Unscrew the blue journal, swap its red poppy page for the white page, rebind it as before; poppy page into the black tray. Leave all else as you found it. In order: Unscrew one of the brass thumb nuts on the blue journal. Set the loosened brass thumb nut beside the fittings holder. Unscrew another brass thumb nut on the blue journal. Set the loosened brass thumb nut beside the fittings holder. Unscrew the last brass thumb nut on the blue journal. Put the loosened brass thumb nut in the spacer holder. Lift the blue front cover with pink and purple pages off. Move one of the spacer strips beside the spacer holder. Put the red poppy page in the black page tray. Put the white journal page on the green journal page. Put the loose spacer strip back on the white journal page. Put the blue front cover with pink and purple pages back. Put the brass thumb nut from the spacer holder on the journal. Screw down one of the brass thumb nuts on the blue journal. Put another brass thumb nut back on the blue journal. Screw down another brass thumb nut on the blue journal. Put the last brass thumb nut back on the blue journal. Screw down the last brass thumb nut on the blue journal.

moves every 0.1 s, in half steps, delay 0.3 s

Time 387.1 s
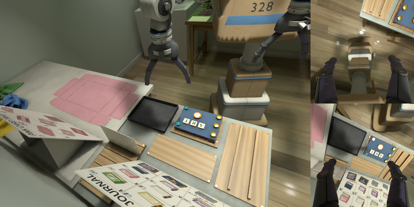C545 R495583359500600500599500486126t500426646i500574647e492495412 L594585375500600500401500514126t500575646i500426647e647505371

R503496503 L503498503
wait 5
B501499499
B504492493
R501498502 B510481482
B516469470
B522459461
B526450454
B529443447
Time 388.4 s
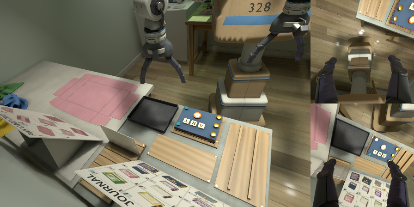C545 R485583362500600500598500482126t500426646i500574647e483496415 L585585373499600500402499518126t500575646i500426647e636505367

B529440444
B529441444
B528444448
B525452455
B521458461
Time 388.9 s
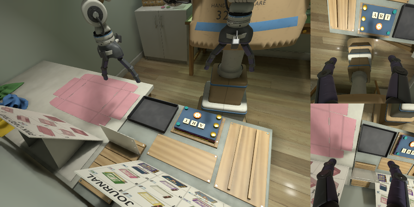C545 R440583378500600500593500464126t500426646i500574647e449496431 L541585370500600500407500536126t500575646i500426647e591505355

B515470471
B509482483
hold
hold
hold
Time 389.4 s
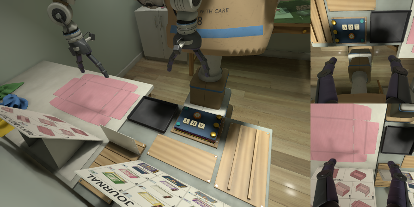C545 R413584393501600500588499453126t500426646i500574647e430495444 L512585373500600500412500547126t500575646i500426647e561505351

hold
hold
R511496495 L509508492t500491500i500510500e508498492
R527488486 L525518476t500488500i500512500e520494481
R544482475 L541532459t500489500i500511500e532492469
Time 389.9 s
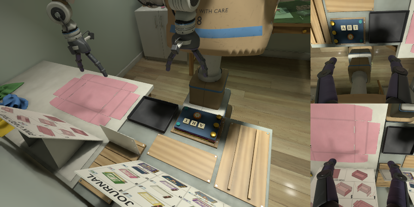C545 R414583393500600500588500453126t500426646i500574647e429496444 L513585373500600500412500547126t500575646i500426647e560505352

R549482472 L551542446t500492499i500510499e537504460
R542486476 L556550439t500493500i500511500
R529490486 L558552436t500494500i500511500
R515494494 L554550438t500494500i500505500
R508496499 L551546446t500493500i500505500
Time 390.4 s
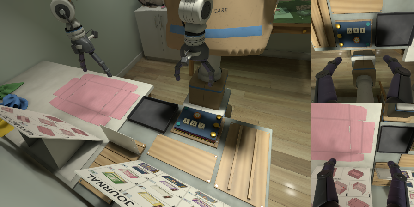C545 R422581387500600500588500453126t500426646i500574647e432493440 L522594362500600500412500547100t500559646i500443647e569506343

L541536459t500493500
L528522473t500495501i500516500
L514508487t500501500i500502500
L507502497t500499500
hold
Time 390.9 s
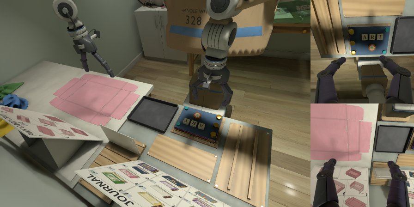C545 R424580386500600500588500453126t500426646i500574647e432493439 L532605349500600500412500547080t500550646i500453647e579512333

L503498501
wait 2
R505494502 L503496501
L505494502
R505494502
hold
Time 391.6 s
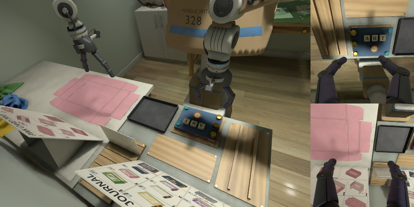C545 R424580386500600500588500453126t500426646i500574647e433493439 L533606349500600500412500547080t500549646i500453647e579512333

L503498501500498500500
hold
hold
R500494504
R496490511497498499500
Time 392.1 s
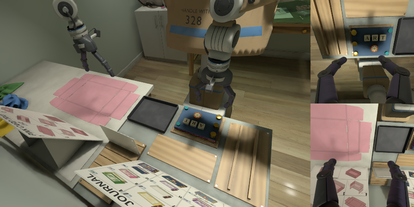C545 R424580386500600500588500453126t500426646i500574647e433493439 L533605349500600500411500546080t500549646i500453647e579512333

R490484517495496498500
R485480526494494496500
R482478534491492495500
R480476539488490492500
R481476543485488491500e488502564
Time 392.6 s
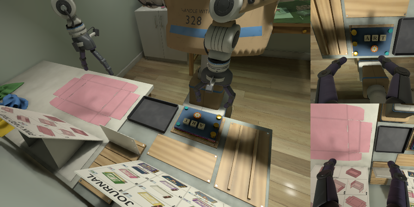C545 R422578388501600498589498455126t500426646i500574647e431492444 L533605349500600500411500546080t500549646i500453647e579512333

R486478548485484489500e489506572
R494482548479480487500e487518577
R503486547474476485500e486534584
R514492542471470482500e487546586
R528498534466464482500e486558578
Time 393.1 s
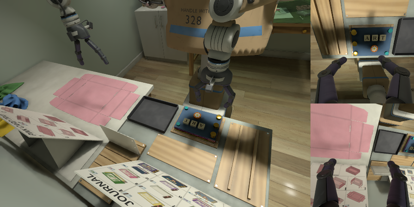C545 R418573399510598486593485466126t500426646i500574647e428495464 L533605349500600500411500546080t500549646i500453647e579512332

R544502522459458481500e485574576
R555506507454456483500e486588563
R563510495453458481500e485600546
R560518483459468481500e486596523
R558530473470482476500e485598504
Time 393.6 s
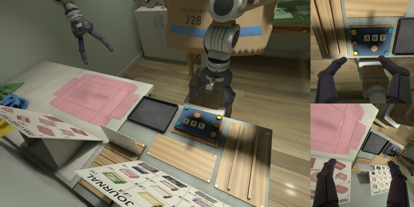C545 R424572406533587463594465504126t500426646i500574647e424512485 L533605349500600500411500546080t500549646i500453647e579512332

R560540461480492474500e486598487 Le497500503
R570540450486492473500e486594467
R586534441490486476500e482588442
R603524432492476482500e484578418
R614518431494470487500e486560402
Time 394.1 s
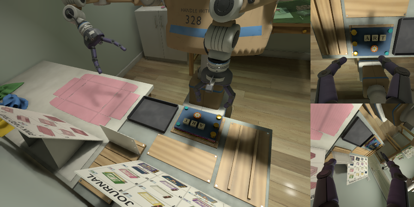C545 R439579399557564449582454533126t500426646i500574647e421537486 L533605349500600500411500546080t500549646i500453647e579512332

R617510437495466493500e491540393
R618504445496464502500e495518387
R618504456498462510500e499496381
R610504468499460518500e505474380
R595508479500460526500e514456385
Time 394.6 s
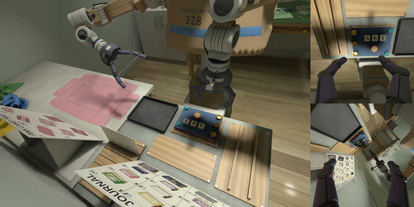C545 R467585382576553462565446554126t500426646i500574647e418551461 L533605349500600500411500546080t500549646i500453647e579512332

R582512489501462532500e520444385
R559518496501466539500e529434400
R538520501500470541500e530424413
R518522501500474546500e537412423
R498522501501478548500e543414434
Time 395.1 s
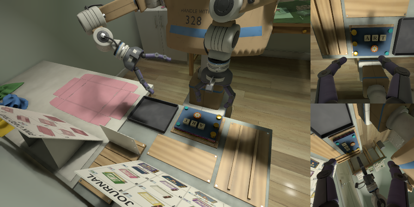C545 R491588375572568489552458575126t500426646i500574647e421540432 L533605349500600500411500546080t500549646i500453647e579512333

R482516499499482548500e546414445
R469512498498484546500e545418459
R460508498497488545500e547424467
R455502496498492540500e546432476
R455496496498494536500e542442482
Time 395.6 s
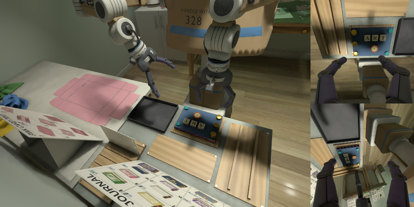C545 R490595375540591501548478585126t500426646i500574647e431518417 L533605349500600500411500546080t500549646i500453647e579512333

R456494495496496532500e538454486
R463492496497498528500e533462490
R471490497498498520500e527470493
R480490498499498513500e519480494
R488494498499500509500
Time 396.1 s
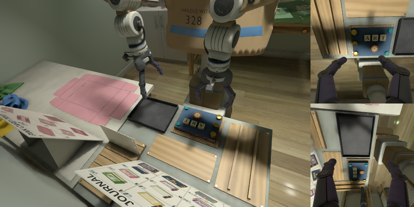C545 R478595374509600501547495588126t500426646i500574647e441504413 L533605349500600500411500546080t500549646i500453647e579512333

R496496502
hold
hold
hold
hold
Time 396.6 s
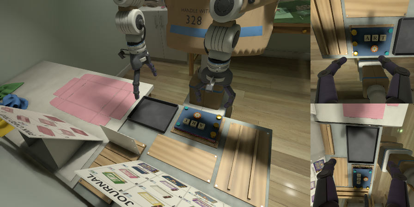C545 R473594373500600500547500588126t500426646i500574647e444501413 L533605349500600500411500546080t500549646i500453647e579512333

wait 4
L501500502
Re503504501 L501506502e498520496
R503496501e502510506 L503516501e501538493
Re503514507 L503524501e501550491
Re504516509 L503530501e499554492
Re504516509 L503534503e499556494
Re504518509 L503534503e499554494
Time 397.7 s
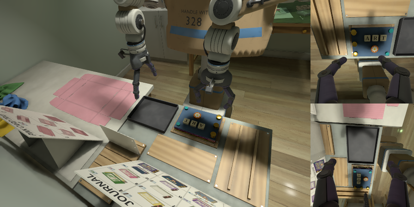C545 R473594373500600500547500588126t500426646i500574647e444503414 L533608349500600500411500546080t500549646i500453647e579518331

Re506518508 L501532502e498550494
R503498503e505516507 L501526502e498546496
Re503512503 L503518501e498536496
R501498502 L503508501e500526496
Le497516499
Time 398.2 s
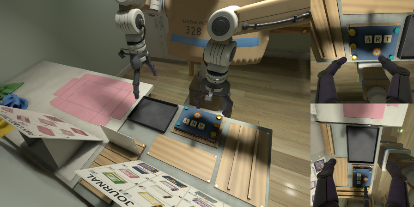C545 R473594373500600500547500588126t500426646i500574647e445507417 L533617349500600500411500546080t500549646i500453647e579531330

hold
hold
hold
L502502490500518500500t500494500i500507500e500484504
L502504480500538500500t500489500i500512500e501468508
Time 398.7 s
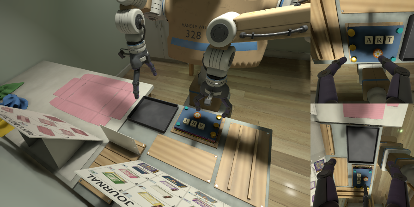C545 R473594373500600500547500588126t500426646i500574647e445507417 L533619349500600500411500546080t500549646i500453647e579535329

L500506470500552500500t500489500i500512500e503468507
L499508463500562500500t500491500i500512500e503484503
L499508461500566500500t500489500i500512500e504490500
L500508459499570503500t500488500i500512500e506498498
L501508461499572503500t500488500i500511500e504500498
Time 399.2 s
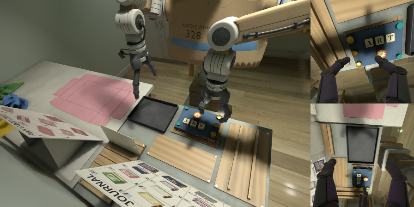C545 R473594373500600500547500588126t500426646i500574647e445507417 L533621343501600500432500573057t500537646i500464647e580529330

L501508462500568500500t500490497i500514496e500500500
L500508470500558500500t500496500i500504500e495496504
L499504478500546500500t500488496i500517494e494500502
L502502488498528501500t500502501i500498501e496500502
Lt500502501i500496502
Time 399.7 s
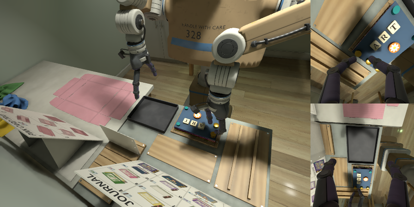C545 R473594373500600500547500588126t500426646i500574647e445507417 L532624333500600500483500599024t500522645i500481645e580528330

L503498501i500491503
L503496501500500500500
hold
hold
hold
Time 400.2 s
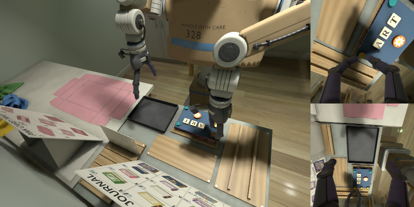C545 R473594373500600500547500588126t500426646i500574647e445507417 L532624331500600500496500600027t500522646i500479647e580528331

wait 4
L501512502500508500500
L501524502500516500500
L501530502501520502500
L503526501501518502500
L503514501500512500500
hold
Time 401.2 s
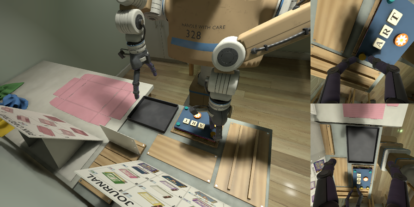C545 R473594373500600500547500588126t500426646i500574647e445507417 L532628331500600500505500600027t500522646i500478647e579530330

hold
hold
Lt500495500i500505500
hold
Lt500495500i500505500
Lt500498499i500502499
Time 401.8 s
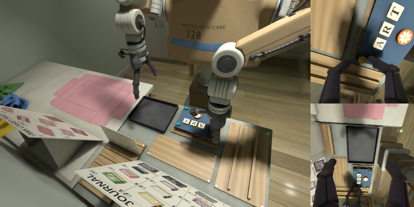C545 R473594373500600500547500588126t500426646i500574647e445507417 L532630331500600500511500599026t500521646i500479647e579531330

Lt500494498i500509497
Lt500488495i500517493
Lt500485494i500521491
Li500519491
L503496503500488500500t500485494i500520491
L503496503500466500500
L503496501500436500500
L503496501500408500500
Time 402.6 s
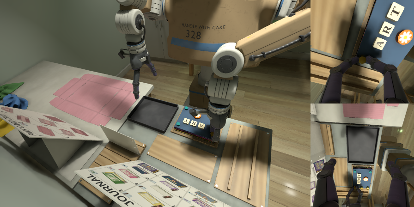C545 R473594373500600500547500588126t500426646i500574647e445507417 L532631331500600500510500600015t500516645i500485646e579531330

L503496501500388500500t500490496i500514495
L503496501498382501500t500492497i500512496
L502496504498382501500t500490497i500514495
L502496504500382500500t500489496i500517493e499514498
L502496504500382500500t500487495i500519492e496504502
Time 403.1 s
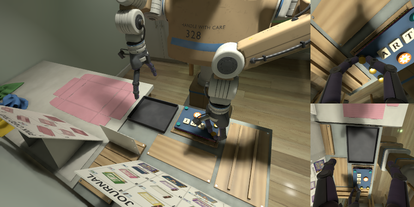C545 R473594373500600500547500588126t500426646i500574647e445507417 L532631331500600501443500582015t500516645i500485646e581536328

L502496504500382500500e496502502
L502496504500382500500t500489495i500518492e496502502
L502496504500384500500t500490496i500516494e496502502
L502498504500382500500t500491496i500515494e496502502
L500496504500384500500i500514494e494502502
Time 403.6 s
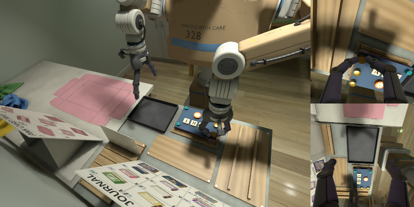C545 R473594373500600500547500588126t500426646i500574647e445507417 L532630331500600500400500492015t500515646i500484646e581538328

L499496503500382500500e494502502
L499496503500382500500t500490496i500515494e496500502
L499496503501382502500t500489496i500517493e500502500
L499496503501384502500t500488495i500518492e500498500
L499496503500382500500
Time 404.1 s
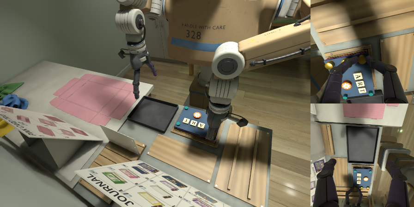C545 R473594373500600500547500588126t500426646i500574647e445507417 L532631331500600500457500410015t500516646i500484646e581538328

L498496501500382500500e496498502
L499496503500380500500
L501496502500384500500e498498501
L500496500500380500500t500487495i500519492e496502502
L500494500500384500500e498496501
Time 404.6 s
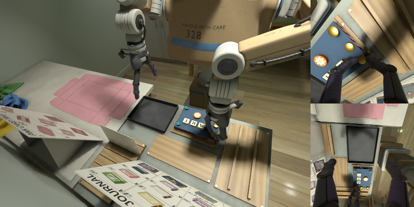C545 R473594373500600500547500588126t500426646i500574647e445507417 L532631331500600500555500416015t500516646i500485646e581539328

L500496500500384500500t500487494i500520491e498498501
L502496499498384501500e500496500
L502496499498384501500i500519492e500500500
L502496499500382500500
L502496499500406500500i500520491
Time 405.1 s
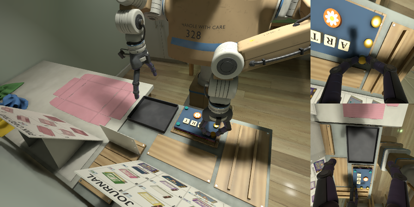C545 R473594373500600500547500588126t500426646i500574647e445507417 L532631331500600500600500505014t500516646i500485646e581538328

L502496499500452500500
Lt500488496i500517493
Lt500487495i500519492
Lt500486494i500520491
L504496500t500493497i500510496
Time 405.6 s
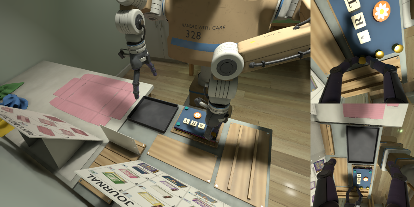C545 R473594373500600500547500588126t500426646i500574647e445507417 L532631331500600500571500571014t500516645i500485646e581540327

L504496500498504501500t500500499i500500501
L503496501498530501500t500502500i500498500
L503496501500572500500t500504500i500496500
L503496503500604500500e492476508
L502496504500614500500
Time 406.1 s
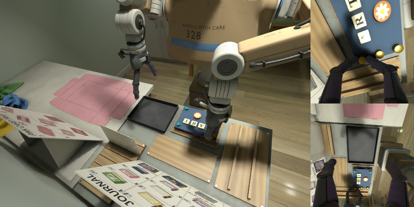C545 R473594373500600500547500588126t500426646i500574647e445507417 L532630331500600500576500565018t500518646i500484647e581540327

L502496504500616500500i500498500
L501498502500618500500t500501500
L501498502500616500500
L501498502500616500500i500499500e491476510
L503496501500618500500
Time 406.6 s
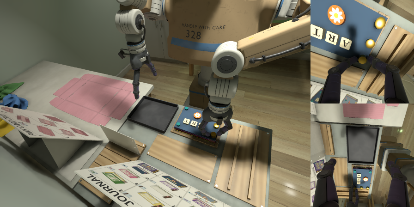C545 R473594373500600500547500588126t500426646i500574647e445507417 L532630331500600500596500473024t500521646i500480646e580534329

L503496501500618500500
L503498501500614500500
L501498502500616500500
L502498504500618500500e492490508
L503496501500616500500e498500501
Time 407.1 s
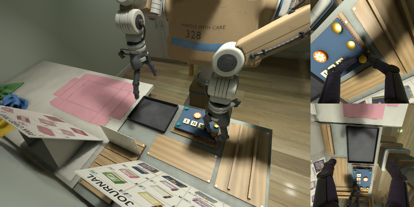C545 R473594373500600500547500588126t500426646i500574647e445507417 L532630331500600500528500404026t500521646i500479646e578529331

L503498501500616500500e499506498
L503498501500616500500e499506498
L503498501500614500500e498502501
L501496502500614500500e498500501
L502496504500618500500e500500500
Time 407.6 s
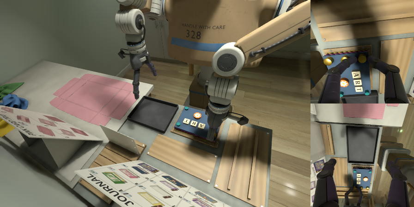C545 R473594373500600500547500588126t500426646i500574647e445507417 L532630331500600500431500428026t500521646i500479646e577528332

L502498504500618500500e500500500
L503498501500616500500e500500500
L503498501500618500500e501504497
L503498501501616502500
L503498501501616502500e498502501
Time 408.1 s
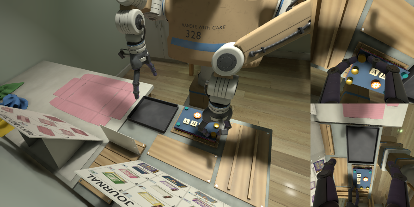C545 R473594373500600500547500588126t500426646i500574647e445507417 L532630331500600500403500522026t500521646i500479646e577527332

L501496502498616501500e498502501
L501498502498616501500e499506498
L501498502500592500500
L503498501500548500500
L503496501500514500500
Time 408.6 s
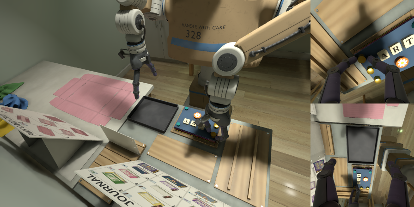C545 R473594373500600500547500588126t500426646i500574647e445507417 L532630331500600500468500595026t500521646i500479646e577527332

hold
hold
Lt500496500i500504500
hold
Lt500496500
Lt500499500i500501500
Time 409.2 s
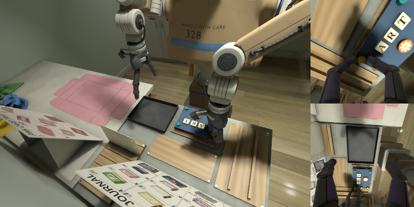C545 R473594373500600500547500588126t500426646i500574647e445507417 L532630331500600500489500599025t500521646i500480646e577527333

Lt500497499i500506498
Lt500493497i500512495
Lt500490496i500515494
hold
L502498504500476500500i500514495
L502498504500432500500
L501498502500398500500
L503496501500384500500i500515495
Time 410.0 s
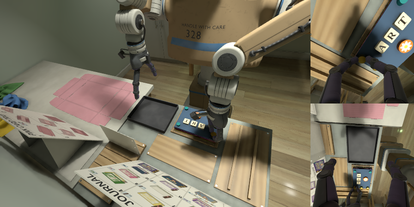C545 R473594373500600500547500588126t500426646i500574647e445507417 L532630331500600500484500599016t500516645i500484645e577527332

L503496501500384500500
L501498502500382500500
L501498502500384500500
L502498504500384500500
L501496502500380500500
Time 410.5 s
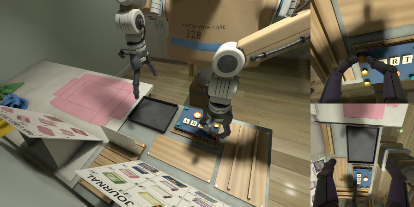C545 R473594373500600500547500588126t500426646i500574647e445507417 L532630331500600500409500542015t500516645i500484646e580533329

L501496502500382500500
L502498504500382500500e496506502
L502498504500382500500
L501496502500382500500e493496505
L501498502500384500500
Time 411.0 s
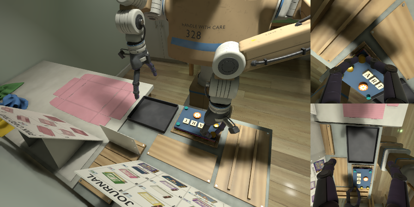C545 R473594373500600500547500588126t500426646i500574647e445507417 L532630331500600500417500443015t500516645i500484646e581538328

L501496502500384500500e496500502
L503498501500382500500e496500502
L501498502500384500500e496498502
L501498502500382500500e496502502
L501496502500382500500e496500502
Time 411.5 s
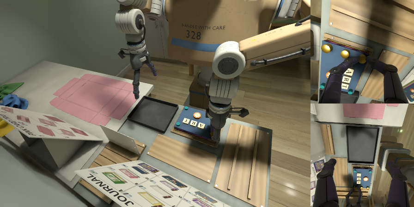C545 R473594373500600500547500588126t500426646i500574647e445507417 L532630331500600500506500400015t500516645i500484646e581538328

L503498501500382500500e496504502
L503498501500382500500e498500501
L503496501500384500500
L503496501500384500500e498500501
L503498501501384502500
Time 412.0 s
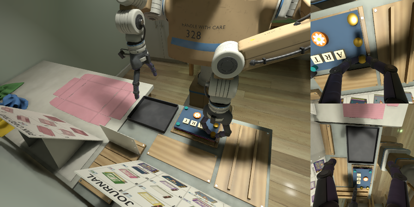C545 R473594373500600500547500588126t500426646i500574647e445507417 L532630331500600500590500455015t500516645i500484646e581538328

L503498501500384500500e498498501
L503498501500382500500
L503496501500408500500
L503498501500450500500
L503498501500486500500
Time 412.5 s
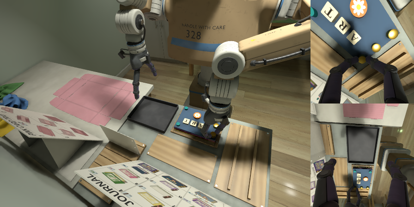C545 R473594373500600500547500588126t500426646i500574647e445507417 L532630331500600500585500553015t500516645i500484646e581539328

hold
hold
L503498501500504500500t500495499i500507498e498494501
L503498501500512500500t500501500i500501500e498492501
L501496502500550500500t500502500i500498500
L502498504500590500500t500503500i500497500
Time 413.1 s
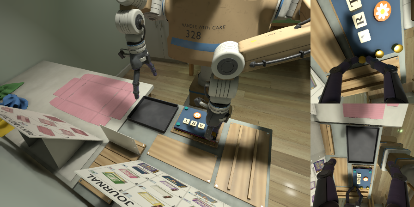C545 R473594373500600500547500588126t500426646i500574647e445507417 L532630331500600500571500571015t500516645i500484646e581540327

L503498503500612500500
L501498502501616502500e494478507
L501496502500616500500i500498500
L503496501500616500500t500501500
L503498501500618500500e491478510
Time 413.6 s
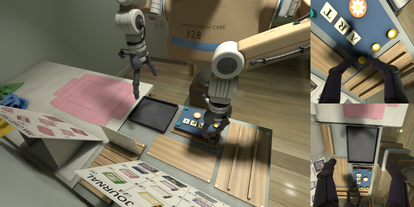C545 R473594373500600500547500588126t500426646i500574647e445507417 L532630331500600500599500515022t500520646i500481646e580536328

L501498502501616502500t500502500i500499500
L502498504500618500500
L503496501500616500500i500499500e488476514
L503496501500616500500e494488507
L501496502498616501500
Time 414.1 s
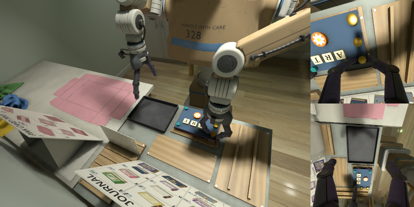C545 R473594373500600500547500588126t500426646i500574647e445507417 L532630331500600500563500422025t500521646i500479646e578530331

L501498502500616500500e498502501
L503498501500618500500e499506498
L503500503500616500500
L503498501500614500500e498500501
L501496502500616500500e500500500
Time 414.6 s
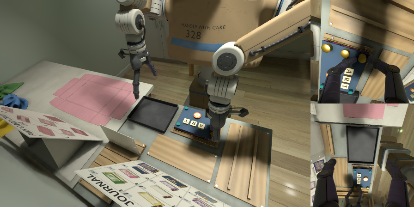C545 R473594373500600500547500588126t500426646i500574647e445507417 L532630331500600500466500406027t500522646i500479646e578528332

L501498502500618500500e501506497
L503498501500618500500e501506497
L503498501500618500500
L503496501501614502500e500500500
L501496502501616502500
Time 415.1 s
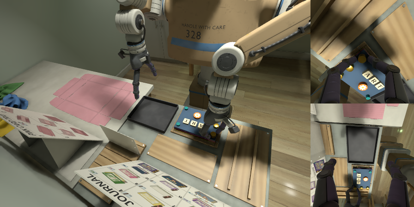C545 R473594373500600500547500588126t500426646i500574647e445507417 L532630331500600500402500481027t500522646i500479646e577528332

L502498504498616501500e499506498
L503498501498618501500
L503498501500618500500e499506498
L503498501500610500500
L502498504500568500500
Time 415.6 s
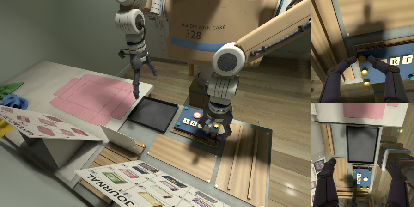C545 R473594373500600500547500588126t500426646i500574647e445507417 L532630331500600500433500574027t500522646i500479646e577527332

L503496501500528500500
hold
hold
L501498502t500496500i500505500
hold
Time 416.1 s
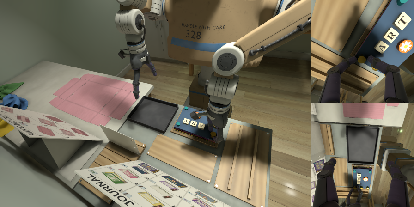C545 R473594373500600500547500588126t500426646i500574647e445507417 L532630331500600500490500599027t500522646i500479646e577526333

hold
Lt500500501i500501500
Lt500497499i500506498
Lt500493497i500512495
L503498501500492500500t500492497i500513495
L503498503500454500500t500495498i500510496
L503496503500412500500t500494498i500511496
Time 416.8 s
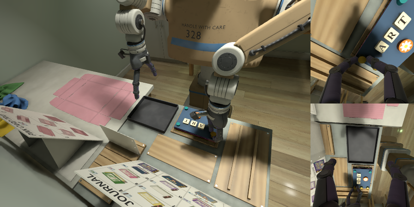C545 R473594373500600500547500588126t500426646i500574647e445507417 L532630331500600500489500599017t500517645i500483646e577526333

L502496504500388500500
L501496502500382500500t500492498i500513496
L501496502500384500500t500491497i500514495
L501496502500380500500i500515495
L501498502500382500500i500515494
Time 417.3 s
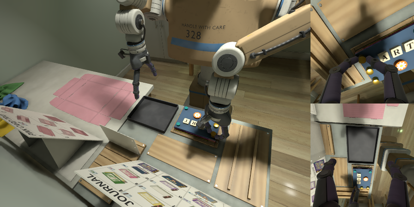C545 R473594373500600500547500588126t500426646i500574647e445507417 L532630331500600500427500568016t500517645i500484646e579531331

L501498502500382500500
L501498502500382500500
L501496502500382500500e499516498
L502498504500382500500e496504502
L502498504500384500500
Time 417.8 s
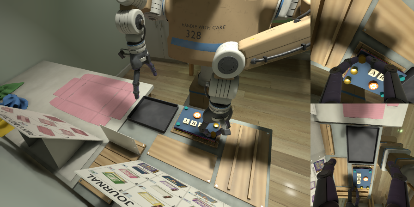C545 R473594373500600500547500588126t500426646i500574647e445507417 L532630331500600500404500472016t500516645i500484646e581537328

L502496504500382500500e496502502
L503496501500380500500
L501496502500384500500e496498502
L501498502500382500500e496500502
L501498502500382500500e496496502
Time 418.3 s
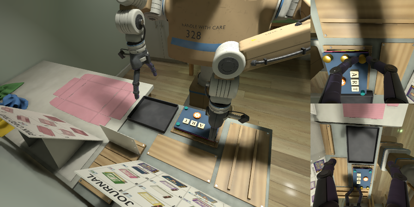C545 R473594373500600500547500588126t500426646i500574647e445507417 L532630331500600500476500403016t500517645i500484646e581538328

L503496501500382500500
L503496501500382500500e498500501
L503498501502380499500e498502501
L503496501500384500500e498498501
L503496501500384500500e498502501
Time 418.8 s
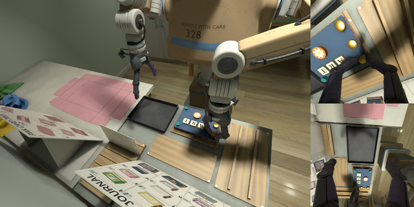C545 R473594373500600500547500588126t500426646i500574647e445507417 L532630331500600500572500430016t500517645i500484646e581538328

L503498501500384500500e498498501
L503498501500384500500
L503496501500382500500e498500501
L503498501500390500500
L503498501500428500500e498498501
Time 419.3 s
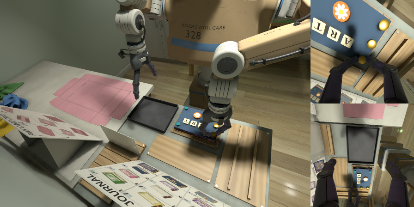C545 R473594373500600500547500588126t500426646i500574647e445507417 L532630331500600500597500525016t500517645i500484646e581538328

hold
hold
hold
L503496503500502500500t500495498i500507497
L503496503500512500500t500499500i500501500
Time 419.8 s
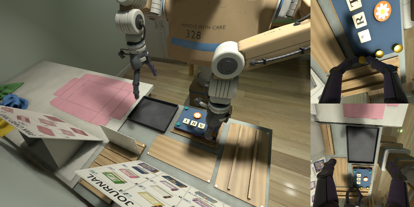C545 R473594373500600500547500588126t500426646i500574647e445507417 L532630331500600500571500571016t500517645i500484646e581538328

L501498502498550501500t500502500i500498500
L501498502498590501500t500504500i500497500
L503498501500612500500
L503496501502616499500
L501496502500616500500i500498500e491474510
L502498504500618500500t500501500
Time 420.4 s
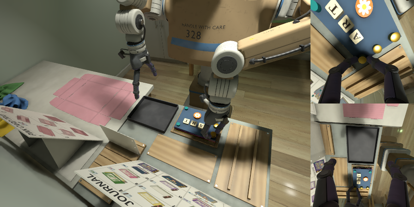C545 R473594373500600500547500588126t500426646i500574647e445507417 L532630331500600500597500524022t500520646i500481646e580536328

L503498501500614500500
L503498501500614500500
L501496502501616502500e490476513
L501496502500616500500e491484510
L503496501500618500500i500499500
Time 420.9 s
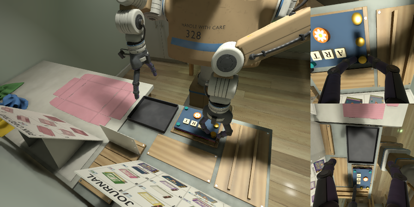C545 R473594373500600500547500588126t500426646i500574647e445507417 L532630331500600500571500430025t500521646i500480646e579530331

L503498503500618500500e499506498
L503498501500618500500
L503498501500616500500e497506499
L501498502500616500500e501506497
L502498504500616500500
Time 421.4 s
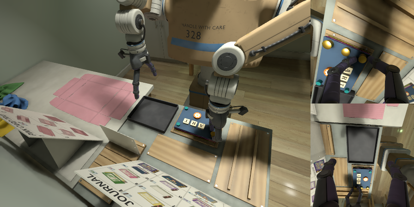C545 R473594373500600500547500588126t500426646i500574647e445507417 L532630331500600500476500403026t500521646i500479646e578527332

L503498501498616501500e498502501
L503496501498618501500
L503498501500616500500e498500501
L501496502500616500500e498500501
L501498502500616500500e499506498
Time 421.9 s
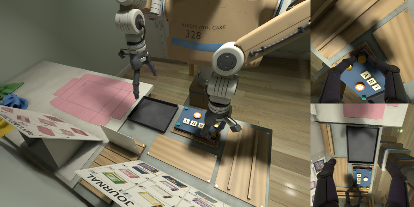C545 R473594373500600500547500588126t500426646i500574647e445507417 L532630331500600500404500471026t500521646i500479646e577527332

L503498501500616500500e501506497
L503498501500618500500
L503498501500614500500e498500501
L502498504500618500500
L501498502500610500500
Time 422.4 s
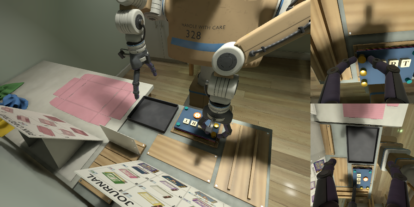C545 R473594373500600500547500588126t500426646i500574647e445507417 L532630331500600500426500567026t500521646i500479646e577527333

L501496502500572500500
L503496501
hold
hold
Lt500496500i500504500
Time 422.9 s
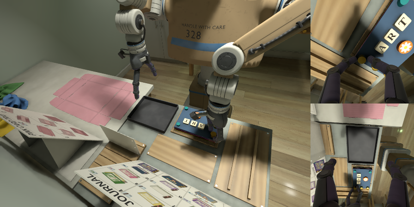C545 R473594373500600500547500588126t500426646i500574647e445507417 L532630331500600500490500599026t500521646i500479646e576525334

hold
hold
Lt500499500i500501500
Lt500497499i500505498
Lt500493498i500511496
L501498502500494500500t500490496i500516494
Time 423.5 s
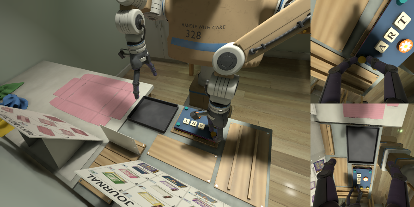C545 R473594373500600500547500588126t500426646i500574647e445507417 L532630331500600500489500599019t500517645i500482646e576525334

L501498502500454500500
L501496502500412500500t500491497
L501496502500390500500
L501496502500382500500
L503496503500382500500
L503496503498382501500
L502496504500382500500
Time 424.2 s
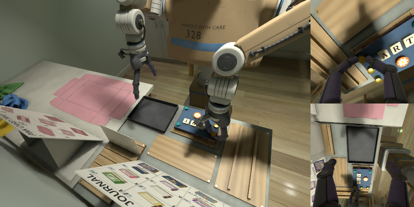C545 R473594373500600500547500588126t500426646i500574647e445507417 L532630331500600500435500576015t500516645i500484646e578529331

L501498502500382500500
L501498502500382500500
L501496502500384500500
L501496502500382500500e499516498
L501498502500384500500e496502502
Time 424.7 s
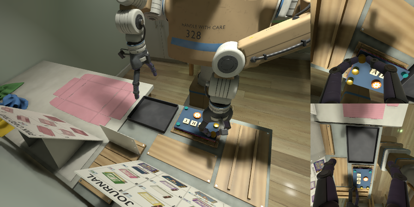C545 R473594373500600500547500588126t500426646i500574647e445507417 L532630331500600500402500482015t500516645i500484646e581536328

L503496501500384500500
L501496502500384500500e496502502
L503498503500382500500
L502496504500382500500e498498501
L501496502500384500500e496498502
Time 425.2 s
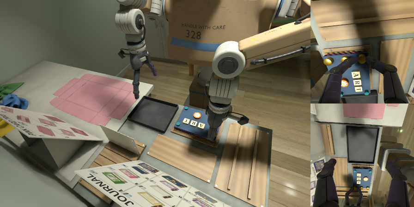C545 R473594373500600500547500588126t500426646i500574647e445507417 L532630331500600500466500406015t500516645i500484646e581538328

L501496502500382500500e496498502
L503498501500382500500e496502502
L503498501502384499500e496500502
L501498502500382500500e499504498
L501498502500382500500e496502502
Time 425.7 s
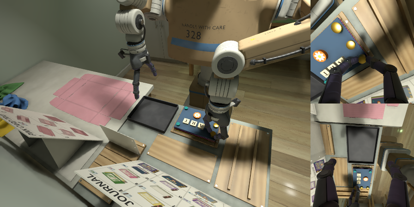C545 R473594373500600500547500588126t500426646i500574647e445507417 L532630331500600500564500423015t500516645i500484645e581538328

L503498501500382500500e500498500
L503496501500382500500e500498500
L503496501500380500500
L501496502500388500500
L503492501500430500500e500502500
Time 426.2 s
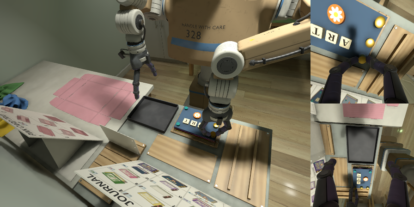C545 R473594373500600500547500588126t500426646i500574647e445507417 L532630331500600500599500515015t500516645i500484645e581538328

L503486501500472500500e499484503
L503482503e501482502
L502484504e499486503
L501490502e497488503
L501494502e500496500
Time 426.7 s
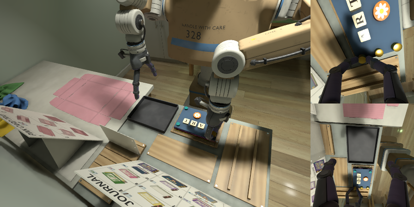C545 R473594373500600500547500588126t500426646i500574647e445507417 L532628331500600500571500571015t500516645i500484645e581537328

Lt500490496i500513496
hold
hold
L500492500498526501500
L499486498498556501500
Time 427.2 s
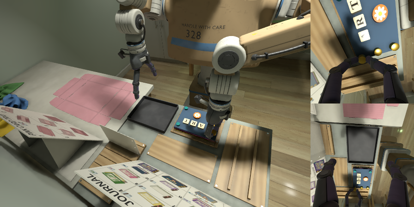C545 R473594373500600500547500588126t500426646i500574647e445507417 L532627331500600500571500571015t500516645i500484646e581536328

L497482497500582500500
L496484495500600500500e488470514
L489488489500610500500
L484494483500612500500
L475498478500614500500
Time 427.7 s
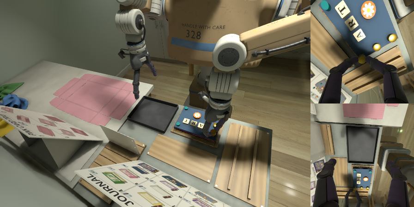C545 R473594373500600500547500588126t500426646i500574647e445507417 L531625330500600500594500534015t500515645i500484646e580531329

L474500474500612500500
L474504474500610500500
L473506472498612501500
L471508473499612503500e466522517
L472510475499612503500e468538512
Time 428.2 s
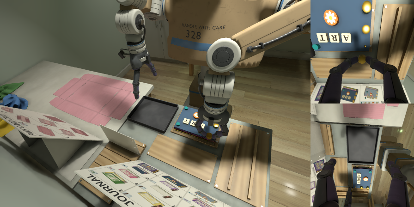C545 R473594373500600500547500588126t500426646i500574647e445507417 L526624325500600501580500441015t500515645i500484646e573528335

L477516477500614500500e466550512
L481518480498612501500e468548516
L489522489498596501500e478540509
L498524496498572501500e487532506
L503528501498544501500e493530503
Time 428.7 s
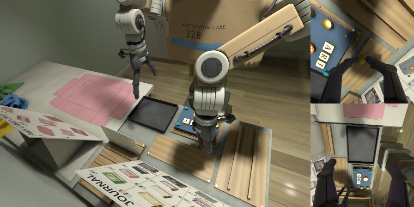C545 R473594373500600500547500588126t500426646i500574647e445507417 L518628318500600501494501400015t500515645i500484646e565537338

L503528503
L503526501
L503522501
hold
L503502503
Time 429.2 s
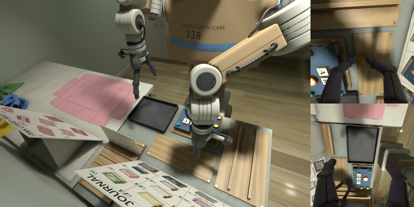C545 R473594373500600500547500588126t500426646i500574647e445507417 L517635317500600500451500413015t500515645i500484646e564543339

hold
hold
Lt500496498i500507497
Lt500501500i500501500
Lt500502500i500498500
Lt500504500i500496500
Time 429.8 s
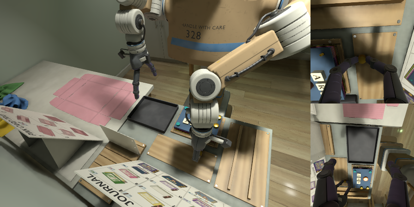C545 R473594373500600500547500588126t500426646i500574647e445507417 L517638317500600500452500412015t500515645i500484646e563544339

hold
Lt500502500
Li500497501
hold
L503490503i500497501
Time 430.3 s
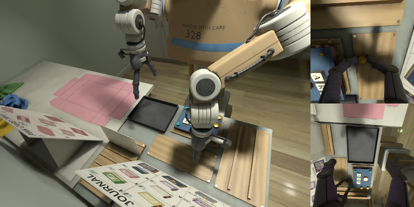C545 R473594373500600500547500588126t500426646i500574647e445507417 L517638317500600500452500412022t500519645i500481645e563544339

L503476503
L506456504t500501500
L509436507
L515436515500514500500t500502501
L524460527502538499500
L530480535502568499500
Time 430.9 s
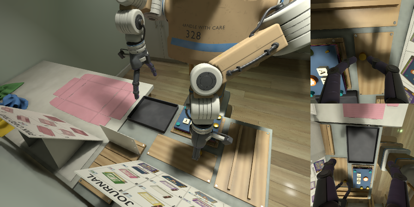C545 R473594373500600500547500588126t500426646i500574647e445507417 L517630317500600500452499412025t500520645i500479646e565538338

L533486536500592500500
L533490536500602500500
L534494538500606500500
L534498540502608499500
L534498540500610500500
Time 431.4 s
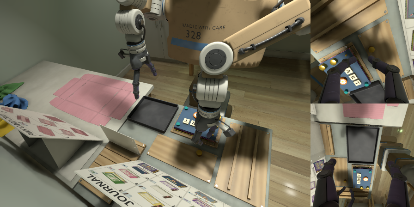C545 R473594373500600500547500588126t500426646i500574647e445507417 L524624325500600499410499457027t500522646i500479646e573528335

L533498536500608500500e516484497
L529500533500606500500e514490496
L527500532502608499500e512490497
L527498532502608499500e510492498
L524498527500610500500e508492499
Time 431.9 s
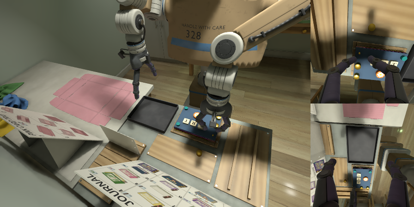C545 R473594373500600500547500588126t500426646i500574647e445507417 L532624334499600500413500549027t500522646i500479646e578521335

L519498518500608500500
L513498514500600500500
L510498513500584500500
L509498511500556500500
L507498506500528500500
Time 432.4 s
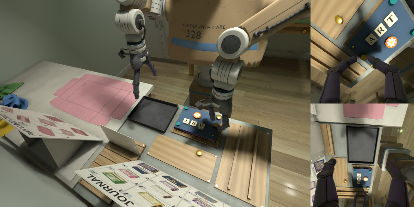C545 R473594373500600500547500588126t500426646i500574647e445507417 L537624340500600500489500599027t500522646i500479646e579517336

L503498503
hold
hold
hold
hold
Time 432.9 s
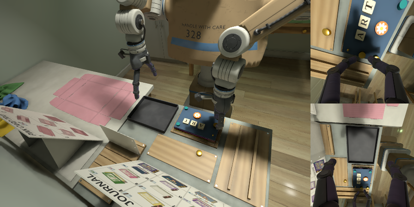C545 R473594373500600500547500588126t500426646i500574647e445507417 L538624341500600500514500599027t500522646i500479646e579516336

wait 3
L501510502500514500500
L501522502500526500500
L501528502500532500500
L501524502500530500500
L503514501498518501500
L503504501
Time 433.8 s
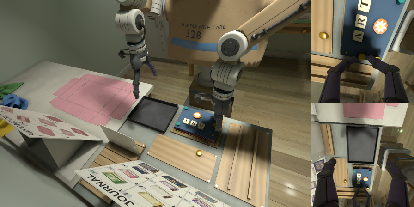C545 R473594373500600500547500588126t500426646i500574647e445507417 L537628341500600500528500596027t500522646i500479646e577519336

L503498501500502500500
hold
hold
Lt500495500i500504500
hold
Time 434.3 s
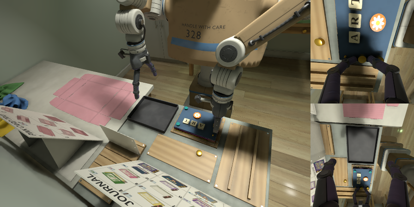C545 R473594373500600500547500588126t500426646i500574647e445507417 L538630341500600500537500593027t500522646i500479646e576520336

Lt500495500i500505500
Lt500499500i500501500
Lt500495498i500506498
Lt500490496i500514495
Lt500485493i500521490
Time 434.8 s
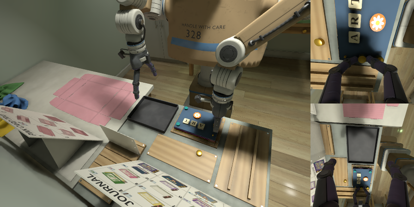C545 R473594373500600500547500588126t500426646i500574647e445507417 L538630341500600500537500593017t500517646i500484646e576520336

Li500519491
L501496502500496500500t500485494i500520491
L501496502500476500500
L501496502500452500500
L501496502498422501500
L501496502498398501500e517530478
L503496501501386502500
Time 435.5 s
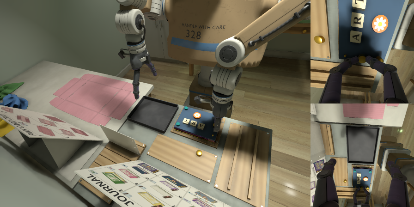C545 R473594373500600500547500588126t500426646i500574647e445507417 L537630341500600500520500598015t500516645i500485645e577521335

L503498501501382502500
L501498502500384500500
L501496502499384498500
L503496501500382500500
L503496501500384500500
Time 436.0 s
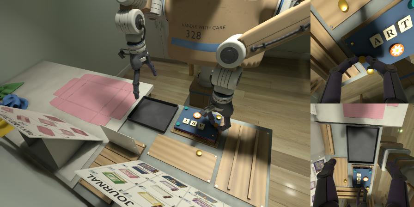C545 R473594373500600500547500588126t500426646i500574647e445507417 L537630341500600500431500573015t500516645i500485645e580527331

L503496501500382500500e504516494
L501496502500384500500
L501496502500380500500
L501498502500382500500e502516495
L503498501500384500500
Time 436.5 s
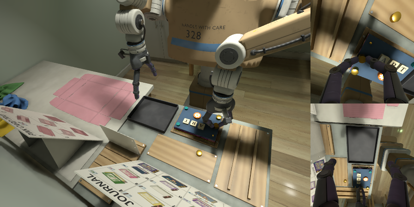C545 R473594373500600500547500588126t500426646i500574647e445507417 L537630341500600500403500478015t500516646i500484645e582532328

L503496501500384500500
L503496503500384500500e501516497
L501496502500382500500
L501496502500380500500e496506502
L501496502500384500500e493492505
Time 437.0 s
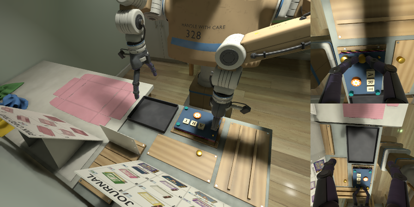C545 R473594373500600500547500588126t500426646i500574647e445507417 L537630341500600500469500405015t500516646i500484646e584537327

L501496502500384500500
L501496502500382500500e501504497
L501496502500382500500e496500502
L501496502500384500500
L502496504500386500500e500498500
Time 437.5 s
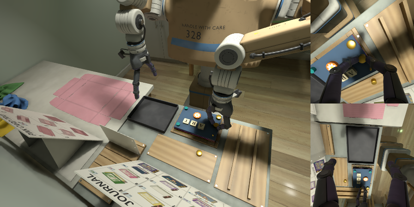C545 R473594373500600500547500588126t500426646i500574647e445507417 L537630341500600500567500426015t500516646i500484646e583537327

L503496503501382502500e499496503
L501496502500384500500
L501496502500392500500
L501498502500428500500
hold
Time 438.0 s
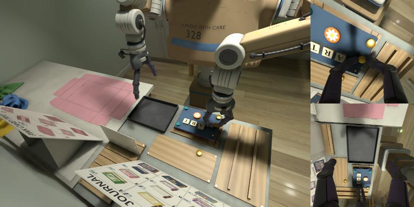C545 R473594373500600500547500588126t500426646i500574647e445507417 L537630341500600500598500520015t500516646i500485645e583537327

hold
hold
hold
hold
hold
hold
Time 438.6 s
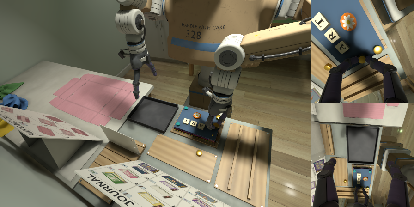C545 R473594373500600500547500588126t500426646i500574647e445507417 L537630341500600500587500549015t500516646i500484645e583539326

L502494504500502500500t500492497i500510496
L502494504500512500500t500499500i500501500
L501496502500550500500t500502500i500498500e495486504
L501498502500590500500t500504500i500497500
L501498502500612500500
L501498502501614502500
L501496502501614502500t500501500e496480506
L503496501500616500500t500501500i500499500
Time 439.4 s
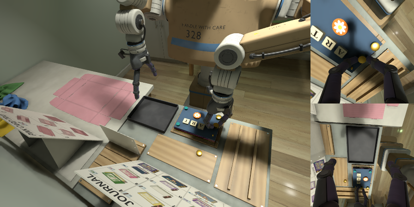C545 R473594373500600500547500588126t500426646i500574647e445507417 L537630341500600500600500508021t500519646i500482646e583536327

L503498501498618501500t500501500
L501498502500618500500t500501500i500498501
L501498502500616500500t500501500e491478510
L503496501500614500500
L503496503500614500500
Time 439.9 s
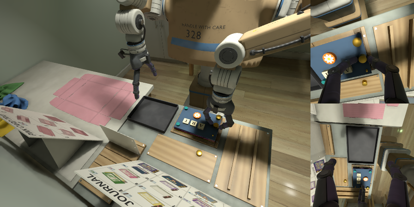C545 R473594373500600500547500588126t500426646i500574647e445507417 L537630341500600500558500419024t500521646i500480646e582532329

L503498503500618500500
L501498502500618500500e488478514
L500498500498616501500
L503496501498616501500
L503498503500616500500e497496503
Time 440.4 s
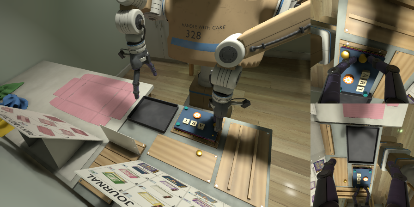C545 R473594373500600500547500588126t500426646i500574647e445507417 L537630341500600500460500408026t500522646i500479647e580526332

L503496501500614500500
L503498501500618500500e501506497
L503498501500616500500
L501498502500618500500e502508495
L501496502500616500500
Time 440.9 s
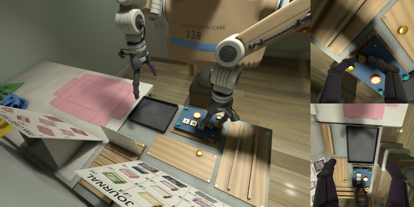C545 R473594373500600500547500588126t500426646i500574647e445507417 L537630341500600500401500486026t500522646i500479647e579523333

L501498502500618500500e499504498
L503498501500618500500
L503498501500616500500e501506497
L503496501500616500500
L501498502500610500500
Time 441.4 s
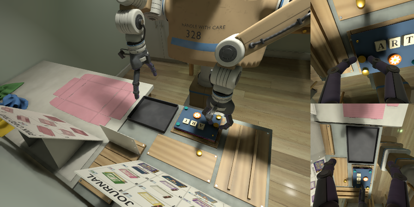C545 R473594373500600500547500588126t500426646i500574647e445507417 L537630341500600500438500578026t500522646i500479647e578523333

L503498501500570500500
L501498502500528500500
hold
hold
Lt500495500i500505500
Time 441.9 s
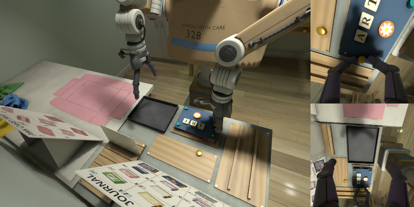C545 R473594373500600500547500588126t500426646i500574647e445507417 L537630341500600500515500599026t500522646i500479647e578522334

hold
Li500505500
Lt500498499i500505498
Lt500494498i500510496
Lt500490496i500516493
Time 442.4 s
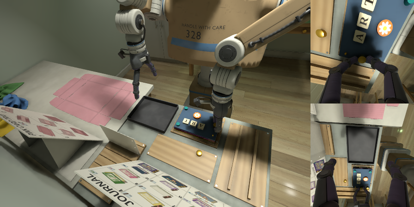C545 R473594373500600500547500588126t500426646i500574647e445507417 L537630341500600500516500599018t500517646i500483647e578522334

L503496503500492500500t500490496
L503496503500454500500t500490496i500516494
L503496501500412500500
L501496502500390500500
L501496502498384501500i500515494
L501498502498382501500
L501496502500382500500
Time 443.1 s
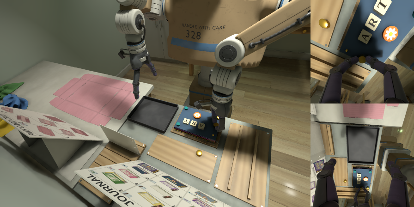C545 R473594373500600500547500588126t500426646i500574647e445507417 L537630341500600500476500597015t500516645i500484646e579525332

L501496502501382502500
L501496502500382500500
L502498504500382500500
L502496504500382500500
L502496504500384500500
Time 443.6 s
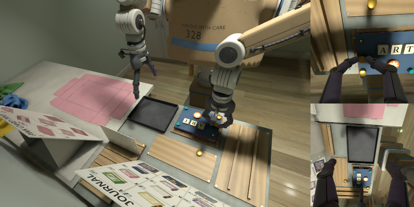C545 R473594373500600500547500588126t500426646i500574647e445507417 L537630341500600500404500528015t500516645i500484646e582531329

L501498502500384500500e502518495
L499496503500384500500
L499496503500384500500
L499498503500384500500e496502502
L501496502500384500500
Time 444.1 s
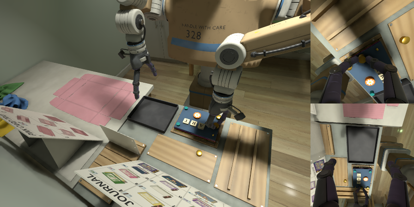C545 R473594373500600500547500588126t500426646i500574647e445507417 L538630341500600500427500431015t500516645i500484646e583536327

L501496502500382500500e498502501
L501498502500384500500e498500501
L501496502500384500500
L501496502500382500500e498500501
L501498502500384500500e498498501
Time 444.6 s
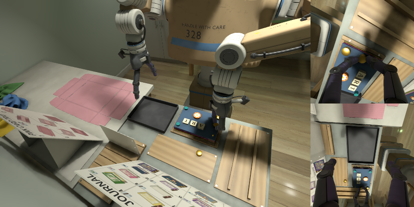C545 R473594373500600500547500588126t500426646i500574647e445507417 L537630341500600500521500402015t500516645i500484646e583537327

L501496502500382500500e498498501
L501496502500382500500e495496504
L501496502500382500500
L501498502500384500500e501508497
L501496502500388500500e498496501
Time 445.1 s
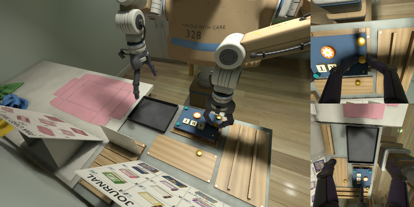C545 R473594373500600500547500588126t500426646i500574647e445507417 L537630341500600500595500468015t500516645i500484646e583536327

L501496502500426500500
hold
hold
L503498501500500500500
Lt500492497i500511496
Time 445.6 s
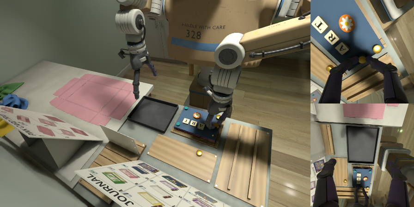C545 R473594373500600500547500588126t500426646i500574647e445507417 L537630341500600500587500549015t500516645i500484646e583536327

L503496501500502500500t500497499i500504499
L501496502500512500500t500501500i500499500
L501498502500550500500t500503500i500497500
L501498502500590500500t500503500i500497500
L503498501500610500500e494480507
L503496501500616500500
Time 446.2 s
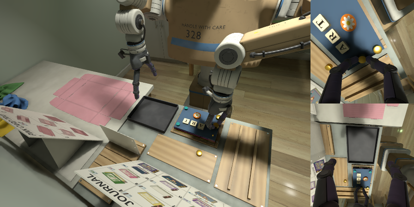C545 R473594373500600500547500588126t500426646i500574647e445507417 L537630341500600500590500543018t500518646i500483646e583536327

L503496503500618500500i500499500
L502498504500618500500t500501500i500498500e494480507
L501498502501616502500
L503498501500616500500t500501500
L503498501500616500500e490478513
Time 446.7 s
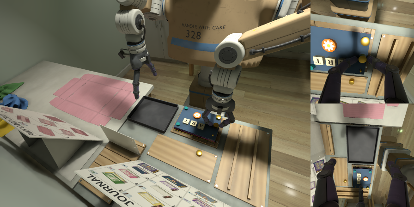C545 R473594373500600500547500588126t500426646i500574647e445507417 L537630341500600500586500449023t500520646i500481646e581531329

L501496502500616500500t500501500
L501496502500616500500
L503498501500616500500
L503498501500614500500
L503498501500618500500e497494503
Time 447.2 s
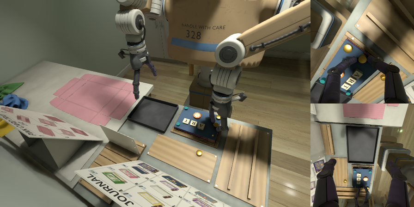C545 R473594373500600500547500588126t500426646i500574647e445507417 L537630341500600500500500400026t500521646i500479646e579525332

L501496502501618502500
L503498501500616500500e501504497
L503498501498616501500
L501498502500618500500e501504497
L501498502500616500500
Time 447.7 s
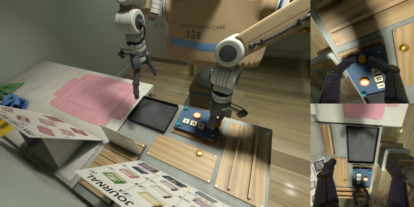C545 R473594373500600500547500588126t500426646i500574647e445507417 L537630341500600500415500448026t500522646i500479646e579523333

L503498501500618500500e501504497
L503498501500614500500
L502498504500616500500e501504497
L501498502500616500500
L503498501501618502500e503506497
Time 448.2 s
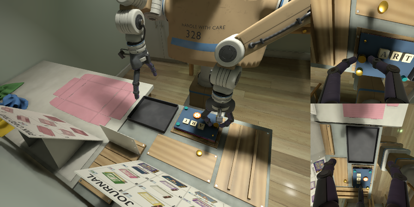C545 R473594373500600500547500588126t500426646i500574647e445507417 L537630341500600500412500547026t500522646i500479646e578523333

L503496501500618500500e503504497
L503496501500608500500
L503498501500570500500
L501498502
hold
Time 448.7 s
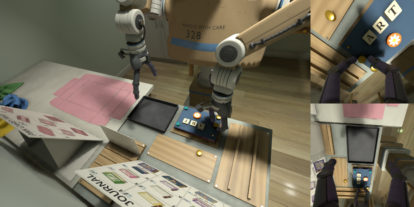C545 R473594373500600500547500588126t500426646i500574647e445507417 L537630341500600500495500600026t500522646i500479646e578523333

L501496502500500500500
L503498501
hold
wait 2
Lt500496500i500505500
hold
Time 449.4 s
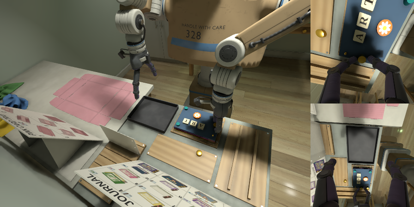C545 R473594373500600500547500588126t500426646i500574647e445507417 L537630341500600500516500599026t500522646i500479646e578523334

Lt500496500
Lt500499500i500501500
Lt500497499i500506498
Lt500493497i500512495
Lt500491496i500516493
Li500514494
L501496502500476500500t500491497i500515495
L502496504500432500500
L501496502500396500500
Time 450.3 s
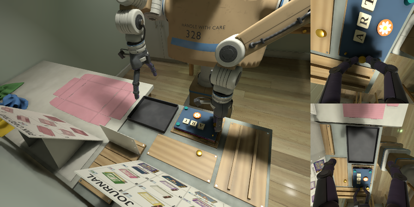C545 R473594373500600500547500588126t500426646i500574647e445507417 L537630341500600500516500599016t500516645i500484646e578523334

L501496502500384500500i500515494
L501498502498384501500
L501496502498380501500e507516491
L501496502500382500500
L501496502500386500500
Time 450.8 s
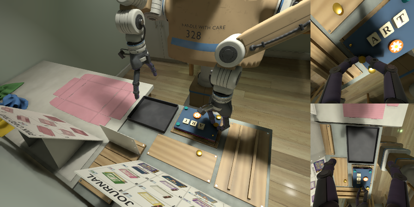C545 R473594373500600500547500588126t500426646i500574647e445507417 L537630341500600500439500579016t500516645i500484646e580527331

L501498502500382500500
L502498504500384500500
L502498504500384500500
L502496504500382500500e504518494
L501496502500384500500
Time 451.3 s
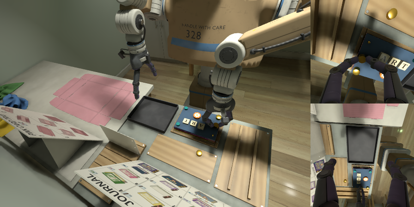C545 R473594373500600500547500588126t500426646i500574647e445507417 L537630341500600500401500488016t500516645i500484646e582532328

L501498502500384500500
L501498502500380500500e499516498
L501496502500384500500e498502501
L501496502500384500500
L501498502500384500500e498498501
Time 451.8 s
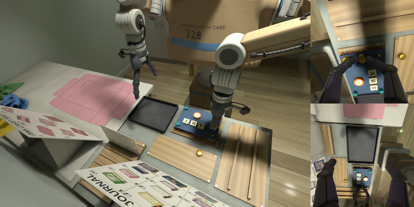C545 R473594373500600500547500588126t500426646i500574647e445507417 L537630341500600500461500408016t500516645i500484646e583537327

L501498502500382500500e493494505
L501496502500384500500
L501496502500382500500e498502501
L501498502500382500500
L501498502500384500500e498498501
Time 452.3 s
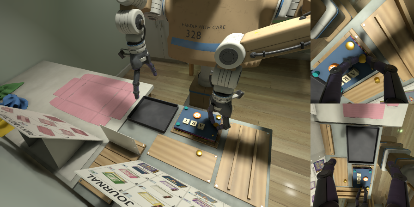C545 R473594373500600500547500588126t500426646i500574647e445507417 L537630341500600500559500419016t500517645i500485646e583537327

L502498504500382500500e498496501
L502496504500382500500
L501496502500382500500e503506497
L501498502501406502500e502498499
L501496502500452500500
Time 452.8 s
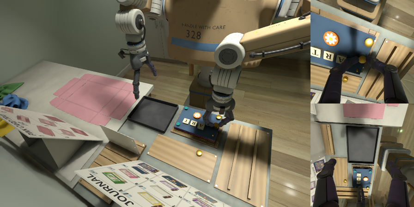C545 R473594373500600500547500588126t500426646i500574647e445507417 L537630341500600500600500509016t500517645i500485646e583537327

hold
hold
hold
L502498504498504501500t500495499i500507498
L502498504498514501500t500499500i500501500
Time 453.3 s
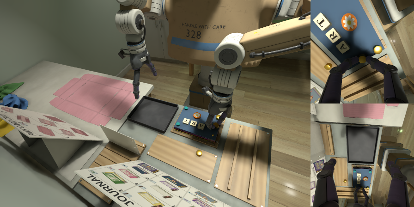C545 R473594373500600500547500588126t500426646i500574647e445507417 L537630341500600500587499550016t500517645i500485646e583536327

L501498502500550500500t500502500i500498500
L501498502500590500500t500503500i500497500e494482507
L503498501500612500500
L503496501500616500500
L503496501500616500500
L503498501500616500500t500501500i500498500e491478510
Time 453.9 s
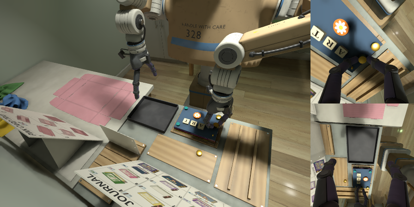C545 R473594373500600500547500588126t500426646i500574647e445507417 L537630341500600500600500508021t500520646i500482646e582533328

L503498501500618500500
L501498502500618500500t500501500
L501498502500618500500t500501500
L503498501500618500500i500499500e490478513
L503496501500616500500
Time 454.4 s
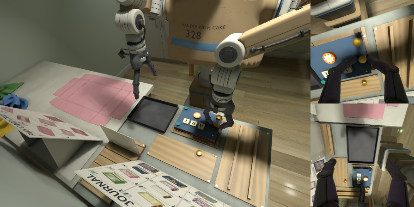C545 R473594373500600500547500588126t500426646i500574647e445507417 L537630341500600500559500419025t500521646i500480646e581528330

L501496502500614500500
L502498504500614500500e493494505
L503498501500618500500
L503498501500616500500e498500501
L503498501500616500500e501506497
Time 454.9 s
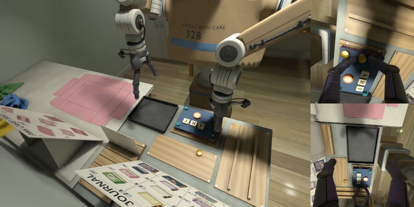C545 R473594373500600500547500588126t500426646i500574647e445507417 L537630341500600500460500408026t500522646i500479646e579524333

L501498502500618500500
L503496501498614501500e503504497
L503496501498618501500
L503498501500616500500e501504497
L501498502500618500500
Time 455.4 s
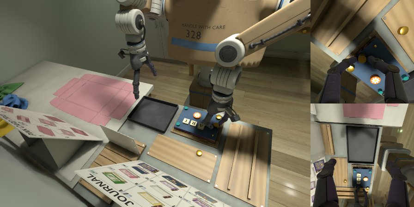C545 R473594373500600500547500588126t500426646i500574647e445507417 L537630341500600500401500487026t500522646i500479646e579523333

L501498502500616500500e501506497
L503498501500618500500
L503498501500618500500e501506497
L503496501500618500500
L501498502500608500500
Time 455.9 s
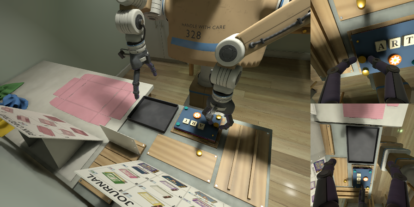C545 R473594373500600500547500588126t500426646i500574647e445507417 L537630341500600500437500578026t500522646i500479646e579524333

L501498502500570500500
L501498502500528500500
hold
hold
Lt500495500i500504500
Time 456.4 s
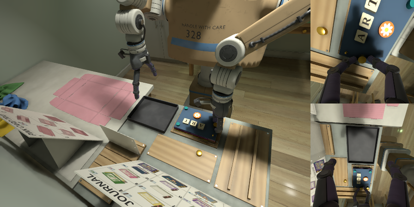C545 R473594373500600500547500588126t500426646i500574647e445507417 L537630341500600500516500599026t500522646i500479646e578522334

hold
Li500504500
Lt500499500i500501500
Lt500496498i500506498
Lt500492497i500512496
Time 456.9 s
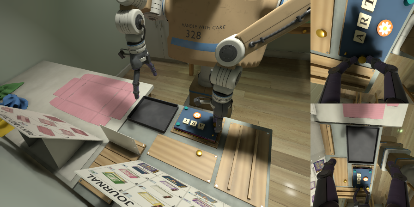C545 R473594373500600500547500588126t500426646i500574647e445507417 L537630341500600500516500599019t500518646i500482646e578522334

L503498501500492500500t500495498i500507497
L503496501500454500500t500494498i500508497
L503496501500412500500
L503496503500388500500
L503498503500386500500t500493498i500510497
L503498503500382500500t500492497i500512496
L501496502500382500500t500491497i500513495
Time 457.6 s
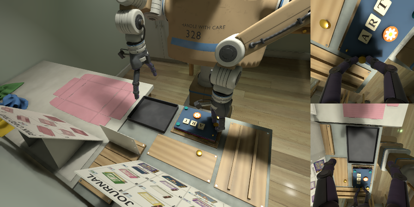C545 R473594373500600500547500588126t500426646i500574647e445507417 L537630341500600500476500597017t500516645i500483646e579525332

L501496502500384500500t500491496i500515494
L501496502500382500500
L502496504500382500500
L502498504500384500500t500491497e502516495
L502496504500382500500
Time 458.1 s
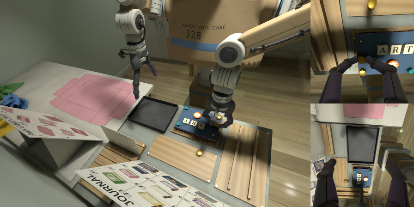C545 R473594373500600500547500588126t500426646i500574647e445507417 L537630341500600500404500528016t500515645i500483646e582531329

L499496503500382500500
L499498503500380500500
L499498503500382500500
L501496502500382500500e498506501
L501496502500382500500e498500501
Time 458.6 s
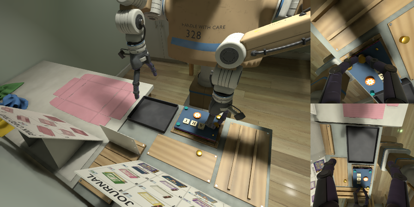C545 R473594373500600500547500588126t500426646i500574647e445507417 L537630341500600500427500432016t500516646i500484646e583536327

L501496502500386500500
L501498502500384500500e498500501
L501498502500380500500
L502496504500382500500e495492504
L502496504500384500500e498496501
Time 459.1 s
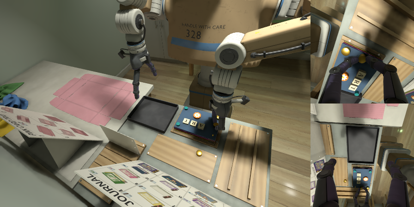C545 R473594373500600500547500588126t500426646i500574647e445507417 L537630341500600500520500402015t500516646i500484646e584537327

L501496502500382500500
L501498502500382500500e498500501
L501498502500382500500
L501496502500382500500e498504501
L501496502500388500500e503504497
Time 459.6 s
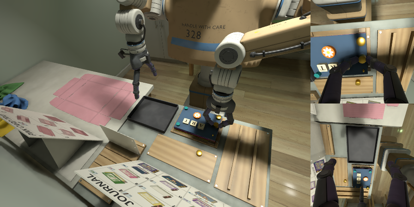C545 R473594373500600500547500588126t500426646i500574647e445507417 L537630341500600500595500468015t500516646i500484646e583537327

L501492502500430500500
L501486502500472500500e501484502
L503482501t500492496i500511496e500480504
L503484503500500500500t500495498i500506498
L503490501t500496499i500504499
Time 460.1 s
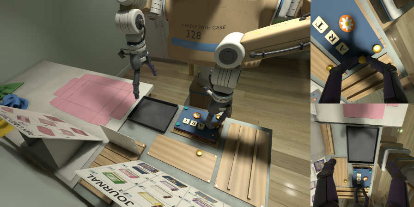C545 R473594373500600500547500588126t500426646i500574647e445507417 L537629341500600500587500549015t500516646i500484646e583536327

L503494501t500496499
Li500505499
hold
Lt500495498i500507498
hold
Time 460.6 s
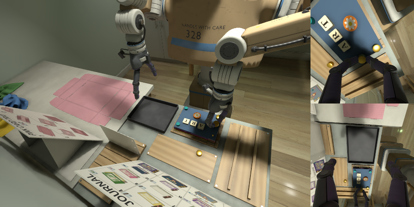C545 R473594373500600500547500588126t500426646i500574647e445507417 L537627341500600500587500549017t500516646i500483646e584534327

L501496502500504500500
L500492500500524500500
L498486496500548500500
L500482496500574500500
L499482492498592501500i500508497
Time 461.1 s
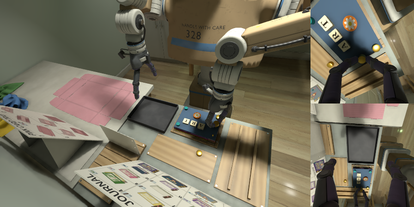C545 R473594373500600500547500588126t500426646i500574647e445507417 L537626341500600500588500547016t500516646i500483646e583533328

L494488481500600500500t500494498i500510497e495476509
L488496468500602500500t500493498i500512496e489480511
L485500461500600500500t500492497i500513495e487486510
L485500459500602500500t500491497i500514495e485490511
L483498455500602500500t500490496i500515494e481490512
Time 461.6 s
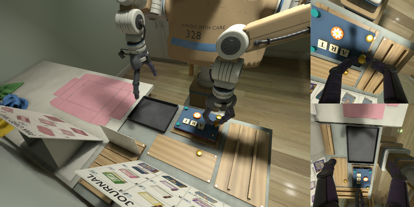C545 R473594373500600500547500588126t500426646i500574647e445507417 L536624338500600500597500477016t500516646i500483646e583528329

L485500454500600500500e480492513
L482500453499602503500e479500511
L482502453499602503500t500490496i500515494e479514507
L486506456498600501500e480522504
L487510460498598501500e477530503
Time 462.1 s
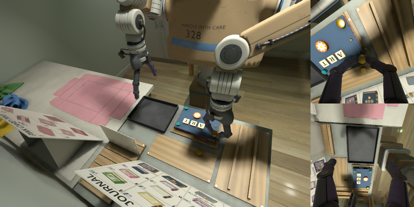C545 R473594373500600500547500588126t500426646i500574647e445507417 L531624326501600500542500409015t500515646i500484646e578526332

L486514462498586501500e478540501
L486518462498570501500e477546501
L494536476500538500500
L500552489500516500500
L502546499e489544500
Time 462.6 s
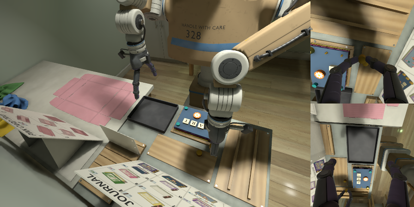C545 R473594373500600500547500588126t500426646i500574647e445507417 L527627314500600500462500408015t500515646i500484646e573533333

L501528502e493532499
L503512503t500493498i500510497e497522499
Lt500496499i500506498
hold
hold
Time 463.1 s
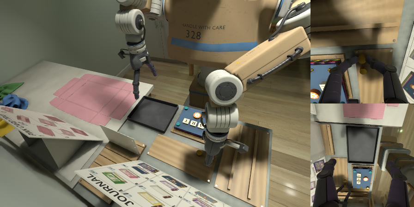C545 R473594373500600500547500588126t500426646i500574647e445507417 L526637312500600501451501413015t500515646i500484646e571542333

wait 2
L503500503
hold
Lt500495498i500508497
Lt500494498i500510497
Lt500493497i500511496
Lt500494498i500509497
Lt500498499i500503499
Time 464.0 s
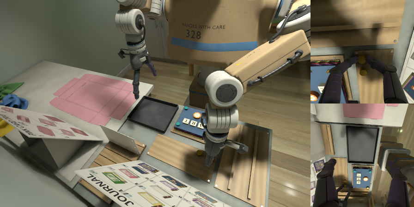C545 R473594373500600500547500588126t500426646i500574647e445507417 L526638312500600500451500413016t500516646i500484646e572542333

Lt500501500i500499500
Lt500504500i500496500
Lt500505500i500495500
Lt500504500i500496500
hold
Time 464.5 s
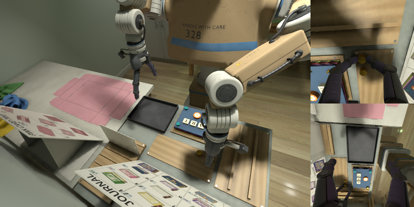C545 R473594373500600500547500588126t500426646i500574647e445507417 L526638312500600500451500413018t500517646i500482646e572542333

Lt500502501
L503496501t500502501i500498501
L503480501i500498501
L504458505i500499500
L508434518t500501500i500501500
L515424530500504500500i500501500
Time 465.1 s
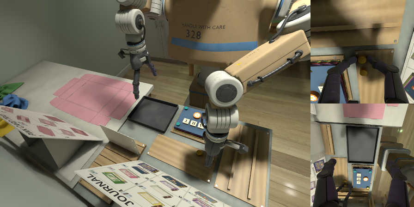C545 R473594373500600500547500588126t500426646i500574647e445507417 L526637312500600500451500413026t500521646i500478647e572541333

L520444541500524500500
L522476547500548500500
L523496549500574500500
L523498549501592497500
L522496547501600497500
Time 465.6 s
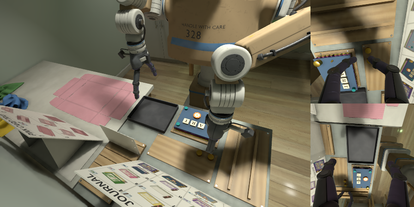C545 R473594373500600500547500588126t500426646i500574647e445507417 L529624319499600499438499422027t500522646i500479647e578530331

L521498550502600499500e506472508
L523500549500602500500e506472508
L523498549500602500500e502474510
L520496548502600499500e500476511
L520498546502600499500e497478512
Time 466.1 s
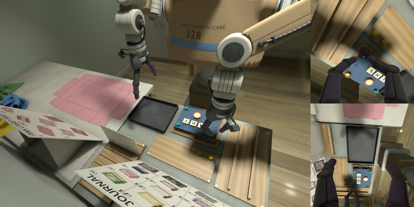C545 R473594373500600500547500588126t500426646i500574647e445507417 L535624332500600499400500497027t500522646i500479647e581523332

L521500543500602500500
L520498541500600500500
L520498541502602499500
L516498537502600499500
L513498529500600500500e500500500
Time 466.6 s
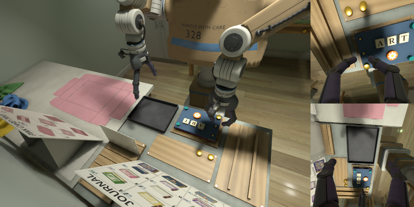C545 R473594373500600500547500588126t500426646i500574647e445507417 L540624343500600499436500577027t500522646i500479647e581517335

L509498522500598500500
L510498518502584499500
L509498516500568500500
L507498510500538500500
L503498507500516500500
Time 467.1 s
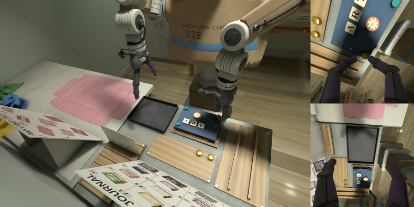C545 R473594373500600500547500588126t500426646i500574647e445507417 L543624350500600500516500599027t500522646i500479647e580515337

hold
hold
hold
hold
hold
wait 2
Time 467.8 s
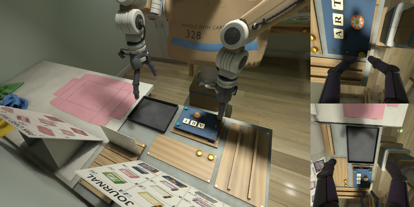C545 R473594373500600500547500588126t500426646i500574647e445507417 L543624351500600500533500594027t500522646i500479647e580514337

L500512500500510500500
L500524500500520500500
L500530500500526500500
L500524500501524502500
L501514502501516502500
L501504502
hold
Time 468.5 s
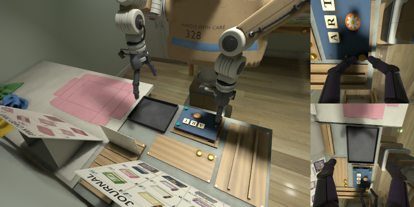C545 R473594373500600500547500588126t500426646i500574647e445507417 L543630351500600500547500588027t500522646i500479647e577518336

Li500499500
Lt500495500i500505500
hold
Lt500495500
Lt500498499i500503499
Lt500493497i500509496
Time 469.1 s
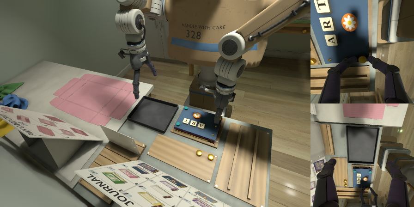C545 R473594373500600500547500588126t500426646i500574647e445507417 L543630351500600500550500587023t500520646i500480647e577519336

L503498501t500488495i500517493
L503498501500496500500t500486494i500520491
L503496501500478500500
L503496501500452500500t500486494i500520491
L501496502500420500500
L501496502500398500500e505512491
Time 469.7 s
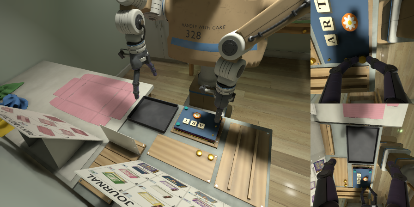C545 R473594373500600500547500588126t500426646i500574647e445507417 L543631351500600500544500590016t500517645i500485646e577519336

L501496502500386500500
L503498501500384500500
L503498501500380500500
L501496502500382500500e502512495
L501496502500382500500
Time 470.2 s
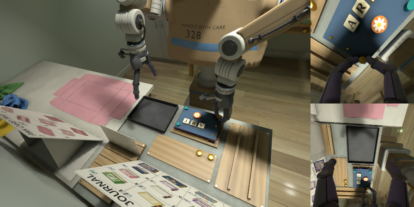C545 R473594373500600500547500588126t500426646i500574647e445507417 L543631351500600500460499592015t500516645i500485645e579523333

L501496502500382500500
L501496502500382500500
L501496502500382500500
L501496502500384500500
L501496502500384500500e504512494
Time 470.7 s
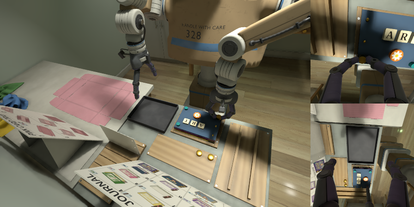C545 R473594373500600500547500588126t500426646i500574647e445507417 L543631351500600500401500512015t500516645i500485645e581526331

L501496502500382500500
L501496502500382500500
L501496502500384500500
L501498502500382500500e504514494
L501498502500382500500
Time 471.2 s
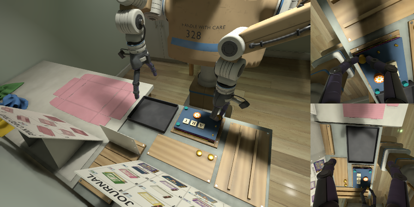C545 R473594373500600500547500588126t500426646i500574647e445507417 L543630351500600500438500421015t500516645i500485645e582530329

L501496502500382500500
L501496502500384500500
L500496500500382500500e506512493
L503498501500384500500
L503496501500384500500
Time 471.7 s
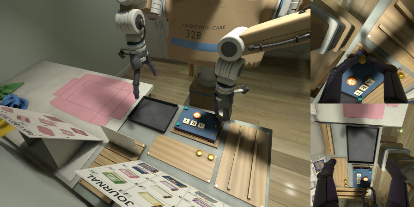C545 R473594373500600500547500588126t500426646i500574647e445507417 L543630351500600500537500407015t500516645i500485645e583535327

L503496501500384500500e505506496
L501496502500384500500e500492500
L501496502500382500500
L501496502500390500500e503506497
L503498501500430500500
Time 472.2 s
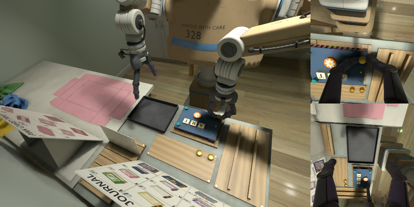C545 R473594373500600500547500588126t500426646i500574647e445507417 L543630351500600500599500484015t500516645i500485645e583536327

hold
hold
L503496501500500500500
Lt500490496i500515494
L503496501500502500500t500497499i500505498
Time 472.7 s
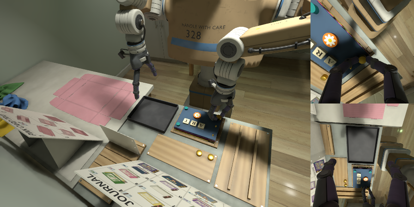C545 R473594373500600500547500588126t500426646i500574647e445507417 L543630351500600500593500536015t500516645i500485645e584538327

L501496502500512500500t500501500i500499500
L501496502500550500500t500503500i500497500
L501496502500590500500e497484503
L503498501501612502500
L503498501501614502500
L501498502500616500500t500501500i500499500
L502498504498618501500i500498501e492482508
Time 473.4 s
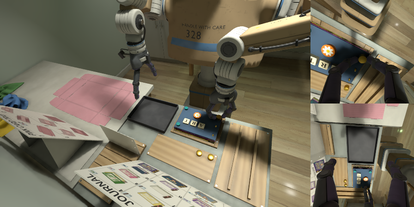C545 R473594373500600500547500588126t500426646i500574647e445507417 L543630351500600500599500483021t500519645i500482646e583535327

L502498504500616500500t500502501
L503496501500618500500i500498501
L503496501500616500500
L501498502498616501500e494482507
L501498502498618501500i500499500
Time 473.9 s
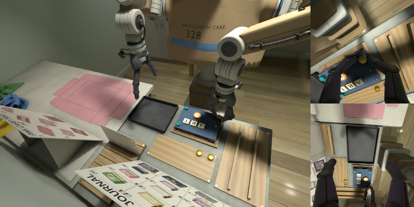C545 R473594373500600500547500588126t500426646i500574647e445507417 L543630351500600500536500407025t500521646i500480646e582531328

L501498502500616500500
L501496502500618500500
L503498501500618500500e495482509
L503498501500616500500
L503498501500616500500
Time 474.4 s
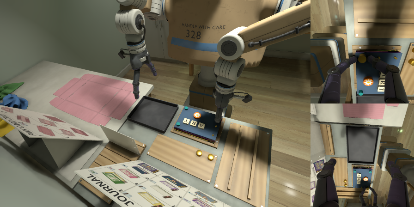C545 R473594373500600500547500588126t500426646i500574647e445507417 L543630351500600500439500421026t500522646i500479647e581528330

L501496502500616500500
L501496502500614500500e493484509
L501498502501618502500
L503498501501616502500
L503498501500614500500e492484512
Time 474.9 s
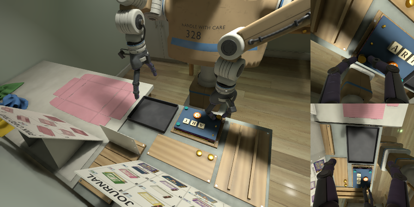C545 R473594373500600500547500588126t500426646i500574647e445507417 L543630351500600500401500512026t500522646i500479647e579523333

L503498501498616501500
L501498502498616501500e498498501
L501496502500614500500
L503496501500616500500
L503498501500608500500
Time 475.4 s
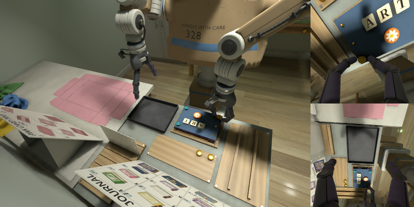C545 R473594373500600500547500588126t500426646i500574647e445507417 L543630351500600500459500591026t500522646i500479647e578520335

L501498502500572500500
L503498501500530500500
hold
hold
L501498502t500495500i500505500
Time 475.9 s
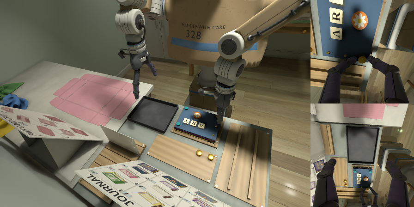C545 R473594373500600500547500588126t500426646i500574647e445507417 L543630351500600500530500595026t500522646i500479647e577519336

hold
Lt500495500i500505500
Lt500497499i500504499
Lt500494497i500509496
Lt500490496i500515494
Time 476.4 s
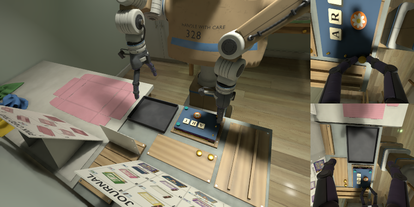C545 R473594373500600500547500588126t500426646i500574647e445507417 L543630351500600500530500595018t500517646i500483647e577519336

L503498501500494500500t500490496i500515494
L503496501500456500500t500489496i500515494
L501496502500412500500
L501496502500386500500
L503496501500382500500i500515494e509512490
L503496501500382500500
L501496502498384501500
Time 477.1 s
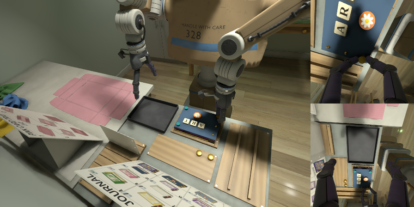C545 R473594373500600500547500588126t500426646i500574647e445507417 L543630351500600500490500600015t500516646i500484646e578521334

L501496502500382500500
L501496502500380500500
L503496501500380500500e507514491
L503496501500382500500
L501496502500384500500
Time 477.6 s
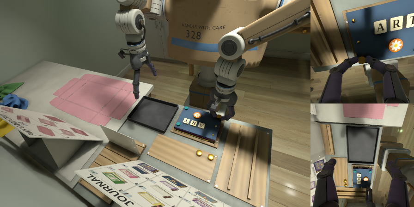C545 R473594373500600500547500588126t500426646i500574647e445507417 L543630351500600500409500543015t500516646i500484646e580525332

L501498502500382500500
L501496502500384500500e504514494
L503496501500384500500
L501496502500382500500
L501496502500380500500
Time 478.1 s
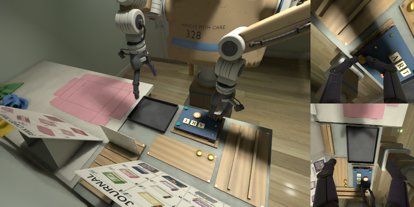C545 R473594373500600500547500588126t500426646i500574647e445507417 L543630351499600500417500444015t500516646i500484646e582529329

L501496502500382500500e501510497
L501496502500382500500
L501496502502382499500
L501496502502384499500
L501496502500384500500
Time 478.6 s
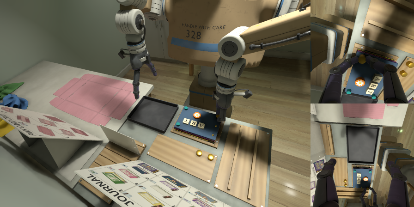C545 R473594373500600500547500588126t500426646i500574647e445507417 L543630351500600500507500400015t500516645i500484646e583532328

L501498502500384500500e501512497
L501498502500382500500
L501496502500382500500e500500500
L501496502500382500500e497492503
L501496502500392500500
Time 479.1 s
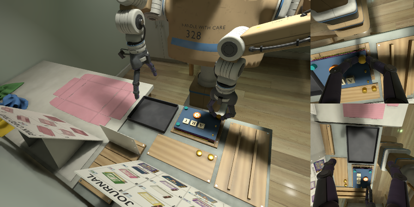C545 R473594373500600500547500588126t500426646i500574647e445507417 L543630351500600500589500455015t500516646i500484646e584536327

L503496501500428500500
L503496501500472500500
Lt500492497i500512495
Lt500495498i500508497
Lt500497499i500504499
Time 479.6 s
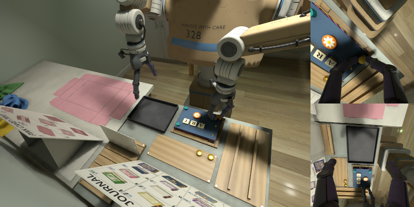C545 R473594373500600500547500588126t500426646i500574647e445507417 L543630351500600500594500535015t500516646i500484646e584536327

L501496502500502500500t500499500i500502500
L501496502500512500500t500501500i500499500
L501496502500550500500t500502500i500497500
L503498501500590500500t500503499i500497499
L503498501500614500500e499484503
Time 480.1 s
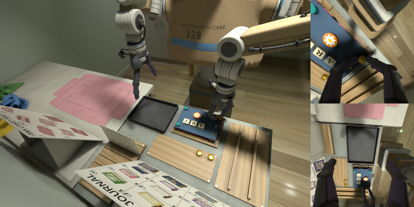C545 R473594373500600500547500588126t500426646i500574647e445507417 L543630351500600500594500533018t500518646i500483647e584536327

L503498501500616500500
L501496502500618500500t500501500i500499500
L501498502501616502500i500499501e496484506
L501498502501618502500t500501501i500499501
L503498501498618501500i500499501
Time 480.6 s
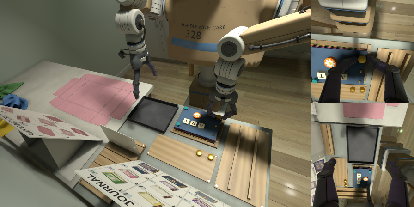C545 R473594373500600500547500588126t500426646i500574647e445507417 L543630351500600500584500446024t500521645i500480646e583533328

L503498501498616501500i500499500
L501496502500616500500
L501498502500616500500e493482509
L503498501500614500500
L501498502500616500500
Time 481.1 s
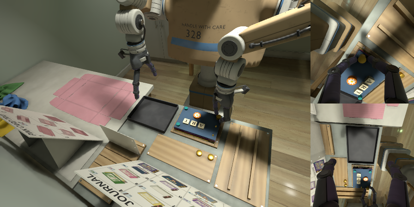C545 R473594373500600500547500588126t500426646i500574647e445507417 L543630351500600500495500400026t500522646i500479647e582529329

L501496502500616500500
L503498501500616500500e493484509
L503498501501618502500
L501498502501616502500
L502496504498616501500
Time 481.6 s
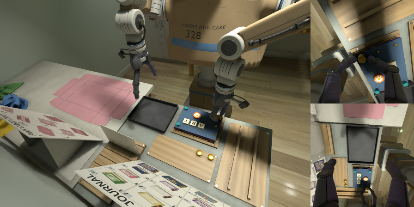C545 R473594373500600500547500588126t500426646i500574647e445507417 L543630351500600500412501452026t500522646i500479646e580525332

L503496501498616501500e490482513
L501498502500618500500
L503498501500616500500
L503498501500614500500
L503498501500616500500e503502497
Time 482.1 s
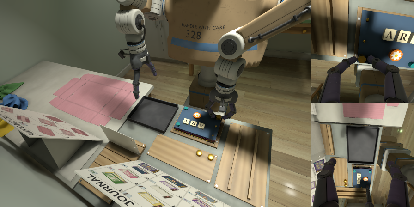C545 R473594373500600500547500588126t500426646i500574647e445507417 L543630351500600500414500551026t500522646i500479646e578521335

L501498502501616502500
L501498502501616502500
L503496501500608500500
L503496501500574500500
hold
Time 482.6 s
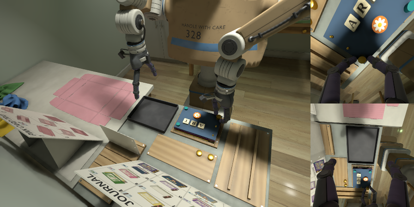C545 R473594373500600500547500588126t500426646i500574647e445507417 L543630351500600500498500600026t500522646i500479646e578520335

L501498502
hold
Lt500494500i500505500
hold
hold
Lt500498499i500502499
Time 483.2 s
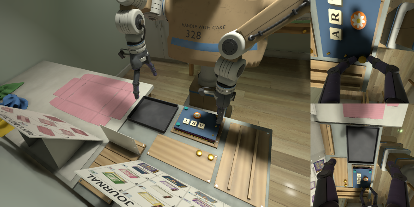C545 R473594373500600500547500588126t500426646i500574647e445507417 L543630351500600501530500595026t500521646i500479646e577519336

Lt500494497i500507497
Lt500490496i500513495
L503498501498492501500t500489495i500514494
L503498501498454501500t500489496i500515495e501502497
L503496501500412500500t500489496
L501496502500390500500
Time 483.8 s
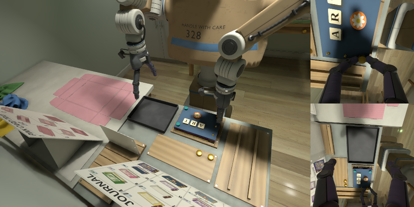C545 R473594373500600500547500588126t500426646i500574647e445507417 L543630351500600500528500596016t500516646i500484646e577519336

L503496501500386500500i500515494
L503496501500382500500e507514491
L503496501500382500500
L501496502500382500500
L501496502500384500500
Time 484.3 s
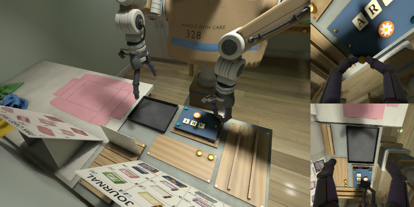C545 R473594373500600500547500588126t500426646i500574647e445507417 L543630351500600500443500582015t500516646i500484646e579522334

L501498502500384500500
L501496502500380500500e505514491
L503496501500382500500
L501496502500380500500
L501498502500384500500e504514494
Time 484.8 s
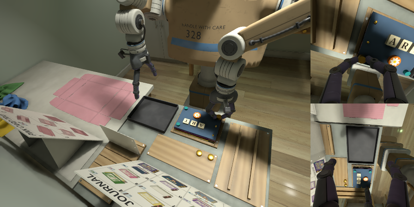C545 R473594373500600500547500588126t500426646i500574647e445507417 L543630351500600500400500492015t500516646i500484646e581526331

L501496502500382500500
L501496502500384500500
L501496502500382500500
L501496502500382500500
L501496502500382500500e504514494
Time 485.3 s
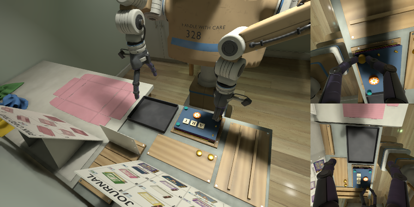C545 R473594373500600500547500588126t500426646i500574647e445507417 L543630351500600500456500410015t500516646i500484646e582530329

L501496502500382500500
L501498502500384500500
L501498502500380500500e504516494
L501496502500382500500
L501496502500384500500
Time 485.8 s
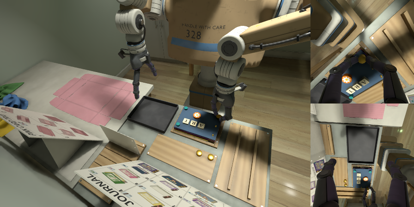C545 R473594373500600500547500588126t500426646i500574647e445507417 L543630351500600500555500417015t500516646i500484646e583534327

L501496502501384502500e507514495
L501496502501384502500e501494502
L501496502500392500500
L501496502500428500500e497494503
L501498502500472500500
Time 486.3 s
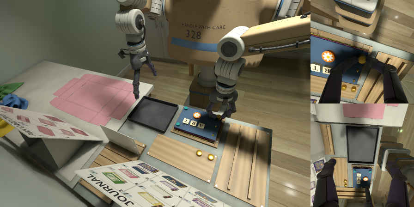C545 R473594373500600500547500588126t500426646i500574647e445507417 L543630351500600500600500505015t500516646i500484646e584536327

Lt500493497i500510496
Lt500492497i500512495
Lt500495498i500507497
L503496501500502500500t500498499i500502499
L503496501500512500500t500501500i500499500
L501496502500550500500t500503500i500497500
L501498502500590500500t500503500i500497500
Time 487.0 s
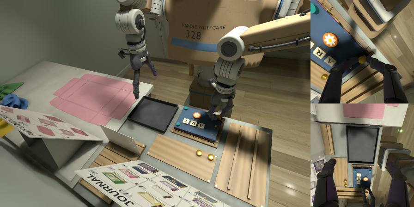C545 R473594373500600500547500588126t500426646i500574647e445507417 L543630351500600500593500536016t500516646i500484646e583536327

L501498502500612500500
L503498501500616500500t500502500e499484503
L503498501500616500500i500499500
L501498502500616500500
L501498502500618500500t500501500i500499500e494484507
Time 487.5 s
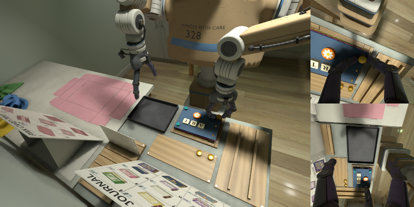C545 R473594373500600500547500588126t500426646i500574647e445507417 L543630351500600500596500473023t500520646i500480646e583533328

L503496501500616500500
L503496501500614500500
L502498504501616502500e498486505
L501498502501618502500
L501498502500616500500
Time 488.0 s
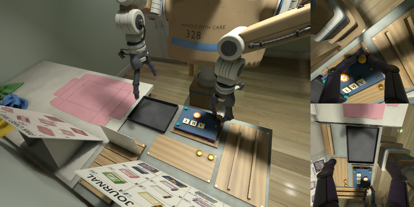C545 R473594373500600500547500588126t500426646i500574647e445507417 L543630351500600500527500404026t500522646i500479646e582529329

L503498501498614501500e493484509
L503498501498616501500
L501498502500616500500
L501496502500616500500
L503498501500618500500e493482509
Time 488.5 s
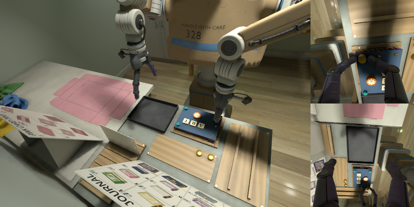C545 R473594373500600500547500588126t500426646i500574647e445507417 L543630351500600500431500428026t500522646i500479646e580525332

L503498501501616502500
L503498501500616500500
L503498501500614500500
L501496502500618500500
L501496502501616502500e501498502
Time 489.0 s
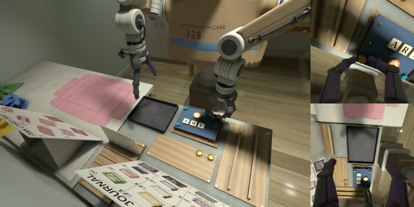C545 R473594373500600500547500588126t500426646i500574647e445507417 L543630351500600500402500522026t500522646i500479646e578521334

L501498502501618502500
L503498501498614501500
L503498501498616501500e499504498
L503498501500612500500
L501498502500572500500
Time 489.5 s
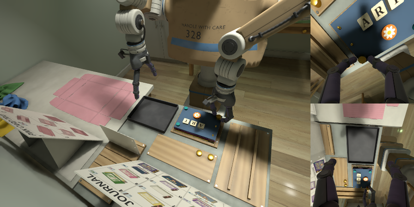C545 R473594373500600500547500588126t500426646i500574647e445507417 L543630351500600501468499595026t500522646i500479646e578519336

L501496502500528500500
hold
hold
Lt500495500i500504500
hold
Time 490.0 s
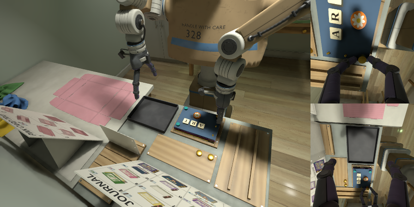C545 R473594373500600500547500588126t500426646i500574647e445507417 L543630351500600500531500595026t500522646i500479646e578519336

Lt500495500
Lt500499500i500501500
Lt500496498i500506498
Lt500492497i500512496
L503498501500492500500t500490495i500515494
L503498501500454500500t500490496
L503498501500412500500t500489496i500514495
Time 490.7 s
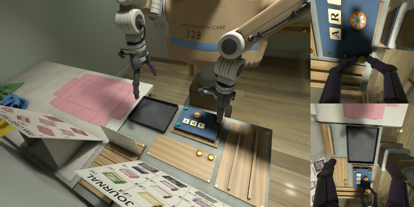C545 R473594373500600500547500588126t500426646i500574647e445507417 L543630351500600500530500595018t500517646i500483646e578519336

L503498501500390500500
L503498501500384500500
L503496501500384500500
L503498501500384500500e507514491
L503498501500384500500
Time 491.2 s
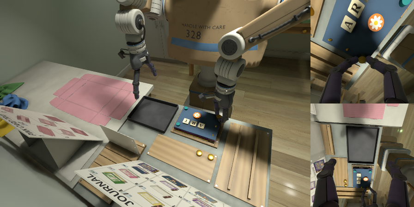C545 R473594373500600500547500588126t500426646i500574647e445507417 L543630351500600501470499595016t500516645i500484646e579523333

L501498502500384500500
L501498502500380500500
L501496502500384500500e502514495
L501498502500384500500
L501498502500382500500
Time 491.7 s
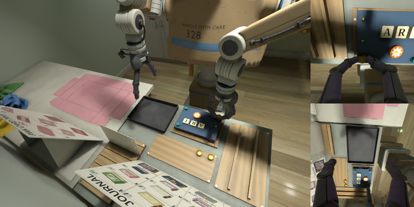C545 R473594373500600500547500588126t500426646i500574647e445507417 L543630351500600501403499522016t500516645i500484646e581527330

L501498502500384500500
L502498504500382500500
L502498504500382500500e501510497
L501498502500384500500
L501496502502382499500
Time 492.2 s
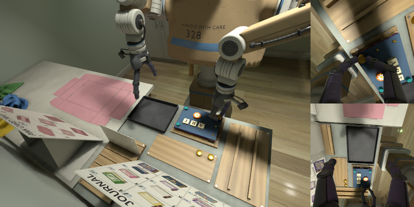C545 R473594373500600500547500588126t500426646i500574647e445507417 L543630351499600500431500427015t500516645i500484646e583531328

L501496502502382499500
L503498501500380500500
L501498502500382500500
L501498502500382500500e501512497
L501498502500382500500
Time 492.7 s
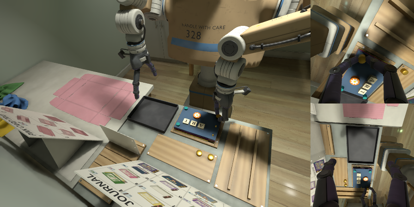C545 R473594373500600500547500588126t500426646i500574647e445507417 L543630351500600501526501404015t500516645i500484646e584535327

L501498502500382500500e495494504
L501498502500384500500t500491497i500515494
L501496502500384500500
L503496501500390500500e505510496
L503492501500430500500
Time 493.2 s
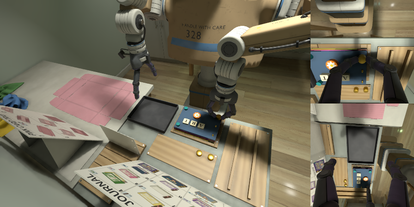C545 R473594373500600500547500588126t500426646i500574647e445507417 L543630351500600500597500475015t500516645i500484646e583536327

L503486501500470500500
L501482502
L501484502
L501490502
L503494501e501488502
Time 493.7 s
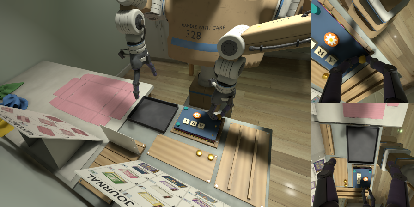C545 R473594373500600500547500588126t500426646i500574647e445507417 L543628351500600500593500537015t500516646i500484646e584536327

Le499488503
hold
hold
hold
hold
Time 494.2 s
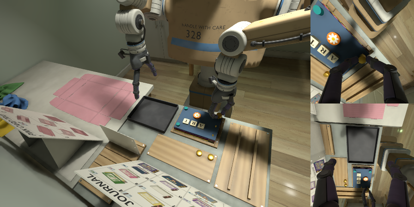C545 R473594373500600500547500588126t500426646i500574647e445507417 L543627351500600500593500536015t500516646i500484646e584534327

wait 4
L501488497500526500500
L500480489500556500500
L498480475500584500500
L496486460500602500500
L495494448500608500500e510480502
L494498435498610501500
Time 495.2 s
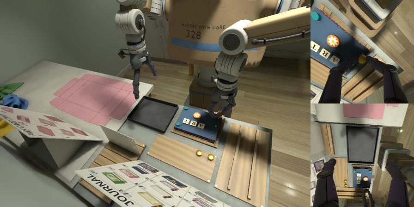C545 R473594373500600500547500588126t500426646i500574647e445507417 L542625349500600500599500511015t500516646i500484646e586531327

L493500427498610501500
L492500425500610500500
L492502425500610500500e492490506
L492502425499612503500e484490509
L492502425499612503500e485504504
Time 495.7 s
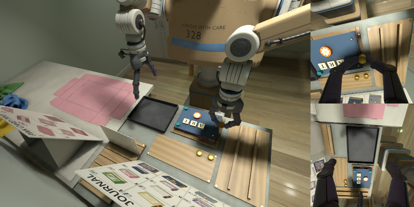C545 R473594373500600500547500588126t500426646i500574647e445507417 L540624333500600501566500425015t500516646i500484646e587528327

L492504425498610501500e483522501
L492508425498596501500e478536499
L493516433498574501500e476542499
L497538458498542501500e481554495
L499556483
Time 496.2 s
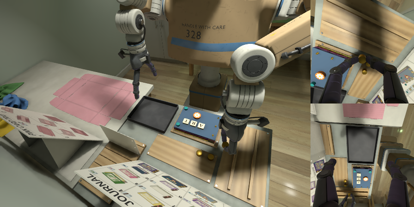C545 R473594373500600500547500588126t500426646i500574647e445507417 L538626313500600501475501403015t500516646i500484646e584530328

L501550497
L503534501
L502516504
L502502504498500501500
hold
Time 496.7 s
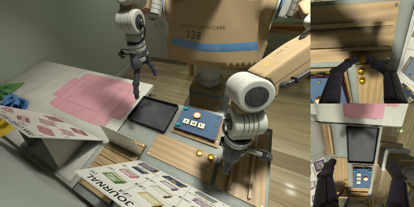C545 R473594373500600500547500588126t500426646i500574647e445507417 L537637305500600501452501412015t500516646i500484646e580541328

hold
Lt500493497i500511496
Lt500498499i500504499
Lt500501500i500499500
Lt500503500i500497500
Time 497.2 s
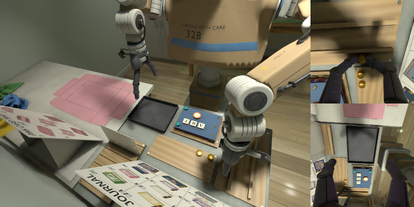C545 R473594373500600500547500588126t500426646i500574647e445507417 L537638305500600500452500412015t500516646i500484646e580541328

Lt500505500i500495500
Lt500519500i500482500
Lt500534499i500466499
Lt500549497i500450497
Lt500548495i500440491
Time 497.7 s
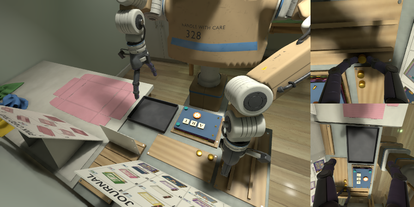C545 R473594373500600500547500588126t500426646i500574647e445507417 L536638305500600500452500412026t500522645i500479646e580541328

Lt500528499i500447487
Lt500509502i500478496
Lt500499503i500505505
Li500516509
Lt500498501
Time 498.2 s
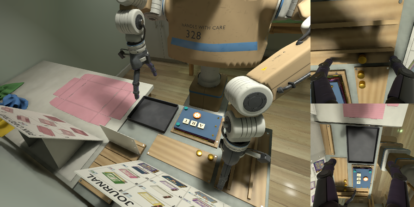C545 R473594373500600500547500588126t500426646i500574647e445507417 L537638305500600500452500412126t500578644i500409637e580541328

L501494502i500507503
L501484502
L503470503
L503460503
L502454504
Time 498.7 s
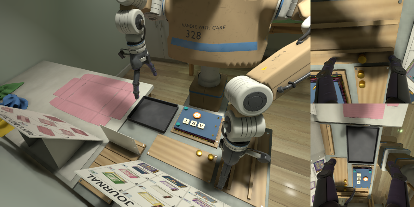C545 R473594373500600500547500588126t500426646i500574647e445507417 L536637305500600500452500412126t500575646i500425646e580540328

L496452517
L492452532
L484466559
L475482583
L468494598
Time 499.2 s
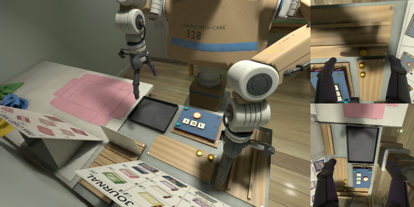C545 R473594373500600500547500588126t500426646i500574647e445507417 L536626307500600500452500412126t500574646i500425646e582533328

L467496601
L468498598
L470498598
L472496592
L475496585
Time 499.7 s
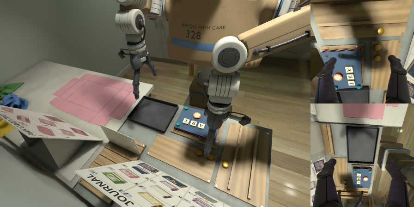C545 R473594373500600500547500588126t500426646i500574647e445507417 L528624331500600500452499412126t500574646i500425646e578531331

L481496562
L487498540
L495498519
L501498508
hold
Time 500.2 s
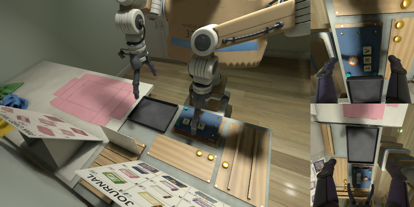C545 R473594373500600500547500588126t500426646i500574647e445507417 L522624349500600500452500412126t500574646i500425646e569532336

hold
hold
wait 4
L501510502
L501524502
L501536502
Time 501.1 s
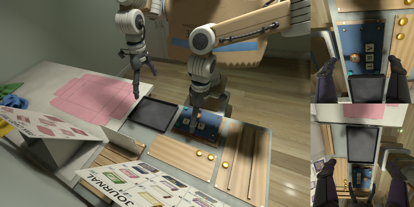C545 R473594373500600500547500588126t500426646i500574647e445507417 L522624350500600500452500412126t500574646i500425646e569532336

L501538502
L501532502
L503524501
L503520501
L503516501
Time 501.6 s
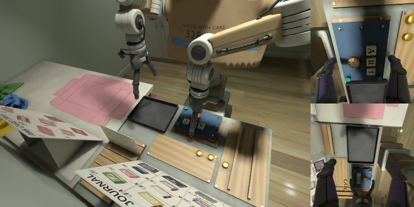C545 R473594373500600500547500588126t500426646i500574647e445507417 L521632350500600500452500412126t500574646i500425646e567538336

L503508501
L503502501
hold
hold
Lt500495500i500506501
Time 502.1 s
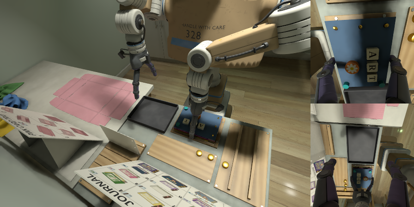C545 R473594373500600500547500588126t500426646i500574647e445507417 L521636350500600500452500412126t500574646i500425646e567540336

hold
Li500505500
Lt500495502i500509503
Lt500478505i500535505
Lt500461504i500559500
Lt500457503i500564497
L503496501t500457501i500563495
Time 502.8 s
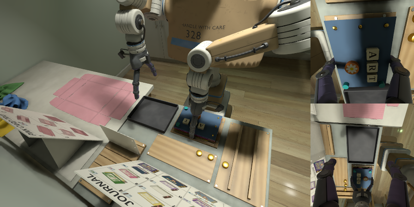C545 R473594373500600500547500588126t500426646i500574647e445507417 L521636350500600500452500412123t500570647i500431647e567540336

L505494502t500459502i500562496
L503492503t500461502i500559497
L502492504t500464502i500555498
L501492502t500471503i500544501
L500492500t500476504i500537503
L502492499t500478503i500533503
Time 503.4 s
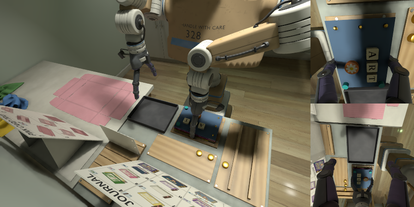C545 R473594373500600500547500588126t500426646i500574647e445507417 L521635350500600500452500412118t500568647i500433648e567540336

L503492501t500480504i500530504
L504492500t500482504i500528504
L505492502i500526504
L503492503i500527504
L502492504t500479504i500529504
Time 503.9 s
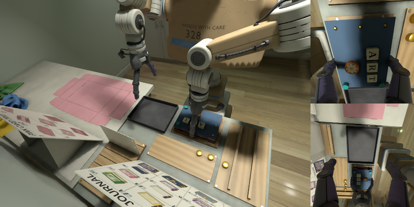C545 R473594373500600500547500588126t500426646i500574647e445507417 L521634350500600500452500412119t500569647i500433647e567539336

L499490503t500478504i500531504
L500490500t500477504i500532504
L502490499
L504490500
L503482501
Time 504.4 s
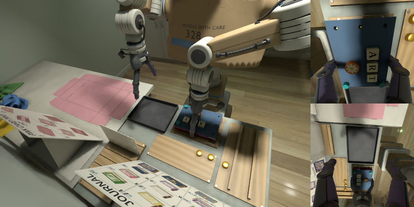C545 R473594373500600500547500588126t500426646i500574647e445507417 L521633350500600500452500412119t500569647i500433647e567538336

L503472501
L503468501
L503470503
L503480501
hold
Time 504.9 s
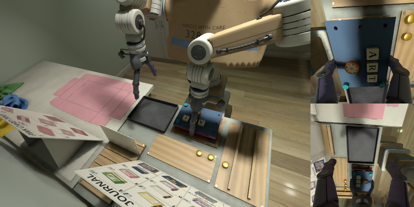C545 R473594373500600500547500588126t500426646i500574647e445507417 L521629350500600500452500412119t500569647i500433647e568535336

L503496501
hold
L504496500
L517492493
L534488483
L559488470
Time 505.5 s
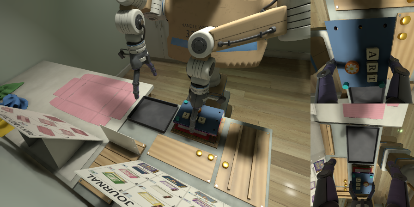C545 R473594373500600500547500588126t500426646i500574647e445507417 L521626350500600500452500412119t500569647i500433647e569534336

L578492458
L590498451e581490461
L595502448
L595504446
L595506446499500498500
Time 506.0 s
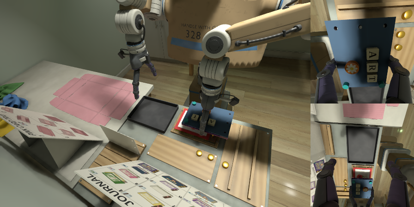C545 R473594373500600500547500588126t500426646i500574647e445507417 L534625343499600500452500412119t500569647i500433647e583532328

L593510447
L586518452
L558536468
L523548488
L504544498
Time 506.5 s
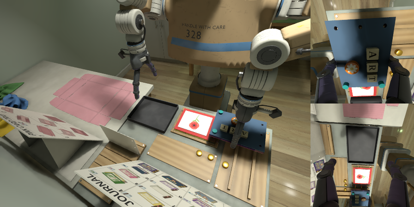C545 R473594373500600500547500588126t500426646i500574647e445507417 L558627328500600500452500413119t500569647i500433647e607533322

L499524503
L500508504
hold
hold
hold
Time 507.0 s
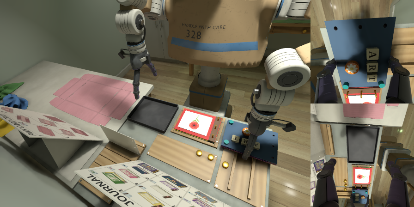C545 R473594373500600500547500588126t500426646i500574647e445507417 L563637325500600500452500412119t500569647i500433647e608539321

hold
hold
hold
L498496501
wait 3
Lt500489502i500516503
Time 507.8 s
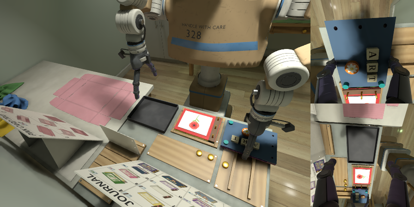C545 R473594373500600500547500588126t500426646i500574647e445507417 L562637325500600500452500412119t500569647i500433647e608539321

L501498502t500499500i500500501
Lt500502500i500498500
Lt500504500i500497500
hold
Li500499501
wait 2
L501488502e494488502
L501470502
L494452507
L482440514
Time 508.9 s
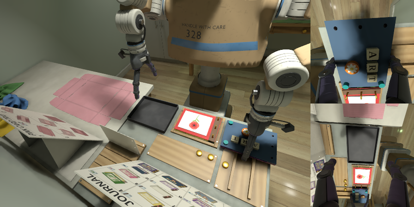C545 R473594373500600500547500588126t500426646i500574647e445507417 L562637325500600500452500412126t500574646i500428648e608538321

L460448528t500501500i500499499
L430472545i500498499
L413494557
L410500560
L426500551
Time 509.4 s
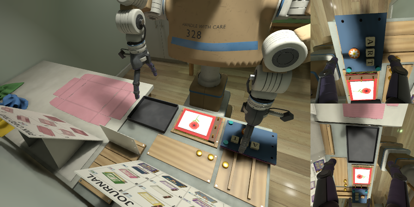C545 R473594373500600500547500588126t500426646i500574647e445507417 L555626330500600499452499413126t500575646i500428647e601531323

L450500536
L472500521e469498513
L489498509
hold
hold
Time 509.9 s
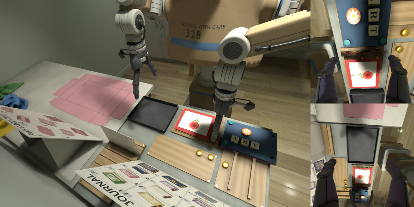C545 R473594373500600500547500588126t500426646i500574647e445507417 L538627341501600500452500412126t500575646i500427647e584533328

hold
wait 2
L503498501
L504498500
hold
hold
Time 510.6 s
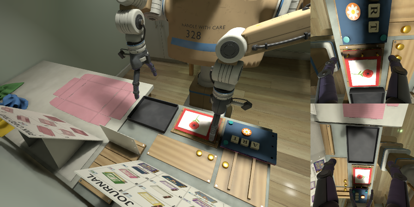C545 R473594373500600500547500588126t500426646i500574647e445507417 L538627341500600500452500413126t500575646i500427647e583532328

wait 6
L501512502
L501526502500498500500
L501534502
L501532502
L502530504
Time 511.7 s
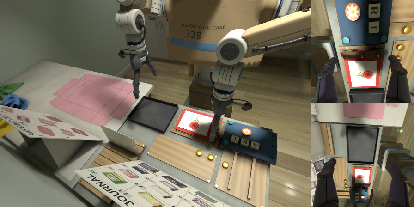C545 R473594373500600500547500588126t500426646i500574647e445507417 L538629341500600500452500412126t500575646i500427647e583534328

L501522502
L503510501
hold
hold
hold
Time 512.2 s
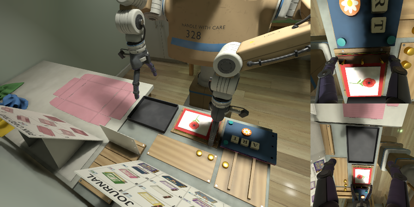C545 R473594373500600500547500588126t500426646i500574647e445507417 L538636341500600500452500412126t500575646i500427647e582539327

Lt500495500i500504500
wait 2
Lt500496500i500503500
Lt500498501i500504501
Lt500494502i500510503
Lt500492503i500515504
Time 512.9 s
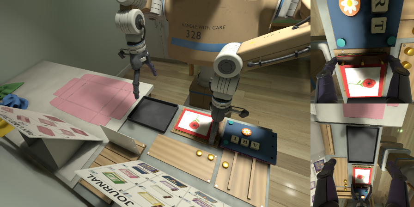C545 R473594373500600500547500588126t500426646i500574647e445507417 L538636341500600500452500412123t500570646i500430647e582539327

Li500514504
L501494502t500490502i500514503
L501488502
L501482502
L503478501
L503474501
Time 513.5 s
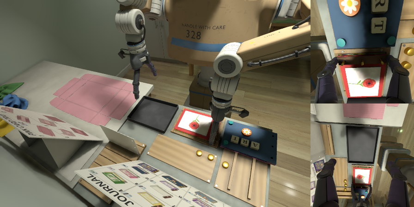C545 R473594373500600500547500588126t500426646i500574647e445507417 L538636341500600500452500412120t500569647i500432648e582539327

L501472502
L501470502
L501470502
L503476503
hold
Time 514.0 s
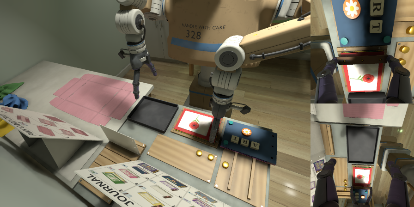C545 R473594373500600500547500588126t500426646i500574647e445507417 L538630341500600500452500412120t500569647i500432648e583535327

hold
L501498502
hold
hold
R515506496499500498500 L507498491500476500500
R530514489498500496500 L511498480501448502500
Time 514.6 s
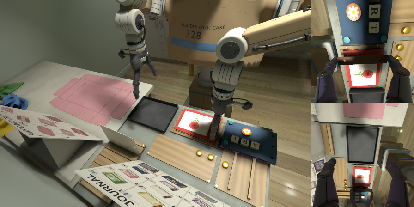C545 R473594373500600500547500588126t500426646i500574647e445507417 L538627341500600500452500412120t500569647i500432648e584533328

R548526480496500495500 L517498469501422502500
R564536472494500492500 L520498461500406500500e526506489
R575544468493500490500 L523498453500398500500e524492494
R579546466493502490500 L525496446500396500500e529494492
R579546466493502490500 L529496440500398500500
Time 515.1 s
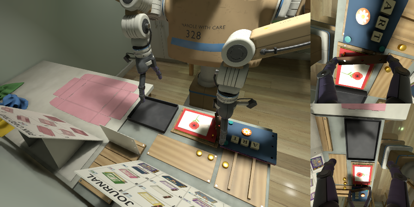C545 R482600369504600498547500588126t500426646i500574647e448511411 L540627335500600500500500400120t500569647i500432648e588535325

R583548465493500488500 L530498437500398500500
R579546466493500488500 L530500437500414500500e523508492
R581548465493500488500 L530500437500430500500e518496497
R579548466493502490500 L529502440498462501500
R579548466493502490500 L527508445497486499500
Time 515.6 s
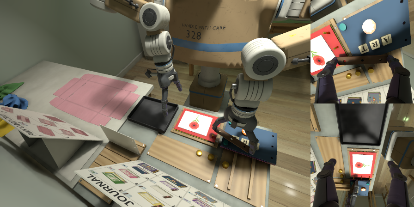C545 R502612359513599493547500588126t500426646i500574647e457522399 L547627319500600501577501436120t500569647i500432648e596535323

R574544468493502490500 L517526462
R564538472493500490500 L506544484
R548530480494500492500 L501542497
R531518487 L499526503
R514508496497500497500
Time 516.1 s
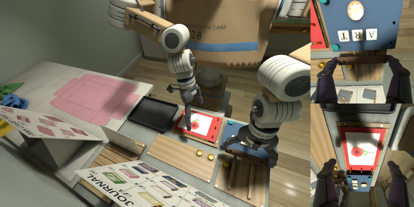C545 R522625350521597489548499588126t500426646i500574647e468534390 L552633307500600500587500451120t500569647i500432648e598538322

R504500500
hold
hold
L502498504
hold
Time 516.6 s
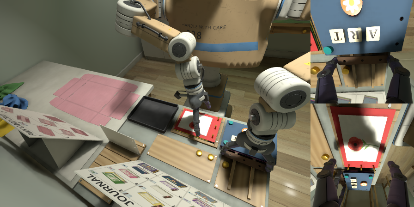C545 R526627348524596487548500588126t500426646i500574647e471537389 L552636307500600500587500451120t500569647i500432648e598541322

R497498503
R495498504
hold
hold
hold
hold
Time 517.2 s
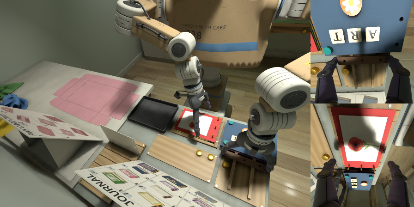C545 R526628348524596487548500588126t500426646i500574647e471537389 L552637307500600500587500451120t500569647i500432648e598541322

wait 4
R497512503e504504498 Lt500493502i500509502
R497528503 Lt500498501i500503501
R497534503 Lt500501500i500499500
R499532503 L499494503t500503500i500497500
R499526503 L499484503t500503500
R499520503 L499470503
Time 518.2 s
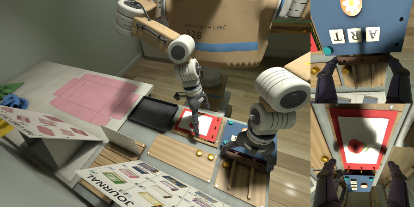C545 R526631348524596487548500588126t500426646i500574647e471539388 L552637307500600500587500451122t500570647i500431647e598541322

R499510503 L500458504t500502500i500499500
L500454504i500498500
L501458502t500501500
L501466502
L499480503
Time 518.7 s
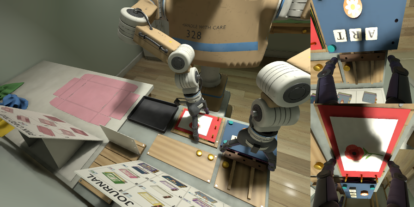C545 R526637347524596487548500588126t500426646i500574647e472543388 L552631307500600500587500450126t500574646i500428647e599537322

L499490503
hold
hold
hold
hold
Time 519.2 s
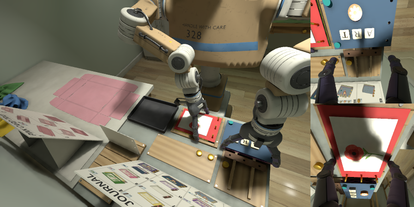C545 R526637348524596487548500588126t500426646i500574647e472543388 L552625307500600500587500451126t500574646i500426647e600534322

L498496505
L496496506
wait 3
Rt500505500i500495500
hold
Rt500505500
Rt500501500i500499500
Rt500515504i500476505
Rt500531505i500451503
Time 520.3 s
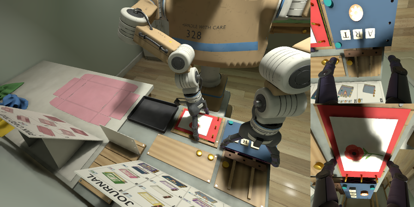C545 R526637348524596487548500588123t500430646i500570647e472543388 L552625307500600500587500451126t500574646i500426647e599534322

Rt500541503i500438498
Rt500539503i500442498
R499494503t500539502i500443497
R499486503t500538502i500445498
R499478503t500536502i500447498
R499474503t500533502i500450499
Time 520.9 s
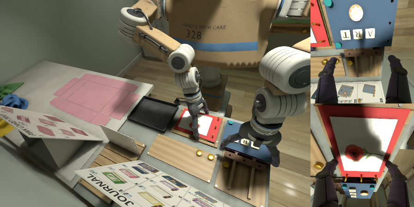C545 R526637348524596487548500588118t500432647i500566648e472542388 L552625307500600500587500451126t500574646i500426647e599534322

R501470502t500526503i500461502
R499466503t500522503i500467503
R500466504t500521503i500469503
R500466504t500520503i500471503
R499474503t500519503i500472503
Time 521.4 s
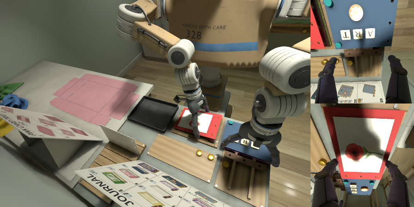C545 R526631347524596486548500588118t500432647i500566648e471538389 L552625307500600500587500450126t500574646i500426647e599534322

R499486503
Rt500518503i500472503
hold
Ri500473503
R492498506t500517504i500474504
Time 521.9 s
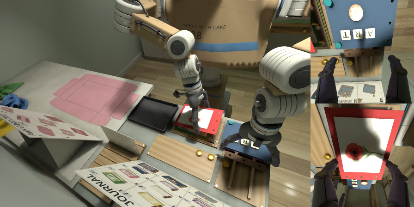C545 R526626348524596487548500588119t500432646i500567647e470535389 L552625307500600500587500451126t500574646i500426647e599534322

R477498512i500475504
R457498523t500516503i500476503 L494498511500510500500
R435498532t500517503i500475504 L484498524500530500500
R419498539t500520503i500470503 L470498546500552500500
R411500542t500521503e425488539 L454498565500570500500
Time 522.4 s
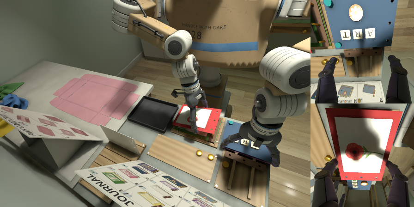C545 R521626349524596486548500588119t500431647i500567647e466535391 L552625308500600500586500449126t500574646i500426647e599534322

R407500546t500520503 L446500582500580500500
R407500546t500519503i500471503 L440502589500584500500
R407500546i500473504 L437502592500584500500
R406500545t500518504i500474504 L437502592500584500500
R411498542t500517503i500475503 L438500590500584500500
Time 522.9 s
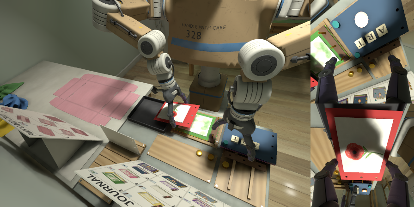C545 R499626360524596486548501588119t500431646i500567647e446533402 L540626324500600500541500409126t500574646i500426647e589532326

R419498539 L444500583500582500500e430492541
R432500534 L455500572501576502500e441488540
R456500523i500475504 L469500550503562501500
R477498512 L484500529503542501500
Rt500516503i500477504 L494498511501520502500
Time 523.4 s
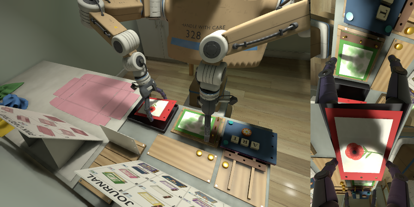C545 R477627371524596486548500588119t500431646i500567647e430533418 L525627346500600499469499405126t500574646i500426647e572530335

R499496503
R503496501501500502500 L503496501500500500500
Rt500516503i500475504
L503498501
hold
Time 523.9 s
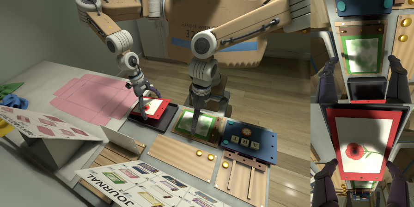C545 R474627372524596487548500588119t500431647i500567647e429533420 L523627349500600500452500412126t500574646i500426647e569529338

hold
hold
hold
hold
R503516503
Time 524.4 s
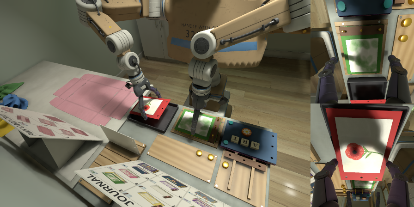C545 R474627372524596487548500588119t500431647i500567647e429533420 L523627349500600500452500412126t500574646i500426647e569529338

R505534502e502520488
R505542502500502500500e504524485
R504536500
R503530501
R503520501
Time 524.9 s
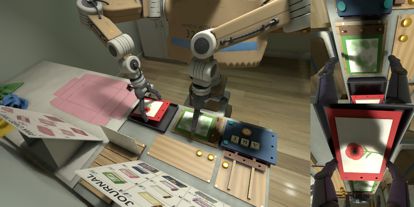C545 R474633372524596487548500587119t500431647i500567647e429536418 L523627349500600500452500412126t500574646i500426647e569529338

R503510501
R503502501
hold
hold
hold
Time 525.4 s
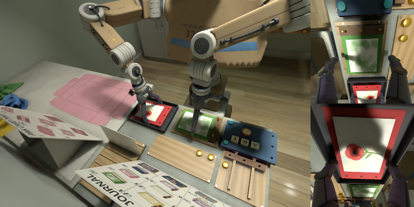C545 R474638372524596487549500587119t500431647i500567647e429539417 L523627349500600500452500412126t500574646i500426647e569529338

hold
R506498499
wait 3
Rt500508502i500487503
Rt500501500i500500501
Rt500498500i500502500
Rt500497500i500503500
Rt500497500
hold
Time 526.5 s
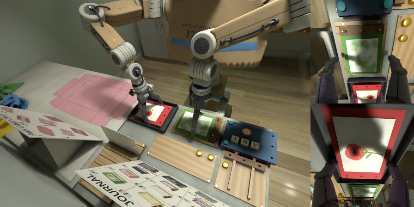C545 R475638372524596487549500587122t500431646i500569647e430539417 L523627349500600500452500412126t500574646i500426647e569529338

hold
Rt500498500i500502500
R503490501
R503474501t500497499
R503462501i500503499
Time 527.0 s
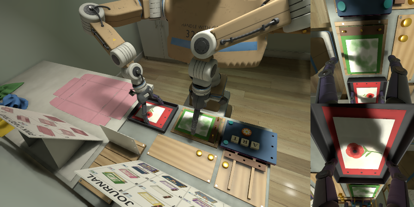C545 R475638372524596487549500587124t500429647i500570648e430539417 L523627349500600500452500412126t500574646i500426647e569529338

R503460501
R503470501i500504499
R503484501i500501499
Rt500501500
hold
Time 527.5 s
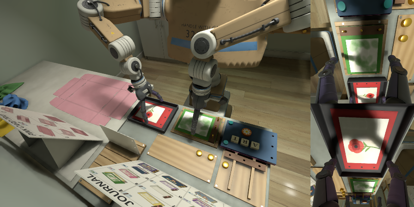C545 R475631372524596486549500587126t500426646i500572647e429535418 L523627349500600500452500412126t500574646i500426647e569529338

hold
R503486501t500512500i500489500 L504488498498514501500
R503474501t500512500 L506480498498528501500
R503462501t500511500i500489500 L507476497500536500500
R502456499t500507499i500490499 L507474497500540500500
R499448498t500505500i500490500 L508468492500546500500
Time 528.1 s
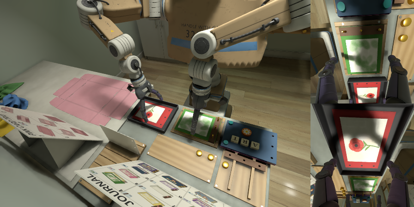C545 R475629372524596487549500587116t500433647i500566647e429533419 L523626349500600500446500416126t500574646i500426647e569527338

R497442497499500503500t500505500i500489500 L508462492500554500500
R486444487499500509500t500506500i500488500e514458503 L508458492500558500500
R473450477499500513500t500507500i500489500e523458492 L509458492500558500500
R464458467498500516500t500508500i500489500 L509456492500556500500
R461462465497502519500t500508500i500488500 L509454490500558500500
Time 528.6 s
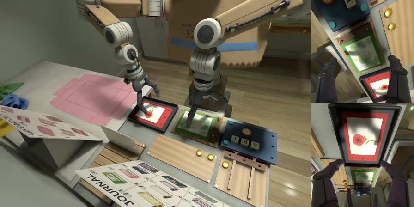C545 R473617371522596486549501587089t500445646i500550647e430525422 L524618347500600500417500444126t500574646i500426647e572520339

R456470464498502520500t500508500i500488500 L508456492500558500500
R455472461498502520500t500508500i500495500 L508458492500558500500
R457476462498500520500t500507500i500495500 L508458492500558500500
R462478466497500519500t500511500 L509462492500556500500
R467482473496502517500t500508499i500485497 L508468494500550500500
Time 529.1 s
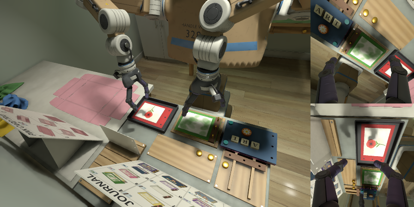C545 R462608362507599485549510587061t500457646i500534647e436518419 L525607345500600500400500493126t500574646i500426647e576511342

R470484476497502514500t500504500i500499500 L507474497500544500500e505476517
R479486481498500512500t500508498i500489497 L506478498500538500500e503480516
R486488487499500509500t500502500i500506501 L506480498500532500500e503486512
R493492494 L504488498500520500500e500496504
R499496498t500498501
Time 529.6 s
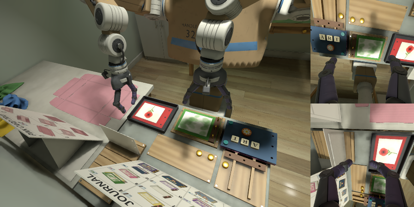C545 R452604354494598483547518586042t500467646i500525646e441515415 L526599343500600500407500537126t500574646i500426647e579504346

hold
hold
hold
hold
hold
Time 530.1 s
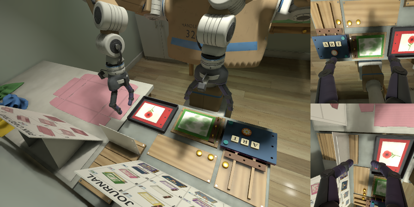C545 R451603353491598483547519586044t500469646i500530647e442515414 L527598343500600500412500548126t500574646i500426647e579503347

L504498500
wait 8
R495496493498500501500t500505500i500495500
R485496485
R476498475i500495500
R472498471t500505500i500495500
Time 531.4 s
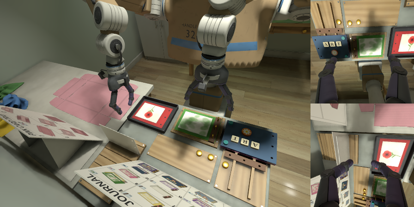C545 R450603352491598483547520586043t500470646i500530647e442515414 L527598342500600500412500548126t500574646i500426647e579503347

R467498464t500505500i500495500
R462498457t500509498i500487497
R460502458t500502500i500498500
R463506459t500511496i500484494e519540463
R467510464t500497501i500504501e517548464
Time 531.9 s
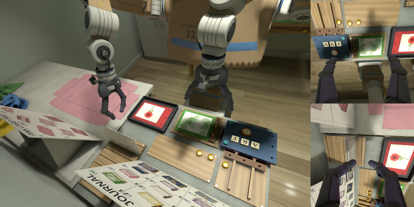C545 R442603344491598483547520586025t500479646i500521646e445518409 L527598342500600500412500548126t500574646i500426647e579503347

R474516470t500497501
R485524485i500509503
R496530495
R501528502
R503526503498502501500
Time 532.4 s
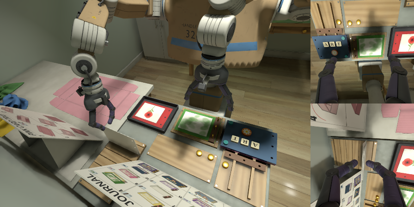C545 R433607335491598483547519586024t500479646i500519646e449527401 L527598342500600500412500548126t500574646i500426647e579503347

R503522503
R503518503
R502510504
hold
hold
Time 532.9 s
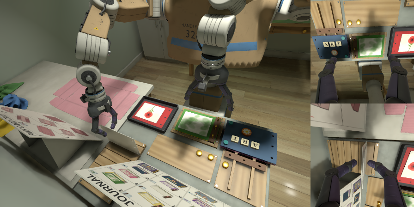C545 R433614335490598482547520586026t500479646i500521646e448531401 L527598342500600500412500548126t500574646i500426647e579503347

hold
hold
hold
R503496503
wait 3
Rt500504500i500496500
hold
Rt500504500i500496500
Rt500504500i500496500
Rt500504500i500496500
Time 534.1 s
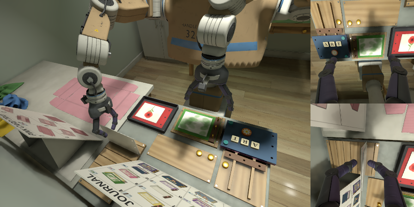C545 R433615335490598482547521586023t500481646i500520646e447531401 L527598342500600500412500548126t500574646i500426647e579503347

Rt500504500i500496500
Rt500504500i500495500
Rt500504500i500495500
Rt500504500i500495500
Rt500504500i500495500
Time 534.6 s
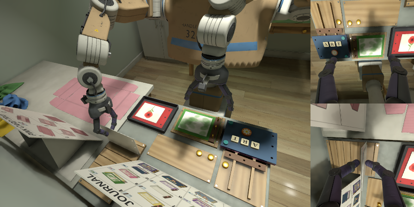C545 R433615335490598482547521586011t500487646i500514646e447531401 L527598342500600500412500548126t500574646i500426647e579503347

Rt500504500i500495500
Rt500506498i500490496
Rt500519489i500472482
Rt500530479i500457466
R502490504t500533476i500455461
R502478506i500455462
R504466505
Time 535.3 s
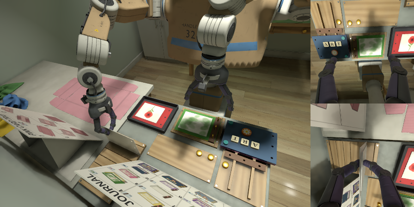C545 R433615335490598482548520586000t500492645i500507646e447531401 L527598342500600500412500548126t500574646i500426647e579503347

R504460505
R504460505
R504464505
R504476505
hold
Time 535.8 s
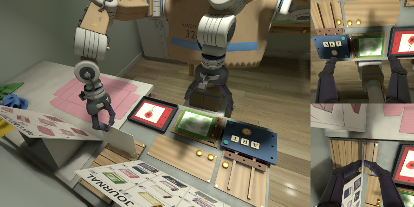C545 R433609335490598482547521586000t500494644i500507646e448527402 L527598342500600500412500548126t500574646i500426647e579503347

R502494504
hold
hold
R518494512504506489500
R534490524507514475500
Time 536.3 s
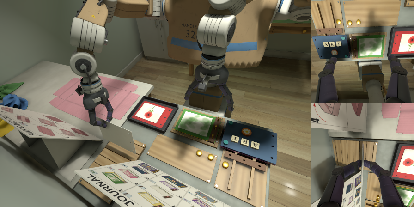C545 R433605336490598482547521586000t500494644i500507646e448525402 L527598342500600500412500548126t500574646i500426647e579503347

R550486535512522462500
R558486543515528454500
R565486546517532447500
R567490545515532448500
R568496543515530448500e462526523
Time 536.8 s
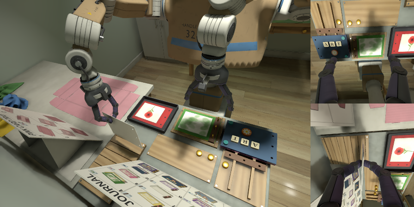C545 R443603341511599489562502579000t500494644i500507646e446526404 L527598342500600500412500548126t500574646i500426647e579503347

R567502541517530447500e458530529
R570508537517530447500e453546533
R573512534517530447500e450564536
R574516531516530445500
R575520529516530445500
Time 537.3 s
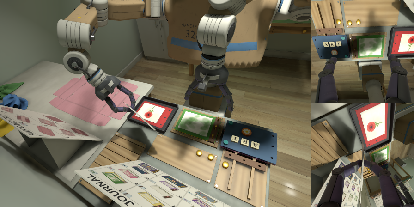C545 R460602351551585492572462557000t500494644i500507646e435532412 L527598342500600500412500548126t500574646i500426647e579503347

R575520529515530448500
R575520529517532447500
R575520529516532445500 L505498502
R575522529514532446500
R579522527514532446500
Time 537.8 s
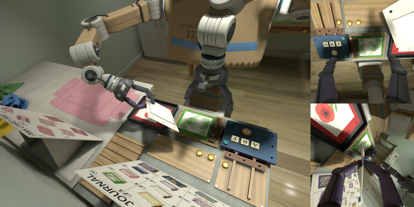C545 R479607357581556484558425532000t500494644i500507646e424556425 L527598342500600500412500548126t500574646i500426647e579503347

R580520524515532448500
R591518513515530450500
R600514501513528453500
R602508485509524461500t500530479i500454461
R598502471509520470500
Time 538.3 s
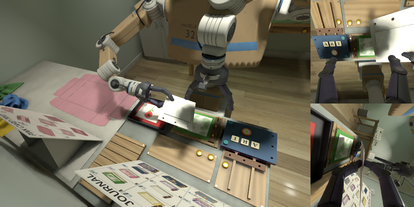C545 R500612362592520465524403508000t500494644i500508646e426583443 L527598343500600500412500548126t500574646i500426647e580503347

R574498470505512481500
R554500479503508488500
R528500490
hold
R503498501500502500500
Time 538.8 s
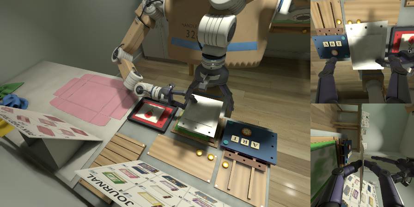C545 R520613356588501453501400500000t500494644i500507646e438598442 L527598342500600500412500548126t500574646i500426647e579503347

hold
hold
hold
hold
hold
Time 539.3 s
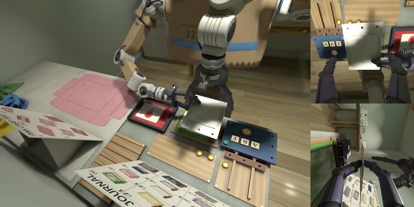C545 R521613356588501452501400500000t500494644i500507646e439599442 L527598342500600500412500548126t500574646i500426647e579503347

R504498500
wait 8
L503510501501500502500
L503526501502500506500
L503540501505500507500
L500548500505500507500
L501544502504500505500
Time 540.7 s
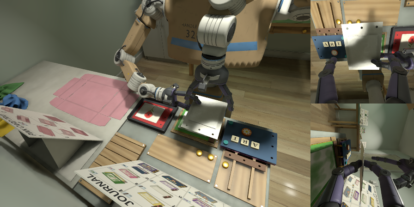C545 R521613356588501452501400500000t500494644i500507646e439599442 L527600343499600500412499548126t500574646i500426647e580504345

L503536501
L503526501501500502500
L503520501
Rt500530480i500454460 L503510501
hold
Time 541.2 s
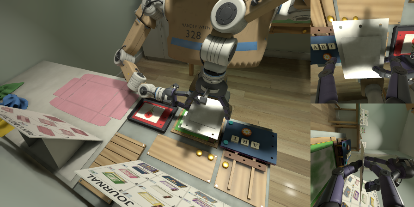C545 R521613355588501452501400500000t500494644i500507646e439599442 L527611342496600504412494548126t500574646i500426647e579511340

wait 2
Lt500495500i500505500
L503498501
hold
Lt500500499i500500499
Lt500485504i500522505
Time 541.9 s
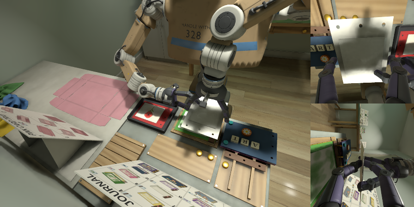C545 R521613356588501452501400500000t500494644i500507646e439599442 L527613342495600504412494548126t500572647i500429647e578512340

Lt500468505i500549503
Lt500456503i500566496
Lt500458502i500562496
Lt500458501
Lt500459501i500559496
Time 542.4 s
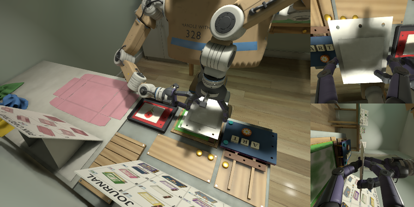C545 R521613356588501452501400500000t500494644i500507646e439599442 L527613342495600504412494548118t500568647i500434648e578512340

Lt500461502i500557497
Lt500465503i500553499
Lt500468503i500547501
Rt500516491i500472483 Lt500473503i500540502
Rt500501500i500499500 Lt500475503i500537502
Rt500498500i500502500 Lt500476504i500535503
Rt500496500i500504500 Lt500477503i500534503
Rt500489500i500510499 Lt500478503i500534503
Rt500487501i500511500 Lt500478503i500533503
Rt500491501i500508500
hold
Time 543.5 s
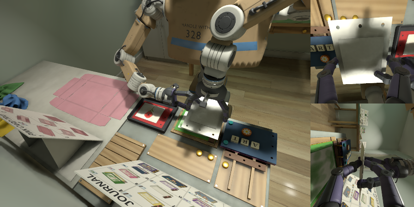C545 R521613356588501452500400500004t500490645i500511646e439599442 L527613342495600504412494548119t500568647i500433648e578512340

R495498504
R481498511 Lt500479503i500531503
R465494519
R454490529
R439482535 Lt500480504i500530504
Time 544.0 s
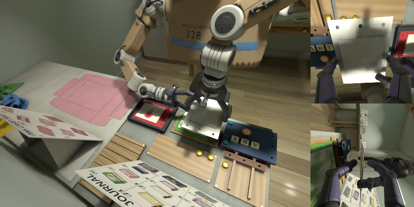C545 R520613356588501452500400500024t500479646i500520646e438599443 L527613342495600504412494548119t500568647i500433648e578512340

R427472542
R419464545 L502500504500490500500t500481504i500528504
R418462546 L498506505500472500500
R423464544 L497510508499458498500t500479503i500530503
R426466540 L496514511501448497500
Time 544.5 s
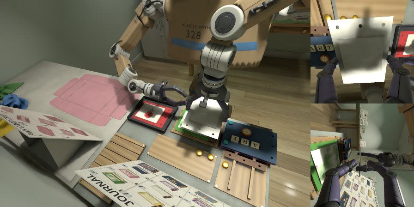C545 R505609364588501452501400500024t500479646i500520646e429591455 L527613343495600504412494547119t500569647i500433647e578512339

R439470535 L496514511501442497500t500477503i500534503
R458478524 L494514511499440498500
R478486514 L496516511499440498500t500479504i500531504
L494516511499440498500
R501496502 L496516511499442498500t500481504i500529504
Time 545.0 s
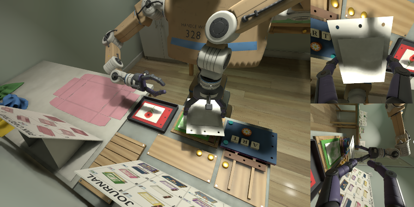C545 R486601375588501452501400500024t500479646i500520646e423580467 L525616344496600502400496508119t500568647i500433647e575517338

L494514511499442498500e482518503
L494514511501442497500e482520503
L494514511502442499500t500478503i500531503e484520503
L494516511499442498500t500477503i500533503e483526501
L496516511499440498500e482526503
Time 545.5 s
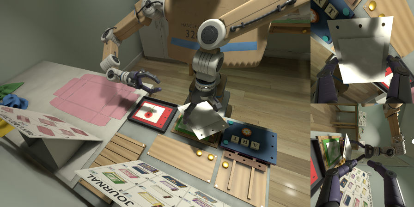C545 R484600376588501452501400500024t500479646i500520646e423579467 L523621347497600500410498457119t500569647i500433647e571523338

R503498501 L496514511499444498500
L496512511499454498500t500479503i500532503
L497506508500466500500t500480504i500531504
Li500529504
L504498500500496500500t500481504i500528504
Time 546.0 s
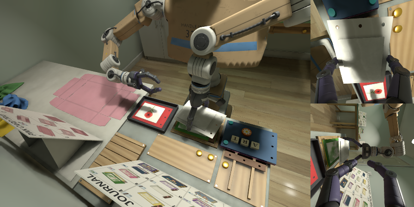C545 R484600376588501452500400500024t500479646i500520646e423580467 L521625349499600499443499418119t500568647i500433647e567529339

hold
L503498501t500479503i500531503
L503504501t500477503i500533503
L504514500
L504518500
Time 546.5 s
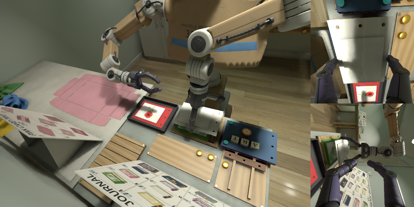C545 R484600376588501452500400500024t500479646i500520646e423580467 L521626350500600499452499412119t500569647i500433647e567529339

L503518501t500479503i500531503
L503514503
L505510502t500481504i500529504
L505504502i500528504
L503502503t500482503i500527504
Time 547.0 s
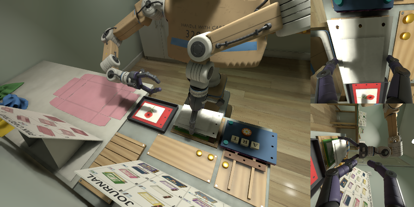C545 R484600376588501452500400500024t500479646i500520646e423580467 L521630350500600499452499412119t500568647i500433647e566533338

L501502502
L500504500t500480504i500529504
L500504500
L502502499
L504502500
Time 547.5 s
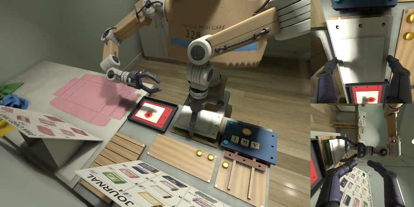C545 R484600376588501452500400500024t500479646i500520646e423580467 L521632350500600499452499412119t500569646i500433647e566534338

L506502499t500478503i500532503
L505502502t500477503i500534503
L503502503
L502502504t500478503i500533503
L501502502t500479503i500532503
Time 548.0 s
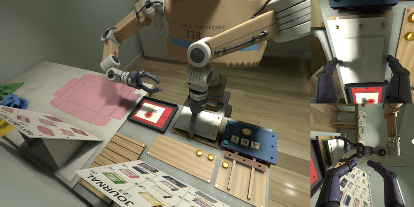C545 R484600376588501452500400500024t500479646i500520646e423580467 L521634350500600499452499412119t500568647i500433647e566535338

L502504499t500480504i500530504
L502508499t500481504i500529504
L503510501t500482503i500527504
L503508501
L503506501t500481503i500528504
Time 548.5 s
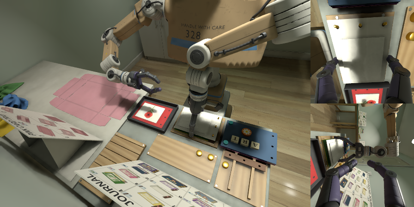C545 R484600376588501452500400500024t500479646i500520646e423580467 L521635350500600499452499412119t500569647i500433647e565536338

hold
hold
hold
hold
hold
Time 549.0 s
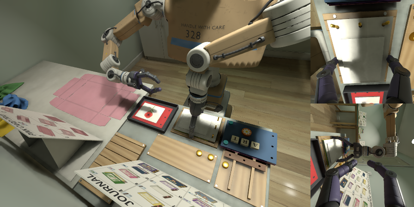C545 R484600376588501452500400500024t500479646i500520646e423580467 L521637350500600499452499412119t500569646i500433647e565537338

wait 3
Lt500490502i500516503
Lt500499500i500501500
Lt500502500i500498500
Lt500504500i500496500
Lt500504501i500497501
L504498500502502499500t500503500
hold
hold
L503490501
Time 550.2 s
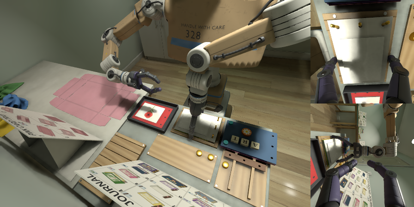C545 R484600376588501452500400500024t500479646i500520646e423580467 L521637350500600500451500413126t500574647i500428647e565537338

L503472501
L507454495t500501500
L515440485i500499499
L530448463500488500500
L549470438500464500500i500498499
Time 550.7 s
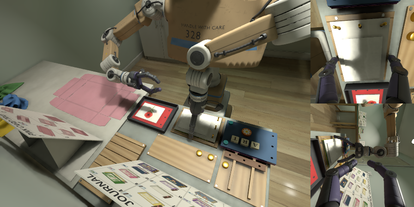C545 R484600376588500452500400500024t500479646i500520646e423580467 L521633350500600500451500413126t500574646i500428648e566534338

L564490416500438500500
L571498407500414500500e571508459
L572500408500400500500e569512464
L569500412500398500500t500499500e564514471
L567500413500396500500
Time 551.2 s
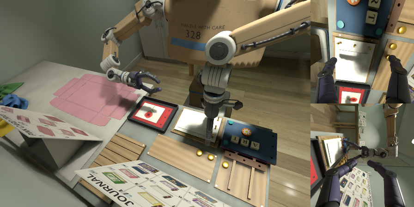C545 R484600376588501452501400500024t500479646i500520646e423580467 L533626333500600500489500401126t500575646i500426647e581531329

L565500413500394500500
L556500428500402500500
L543500447499418498500
L526498469499442498500
L512498488498474501500
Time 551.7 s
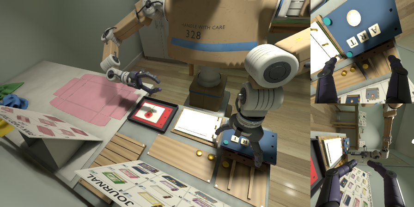C545 R484600376588501452501400500024t500479646i500520646e423580467 L549627311499600501572501430126t500574646i500426647e597535323

L506498498498492501500
hold
hold
hold
hold
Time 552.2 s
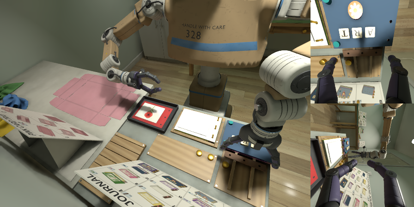C545 R484600376588501452501400500024t500479646i500520646e423579467 L552627306500600500588500452126t500574646i500426647e600536322

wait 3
L502512504
L502528504
L503538503
L503538501500502500500
L503532501
L503522503
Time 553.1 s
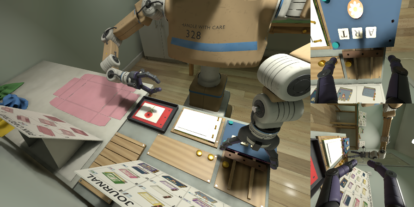C545 R484600376588501452500400500024t500479646i500520646e423580467 L552631307500600500587500451126t500574646i500426647e599540322

L503510503
hold
L503498501
hold
Lt500495500i500505500
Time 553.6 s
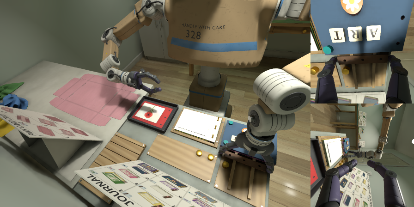C545 R484600376588501452500400500024t500479646i500520646e423579467 L552637307500600500587500451126t500574646i500426647e598543321

hold
Lt500495500
Lt500500501i500501501
Lt500496502i500509503
Lt500491503i500517505
L503496501t500488503i500518504
L503480501i500517503
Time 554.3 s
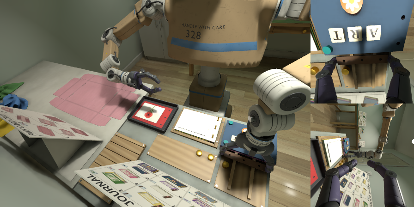C545 R484600376588501452500400500024t500479646i500520646e423580467 L552637307500600500587500451123t500570647i500430647e598543321

L501462502
L499444507e500462504
L497438519500504500500t500488502
L487452540500524500500
L477472562502550499500
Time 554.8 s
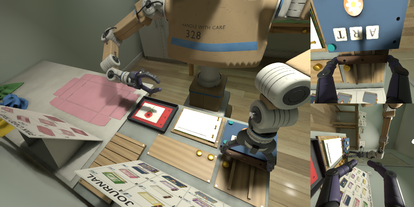C545 R484600376588501452500400500024t500479646i500520646e423579467 L551631307500600500587500450120t500569647i500433648e599539322

L470488576502576499500
L469494581500594500500
L471496580500602500500e459482515
L471498575500602500500e456480519
L472498571502604499500
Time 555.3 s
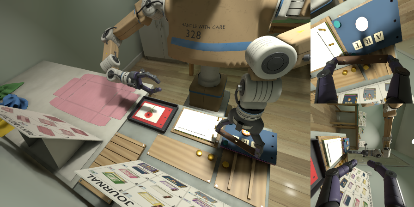C545 R484600376588500452500400500024t500479646i500520646e423579467 L545624322500600500552500415120t500569647i500432647e595532324

L477498562502600499500
L482496549501588502500
L491498534501568502500
L496498517500540500500
L501498506
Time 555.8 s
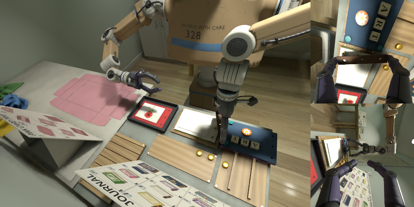C545 R484600376588500452500400500024t500479646i500520646e423580467 L538624339500600500468500405120t500569647i500432647e585528328

hold
hold
L503512501503498501500
L502528499
L504534498
L502526499
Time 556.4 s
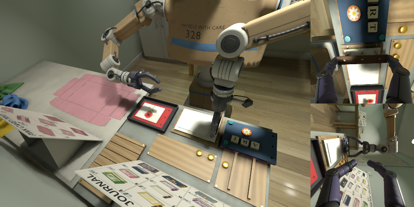C545 R484600376588501452500400500024t500479646i500520646e423580467 L538624341500600500452500413120t500569647i500432647e583528329

L503516503
L503508501
L504504500
L503504501
L501504502
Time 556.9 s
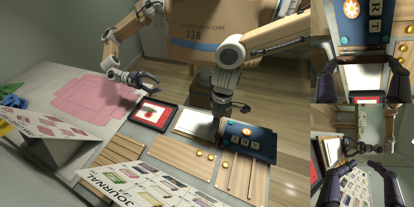C545 R484600376588501452500400500024t500479646i500520646e423580467 L537631341500600501452501412120t500569647i500432647e582533328

L501502502
L502502499
L504502498
L504504500
L505504502
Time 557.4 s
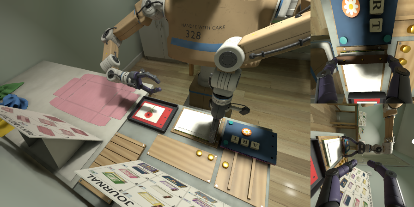C545 R484600376588501452500400500024t500479646i500520646e423580467 L537632341500600501452501412120t500569647i500432647e582534328

L503504503
hold
L501502502
L503504501
L503506501
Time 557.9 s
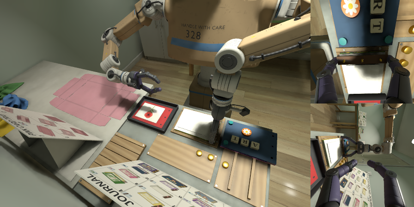C545 R484600376588501452500400500024t500479646i500520646e423580467 L538634341500600501452501412120t500568647i500432647e582535328

L503506501
L503508501
L503506501
L503504501
Le496498502
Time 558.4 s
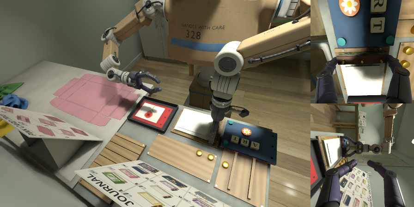C545 R484600376588501452500400500024t500479646i500520646e423580467 L538635341500600501452501412120t500568647i500432647e581536328

hold
L503498501
hold
hold
hold
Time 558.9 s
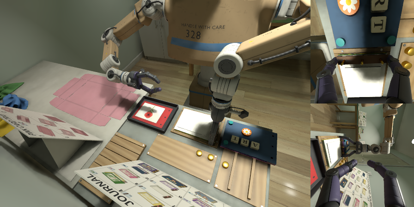C545 R484600376588501452500400500024t500479646i500520646e423579467 L538636341500600501452501412120t500569647i500432647e581536328

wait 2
Lt500491502i500514503
Lt500497501i500505501
Lt500501500i500499500
Lt500503500i500497500
Lt500504500
hold
Lt500502500i500499500
Lt500501500i500498500
L503496501
L503480501
L504462500
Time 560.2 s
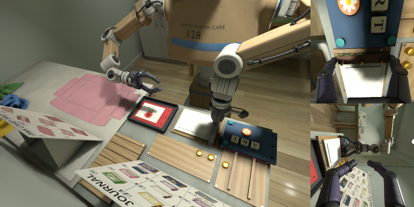C545 R484600376588501452500400500024t500479646i500520646e423579467 L538637341500600501452501412126t500574646i500428647e581536328

L513446494
L527440486
L556456469
L582478452
L594494445e590488481
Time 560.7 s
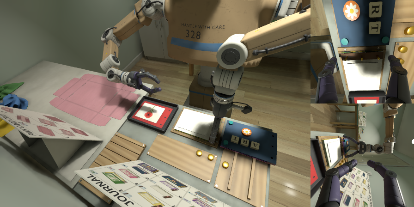C545 R484600376588500452500400500024t500479646i500520646e423579467 L540627339500600500452500412126t500574646i500427647e585530328

L590500446
L569500462
L547498473
L525498487
hold
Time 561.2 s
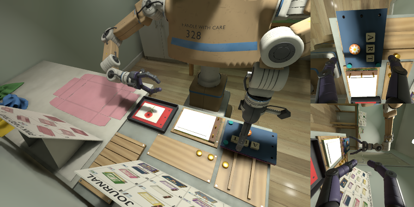C545 R484600376588501452501400500024t500479646i500520646e423580467 L560625327499600501452500412126t500574646i500427647e606527323

L503498501
hold
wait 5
L503510501
L503524501498500501500
L501536502
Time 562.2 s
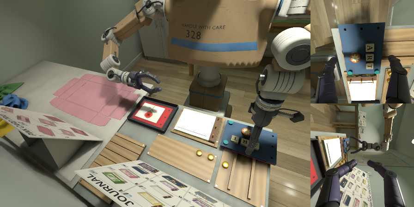C545 R484600376588501452500400500024t500479646i500520646e423580467 L563625325500600501452501412126t500574646i500427647e609527323

L501538502
L501534502
L503526501
L503520501
L503516501
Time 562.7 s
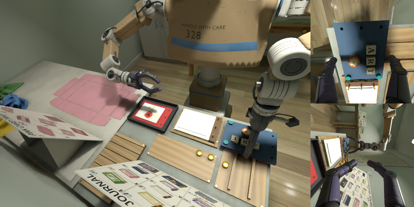C545 R484600376588501452501400500024t500479646i500520646e423580467 L562632325500600500452500412126t500574646i500427647e607533322

L503510501
hold
hold
hold
Lt500495500i500504500
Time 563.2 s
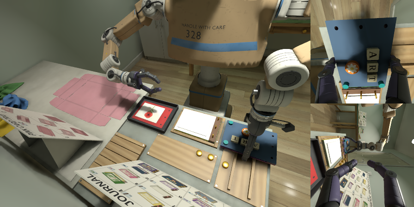C545 R484600376588501452501400500024t500479646i500520646e423580467 L562637325500600500452500412126t500574646i500427647e606535321

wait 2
Lt500494502i500509503
Lt500478505i500536505
Lt500461504i500561500
L501490502t500455502i500568495
L502476499t500454500i500567493
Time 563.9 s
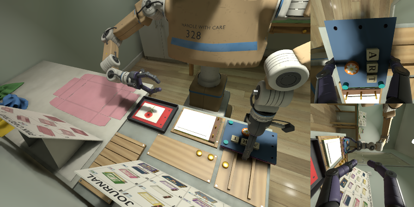C545 R484600376588501452500400500024t500479646i500520646e423580467 L562637325500600500452500412123t500570647i500431647e606535321

L501460502t500456501i500566494
L500448504t500458501i500564495
L484448513t500461502i500558497e487464510
L459460526t500465503i500552500e459472511
L438476538t500469503i500546501e434484513
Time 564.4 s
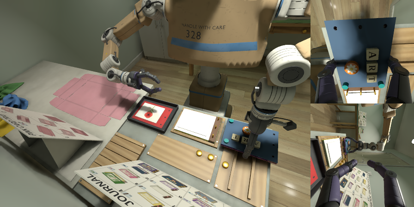C545 R484600376588501452500400500024t500479646i500520646e423580467 L562632325500600500452500412118t500568647i500434648e608531322

L426490545t500473503i500541502
L423498548t500475503i500538503
L422500551t500477504i500535504
L423500548t500478504i500532504
L425500548t500479504i500531504
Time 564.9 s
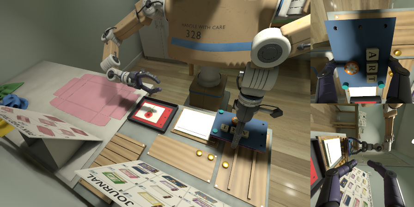C545 R484600376588500452500400500024t500479646i500520646e423580467 L549626333500600500452500412119t500568647i500433648e592528326

L426500547t500479504i500530504
L435498541
L447498534t500478504i500532504
L465498524
L480498515t500477504i500533504
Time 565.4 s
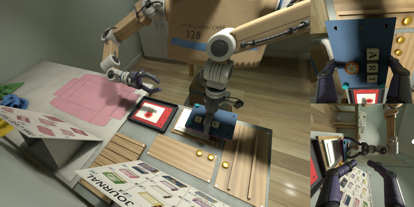C545 R484600376588501452500400500024t500479646i500520646e423580467 L529626345500600500452500412119t500569647i500433648e573531334

hold
L501496502
L503496501
hold
L503502501
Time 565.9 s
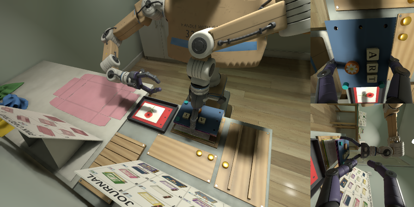C545 R484600376588501452500400500024t500479646i500520646e423580467 L521627350500600500452500412119t500569647i500433648e568532337

L503512501498498501500
L503518501
L503518501
L504512500
L504506500
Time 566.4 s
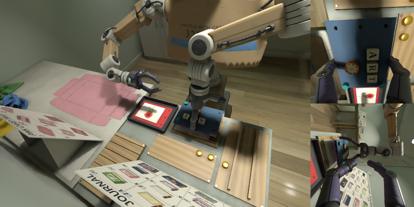C545 R484600376588501452500400500024t500479646i500520646e423580467 L521629350500600499453499412119t500569647i500433648e568533337

Le497496503
L503500501
L501500502
L500502500
hold
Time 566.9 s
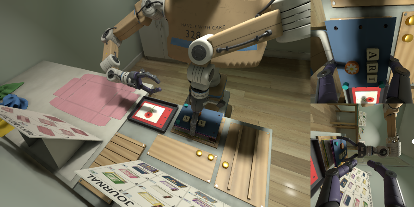C545 R484600376588501452500400500024t500479646i500520646e423580467 L521632350500600499453499412119t500569647i500433648e567534337

L504500498
L504500500
L505502502
hold
L503500503
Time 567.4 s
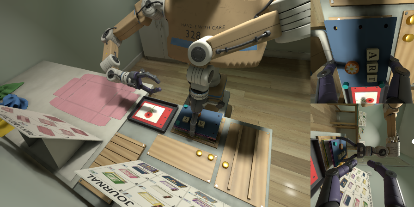C545 R484600376588501452500400500024t500479646i500520646e423580467 L521633350500600499453499412119t500569647i500433648e567535337

L501502502
hold
L500500500
L502500499
L504502498
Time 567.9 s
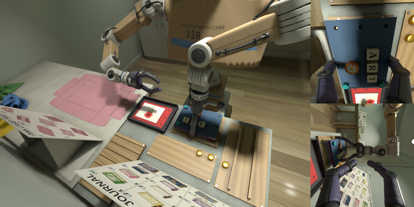C545 R484600376588501452500400500024t500479646i500520646e423580467 L521634350500600499453499412119t500569647i500433648e566536337

L506502499
L505500502
L504500505
L502500504
L500502500
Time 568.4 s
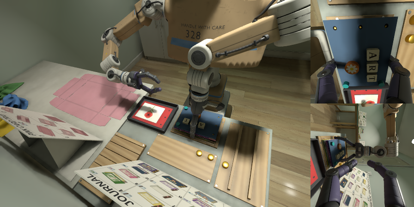C545 R484600376588501452500400500024t500479646i500520646e423580467 L521635350500600499453499412119t500569647i500433648e567536337

hold
L503500501
L503500501
hold
hold
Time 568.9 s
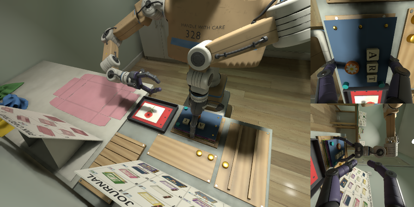C545 R484600376588501452500400500024t500479646i500520646e423580467 L521636350500600499453499412119t500569647i500433648e566537337

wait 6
L503496501i500531504
L504494500t500480504i500528504
Lt500481504i500525504
Lt500482504i500524504
L503496503t500483504i500523504
L502496504t500484503i500522504
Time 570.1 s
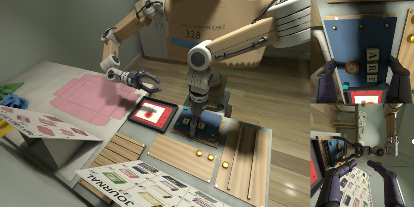C545 R484600376588500452500400500024t500479646i500520646e423580467 L521636350500600499453499412119t500569647i500433648e566537337

Li500521504
L500498500
L502498499t500485503
L504498498i500521504
hold
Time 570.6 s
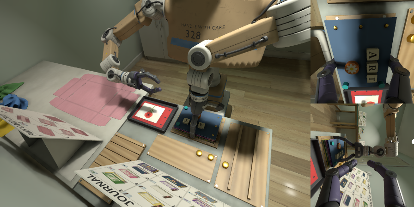C545 R484600376588501452500400500024t500479646i500520646e423580467 L521636350500600499453499412120t500569647i500433648e566537337

L505498502
hold
L502498504
hold
L500498500
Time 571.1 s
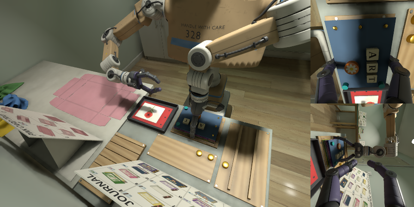C545 R484600376588501452500400500024t500479646i500520646e423580467 L521636350500600499453499412120t500569647i500432647e566537337

L502498499
L504498498
hold
L503498503
hold
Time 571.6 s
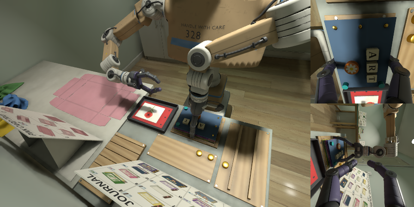C545 R484600376588501452500400500024t500479646i500520646e423580467 L521636350500600499453499412120t500569647i500432647e566537337

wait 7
Lt500492502i500511503
Lt500499500i500501500
Lt500502500i500498500
Lt500503500i500497500
hold
Li500500501
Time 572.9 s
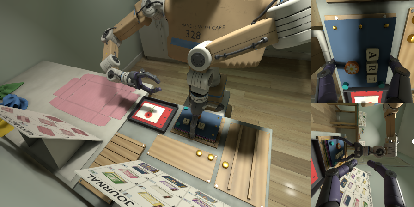C545 R484600376588501452500400500024t500479646i500520646e423580467 L521636350500600499453499412123t500570646i500430647e566537337

hold
hold
L503494501
L503484501
L504472500
L504460500
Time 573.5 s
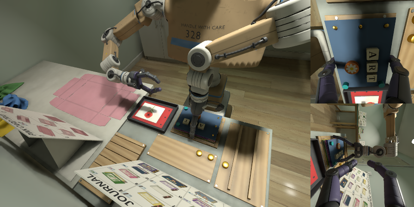C545 R484600376588501452500400500024t500479646i500520646e423580467 L521636350500600499453499412126t500572646i500428647e566537337

L503458501t500501500
L503464501i500499499
L503478501
hold
L503496501
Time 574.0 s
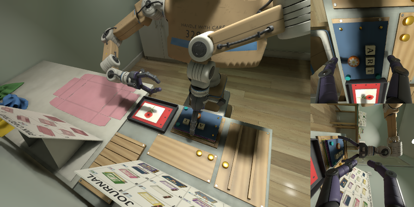C545 R484600376588500452500400500024t500479646i500520646e423580467 L521628350499600499453499412126t500573646i500429648e568532337

hold
Li500499500
L505498496t500489500i500510500
L508496488t500488500i500512500
L511496476t500489500
L515494465t500493499i500510499
L519494457t500495500i500511500
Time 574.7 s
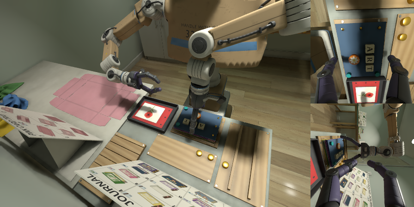C545 R484600376588500452500400500024t500479646i500520646e423580467 L522627349500600499453499412119t500568647i500432647e569531337

L520492450t500495500i500511500
L523494442t500494500i500512500
L525496437t500493500i500511500
L525500437t500492500i500512500
L525502437t500492500i500512500
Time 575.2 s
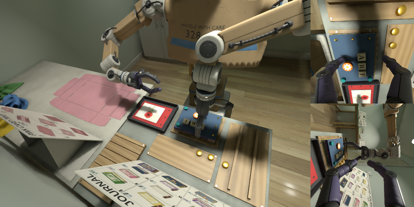C545 R484600376588501452500400500024t500479646i500520646e423580467 L525626338500600499453499412091t500556646i500449647e575530333

L527504436t500492500i500512500
L525506437t500492500i500512500
L525508437t500492500i500512500
L523510442t500490500i500511500
L522510449t500488500i500506500
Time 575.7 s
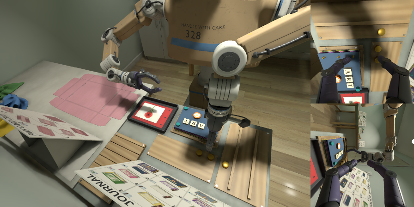C545 R484600376588501452500400500024t500479646i500520646e423580467 L531627322500600500453499412062t500544646i500466647e580532330

L520508455t500488500i500504500
L515506463t500488500
L512504473t500497499i500507498
L508502483t500496500i500501500
Lt500498500
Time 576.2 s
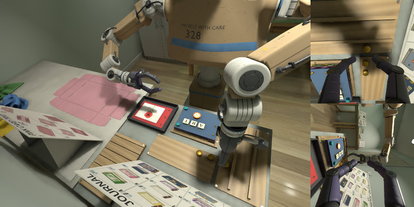C545 R484600376588501452500400500024t500479646i500520646e423580467 L536630308500600500453499412035t500528646i500477647e582535328

Lt500497500
hold
Li500499500
hold
hold
hold
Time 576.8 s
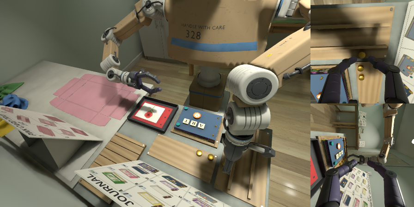C545 R484600376588501452500400500024t500479646i500520646e423580467 L536630304500600499453499412028t500523646i500479647e582535328

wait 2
L505508502
L505518502
L503524503502500499500
L503524503
L503522503
L503516503
L503508501
hold
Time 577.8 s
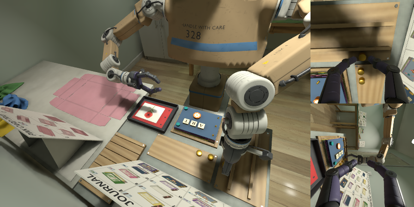C545 R484600376588501452500400500024t500479646i500520646e423580467 L537636305500600500453500412028t500523646i500479647e580539328

hold
hold
Lt500495500i500505500
hold
Lt500495500i500505500
Lt500498499i500503499
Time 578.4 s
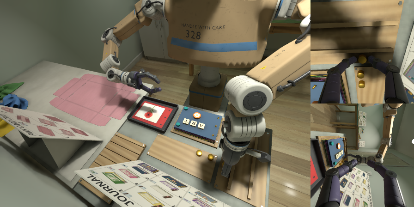C545 R484600376588501452500400500024t500479646i500520646e423580467 L537637305500600500453500412026t500522646i500479647e580540328

Lt500495498i500508497
Lt500491497i500514495
Lt500489496i500516494
Li500514495
L503486503i500514495
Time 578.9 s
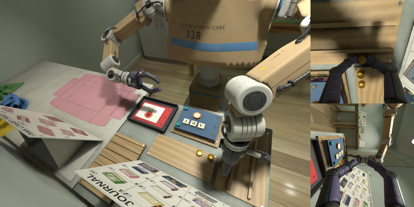C545 R484600376588501452500400500024t500479646i500520646e423580467 L537638305500600500453500412016t500517645i500484646e580540328

L503470503
L503450503
L503434503
L504434515500486500500
L509448535500462500500
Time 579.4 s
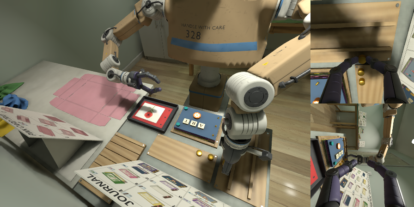C545 R484600376588500452500400500024t500479646i500520646e423580467 L537632305500600500453500412015t500516645i500485646e581537328

L510464554500432500500
L513476566502408499500
L513484571503396501500e517502493
L512490578503388501500e514494496
L514492583502386499500e507488501
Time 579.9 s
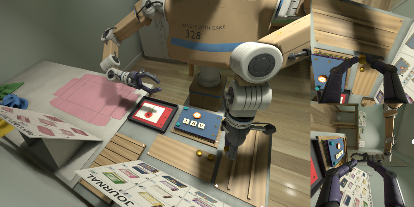C545 R484600376588500452500400500024t500479646i500520646e423580467 L538621314500600499493499400015t500516645i500485646e588531327

L514494583502388499500e499492503
L513494581502386499500e495490504
L512496578503388501500e493498503
L511496571503388501500e490492507
L512496563502386499500e486490508
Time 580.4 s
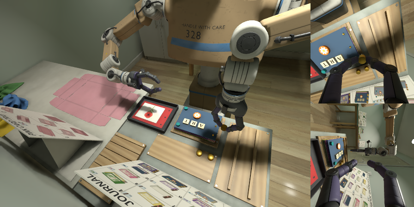C545 R484600376588500452500400500024t500479646i500520646e423579467 L541619335500600499580500440015t500516645i500485646e590528326

L511494552502396499500
L508496540502412499500
L507498525500440500500
L504498514500470500500
hold
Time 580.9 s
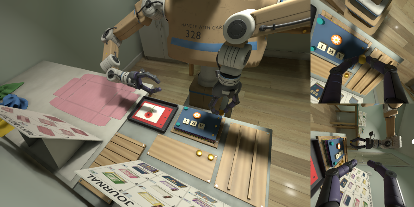C545 R484600376588500452500400500024t500479646i500520646e423580467 L543619349500600500597500526015t500516645i500485646e587527328

L503498501
hold
hold
hold
hold
hold
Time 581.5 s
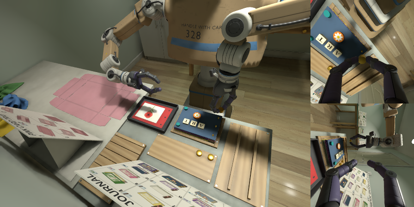C545 R484600376588501452500400500024t500479646i500520646e423580467 L543619351500600500592500538015t500516645i500485646e587528328

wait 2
L503510501500496500500
L501526502500490500500
L501538502501484502500
L502540504501484502500
L503530503500490500500
L502518504
L501510502
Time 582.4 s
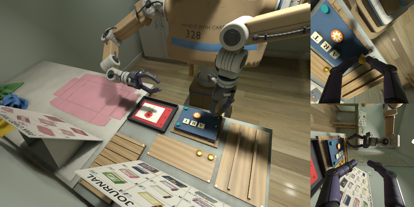C545 R484600376588501452500400500024t500479646i500520646e423580467 L543626351500600500588500547015t500516645i500485646e585534327

L503508501
L504506500
L503504501501504502500
L503502501501530502500
L503500501500560500500e495488504
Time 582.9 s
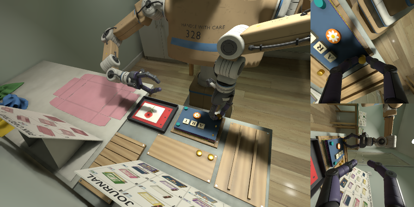C545 R484600376588501452500400500024t500479646i500520646e423580467 L543630351500600500588500548015t500516645i500485646e584536327

L503498501498586501500
L503498501498602501500
L504498500500608500500
L504498500500608500500
L504498500500608500500e496482506
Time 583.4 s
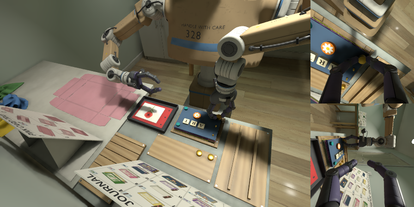C545 R484600376588500452500400500024t500479646i500520646e423580467 L543630351499600500600501494015t500516645i500485646e584534327

L504498500500610500500
L504498500500612500500
L502498499500608500500
L502498499498610501500e492484508
L502498499498610501500
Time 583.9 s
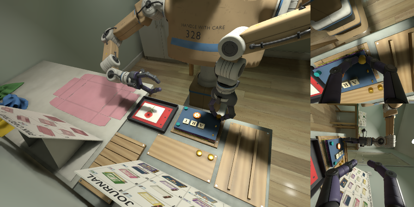C545 R484600376588500452500400500024t500479646i500520646e423580467 L543630351500600501552501415015t500516645i500485646e583531328

L502498499500610500500
L503498501500608500500
L503498501501610502500e495484509
L503498501501612502500
L503498501500610500500
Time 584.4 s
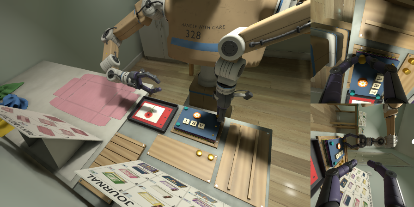C545 R484600376588501452500400500024t500479646i500520646e423580467 L543630351500600500460500408015t500516645i500485646e581528330

L503498501498608501500
L503498501498608501500
L503498501500608500500e491484510
L503498501500610500500
L501498502500612500500
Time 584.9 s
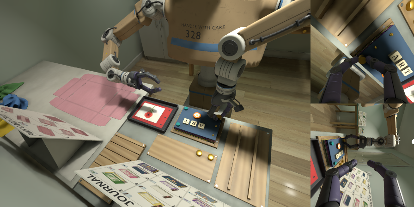C545 R484600376588500452500400500024t500479646i500520646e423580467 L543630351500600500402500482015t500516645i500485646e580524332

L501498502501610502500
L501498502501610502500
L503498501501608502500e500500500
L501496502498610501500
L501498502498610501500
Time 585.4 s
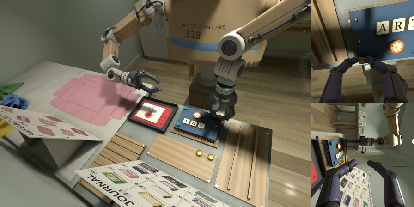C545 R484600376588501452500400500024t500479646i500520646e423580467 L543630351500600501430499571015t500516645i500485646e578520335

L503498501500612500500e499504498
L503498501500608500500
L503498501501602502500
L503496503500566500500
hold
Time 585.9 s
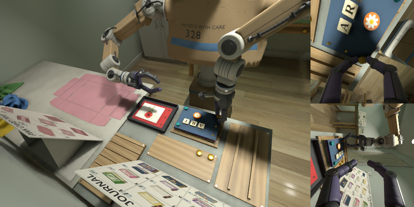C545 R484600376588501452500400500024t500479646i500520646e423579467 L543630351500600500519500598015t500516645i500485646e578520335

L503498501500504500500
hold
hold
L503498501500498500500t500493498i500511496
L503498501500488500500t500498499i500504499
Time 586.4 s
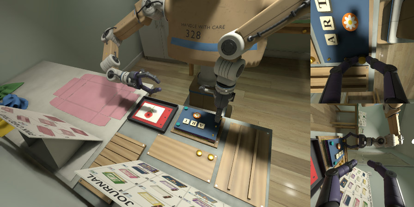C545 R484600376588500452500400500024t500479646i500520646e423579467 L543630351500600500547500588015t500516645i500485646e577519336

L503498501500450500500t500501500i500499500
L503498501500410500500t500503500i500497500
L503498501500388500500t500503500i500497500
L503498501500384500500
L503496501500384500500e504512494
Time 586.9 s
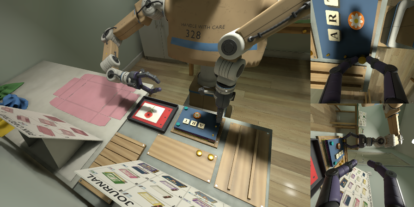C545 R484600376588501452500400500024t500479646i500520646e423579467 L543630351500600501516500599019t500518646i500483646e578521334

L503498501500384500500t500501500i500498500
L503496501500382500500t500501500
L504498500500384500500t500501500
L503498501500384500500t500501500
L503498501500382500500
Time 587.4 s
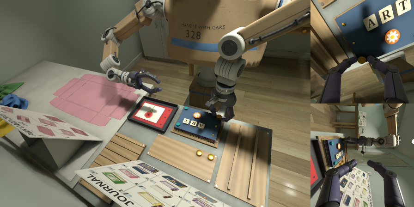C545 R484600376588501452500400500024t500479646i500520646e423580467 L543630351500600501423499564024t500520645i500480646e580525332

L503498501500384500500e502512495
L503498501500384500500
L503498501500382500500
L503496501500382500500
L503496501500384500500
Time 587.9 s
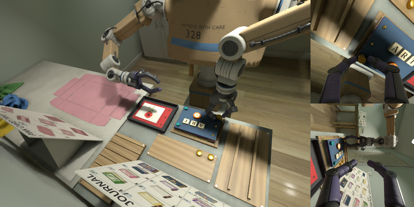C545 R484600376588501452501400500024t500479646i500520646e423579467 L543630351499600500405500468025t500521646i500479646e582528330

L503498501502384499500e501512497
L503498501502382499500
L503498501500382500500
L503498501500384500500
L503498501500386500500
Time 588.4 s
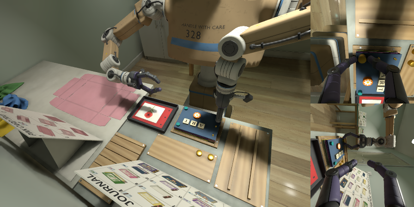C545 R484600376588501452500400500024t500479646i500520646e423580467 L543630351500600501480501402025t500521646i500479646e583532328

L503498501500384500500e499514498
L503498501500384500500
L503498501500382500500e501506497
L504498500502384499500e497496503
L503496501500386500500
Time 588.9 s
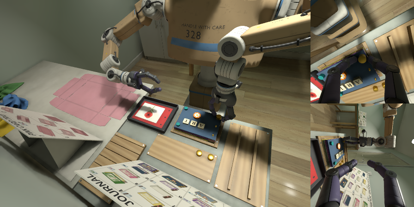C545 R484600376588501452501400500024t500479646i500520646e423580467 L543630351500600500574500432025t500521646i500479646e584536327

L503498501500392500500
L503498501500430500500e503506497
L503498501500472500500
hold
hold
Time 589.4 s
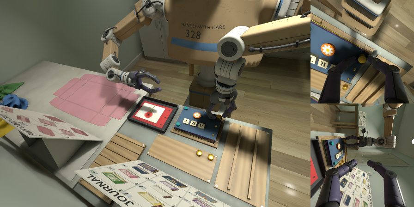C545 R484600376588501452500400500024t500479646i500520646e423580467 L543630351500600500599500517025t500521646i500479646e584537326

Lt500496500i500505500
hold
hold
Lt500499500
Lt500496498i500508497
Lt500492497i500513495
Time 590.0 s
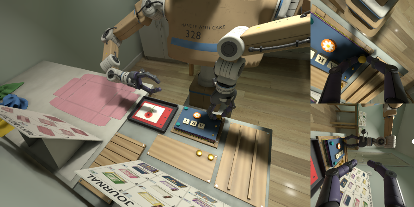C545 R484600376588501452500400500024t500479646i500520646e423580467 L543630351500600500598500519019t500518646i500483647e584537327

L503498501501508502500t500490497i500515494
L503498501501546502500t500490497i500515494
L503496501500588500500
L503496501498612501500e492482508
L503498501498616501500
L503498501500618500500
L503496501500618500500
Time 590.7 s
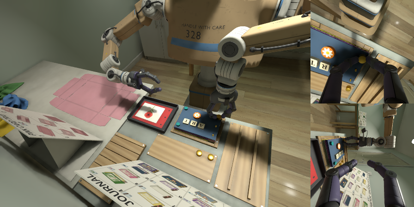C545 R484600376588501452500400500024t500479646i500520646e423580467 L543630351500600500598500478015t500516645i500485646e584535327

L503496501500616500500e494482507
L503498501500616500500
L503498501500618500500
L503496501501616502500
L503496501501618502500e493482509
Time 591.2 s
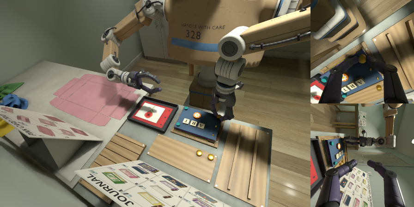C545 R484600376588501452500400500024t500479646i500520646e423580467 L543630351500600500531500405015t500516645i500485646e583531328

L503498501498618501500
L503496501498618501500
L503496501500616500500
L503496501500618500500
L503498501501616502500e495484509
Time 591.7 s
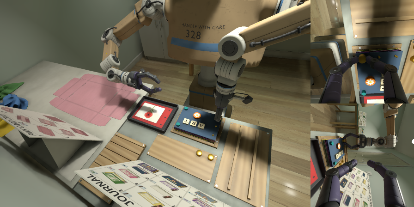C545 R484600376588501452500400500024t500479646i500520646e423580467 L543630351500600500434500425015t500516645i500485646e581527330

L503498501501618502500
L503496501498618501500
L503496501498618501500
L503498501500620500500e490482513
L503498501500616500500
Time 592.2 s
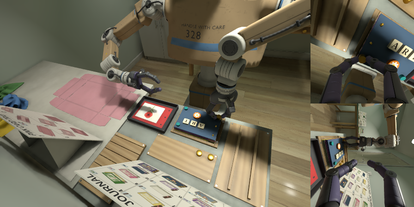C545 R484600376588500452500400500024t500479646i500520646e423580467 L543630351500600501402500518015t500516645i500485646e580523332

L503496501500616500500
L503496501501616502500
L503496501501618502500e502502499
L503498501500616500500
L503498501500608500500
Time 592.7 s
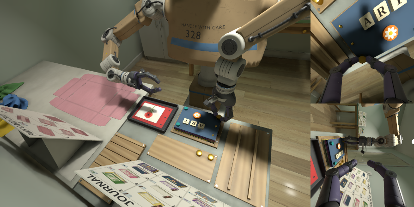C545 R484600376588500452500400500024t500479646i500520646e423580467 L543630351500600500466500594015t500516645i500485646e578520335

L503496501498572501500
hold
hold
hold
L503498501500498500500t500495498i500507497
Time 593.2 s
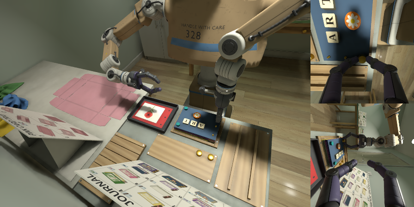C545 R484600376588500452500400500024t500479646i500520646e423580467 L543630351500600500547500589015t500516645i500485646e577519336

L503498501500488500500t500499500i500501500
L503496501500450500500t500502500i500498500
L502496499500410500500t500504500i500497500
L502498499500388500500
L503498501500384500500i500498500e506514489
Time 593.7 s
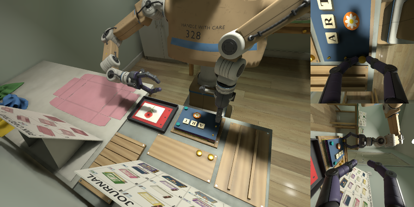C545 R484600376588501452500400500024t500479646i500520646e423580467 L543630351500600500534500594018t500517646i500483646e578519336

L503498503500384500500i500498500
L503498501500382500500
L503498501500382500500t500501500i500498500
L503498501500382500500e507514491
L503498501500384500500
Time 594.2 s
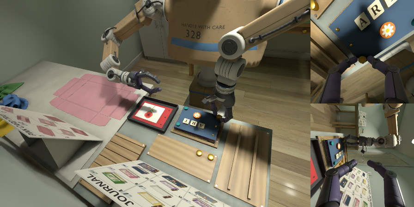C545 R484600376588501452500400500024t500479646i500520646e423580467 L543630351500600500439500579024t500521646i500480646e580523332

L503498501500384500500
L503496501500382500500
L503498501500384500500e502512495
L503498501500384500500
L503498501500386500500
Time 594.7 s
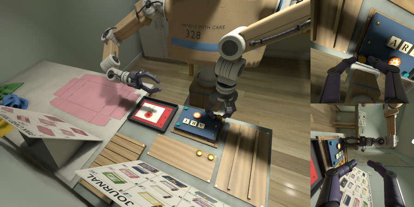C545 R484600376588501452500400500024t500479646i500520646e423580467 L543630351500600501401500487026t500521646i500479646e582528330

L503498501500384500500
L503498501500382500500
L503498501500382500500e499512498
L503498501500382500500
L503498501500384500500
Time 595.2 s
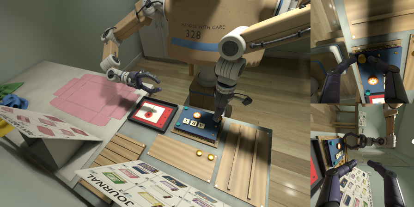C545 R484600376588501452500400500024t500479646i500520646e423579467 L543630351500600500460500409026t500521646i500479646e583532328

L503498501502384499500
L503496501502386499500
L503498501500384500500e501512497
L503498501500384500500
L503498503500382500500e498500501
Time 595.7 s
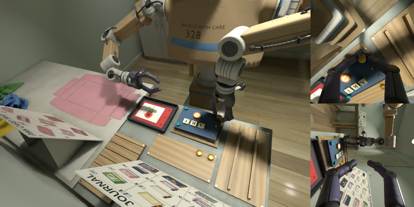C545 R484600376588501452500400500024t500479646i500520646e423580467 L543630351500600501558501419026t500521646i500479646e584536327

L503498501500384500500e495492504
L503498501500390500500
L503498501500428500500
L503496501500472500500
L503498501
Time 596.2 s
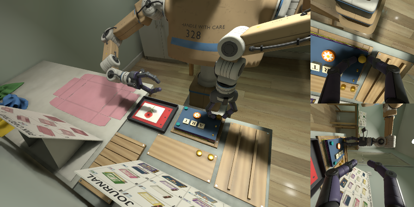C545 R484600376588500452500400500024t500479646i500520646e423580467 L543630351500600500600500507026t500521646i500479646e584536327

hold
Lt500496500i500504500
hold
Li500504500
Lt500500501i500501500
Lt500497499i500505498
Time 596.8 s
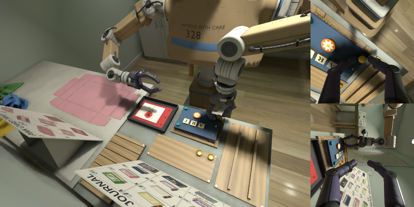C545 R484600376588501452500400500024t500479646i500520646e423580467 L543630351500600500598500519023t500520646i500480646e584536327

Lt500493497i500511496
L503498501500508500500t500489496i500516494
L503498501500546500500
L503496501501588502500
L503496501501614502500e498482505
L503498501500618500500
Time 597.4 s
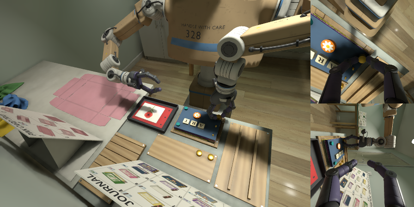C545 R484600376588501452500400500024t500479646i500520646e423580467 L543630351500600500600500508016t500517645i500484646e584536327

L503498501498616501500
L503496501498616501500
L503496501500620500500e492482508
L503498501500618500500
L503498501501618502500
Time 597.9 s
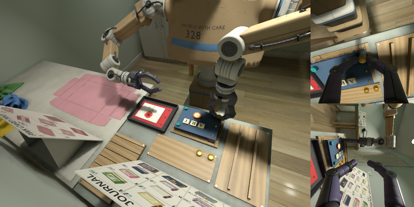C545 R484600376588501452500400500024t500479646i500520646e423580467 L543630351500600500559500419016t500516645i500484646e583533328

L503498501501616502500
L503496501498616501500e491480510
L503496501498616501500
L503498501500616500500
L503498501500616500500
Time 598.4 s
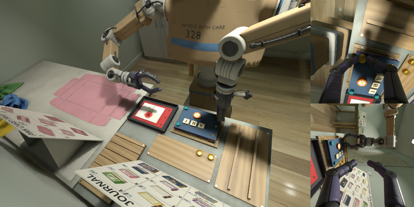C545 R484600376588501452500400500024t500479646i500520646e423580467 L543630351500600500460500408016t500516645i500484646e582528330

L503498501498618501500e491482510
L503496501498618501500
L503496501500618500500
L503498501500618500500
L503498501501618502500e494484511
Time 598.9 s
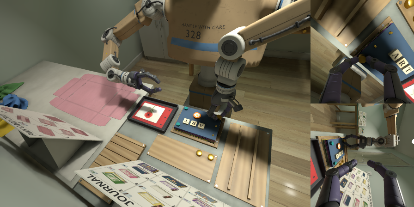C545 R484600376588501452500400500024t500479646i500520646e423579467 L543630351500600500401500487016t500516645i500484646e580524332

L503498501501618502500
L503498501500616500500
L503498501500618500500
L503498501500618500500e498500501
L503496501500616500500
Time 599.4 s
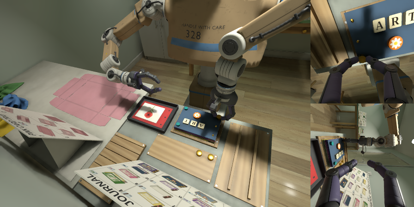C545 R484600376588501452500400500024t500479646i500520646e423580467 L543630351500600500438500579016t500516645i500484646e578520335

L503498501501616502500
L503498501501610502500
L503498501500572500500
hold
hold
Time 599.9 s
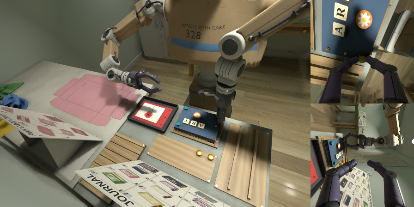C545 R484600376588501452500400500024t500479646i500520646e423580467 L543630351500600501535499594016t500516645i500484646e578519336

hold
L503498501500498500500t500495499i500507498
L503498501500488500500t500499500i500501500
L503498501498452501500t500502500i500498500
L503498501498412501500t500503500i500497500
L503498501501394502500
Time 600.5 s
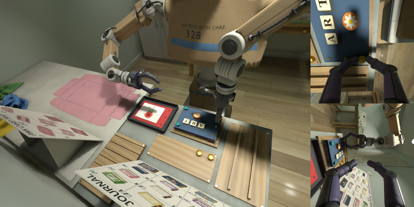C545 R484600376588501452500400500024t500479646i500520646e423580467 L543630351500600501546499589016t500517646i500484646e577519336

L503498501501388502500e507512491
L503498501500388500500t500501500i500499500
L503496501500388500500t500502500i500498500
L503496501500386500500
L503498501500388500500
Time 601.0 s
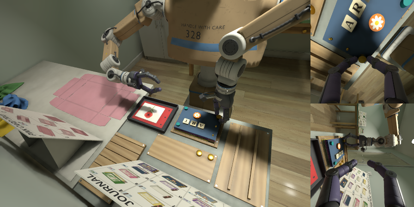C545 R484600376588501452501400500024t500479646i500520646e423580467 L543630351500600500468500595022t500520646i500481646e579522334

L503498501500388500500
L503498501500386500500e505514491
L503498501500386500500
L501498502500386500500
L503498501500388500500e502514495
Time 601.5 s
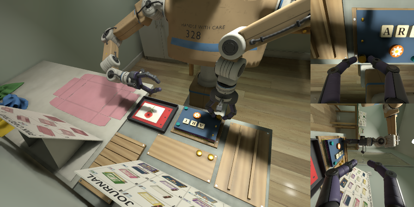C545 R484600376588501452500400500024t500479646i500520646e423580467 L543630351500600500403500525026t500522646i500479646e581526331

L503498501500386500500
L503498501500386500500
L503498501502388499500
L503498501500388500500e502512495
L503498501500386500500
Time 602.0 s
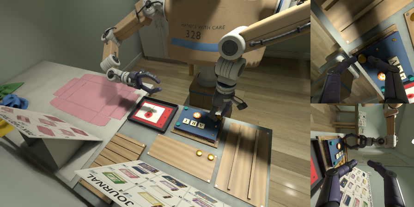C545 R484600376588501452500400500024t500479646i500520646e423580467 L543630351500600500427500432026t500522646i500479646e582530329

L503498501500386500500
L503498501500386500500
L503498501500388500500e501510497
L503496501500386500500
L503498501500388500500
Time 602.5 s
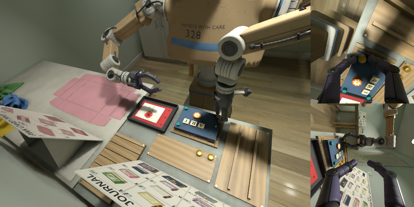C545 R484600376588501452500400500024t500479646i500520646e423580467 L543630351500600500517500401026t500522646i500479646e583534327

L503498501500388500500
L503498501500390500500
L503498501500388500500e500496500
L503498501500386500500e497488503
L503496501500394500500
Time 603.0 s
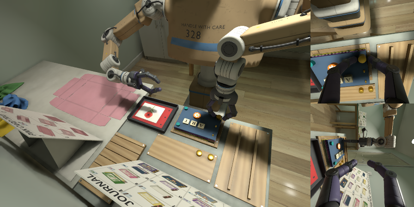C545 R484600376588501452500400500024t500479646i500520646e423579467 L543630351500600500592500461026t500522646i500479646e584537326

L503498501501432502500
hold
L503498501500496500500
hold
hold
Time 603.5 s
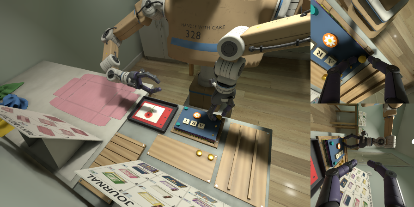C545 R484600376588501452500400500024t500479646i500520646e423580467 L543630351500600500592500539026t500522646i500479646e585537326

Lt500495500i500504500
hold
Lt500495500
Lt500499500i500501500
Lt500496498i500505498
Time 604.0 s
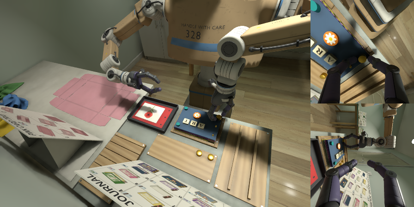C545 R484600376588501452500400500024t500479646i500520646e423580467 L543630351500600500592500539023t500520646i500481646e584537327

Lt500492497i500512496
L503498501500506500500t500489495i500516493
L503498501500546500500
L503498501500588500500t500488495i500515494
L503498501501612502500t500489496e496482506
L503496501501618502500
L503496501498618501500
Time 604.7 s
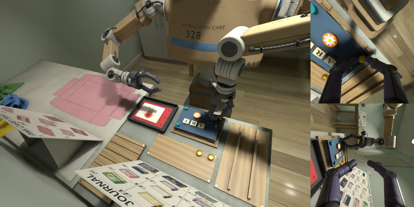C545 R484600376588501452500400500024t500479646i500520646e423580467 L543630351500600500598500519015t500516645i500485645e584536327

L503498501498620501500
L503498501500618500500
L503498501500616500500e494482507
L503496501500616500500
L503496501500620500500
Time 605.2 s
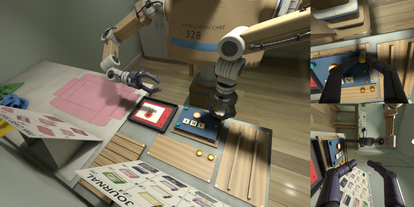C545 R484600376588500452500400500024t500479646i500520646e423580467 L543630351500600500567500426015t500516645i500484645e583532328

L503498501500620500500
L503498501499618503500e495482509
L503498501499616503500
L503496501500616500500
L503498501500618500500
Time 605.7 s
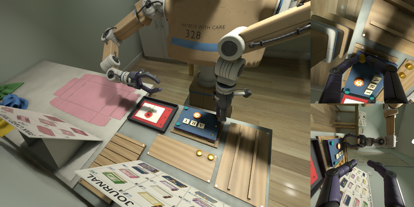C545 R484600376588501452500400500024t500479646i500520646e423580467 L543630351500600500470500405015t500516645i500484645e582528330

L503498501500616500500
L503496501498620501500e491484510
L503498501498620501500
L503498501501618502500e492482512
L503498501500616500500
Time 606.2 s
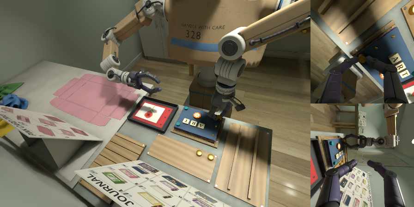C545 R484600376588501452500400500024t500479646i500520646e423580467 L543630351500600500403500477015t500516645i500484645e580524332

L503498501500618500500
L503496501500620500500
L503498501501618502500e502500499
L503498501501618502500
L500498500501616502500
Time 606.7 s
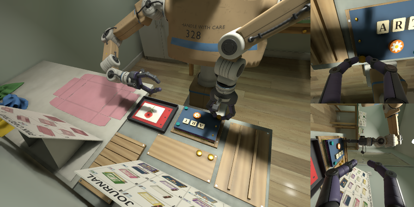C545 R484600376588500452500400500024t500479646i500520646e423580467 L543630351500600500431500572015t500516645i500484645e578520335

L503498501498614501500
L503498501498594501500
L503498501500570500500
L503498501500538500500
L503496501500516500500
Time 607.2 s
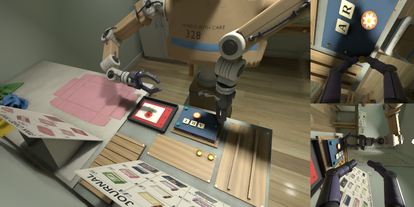C545 R484600376588500452500400500024t500479646i500520646e423580467 L543630351500600500525500597015t500516645i500484646e577518336

hold
L503498501
Lt500492497i500512496
Lt500497499i500504499
Lt500501500i500499500
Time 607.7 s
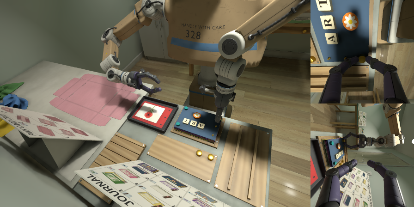C545 R484600376588501452500400500024t500479646i500520646e423580467 L543630351500600500547500588017t500516646i500483646e577518337

Lt500503500i500497500
Lt500503500
hold
Lt500502500
Lt500502500i500499500
L503494501i500498500
L503480501
L501466497500496500500i500498501
L494470481500474500500
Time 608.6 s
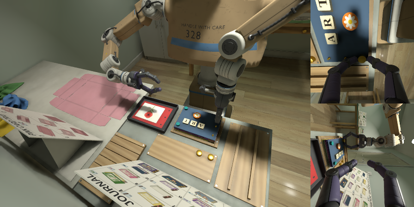C545 R484600376588501452500400500024t500479646i500520646e423580467 L543630351500600500547500588024t500521646i500480646e577518337

L486480462500448500500t500501500
L483490455500422500500
L481492451500404500500
L481496450500396500500e508534477
L479498446500392500500
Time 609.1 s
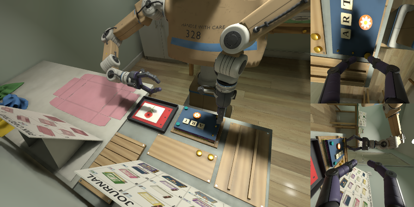C545 R484600376588501452500400500024t500479646i500520646e423580467 L540625344500600500515500599027t500522646i500478647e580516336

L478500444500390500500
L478502444498392501500
L479502446498394501500
L479500446498394501500
L480502448500392500500
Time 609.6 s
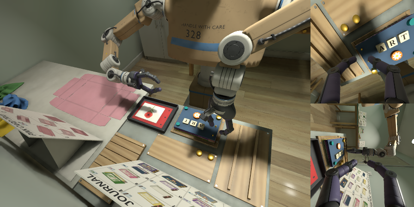C545 R484600376588501452500400500024t500479646i500520646e423579467 L534625331500600501429499570028t500522646i500478647e581524331

L481504450500394500500
L483506451499394498500
L483506455497392499500
L489510470497392499500
L496514485498396501500
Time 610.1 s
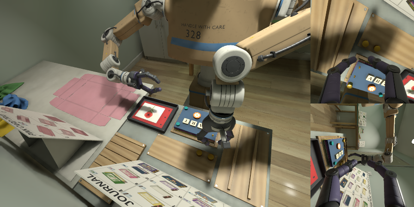C545 R484600376588501452501400500024t500479646i500520646e423579467 L528626317500600501401500483028t500522646i500478647e577534331

L499516494498410501500e490528502
L502516499500430500500e490520502
L503510501500460500500
hold
L503498503498498501500
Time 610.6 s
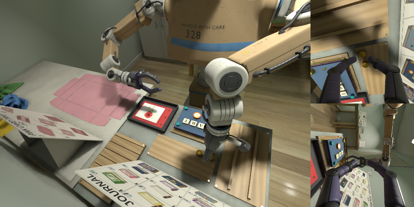C545 R484600376588501452501400500024t500479646i500520646e423580467 L526630312500600501446501416028t500522646i500478647e573541332

hold
hold
hold
hold
hold
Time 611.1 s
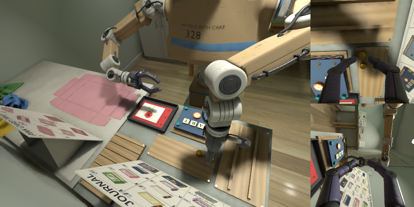C545 R484600376588501452500400500024t500479646i500520646e423580467 L526631312500600500452500412028t500522646i500478647e574542331

hold
hold
L505514502
L505528502
L505532502
L503524501
L503514503
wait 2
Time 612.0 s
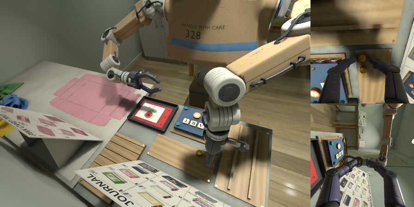C545 R484600376588501452500400500024t500479646i500520646e423580467 L526637312500600500452500412028t500522646i500478647e573546331

hold
Lt500496501i500506500
hold
Lt500496500
Li500504498
Lt500495498i500509496
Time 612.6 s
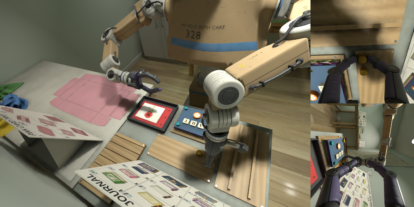C545 R484600376588501452500400500024t500479646i500520646e423580467 L526637312500600500452500412023t500520646i500480647e573546331

Lt500496498
Lt500495498i500509497
Lt500494498i500509498
L503488503t500493498
L503472501t500492497i500511496
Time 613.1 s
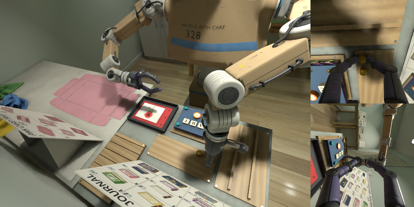C545 R484600376588501452500400500024t500479646i500520646e423580467 L526637312500600500452500412017t500517645i500484645e573546331

L503454501t500491497i500513495
L505438502t500491497i500514495
L508438509500486500500t500490496i500515494
L512452519500464500500e511464500
L514466527502438499500e511468500
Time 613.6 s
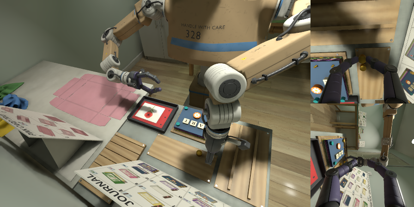C545 R484600376588500452500400500024t500479646i500520646e423580467 L526630312499600500452500412015t500516645i500485646e574541331

L515470530502414499500e511470500
L515476535500400500500e514474498
L519484544500396500500e518478497
L523492549502396499500e519488494
L524494551502396499500e517490495
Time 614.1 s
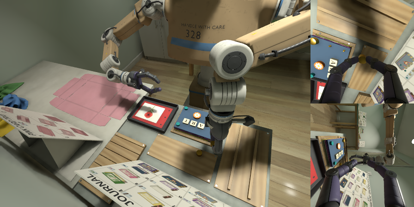C545 R484600376588500452500400500024t500479646i500520646e423579467 L529621318500600499508500400015t500516645i500485646e579532330

L523494549502394499500e514490496
L520494548500394500500e512492497
L520494546501396502500e510492498
L520494546503396501500e508494499
L519494540503394501500e506496499
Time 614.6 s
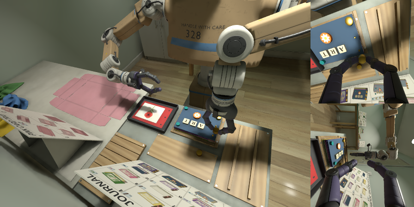C545 R484600376588500452500400500024t500479646i500520646e423579467 L534619331500600499585500447015t500516645i500485646e584529329

L514496529502394499500e501494502
L511498519500406500500e497494503
L510498518500422500500
L508496514502446499500
L505496507502472499500
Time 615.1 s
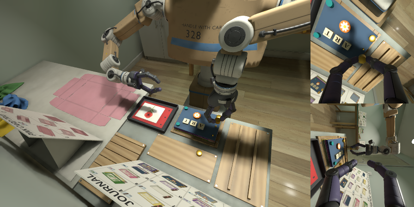C545 R484600376588501452500400500024t500479646i500520646e423580467 L537619339500600500595500533015t500516645i500485646e585527329

hold
hold
hold
hold
hold
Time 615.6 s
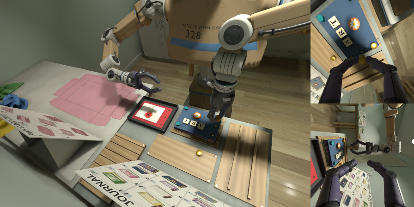C545 R484600376588501452500400500024t500479646i500520646e423580467 L538619341500600500584499555015t500516645i500485646e586528328

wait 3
L503512501498494501500
L503526501498488501500
L503538501501484502500
L503540501501484502500
L503532501499488503500
L503520501
L503510501
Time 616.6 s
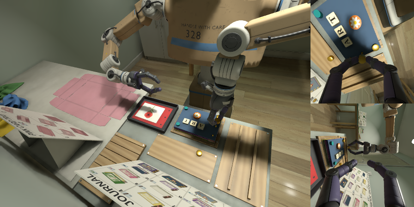C545 R484600376588501452500400500024t500479646i500520646e423580467 L538625341500600500579500562015t500516645i500485646e585533327

L503506501500500500500
L503506501
L503506501500506500500
L503502501500530500500
L503498501500560500500
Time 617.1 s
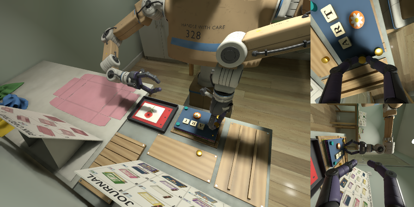C545 R484600376588501452500400500024t500479646i500520646e423580467 L538630341499600500576501565015t500516645i500485646e584536327

L503498501500586500500e491482508
L503498501498602501500
L503498501498608501500
L503498501500608500500
L503498501500608500500e492482508
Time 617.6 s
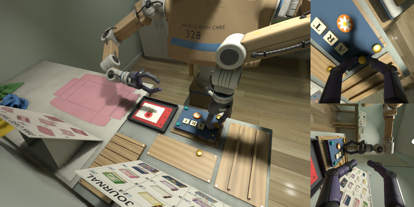C545 R484600376588501452500400500024t500479646i500520646e423580467 L538630341500600500597500523015t500516645i500485646e583533328

L503498501500610500500
L503498501498608501500
L503498501498608501500e488478514
L503498501499610498500
L503498501499610498500
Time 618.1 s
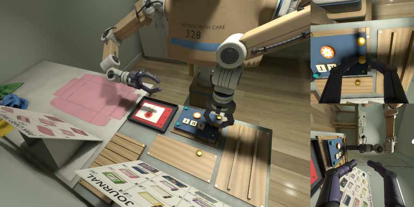C545 R484600376588500452500400500024t500479646i500520646e423579467 L538630341499600500575500434015t500516645i500485646e582529329

L503498501500610500500
L503498501500610500500
L503498501500612500500e495494504
L503498501498610501500
L504498500498610501500e501506497
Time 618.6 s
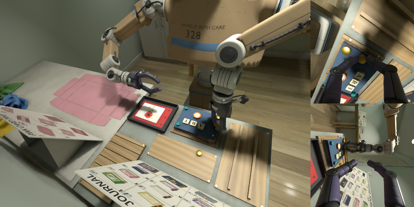C545 R484600376588501452500400500024t500479646i500520646e423580467 L538630341500600500488500401015t500516645i500485646e579524332

L503498501500608500500
L503498501500608500500e499506498
L503498501498612501500
L503498501498608501500e496500502
L503498501500610500500e499506498
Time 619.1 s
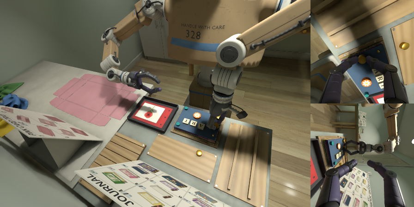C545 R484600376588501452500400500024t500479646i500520646e423580467 L538630341500600500411500454015t500516645i500485646e579524333

L503498501500610500500
L504498500500608500500e501506497
L503498501498610501500
L503498501498612501500e498502501
L503498501498612501500e496502502
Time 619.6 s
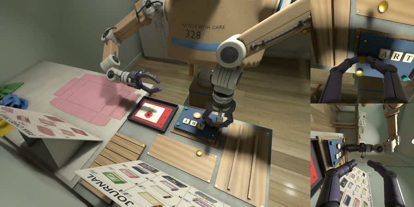C545 R484600376588501452500400500024t500479646i500520646e423580467 L538630341499600500411500546015t500516645i500485646e579524333

L503498501500610500500
L503498501500608500500
L503498501500602500500
L503498501500566500500
L503498501500526500500
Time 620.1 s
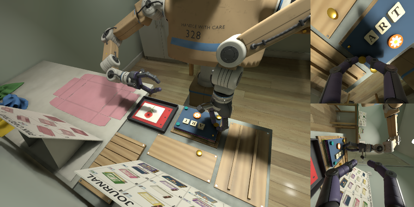C545 R484600376588501452501400500024t500479646i500520646e423580467 L538630341499600500489500599015t500516645i500485646e579523333

hold
hold
L503498501500498500500t500493497i500511496
L503498501500488500500t500498499i500504499
L503498501500450500500t500501500i500499500
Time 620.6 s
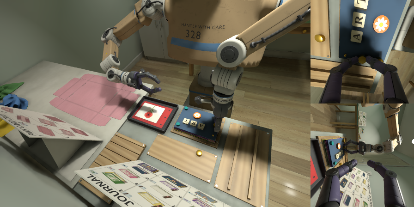C545 R484600376588501452500400500024t500479646i500520646e423580467 L538630341499600500528500596015t500516645i500485646e578521334

L503498501500410500500t500503500i500497500
L503498501500390500500t500503500i500497500
L504498500500382500500
L504496500500382500500e507516491
L503496501500382500500i500498500
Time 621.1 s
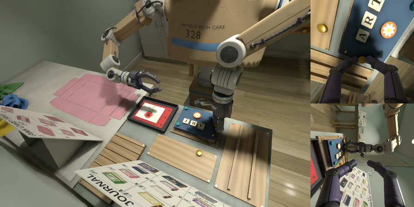C545 R484600376588501452500400500024t500479646i500520646e423580467 L538630341500600500485500599020t500519645i500482646e579524332

L503498501500386500500t500501500
L503498501500386500500
L503498501500382500500t500502501
L503498501500384500500
L503498501500384500500e504516494
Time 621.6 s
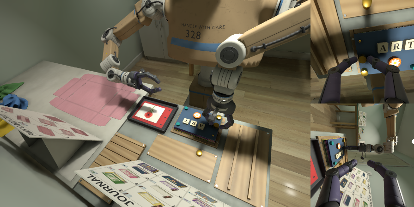C545 R484600376588501452500400500024t500479646i500520646e423580467 L538630341500600500407500538024t500520645i500480646e582529329

L503496501500386500500i500499500
L503496501500384500500
L503498501500384500500
L503498501498384501500
L503498503500384500500e502518495
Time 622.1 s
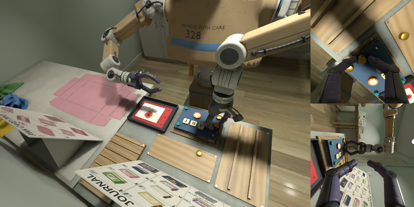C545 R484600376588501452500400500024t500479646i500520646e423580467 L538630341500600500420500440026t500522646i500479646e583534327

L503498501501382502500e500500500
L503498501501384502500
L503498501500384500500e496502502
L503496501500384500500e498494501
L503496501500382500500
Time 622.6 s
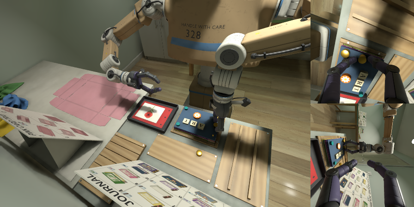C545 R484600376588501452500400500024t500479646i500520646e423580467 L538630341499600500511500401027t500522646i500479646e584537326

L503498501501386502500e500502500
L503500501501382502500e498500501
L503498501501384502500
L503498501502384499500e496500502
L503498501502390499500
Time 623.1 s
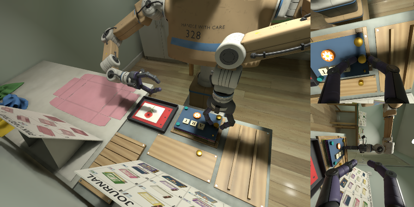C545 R484600376588501452500400500024t500479646i500520646e423580467 L538630341499600499590500457027t500522646i500479646e584537327

L503496501500428500500
hold
hold
hold
Lt500495500i500504500
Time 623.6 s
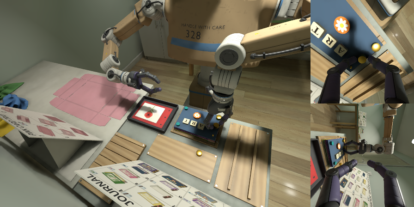C545 R484600376588501452500400500024t500479646i500520646e423580467 L538630341500600500592500538027t500522646i500479646e584538326

hold
Lt500495500i500504500
Lt500499500i500501500
Lt500495498i500506498
Lt500491497i500512496
L503498501500506500500t500489496i500516494e498494501
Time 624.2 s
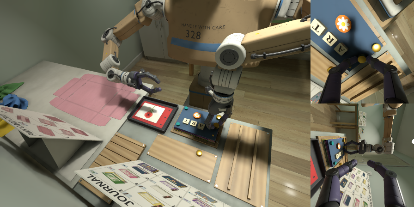C545 R484600376588501452500400500024t500479646i500520646e423580467 L538630341500600500592500538018t500517646i500482646e584538326

L501498502500544500500e493486505
L501498502500588500500t500489496i500515494
L501498502500612500500
L503496501500618500500
L503498503500616500500e494478507
L503498503500618500500
L503498501500616500500
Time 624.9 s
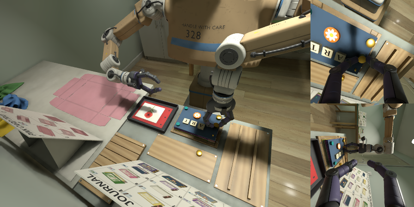C545 R484600376588500452500400500024t500479646i500520646e423580467 L538630341500600500598500478016t500516646i500484646e583534328

L503498501500618500500
L503496501498618501500e493480509
L504496500498620501500
L504498500500618500500e490476513
L503498501500616500500
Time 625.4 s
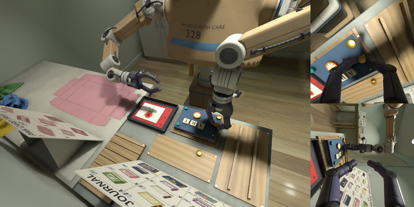C545 R484600376588500452500400500024t500479646i500520646e423580467 L537630341500600500532500405016t500516646i500484646e581529330

L503498501500616500500
L504496500498618501500
L504496500498616501500e497496503
L504498498498618501500e501506497
L502498499500616500500
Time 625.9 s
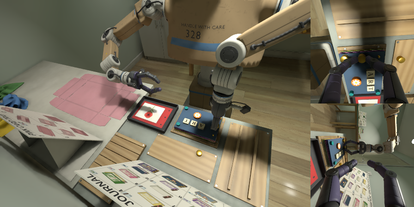C545 R484600376588500452500400500024t500479646i500520646e423580467 L537630341500600500434500425016t500515646i500483646e579524333

L502498499500618500500e495496504
L502496499498616501500e498502501
L503496501498616501500
L503498501500616500500e499506498
L503498501499616498500
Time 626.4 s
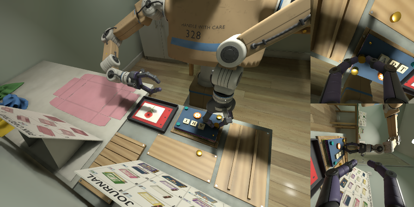C545 R484600376588500452500400500024t500479646i500520646e423580467 L538630341500600500402500520015t500515646i500483646e579524333

L503498501500618500500e501504497
L503496501498620501500
L502498499500618500500
L502496499500612500500
L502496499500572500500
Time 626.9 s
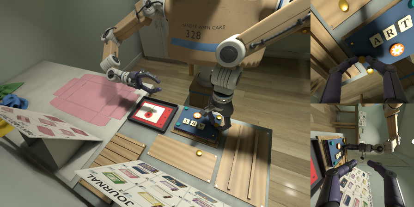C545 R484600376588500452500400500024t500479646i500520646e423580467 L538630341500600500465500594015t500515646i500484646e579523333

hold
hold
hold
L503498501499496503500t500495498i500507498
L503498501499486503500t500499500i500501500
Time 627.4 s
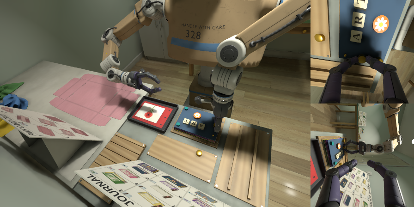C545 R484600376588501452500400500024t500479646i500520646e423580467 L538630341500600500528500596015t500516646i500484646e578521335

L502496499500450500500t500502500i500498500
L503498501502410499500t500504500i500496500
L501498502500388500500
L503498501500384500500
L503498501500382500500t500502500i500499500
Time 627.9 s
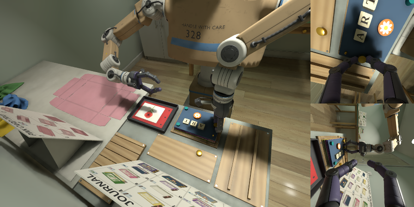C545 R484600376588500452500400500024t500479646i500520646e423580467 L538630341500600500495500600020t500518646i500482646e579523333

L503498501501382502500
L503498501500386500500
L503498503500382500500
L503498501500382500500e502514495
L503496501500386500500i500499501
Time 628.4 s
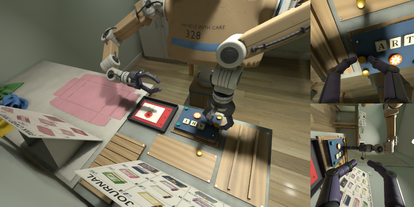C545 R484600376588501452500400500024t500479646i500520646e423580467 L538630341500600500412500548025t500521646i500480646e582529330

L503496501500386500500
L503498501500384500500
L503498501500384500500
L503498501500382500500
L503498501501382502500
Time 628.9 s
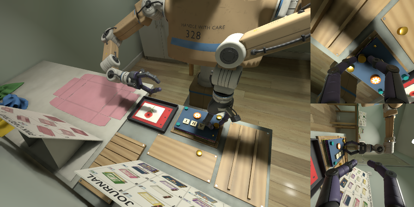C545 R484600376588501452500400500024t500479646i500520646e423580467 L537630341500600500414500449027t500522646i500478647e583533328

L503498501501382502500e503512497
L503498501500382500500e496498502
L503498501500384500500
L503498501500382500500e496502502
L504498500500384500500e498496501
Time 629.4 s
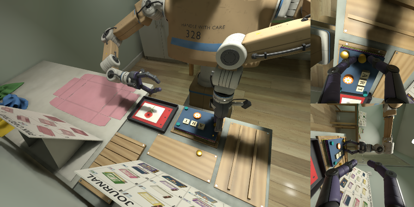C545 R484600376588501452501400500024t500479646i500520646e423580467 L538630341499600500500500400027t500522646i500478647e584537327

L503496501501382502500
L503498503501382502500e500500500
L503498501503382501500
L503496501500384500500e496500502
L503498501500384500500e498494501
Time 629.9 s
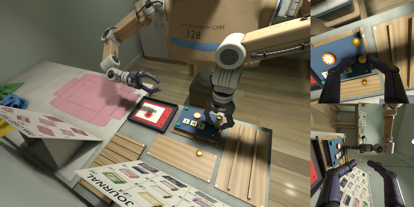C545 R484600376588501452500400500024t500479646i500520646e423580467 L538630341499600500586500449027t500522646i500478647e584537326

L503498501500392500500
L503498501501428502500
hold
L503498501500494500500
hold
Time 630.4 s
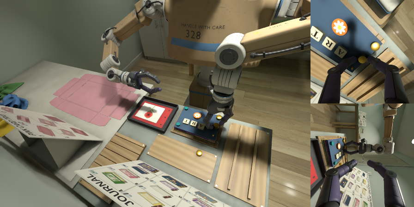C545 R484600376588501452500400500024t500479646i500520646e423580467 L538630341500600500593500536027t500522646i500478647e584538326

hold
Lt500495500i500506500
hold
Lt500499499i500502499
Lt500496499i500507498
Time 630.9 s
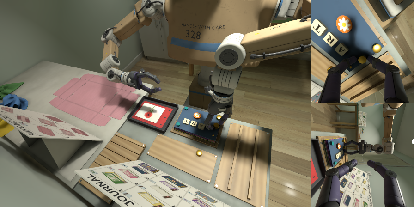C545 R484600376588501452500400500024t500479646i500520646e423580467 L538630341500600500592500539025t500521646i500479647e584538326

L503496501500508500500t500492497i500512495
L503496501500546500500t500488496i500517494
L503498501500588500500e497482503
L503498501500612500500
L503496501498616501500
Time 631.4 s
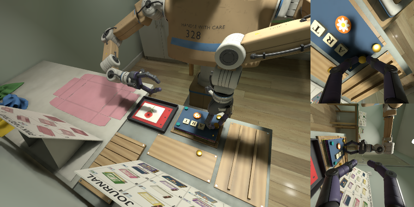C545 R484600376588501452500400500024t500479646i500520646e423580467 L538630341500600500596500527016t500517646i500484646e584537327

L503496501500618500500i500515494e494478507
L503496501500616500500
L503496501500616500500
L503498501500616500500
L503496501498616501500e491480510
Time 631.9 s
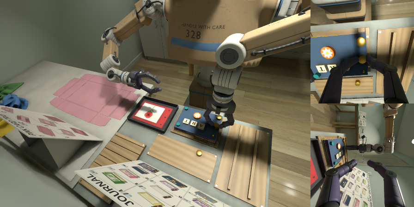C545 R484600376588500452500400500024t500479646i500520646e423579467 L538630341500600500574500432015t500517646i500485646e582532328

L503496501498616501500
L503496501500616500500e488476514
L503496501500618500500
L503496501500618500500
L503496501498620501500
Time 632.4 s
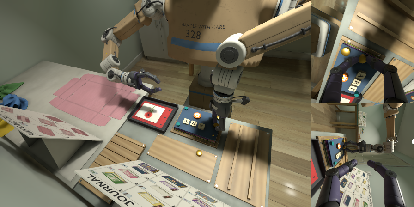C545 R484600376588501452500400500024t500479646i500520646e423579467 L538630341500600500480500402015t500516646i500485646e581527331

L503498501498616501500e494492507
L503498501500616500500e495498504
L503496501500618500500e499506498
L503496501500618500500
L503496501498620501500e501506497
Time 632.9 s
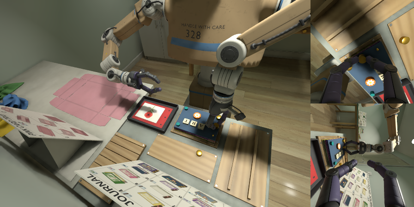C545 R484600376588501452500400500024t500479646i500520646e423580467 L538630341500600500406500467015t500516646i500485646e579524333

L503496501498618501500
L503496501500618500500e501506497
L503496501499618498500
L503498501500616500500e496500502
L503498501498618501500e498500501
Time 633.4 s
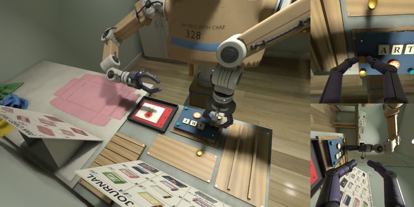C545 R484600376588501452500400500024t500479646i500520646e423580467 L538630341499600500424500565015t500517646i500485646e579524332

L503496501500616500500
L503496501500610500500
L503496501500570500500
hold
L503496501500506500500
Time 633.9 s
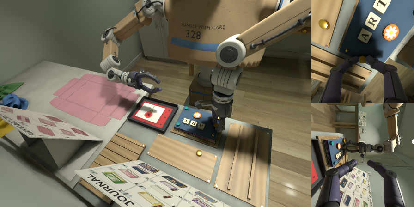C545 R484600376588501452500400500024t500479646i500520646e423580467 L537630341500600500516500599015t500517646i500485646e578523334

hold
hold
hold
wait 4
L502496499498496501500t500495498i500508497
L502496499498488501500t500501500i500501500
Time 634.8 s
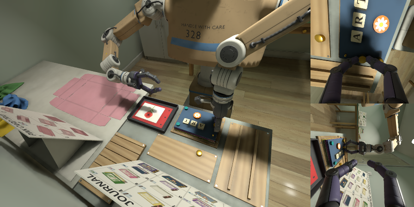C545 R484600376588501452500400500024t500479646i500520646e423580467 L538630341500600500528500596015t500517646i500485646e578522334

L503496501500452500500t500502500i500498500
L503496501501414502500t500504500i500496500
L504498500501392502500
L504498500501388502500t500502500
L503498501500386500500i500498500
L501496502500388500500i500498500e503518492
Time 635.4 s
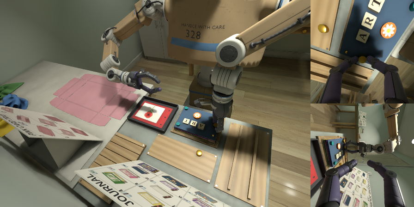C545 R484600376588501452500400500024t500479646i500520646e423580467 L537630341499600500487500599022t500520646i500482646e580525332

L502498504500388500500
L503498501501388502500
L503498501501388502500i500499500
L503498501500388500500e500516496
L503498503500388500500
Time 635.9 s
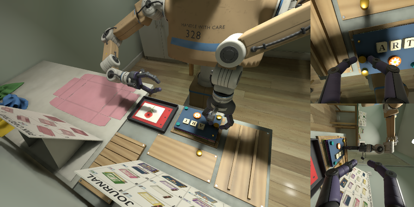C545 R484600376588500452500400500024t500479646i500520646e423580467 L537630341500600500410500543025t500521646i500480646e582530329

L503498501500386500500
L503498501501388502500
L503498501501386502500
L503498501500388500500
L503496501500388500500e499512498
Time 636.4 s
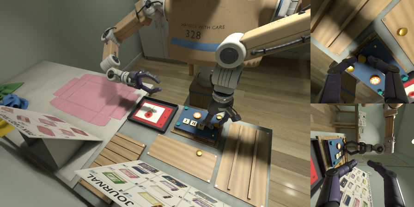C545 R484600376588501452500400500024t500479646i500520646e423580467 L538630341500600500415499447026t500521646i500479646e583535327

L503498501502386499500e498496501
L503496501501388502500
L503498501501386502500e500502500
L503498501500388500500e496498502
L503498501502388499500
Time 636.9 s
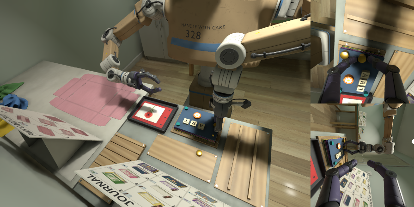C545 R484600376588501452500400500024t500479646i500520646e423580467 L538630341500600500498500400026t500521646i500479646e584537327

L503498501500388500500e496498502
L503498501501388502500e500498500
L503496501501388502500
L503498501501388502500e500498500
L503498501500388500500
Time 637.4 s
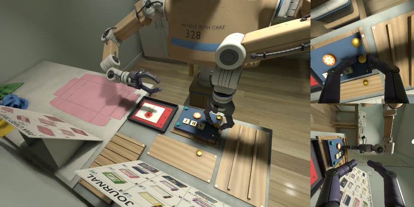C545 R484600376588501452500400500024t500479646i500520646e423579467 L538630341500600499583500444026t500521646i500479646e584536327

L503496501500390500500e498504501
L503498501500394500500
L504498500501430502500
hold
L503498503500496500500
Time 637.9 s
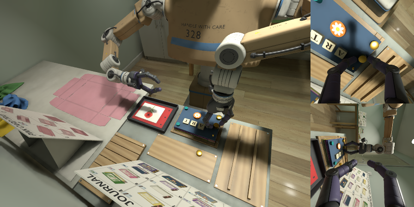C545 R484600376588501452500400500024t500479646i500520646e423580467 L538630341500600499592500539026t500521646i500479646e584538326

hold
hold
Lt500495500i500505500
hold
hold
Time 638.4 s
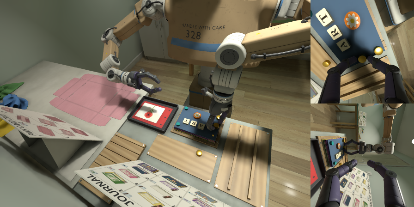C545 R484600376588500452500400500024t500479646i500520646e423580467 L538630341500600500582501557026t500521646i500479646e584539326

Lt500499499i500502499
Lt500495498i500508497
Lt500490496i500514494
L503498501500508500500t500489496i500516494
L503498501500546500500t500488496i500516494
L503498501500588500500
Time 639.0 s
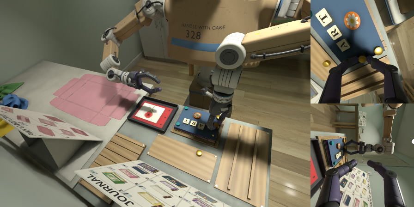C545 R484600376588501452500400500024t500479646i500520646e423580467 L538630341500600500582501557017t500517645i500484646e584539326

L503498501500612500500e492476508
L503496501500616500500
L503496501500618500500
L503498501500616500500
L503498501498616501500
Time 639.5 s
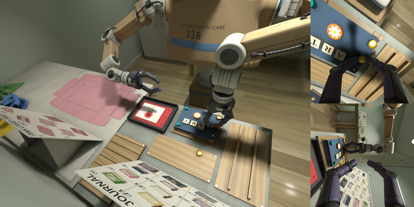C545 R484600376588501452500400500024t500479646i500520646e423580467 L538630341500600500599500488016t500516646i500484646e583535327

L503498501498618501500e489478511
L503498501500618500500
L503498501500616500500
L503498501500618500500
L503498501498618501500
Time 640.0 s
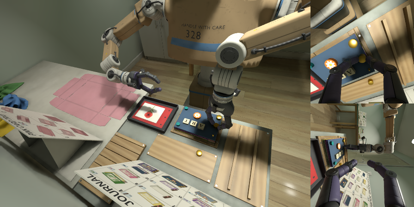C545 R484600376588500452500400500024t500479646i500520646e423580467 L538630341500600500541500409016t500516646i500484646e582530329

L503498501498620501500e488478514
L503498501498616501500
L503498501499616498500
L504498500499618498500e493494505
L504498500500620500500
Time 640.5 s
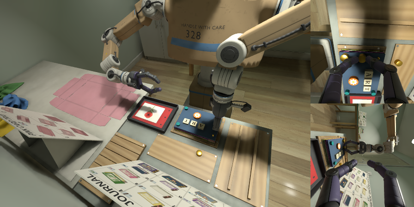C545 R484600376588500452500400500024t500479646i500520646e423580467 L537630341499600500442499418016t500516646i500484646e580525332

L504498498500618500500e501504497
L503498501498616501500
L503498501498616501500e500500500
L503496501500618500500e498500501
L502498499500616500500e501506497
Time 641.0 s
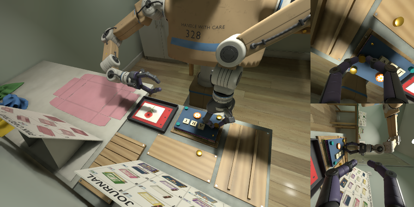C545 R484600376588501452500400500024t500479646i500520646e423580467 L538630341500600500400500508016t500516646i500484646e579524333

L502498499500616500500
L503498501500618500500e496500502
L503498501500618500500e499504498
L503498501500614500500
L504498500498594501500
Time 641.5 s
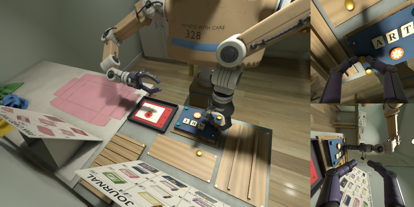C545 R484600376588501452500400500024t500479646i500520646e423580467 L537630341500600500456500590015t500516646i500485646e579523333

L503498501498568501500
L503498501500538500500
hold
hold
hold
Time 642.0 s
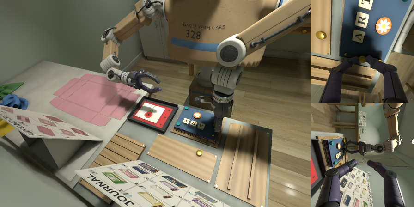C545 R484600376588500452500400500024t500479646i500520646e423580467 L537630341500600500527501596015t500516646i500485646e578522334

Lt500494498i500508497
Lt500501500i500501500
Lt500502500i500498500
Lt500504500i500496500
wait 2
Lt500501500
Lt500501500i500499500
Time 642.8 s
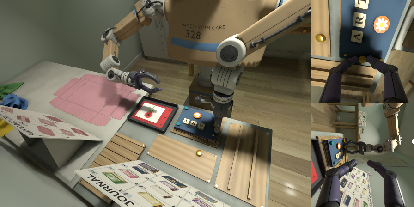C545 R484600376588501452500400500024t500479646i500520646e423580467 L538630341500600500528500596022t500520646i500482646e578522334

L503488501i500499500
L503470501
L496464491500486500500
L484474478500460500500i500499500
L473488468500430500500
L470492465501404502500
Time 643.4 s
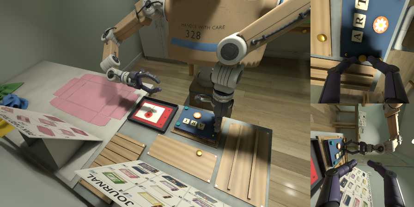C545 R484600376588501452500400500024t500479646i500520646e423580467 L537627341500600500527500596026t500522646i500479646e580519335

L471494462501390502500
L470496461500386500500
L468500461500388500500
L466502460498386501500
L466502462498388501500
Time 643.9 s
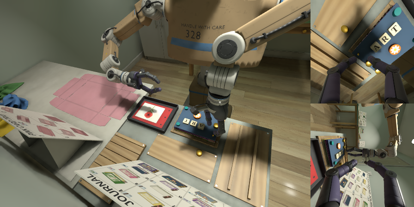C545 R484600376588501452500400500024t500479646i500520646e423580467 L530624332500600500455500589027t500522646i500479646e577525333

L468504461498384501500
L472504464500384500500
L472506466500384500500
L478508475498388501500
L490512487498388501500
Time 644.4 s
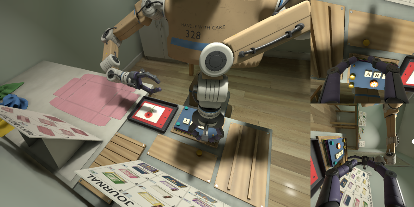C545 R484600376588501452501400500024t500479646i500520646e423580467 L521625322500600500400500508027t500522646i500479646e569535335

L500514496498396501500e487524506
L504516498498414501500e493516503
Re498496494 L503512501498442501500e494516502
L503506503500472500500
hold
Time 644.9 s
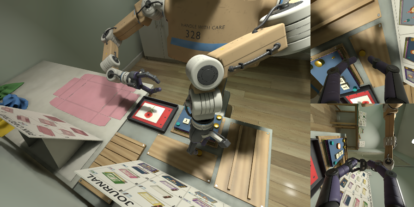C545 R484600376588501452501400500024t500479646i500520646e423580467 L517629317500600500436500423027t500522646i500479646e564543338

hold
hold
hold
hold
L506498504
hold
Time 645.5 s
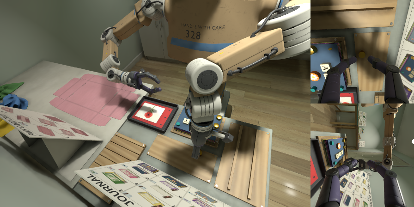C545 R484600376588501452500400500024t500479646i500520646e422579467 L516630317500600500452500412027t500522646i500479646e564544338

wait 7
L505508502
L505518502
L505526502
L504524500498500501500
L505520502
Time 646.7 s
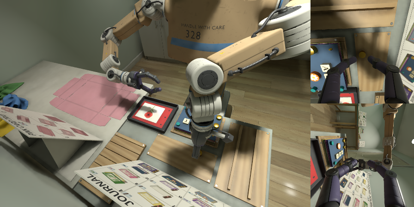C545 R484600376588501452500400500024t500479646i500520646e422579467 L517632317500600500452500412027t500522646i500479646e564546338

L503514503
hold
hold
hold
L505498502t500495500i500504500
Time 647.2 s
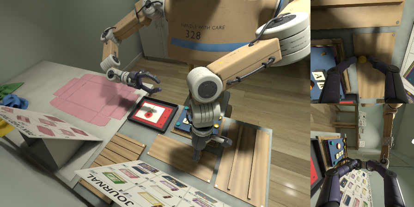C545 R484600376588501452500400500024t500479646i500520646e422579467 L517637317500600499452499412027t500522646i500479646e564549338

hold
Lt500495500
Li500504500
Lt500496499i500505499
Lt500492497i500511496
Lt500489495i500515494
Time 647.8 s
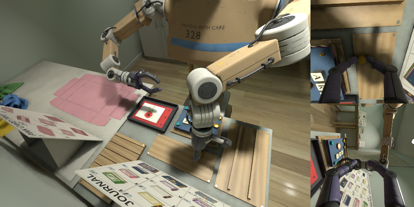C545 R484600376588501452500400500024t500479646i500520646e422579467 L517637317500600499452499412019t500517646i500482646e564549338

Lt500490496
L503488503t500490496i500515494
L503470503
L505460502
L505458502
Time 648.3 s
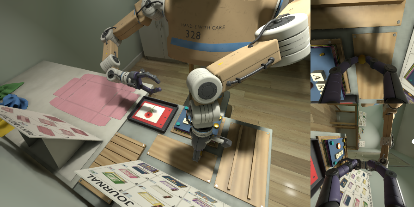C545 R484600376588501452500400500024t500479646i500520646e422579467 L517638317500600499452499412015t500515645i500484646e564548338

L505464502500486500500e498476501
L505464502501460502500e499474503
Re500500496 L509468507501430502500e506474498
L516470513503408501500e515470494
L523476518502394499500e521474489
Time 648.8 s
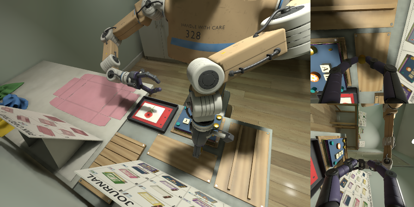C545 R484600376588500452500400500024t500479646i500520646e423579467 L517629317500600499458499409015t500515645i500484646e565542337

L523468518500390500500e520468491
L525476522500390500500e524472490
L527480523503390501500e524476490
L531486526503388501500e527486486
L532490530503388501500e527490486
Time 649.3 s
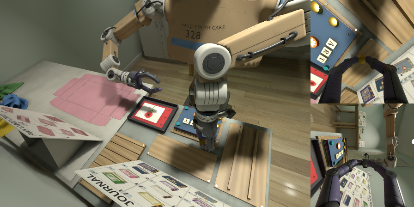C545 R484600376588501452501400500024t500479646i500520646e423579467 L520622320499600499541499409015t500515645i500484646e572533334

L532492530502388499500e526488489
L532494528502390499500e524492490
L527494523500386500500e520494491
L520496517501390502500e515498494
L517496514501396502500e509498496
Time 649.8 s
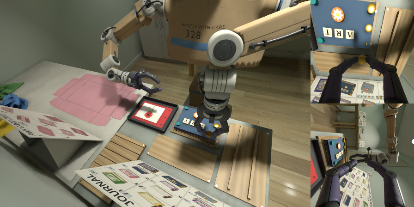C545 R484600376588500452500400500024t500479646i500520646e423579467 L528619327500600499599500484015t500515645i500484646e580530330

L516496513502414499500e507500497
L513496510502442499500
L509498505502472499500
hold
L503498501
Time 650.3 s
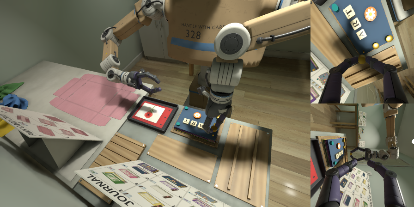C545 R484600376588501452500400500024t500479646i500520646e423579467 L532619331500600499576501565015t500515645i500484646e583529329

hold
hold
L503496501498500501500
L503498501
hold
hold
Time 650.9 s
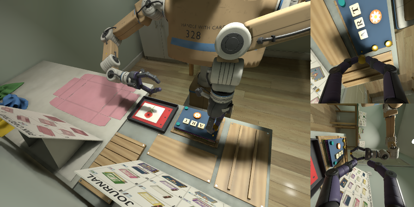C545 R484600376588501452500400500024t500479646i500520646e422579467 L532619331500600500572500570015t500515645i500484646e583530329

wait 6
L503510501501494502500
L501524502501488502500
L501538502502484499500
L501540502502484499500
L503532501500490500500
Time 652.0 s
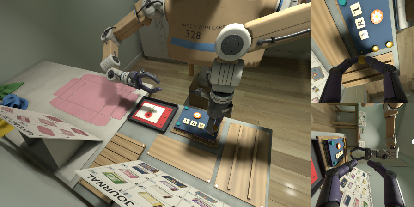C545 R484600376588501452500400500024t500479646i500520646e423579467 L532621331499600500569501573015t500515645i500484646e583532328

L503518501
L503508501
L503506501
L503506501
L503506501500504500500
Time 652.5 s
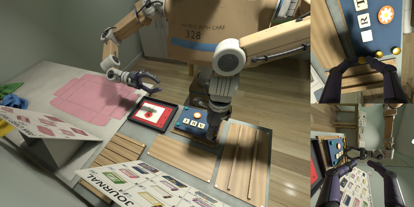C545 R484600376588501452500400500024t500479646i500520646e422579467 L532629331500600500563500577015t500515645i500484646e581537328

L503502501500530500500
L503498501501560502500e497488503
L503496501499586503500
L503498501498602501500
L504496500498610501500e489476511
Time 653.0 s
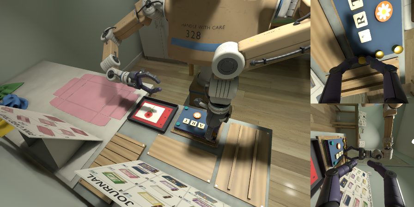C545 R484600376588501452500400500024t500479646i500520646e422579467 L532630331500600501577500563015t500515645i500484645e581537328

L504496500500612500500
L504496500500608500500
L504498500500608500500
L504498500500608500500e489480511
L504496498500610500500
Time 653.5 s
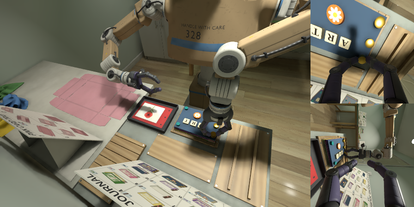C545 R484600376588500452500400500024t500479646i500520646e422579467 L532630331500600500597500474015t500515645i500484646e580531330

L504496498498608501500e492490508
L504496498498610501500e498500501
L504498498500610500500
L502498499500610500500e497506499
L502496499498610501500
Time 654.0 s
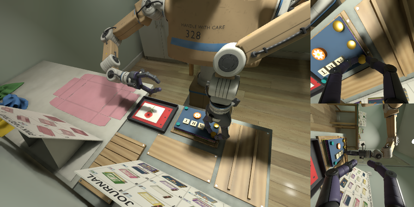C545 R484600376588500452500400500024t500479646i500520646e422579467 L533630331500600500534500406015t500515645i500484646e578528332

L502498499498610501500e499506498
L502496499498610501500
L502498499500610500500e498502501
L502498499500610500500e498502501
L502498499500612500500e496502502
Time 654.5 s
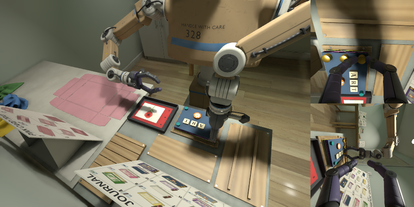C545 R484600376588501452500400500024t500479646i500520646e423579467 L532630330500600500442500419015t500515645i500484646e578528332

L502496499498608501500e496502502
L501496502498608501500
L501498502501608502500e499506498
L502498499501610502500
L502498499498610501500e499506498
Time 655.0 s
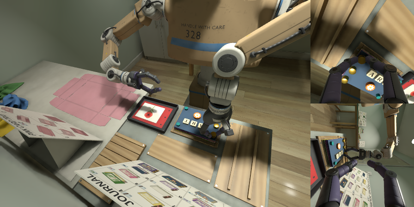C545 R484600376588501452500400500024t500479646i500520646e423579467 L532630331500600500400500502015t500515645i500484646e578527332

L501496502498608501500
L501496502500608500500e498502501
L501496502500610500500
L501498502499610503500
L503496501499604503500
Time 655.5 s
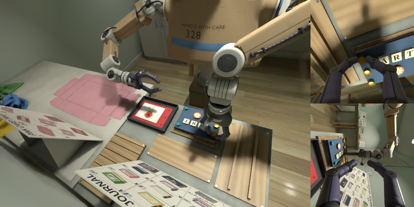C545 R484600376588501452500400500024t500479646i500520646e423579467 L532630331500600500445500583015t500515645i500484646e577528332

L503496501500568500500
L503496501500528500500
hold
hold
L501496502500496500500t500493498i500511496
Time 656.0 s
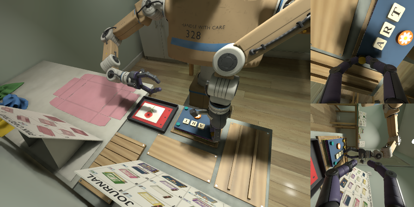C545 R484600376588500452500400500024t500479646i500520646e422579467 L532630331500600500510500600015t500515645i500484645e576525334

L501496502500488500500t500497499i500504499
L503496501500450500500t500501500i500499500
L503498501500410500500t500503500i500497500
L503498501500388500500i500497500
L503498501500386500500
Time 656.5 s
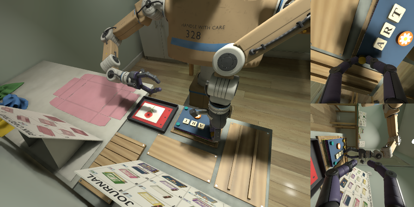C545 R484600376588500452500400500024t500479646i500520646e422579467 L532630331500600500496500600017t500517646i500483646e577525333

L504498500500384500500
L504498500500382500500
L504496500502384499500t500502500
L503498501500384500500i500499500
L503498503500384500500t500502500
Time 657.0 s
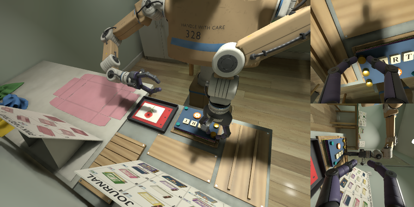C545 R484600376588501452500400500024t500479646i500520646e422579467 L532630331500600500413500549022t500519646i500481646e579532330

L503498501500384500500e502518495
L503498501500382500500t500501500i500499500
L501496502500382500500
L503498503502382499500e501508497
L504496500500382500500
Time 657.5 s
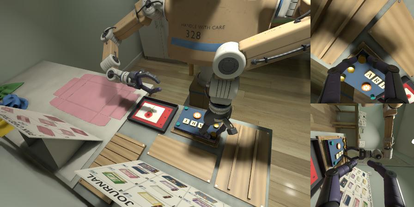C545 R484600376588501452501400500024t500479646i500520646e423579467 L532630331499600500413500451025t500521646i500480646e581537328

L503496501500384500500e498498501
L503498501500384500500e496500502
L503498501500384500500e496498502
L503498501500382500500e496500502
L503498501502384499500e496498502
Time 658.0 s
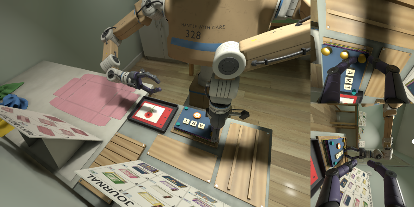C545 R484600376588501452500400500024t500479646i500520646e423579467 L532630331500600500497500400026t500522646i500479646e582538327

L503498501502384499500
L503496501500384500500e498500501
L504498500500384500500e500498500
L504496500500384500500e500496500
L503498501500382500500e496498502
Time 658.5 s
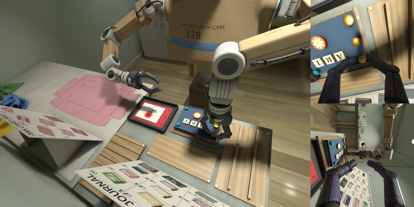C545 R484600376588501452500400500024t500479646i500520646e423579467 L532630331500600500584500446026t500522646i500479646e581538327

L503498501500384500500e496502502
L503498501500390500500
L503498503501430502500
hold
hold
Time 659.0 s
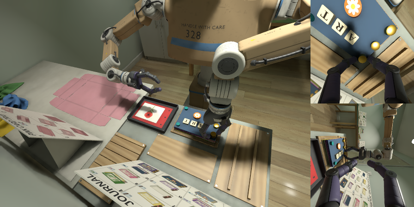C545 R484600376588500452500400500024t500479646i500520646e423579467 L532630331500600500590500544026t500522646i500479646e581539327

L503496501500500500500
Lt500495500i500504500
hold
Lt500495500
Lt500499500i500499500
Lt500496498i500504498
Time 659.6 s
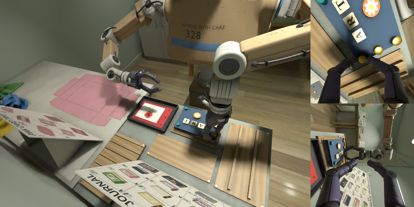C545 R484600376588501452500400500024t500479646i500520646e422579467 L532630331500600500584500555021t500519646i500481646e582540327

Lt500492497i500511496
L503498501500508500500t500489496i500515495
L503498501500546500500
L501498502500588500500e489476509
L503498501498612501500t500490496
L503496501498616501500i500513495
L503496501500616500500
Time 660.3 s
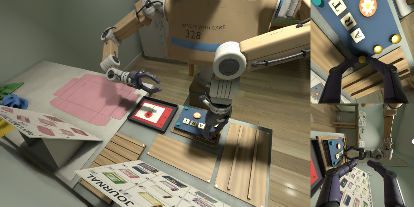C545 R484600376588501452500400500024t500479646i500520646e423579467 L532630331500600501593500536016t500516646i500484645e581537328

L503498501500616500500
L503498501500616500500e489476511
L503498501500618500500
L503496501500618500500
L504498500500618500500
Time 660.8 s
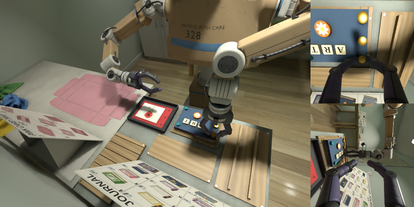C545 R484600376588501452500400500024t500479646i500520646e422579467 L532630331500600500579500439016t500516646i500484645e580532330

L504498500499616503500e496488506
L504496500499616503500e500500500
L504496500498618501500
L503498501500618500500e496502502
L503498501500618500500
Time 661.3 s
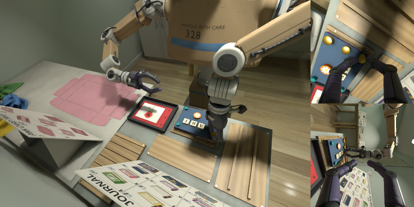C545 R484600376588500452500400500024t500479646i500520646e423579467 L532630331499600500488500401016t500516645i500484646e578528332

L503498501500618500500e496502502
L503496501498616501500e498500501
L503498501499616503500e499506498
L502498499499618503500e499506498
L503498501500618500500
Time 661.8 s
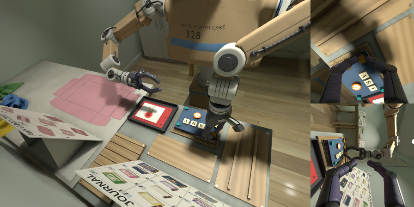C545 R484600376588500452500400500024t500479646i500520646e423579467 L532630331500600501408500460016t500516645i500484646e578527332

L503496501500618500500e496502502
L502496499498618501500e501506497
L502498499499618503500
L503498501500616500500e498500501
L503496501500618500500
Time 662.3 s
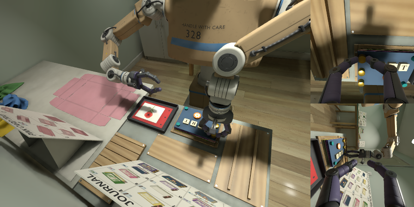C545 R484600376588500452500400500024t500479646i500520646e423579467 L532630331500600501419500559016t500516645i500484646e578528332

L502498499500610500500
L502496499498570501500
L503496501498528501500
hold
hold
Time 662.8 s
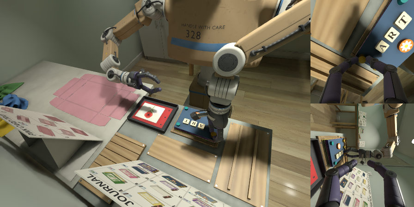C545 R484600376588500452500400500024t500479646i500520646e423579467 L532630331500600500505500600016t500516645i500484645e577525333

L502498499501496502500t500492497i500510496
L502498499501486502500t500497499i500504499
L503496501500450500500t500501500i500499500
L503496501500410500500t500503500i500497500
L503498501500390500500i500497500
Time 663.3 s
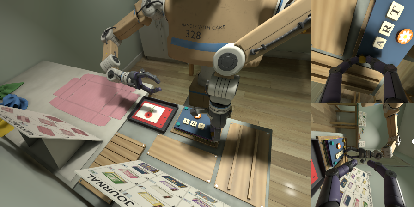C545 R484600376588500452500400500024t500479646i500520646e423579467 L532630331499600500509500600016t500517646i500484645e577526333

L503498501502384499500
L503498501502382499500t500501500i500499500
L503498501500384500500t500501500i500499500
L503498503500384500500t500501500i500498501
L503498503500386500500t500501500
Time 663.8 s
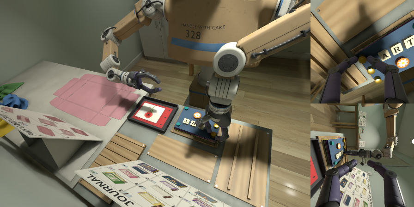C545 R484600376588501452500400500024t500479646i500520646e423579467 L532630331500600501432499574022t500520646i500481646e579531330

L503498501500384500500t500501500
L503498501500382500500
L503498501500382500500e497514499
L503498503502384499500
L503496501500384500500e496502502
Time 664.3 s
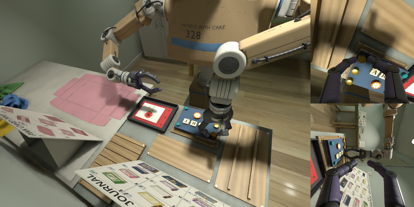C545 R484600376588501452500400500024t500479646i500520646e423579467 L532630331499600500402499480025t500521646i500479647e582537328

L503498501500384500500e498498501
L503496501500382500500e496498502
L503496501502382499500e496500502
L503498501502382499500e496500502
L503500501500382500500e496502502
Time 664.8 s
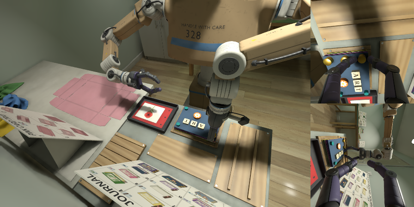C545 R484600376588501452500400500024t500479646i500520646e423579467 L532630331499600500467500406026t500521646i500479647e582538327

L503496501500382500500e498498501
L503496501500384500500e496502502
L503498501500384500500e496502502
L503498501500386500500e496502502
L503498501500382500500e496500502
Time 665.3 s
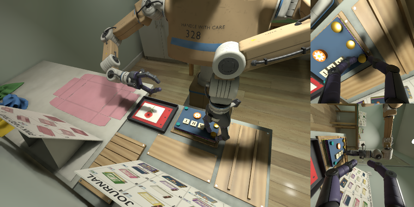C545 R484600376588501452501400500024t500479646i500520646e423579467 L532630331500600500565500424026t500521646i500479647e581538328

L503498501500382500500e501502497
L503498501501384502500e500500500
L503498501501392502500
L503498503500430500500e496502502
hold
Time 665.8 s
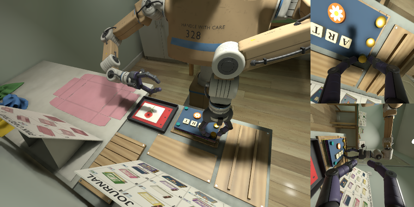C545 R484600376588501452500400500024t500479646i500520646e423579467 L532630331500600500599500516026t500521646i500479647e581538328

L503496501500496500500
hold
Lt500496500i500505500
hold
Lt500496500i500505500
Lt500499500i500502499
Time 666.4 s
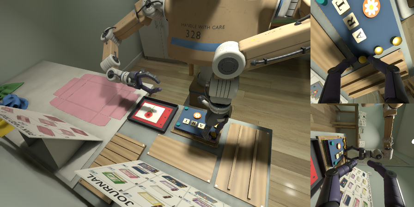C545 R484600376588501452500400500024t500479646i500520646e423579467 L532630331500600500584500554026t500521646i500479647e581538328

Lt500496498i500507497
Lt500492497i500512495
L503498501500506500500t500490496i500514494
L503498501500546500500t500489497i500514495
L503498501500588500500t500490496
L503498501500612500500
L503498501500614500500e492480508
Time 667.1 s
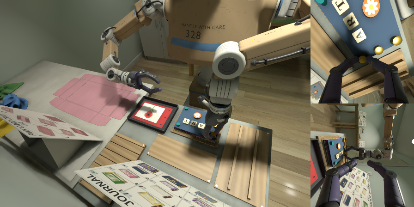C545 R484600376588501452500400500024t500479646i500520646e423579467 L532630331500600500586500550016t500517645i500485645e581538328

L503496501501618502500
L503498501501618502500e491476510
L503498501498618501500
L503496501498618501500
L503496501500616500500
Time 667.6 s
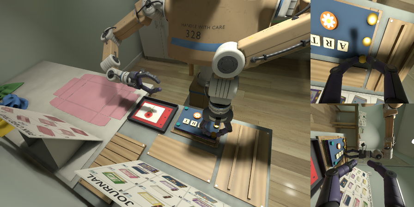C545 R484600376588500452500400500024t500479646i500520646e423579467 L532630331500600501590501457015t500517645i500485646e580532329

L503498501500618500500
L503498501498618501500e493494505
L502496499498616501500e498500501
L504498498500618500500e501506497
L502498499500616500500
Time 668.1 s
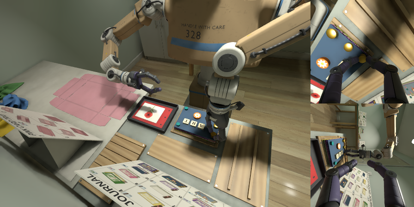C545 R484600376588501452500400500024t500479646i500520646e423579467 L532630331500600500508500400015t500517645i500485646e578528332

L502498499500618500500e495496504
L503496501499618503500e497496503
L503496501499616503500e501506497
L502498499498616501500
L502498499500618500500e496502502
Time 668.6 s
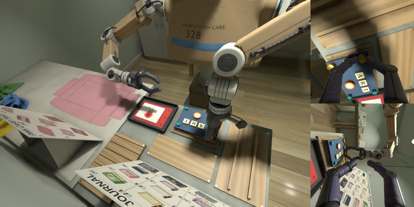C545 R484600376588500452500400500024t500479646i500520646e423579467 L532630331500600500418500442015t500516645i500484646e578527332

L503496501500620500500e498502501
L503496501501618502500
L503498501499618503500e501504497
L503498501498618501500e500510496
L503498501500618500500
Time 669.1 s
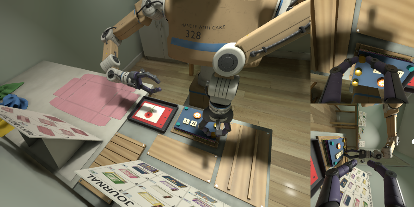C545 R484600376588500452500400500024t500479646i500520646e423579467 L532630331500600500408500540016t500516645i500484646e578527332

L502498499500618500500
L503496501500612500500
L503496501500572500500
L503498501501528502500
L503498501501506502500
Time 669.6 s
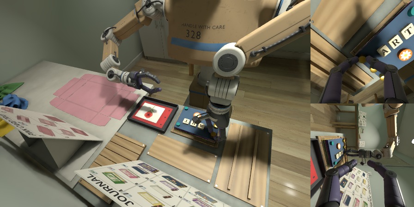C545 R484600376588500452500400500024t500479646i500520646e423579467 L532630331500600500488500599015t500517645i500485646e577525333

hold
hold
L503496501500496500500t500493498i500511496
L503496501500486500500t500498500i500504499
L503498501500452500500t500501500i500499500
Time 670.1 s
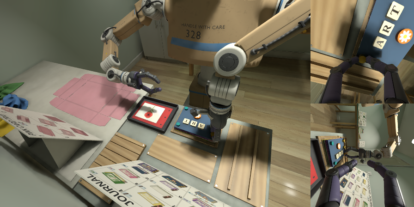C545 R484600376588501452500400500024t500479646i500520646e423579467 L532630331500600500511500599015t500517645i500485646e577525334

L501498502500414500500t500503500i500497500
L503498501500392500500i500497500
L503498501500390500500
L503498501500388500500t500499500
L503498501500388500500t500501500i500498500
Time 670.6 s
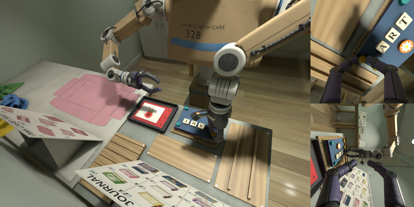C545 R484600376588501452500400500024t500479646i500520646e423579467 L532630331500600500468500595020t500519645i500482646e578528332

L504498500500386500500i500498500
L503498503500390500500i500498500
L503496503500390500500
L503496501500388500500
L503498501502386499500
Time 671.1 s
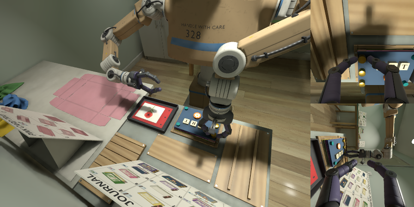C545 R484600376588501452500400500024t500479646i500520646e423579467 L532630331499600500403499525024t500521646i500480646e581534329

L503498501502388499500e497516499
L503498501500388500500e496502502
L503498501500386500500
L503498501500388500500e496502502
L503498501500388500500e496500502
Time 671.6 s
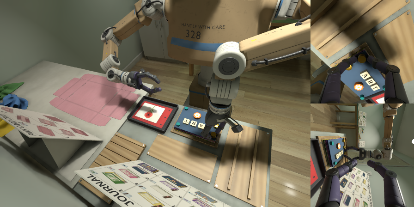C545 R484600376588501452500400500024t500479646i500520646e423579467 L532630331500600501426500433026t500521646i500479647e582538327

L503496501500386500500e496496502
L503496503500388500500e496502502
L503498501500386500500e496500502
L503500501502388499500e496502502
L503496501500388500500e498498501
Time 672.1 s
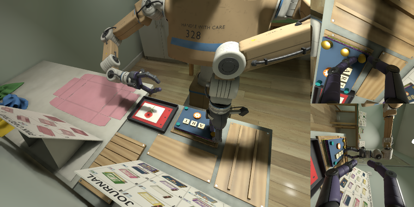C545 R484600376588501452500400500024t500479646i500520646e423579467 L532630331500600500516500401026t500521646i500479647e582538327

L503498501500388500500e496502502
L503498501500390500500e496500502
L503498501501388502500e500500500
L503496501500388500500e498498501
L503496501500386500500
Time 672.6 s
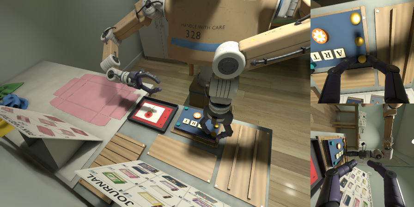C545 R484600376588501452500400500024t500479646i500520646e423579467 L532630331500600500592500460026t500521646i500479647e581538328

L503498501500388500500e496502502
L503498501501394502500
L503498501500432500500
L503498503500470500500
hold
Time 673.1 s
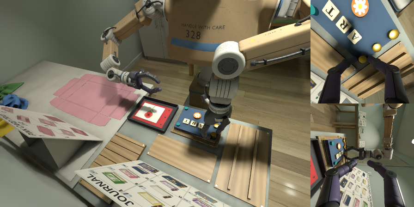C545 R484600376588501452500400500024t500479646i500520646e423579467 L532630331500600500584500554026t500521646i500479647e581538327

hold
Lt500496500i500505500
hold
hold
Lt500499500i500501499
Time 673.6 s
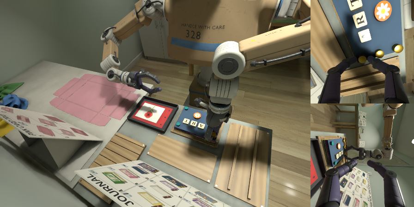C545 R484600376588501452500400500024t500479646i500520646e423579467 L532630331500600500570500571025t500521646i500479647e582539327

Lt500496498i500507497
Lt500491496i500514494
L503498501500508500500t500489496i500516494
L503498501500546500500
L504496500500588500500e492478508
L503496501501612502500
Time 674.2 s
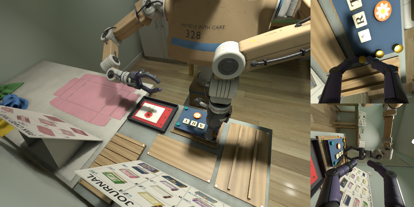C545 R484600376588501452500400500024t500479646i500520646e423579467 L532630331500600500572500570016t500517645i500485645e581539327

L503496501500616500500t500490496
L502498499498616501500
L503498501498618501500e489476511
L503496501500616500500
L503496501500620500500
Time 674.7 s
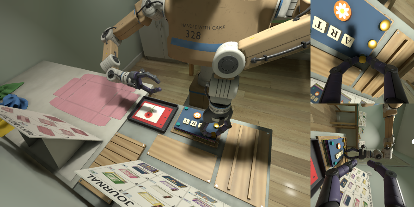C545 R484600376588501452500400500024t500479646i500520646e422579467 L532630331500600500599500486015t500517645i500485646e580534329

L502498499500616500500e489480511
L502498499500618500500
L503498501500616500500e494488507
L503496501501618502500e500502500
L502496499501616502500
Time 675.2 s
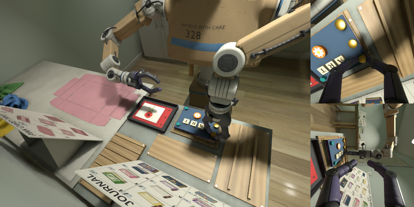C545 R484600376588501452500400500024t500479646i500520646e423579467 L532630331500600500539500408015t500516645i500485646e578528332

L502498499498618501500e498500501
L503498501498618501500e499506498
L503498501498616501500
L503498501500616500500e496502502
L503496501498616501500
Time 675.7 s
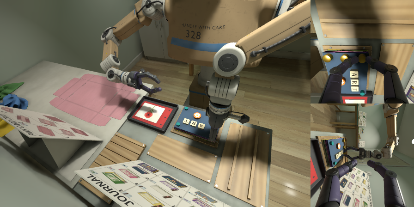C545 R484600376588501452501400500024t500479646i500520646e423579467 L532630331500600500440500420015t500516645i500484646e578528332

L503498501501616502500e499506498
L503498501500616500500
L503498501500618500500e499506498
L503496501498618501500e501506497
L503498501499616503500
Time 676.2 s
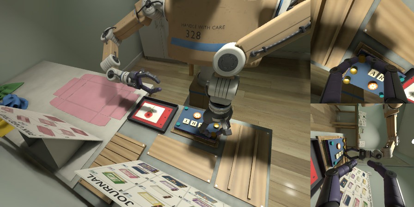C545 R484600376588501452501400500024t500479646i500520646e423579467 L532630331500600501401500511015t500516645i500484646e578527332

L503498501501618502500e498500501
L503496501500616500500
L503498501500616500500
L503498501498594501500
L503496501500568500500
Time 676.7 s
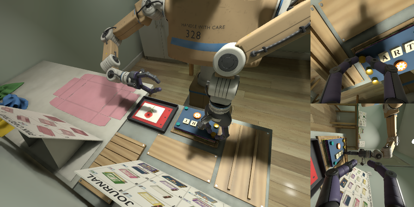C545 R484600376588501452501400500024t500479646i500520646e423579467 L532630331500600500459499591015t500516645i500484646e578527332

L504496500500538500500
hold
hold
hold
Lt500495498i500508497
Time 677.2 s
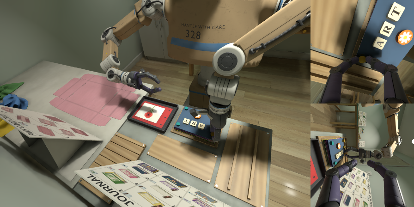C545 R484600376588501452500400500024t500479646i500520646e423579467 L532630331500600500510500600015t500516645i500485646e576524334

Lt500499500i500501500
Lt500502500i500498500
L503498501500502500500t500504500i500496500
Lt500507500i500492500
Lt500508500i500492500
Lt500504501
hold
L503488501
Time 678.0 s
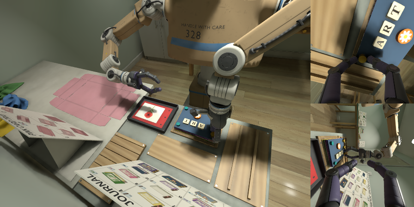C545 R484600376588501452500400500024t500479646i500520646e423579467 L532630331500600500510500599030t500524645i500478646e576524334

L503470501
L503450503
L503434507
L507422521t500501500
L510414539
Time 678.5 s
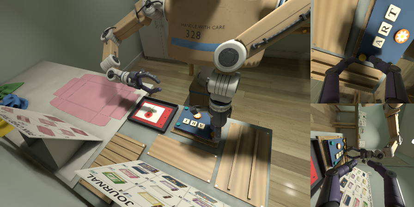C545 R484600376588500452500400500024t500479646i500520646e423579467 L532625331500600500510500599034t500525646i500475646e577520335

L512414554
L513418560
L512432554
L509452537
L507472521
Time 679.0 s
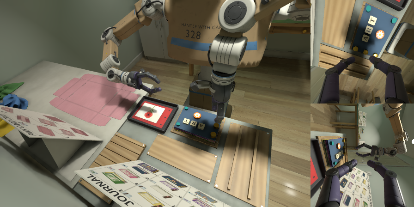C545 R484600376588500452500400500024t500479646i500520646e423579467 L534604341499600500510501599035t500526646i500475646e584506341

L505486511
hold
hold
L503498501
hold
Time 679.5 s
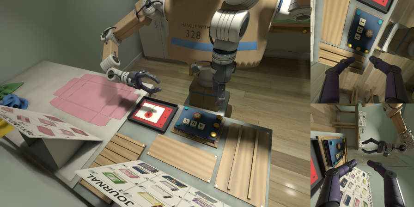C545 R484600376588500452500400500024t500479646i500520646e423579467 L535598346500600500510500599035t500526646i500475646e586502343

hold
hold
hold
hold
hold
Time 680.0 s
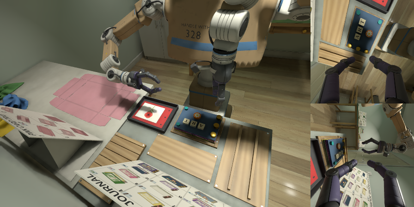C545 R484600376588501452500400500024t500479646i500520646e423579467 L535598346500600500510500599035t500526646i500475646e586502343

hold
hold
hold
hold
hold
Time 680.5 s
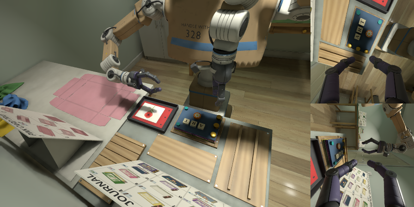C545 R484600376588501452500400500024t500479646i500520646e423579467 L535598346500600500510500599035t500526646i500475646e586502343

done
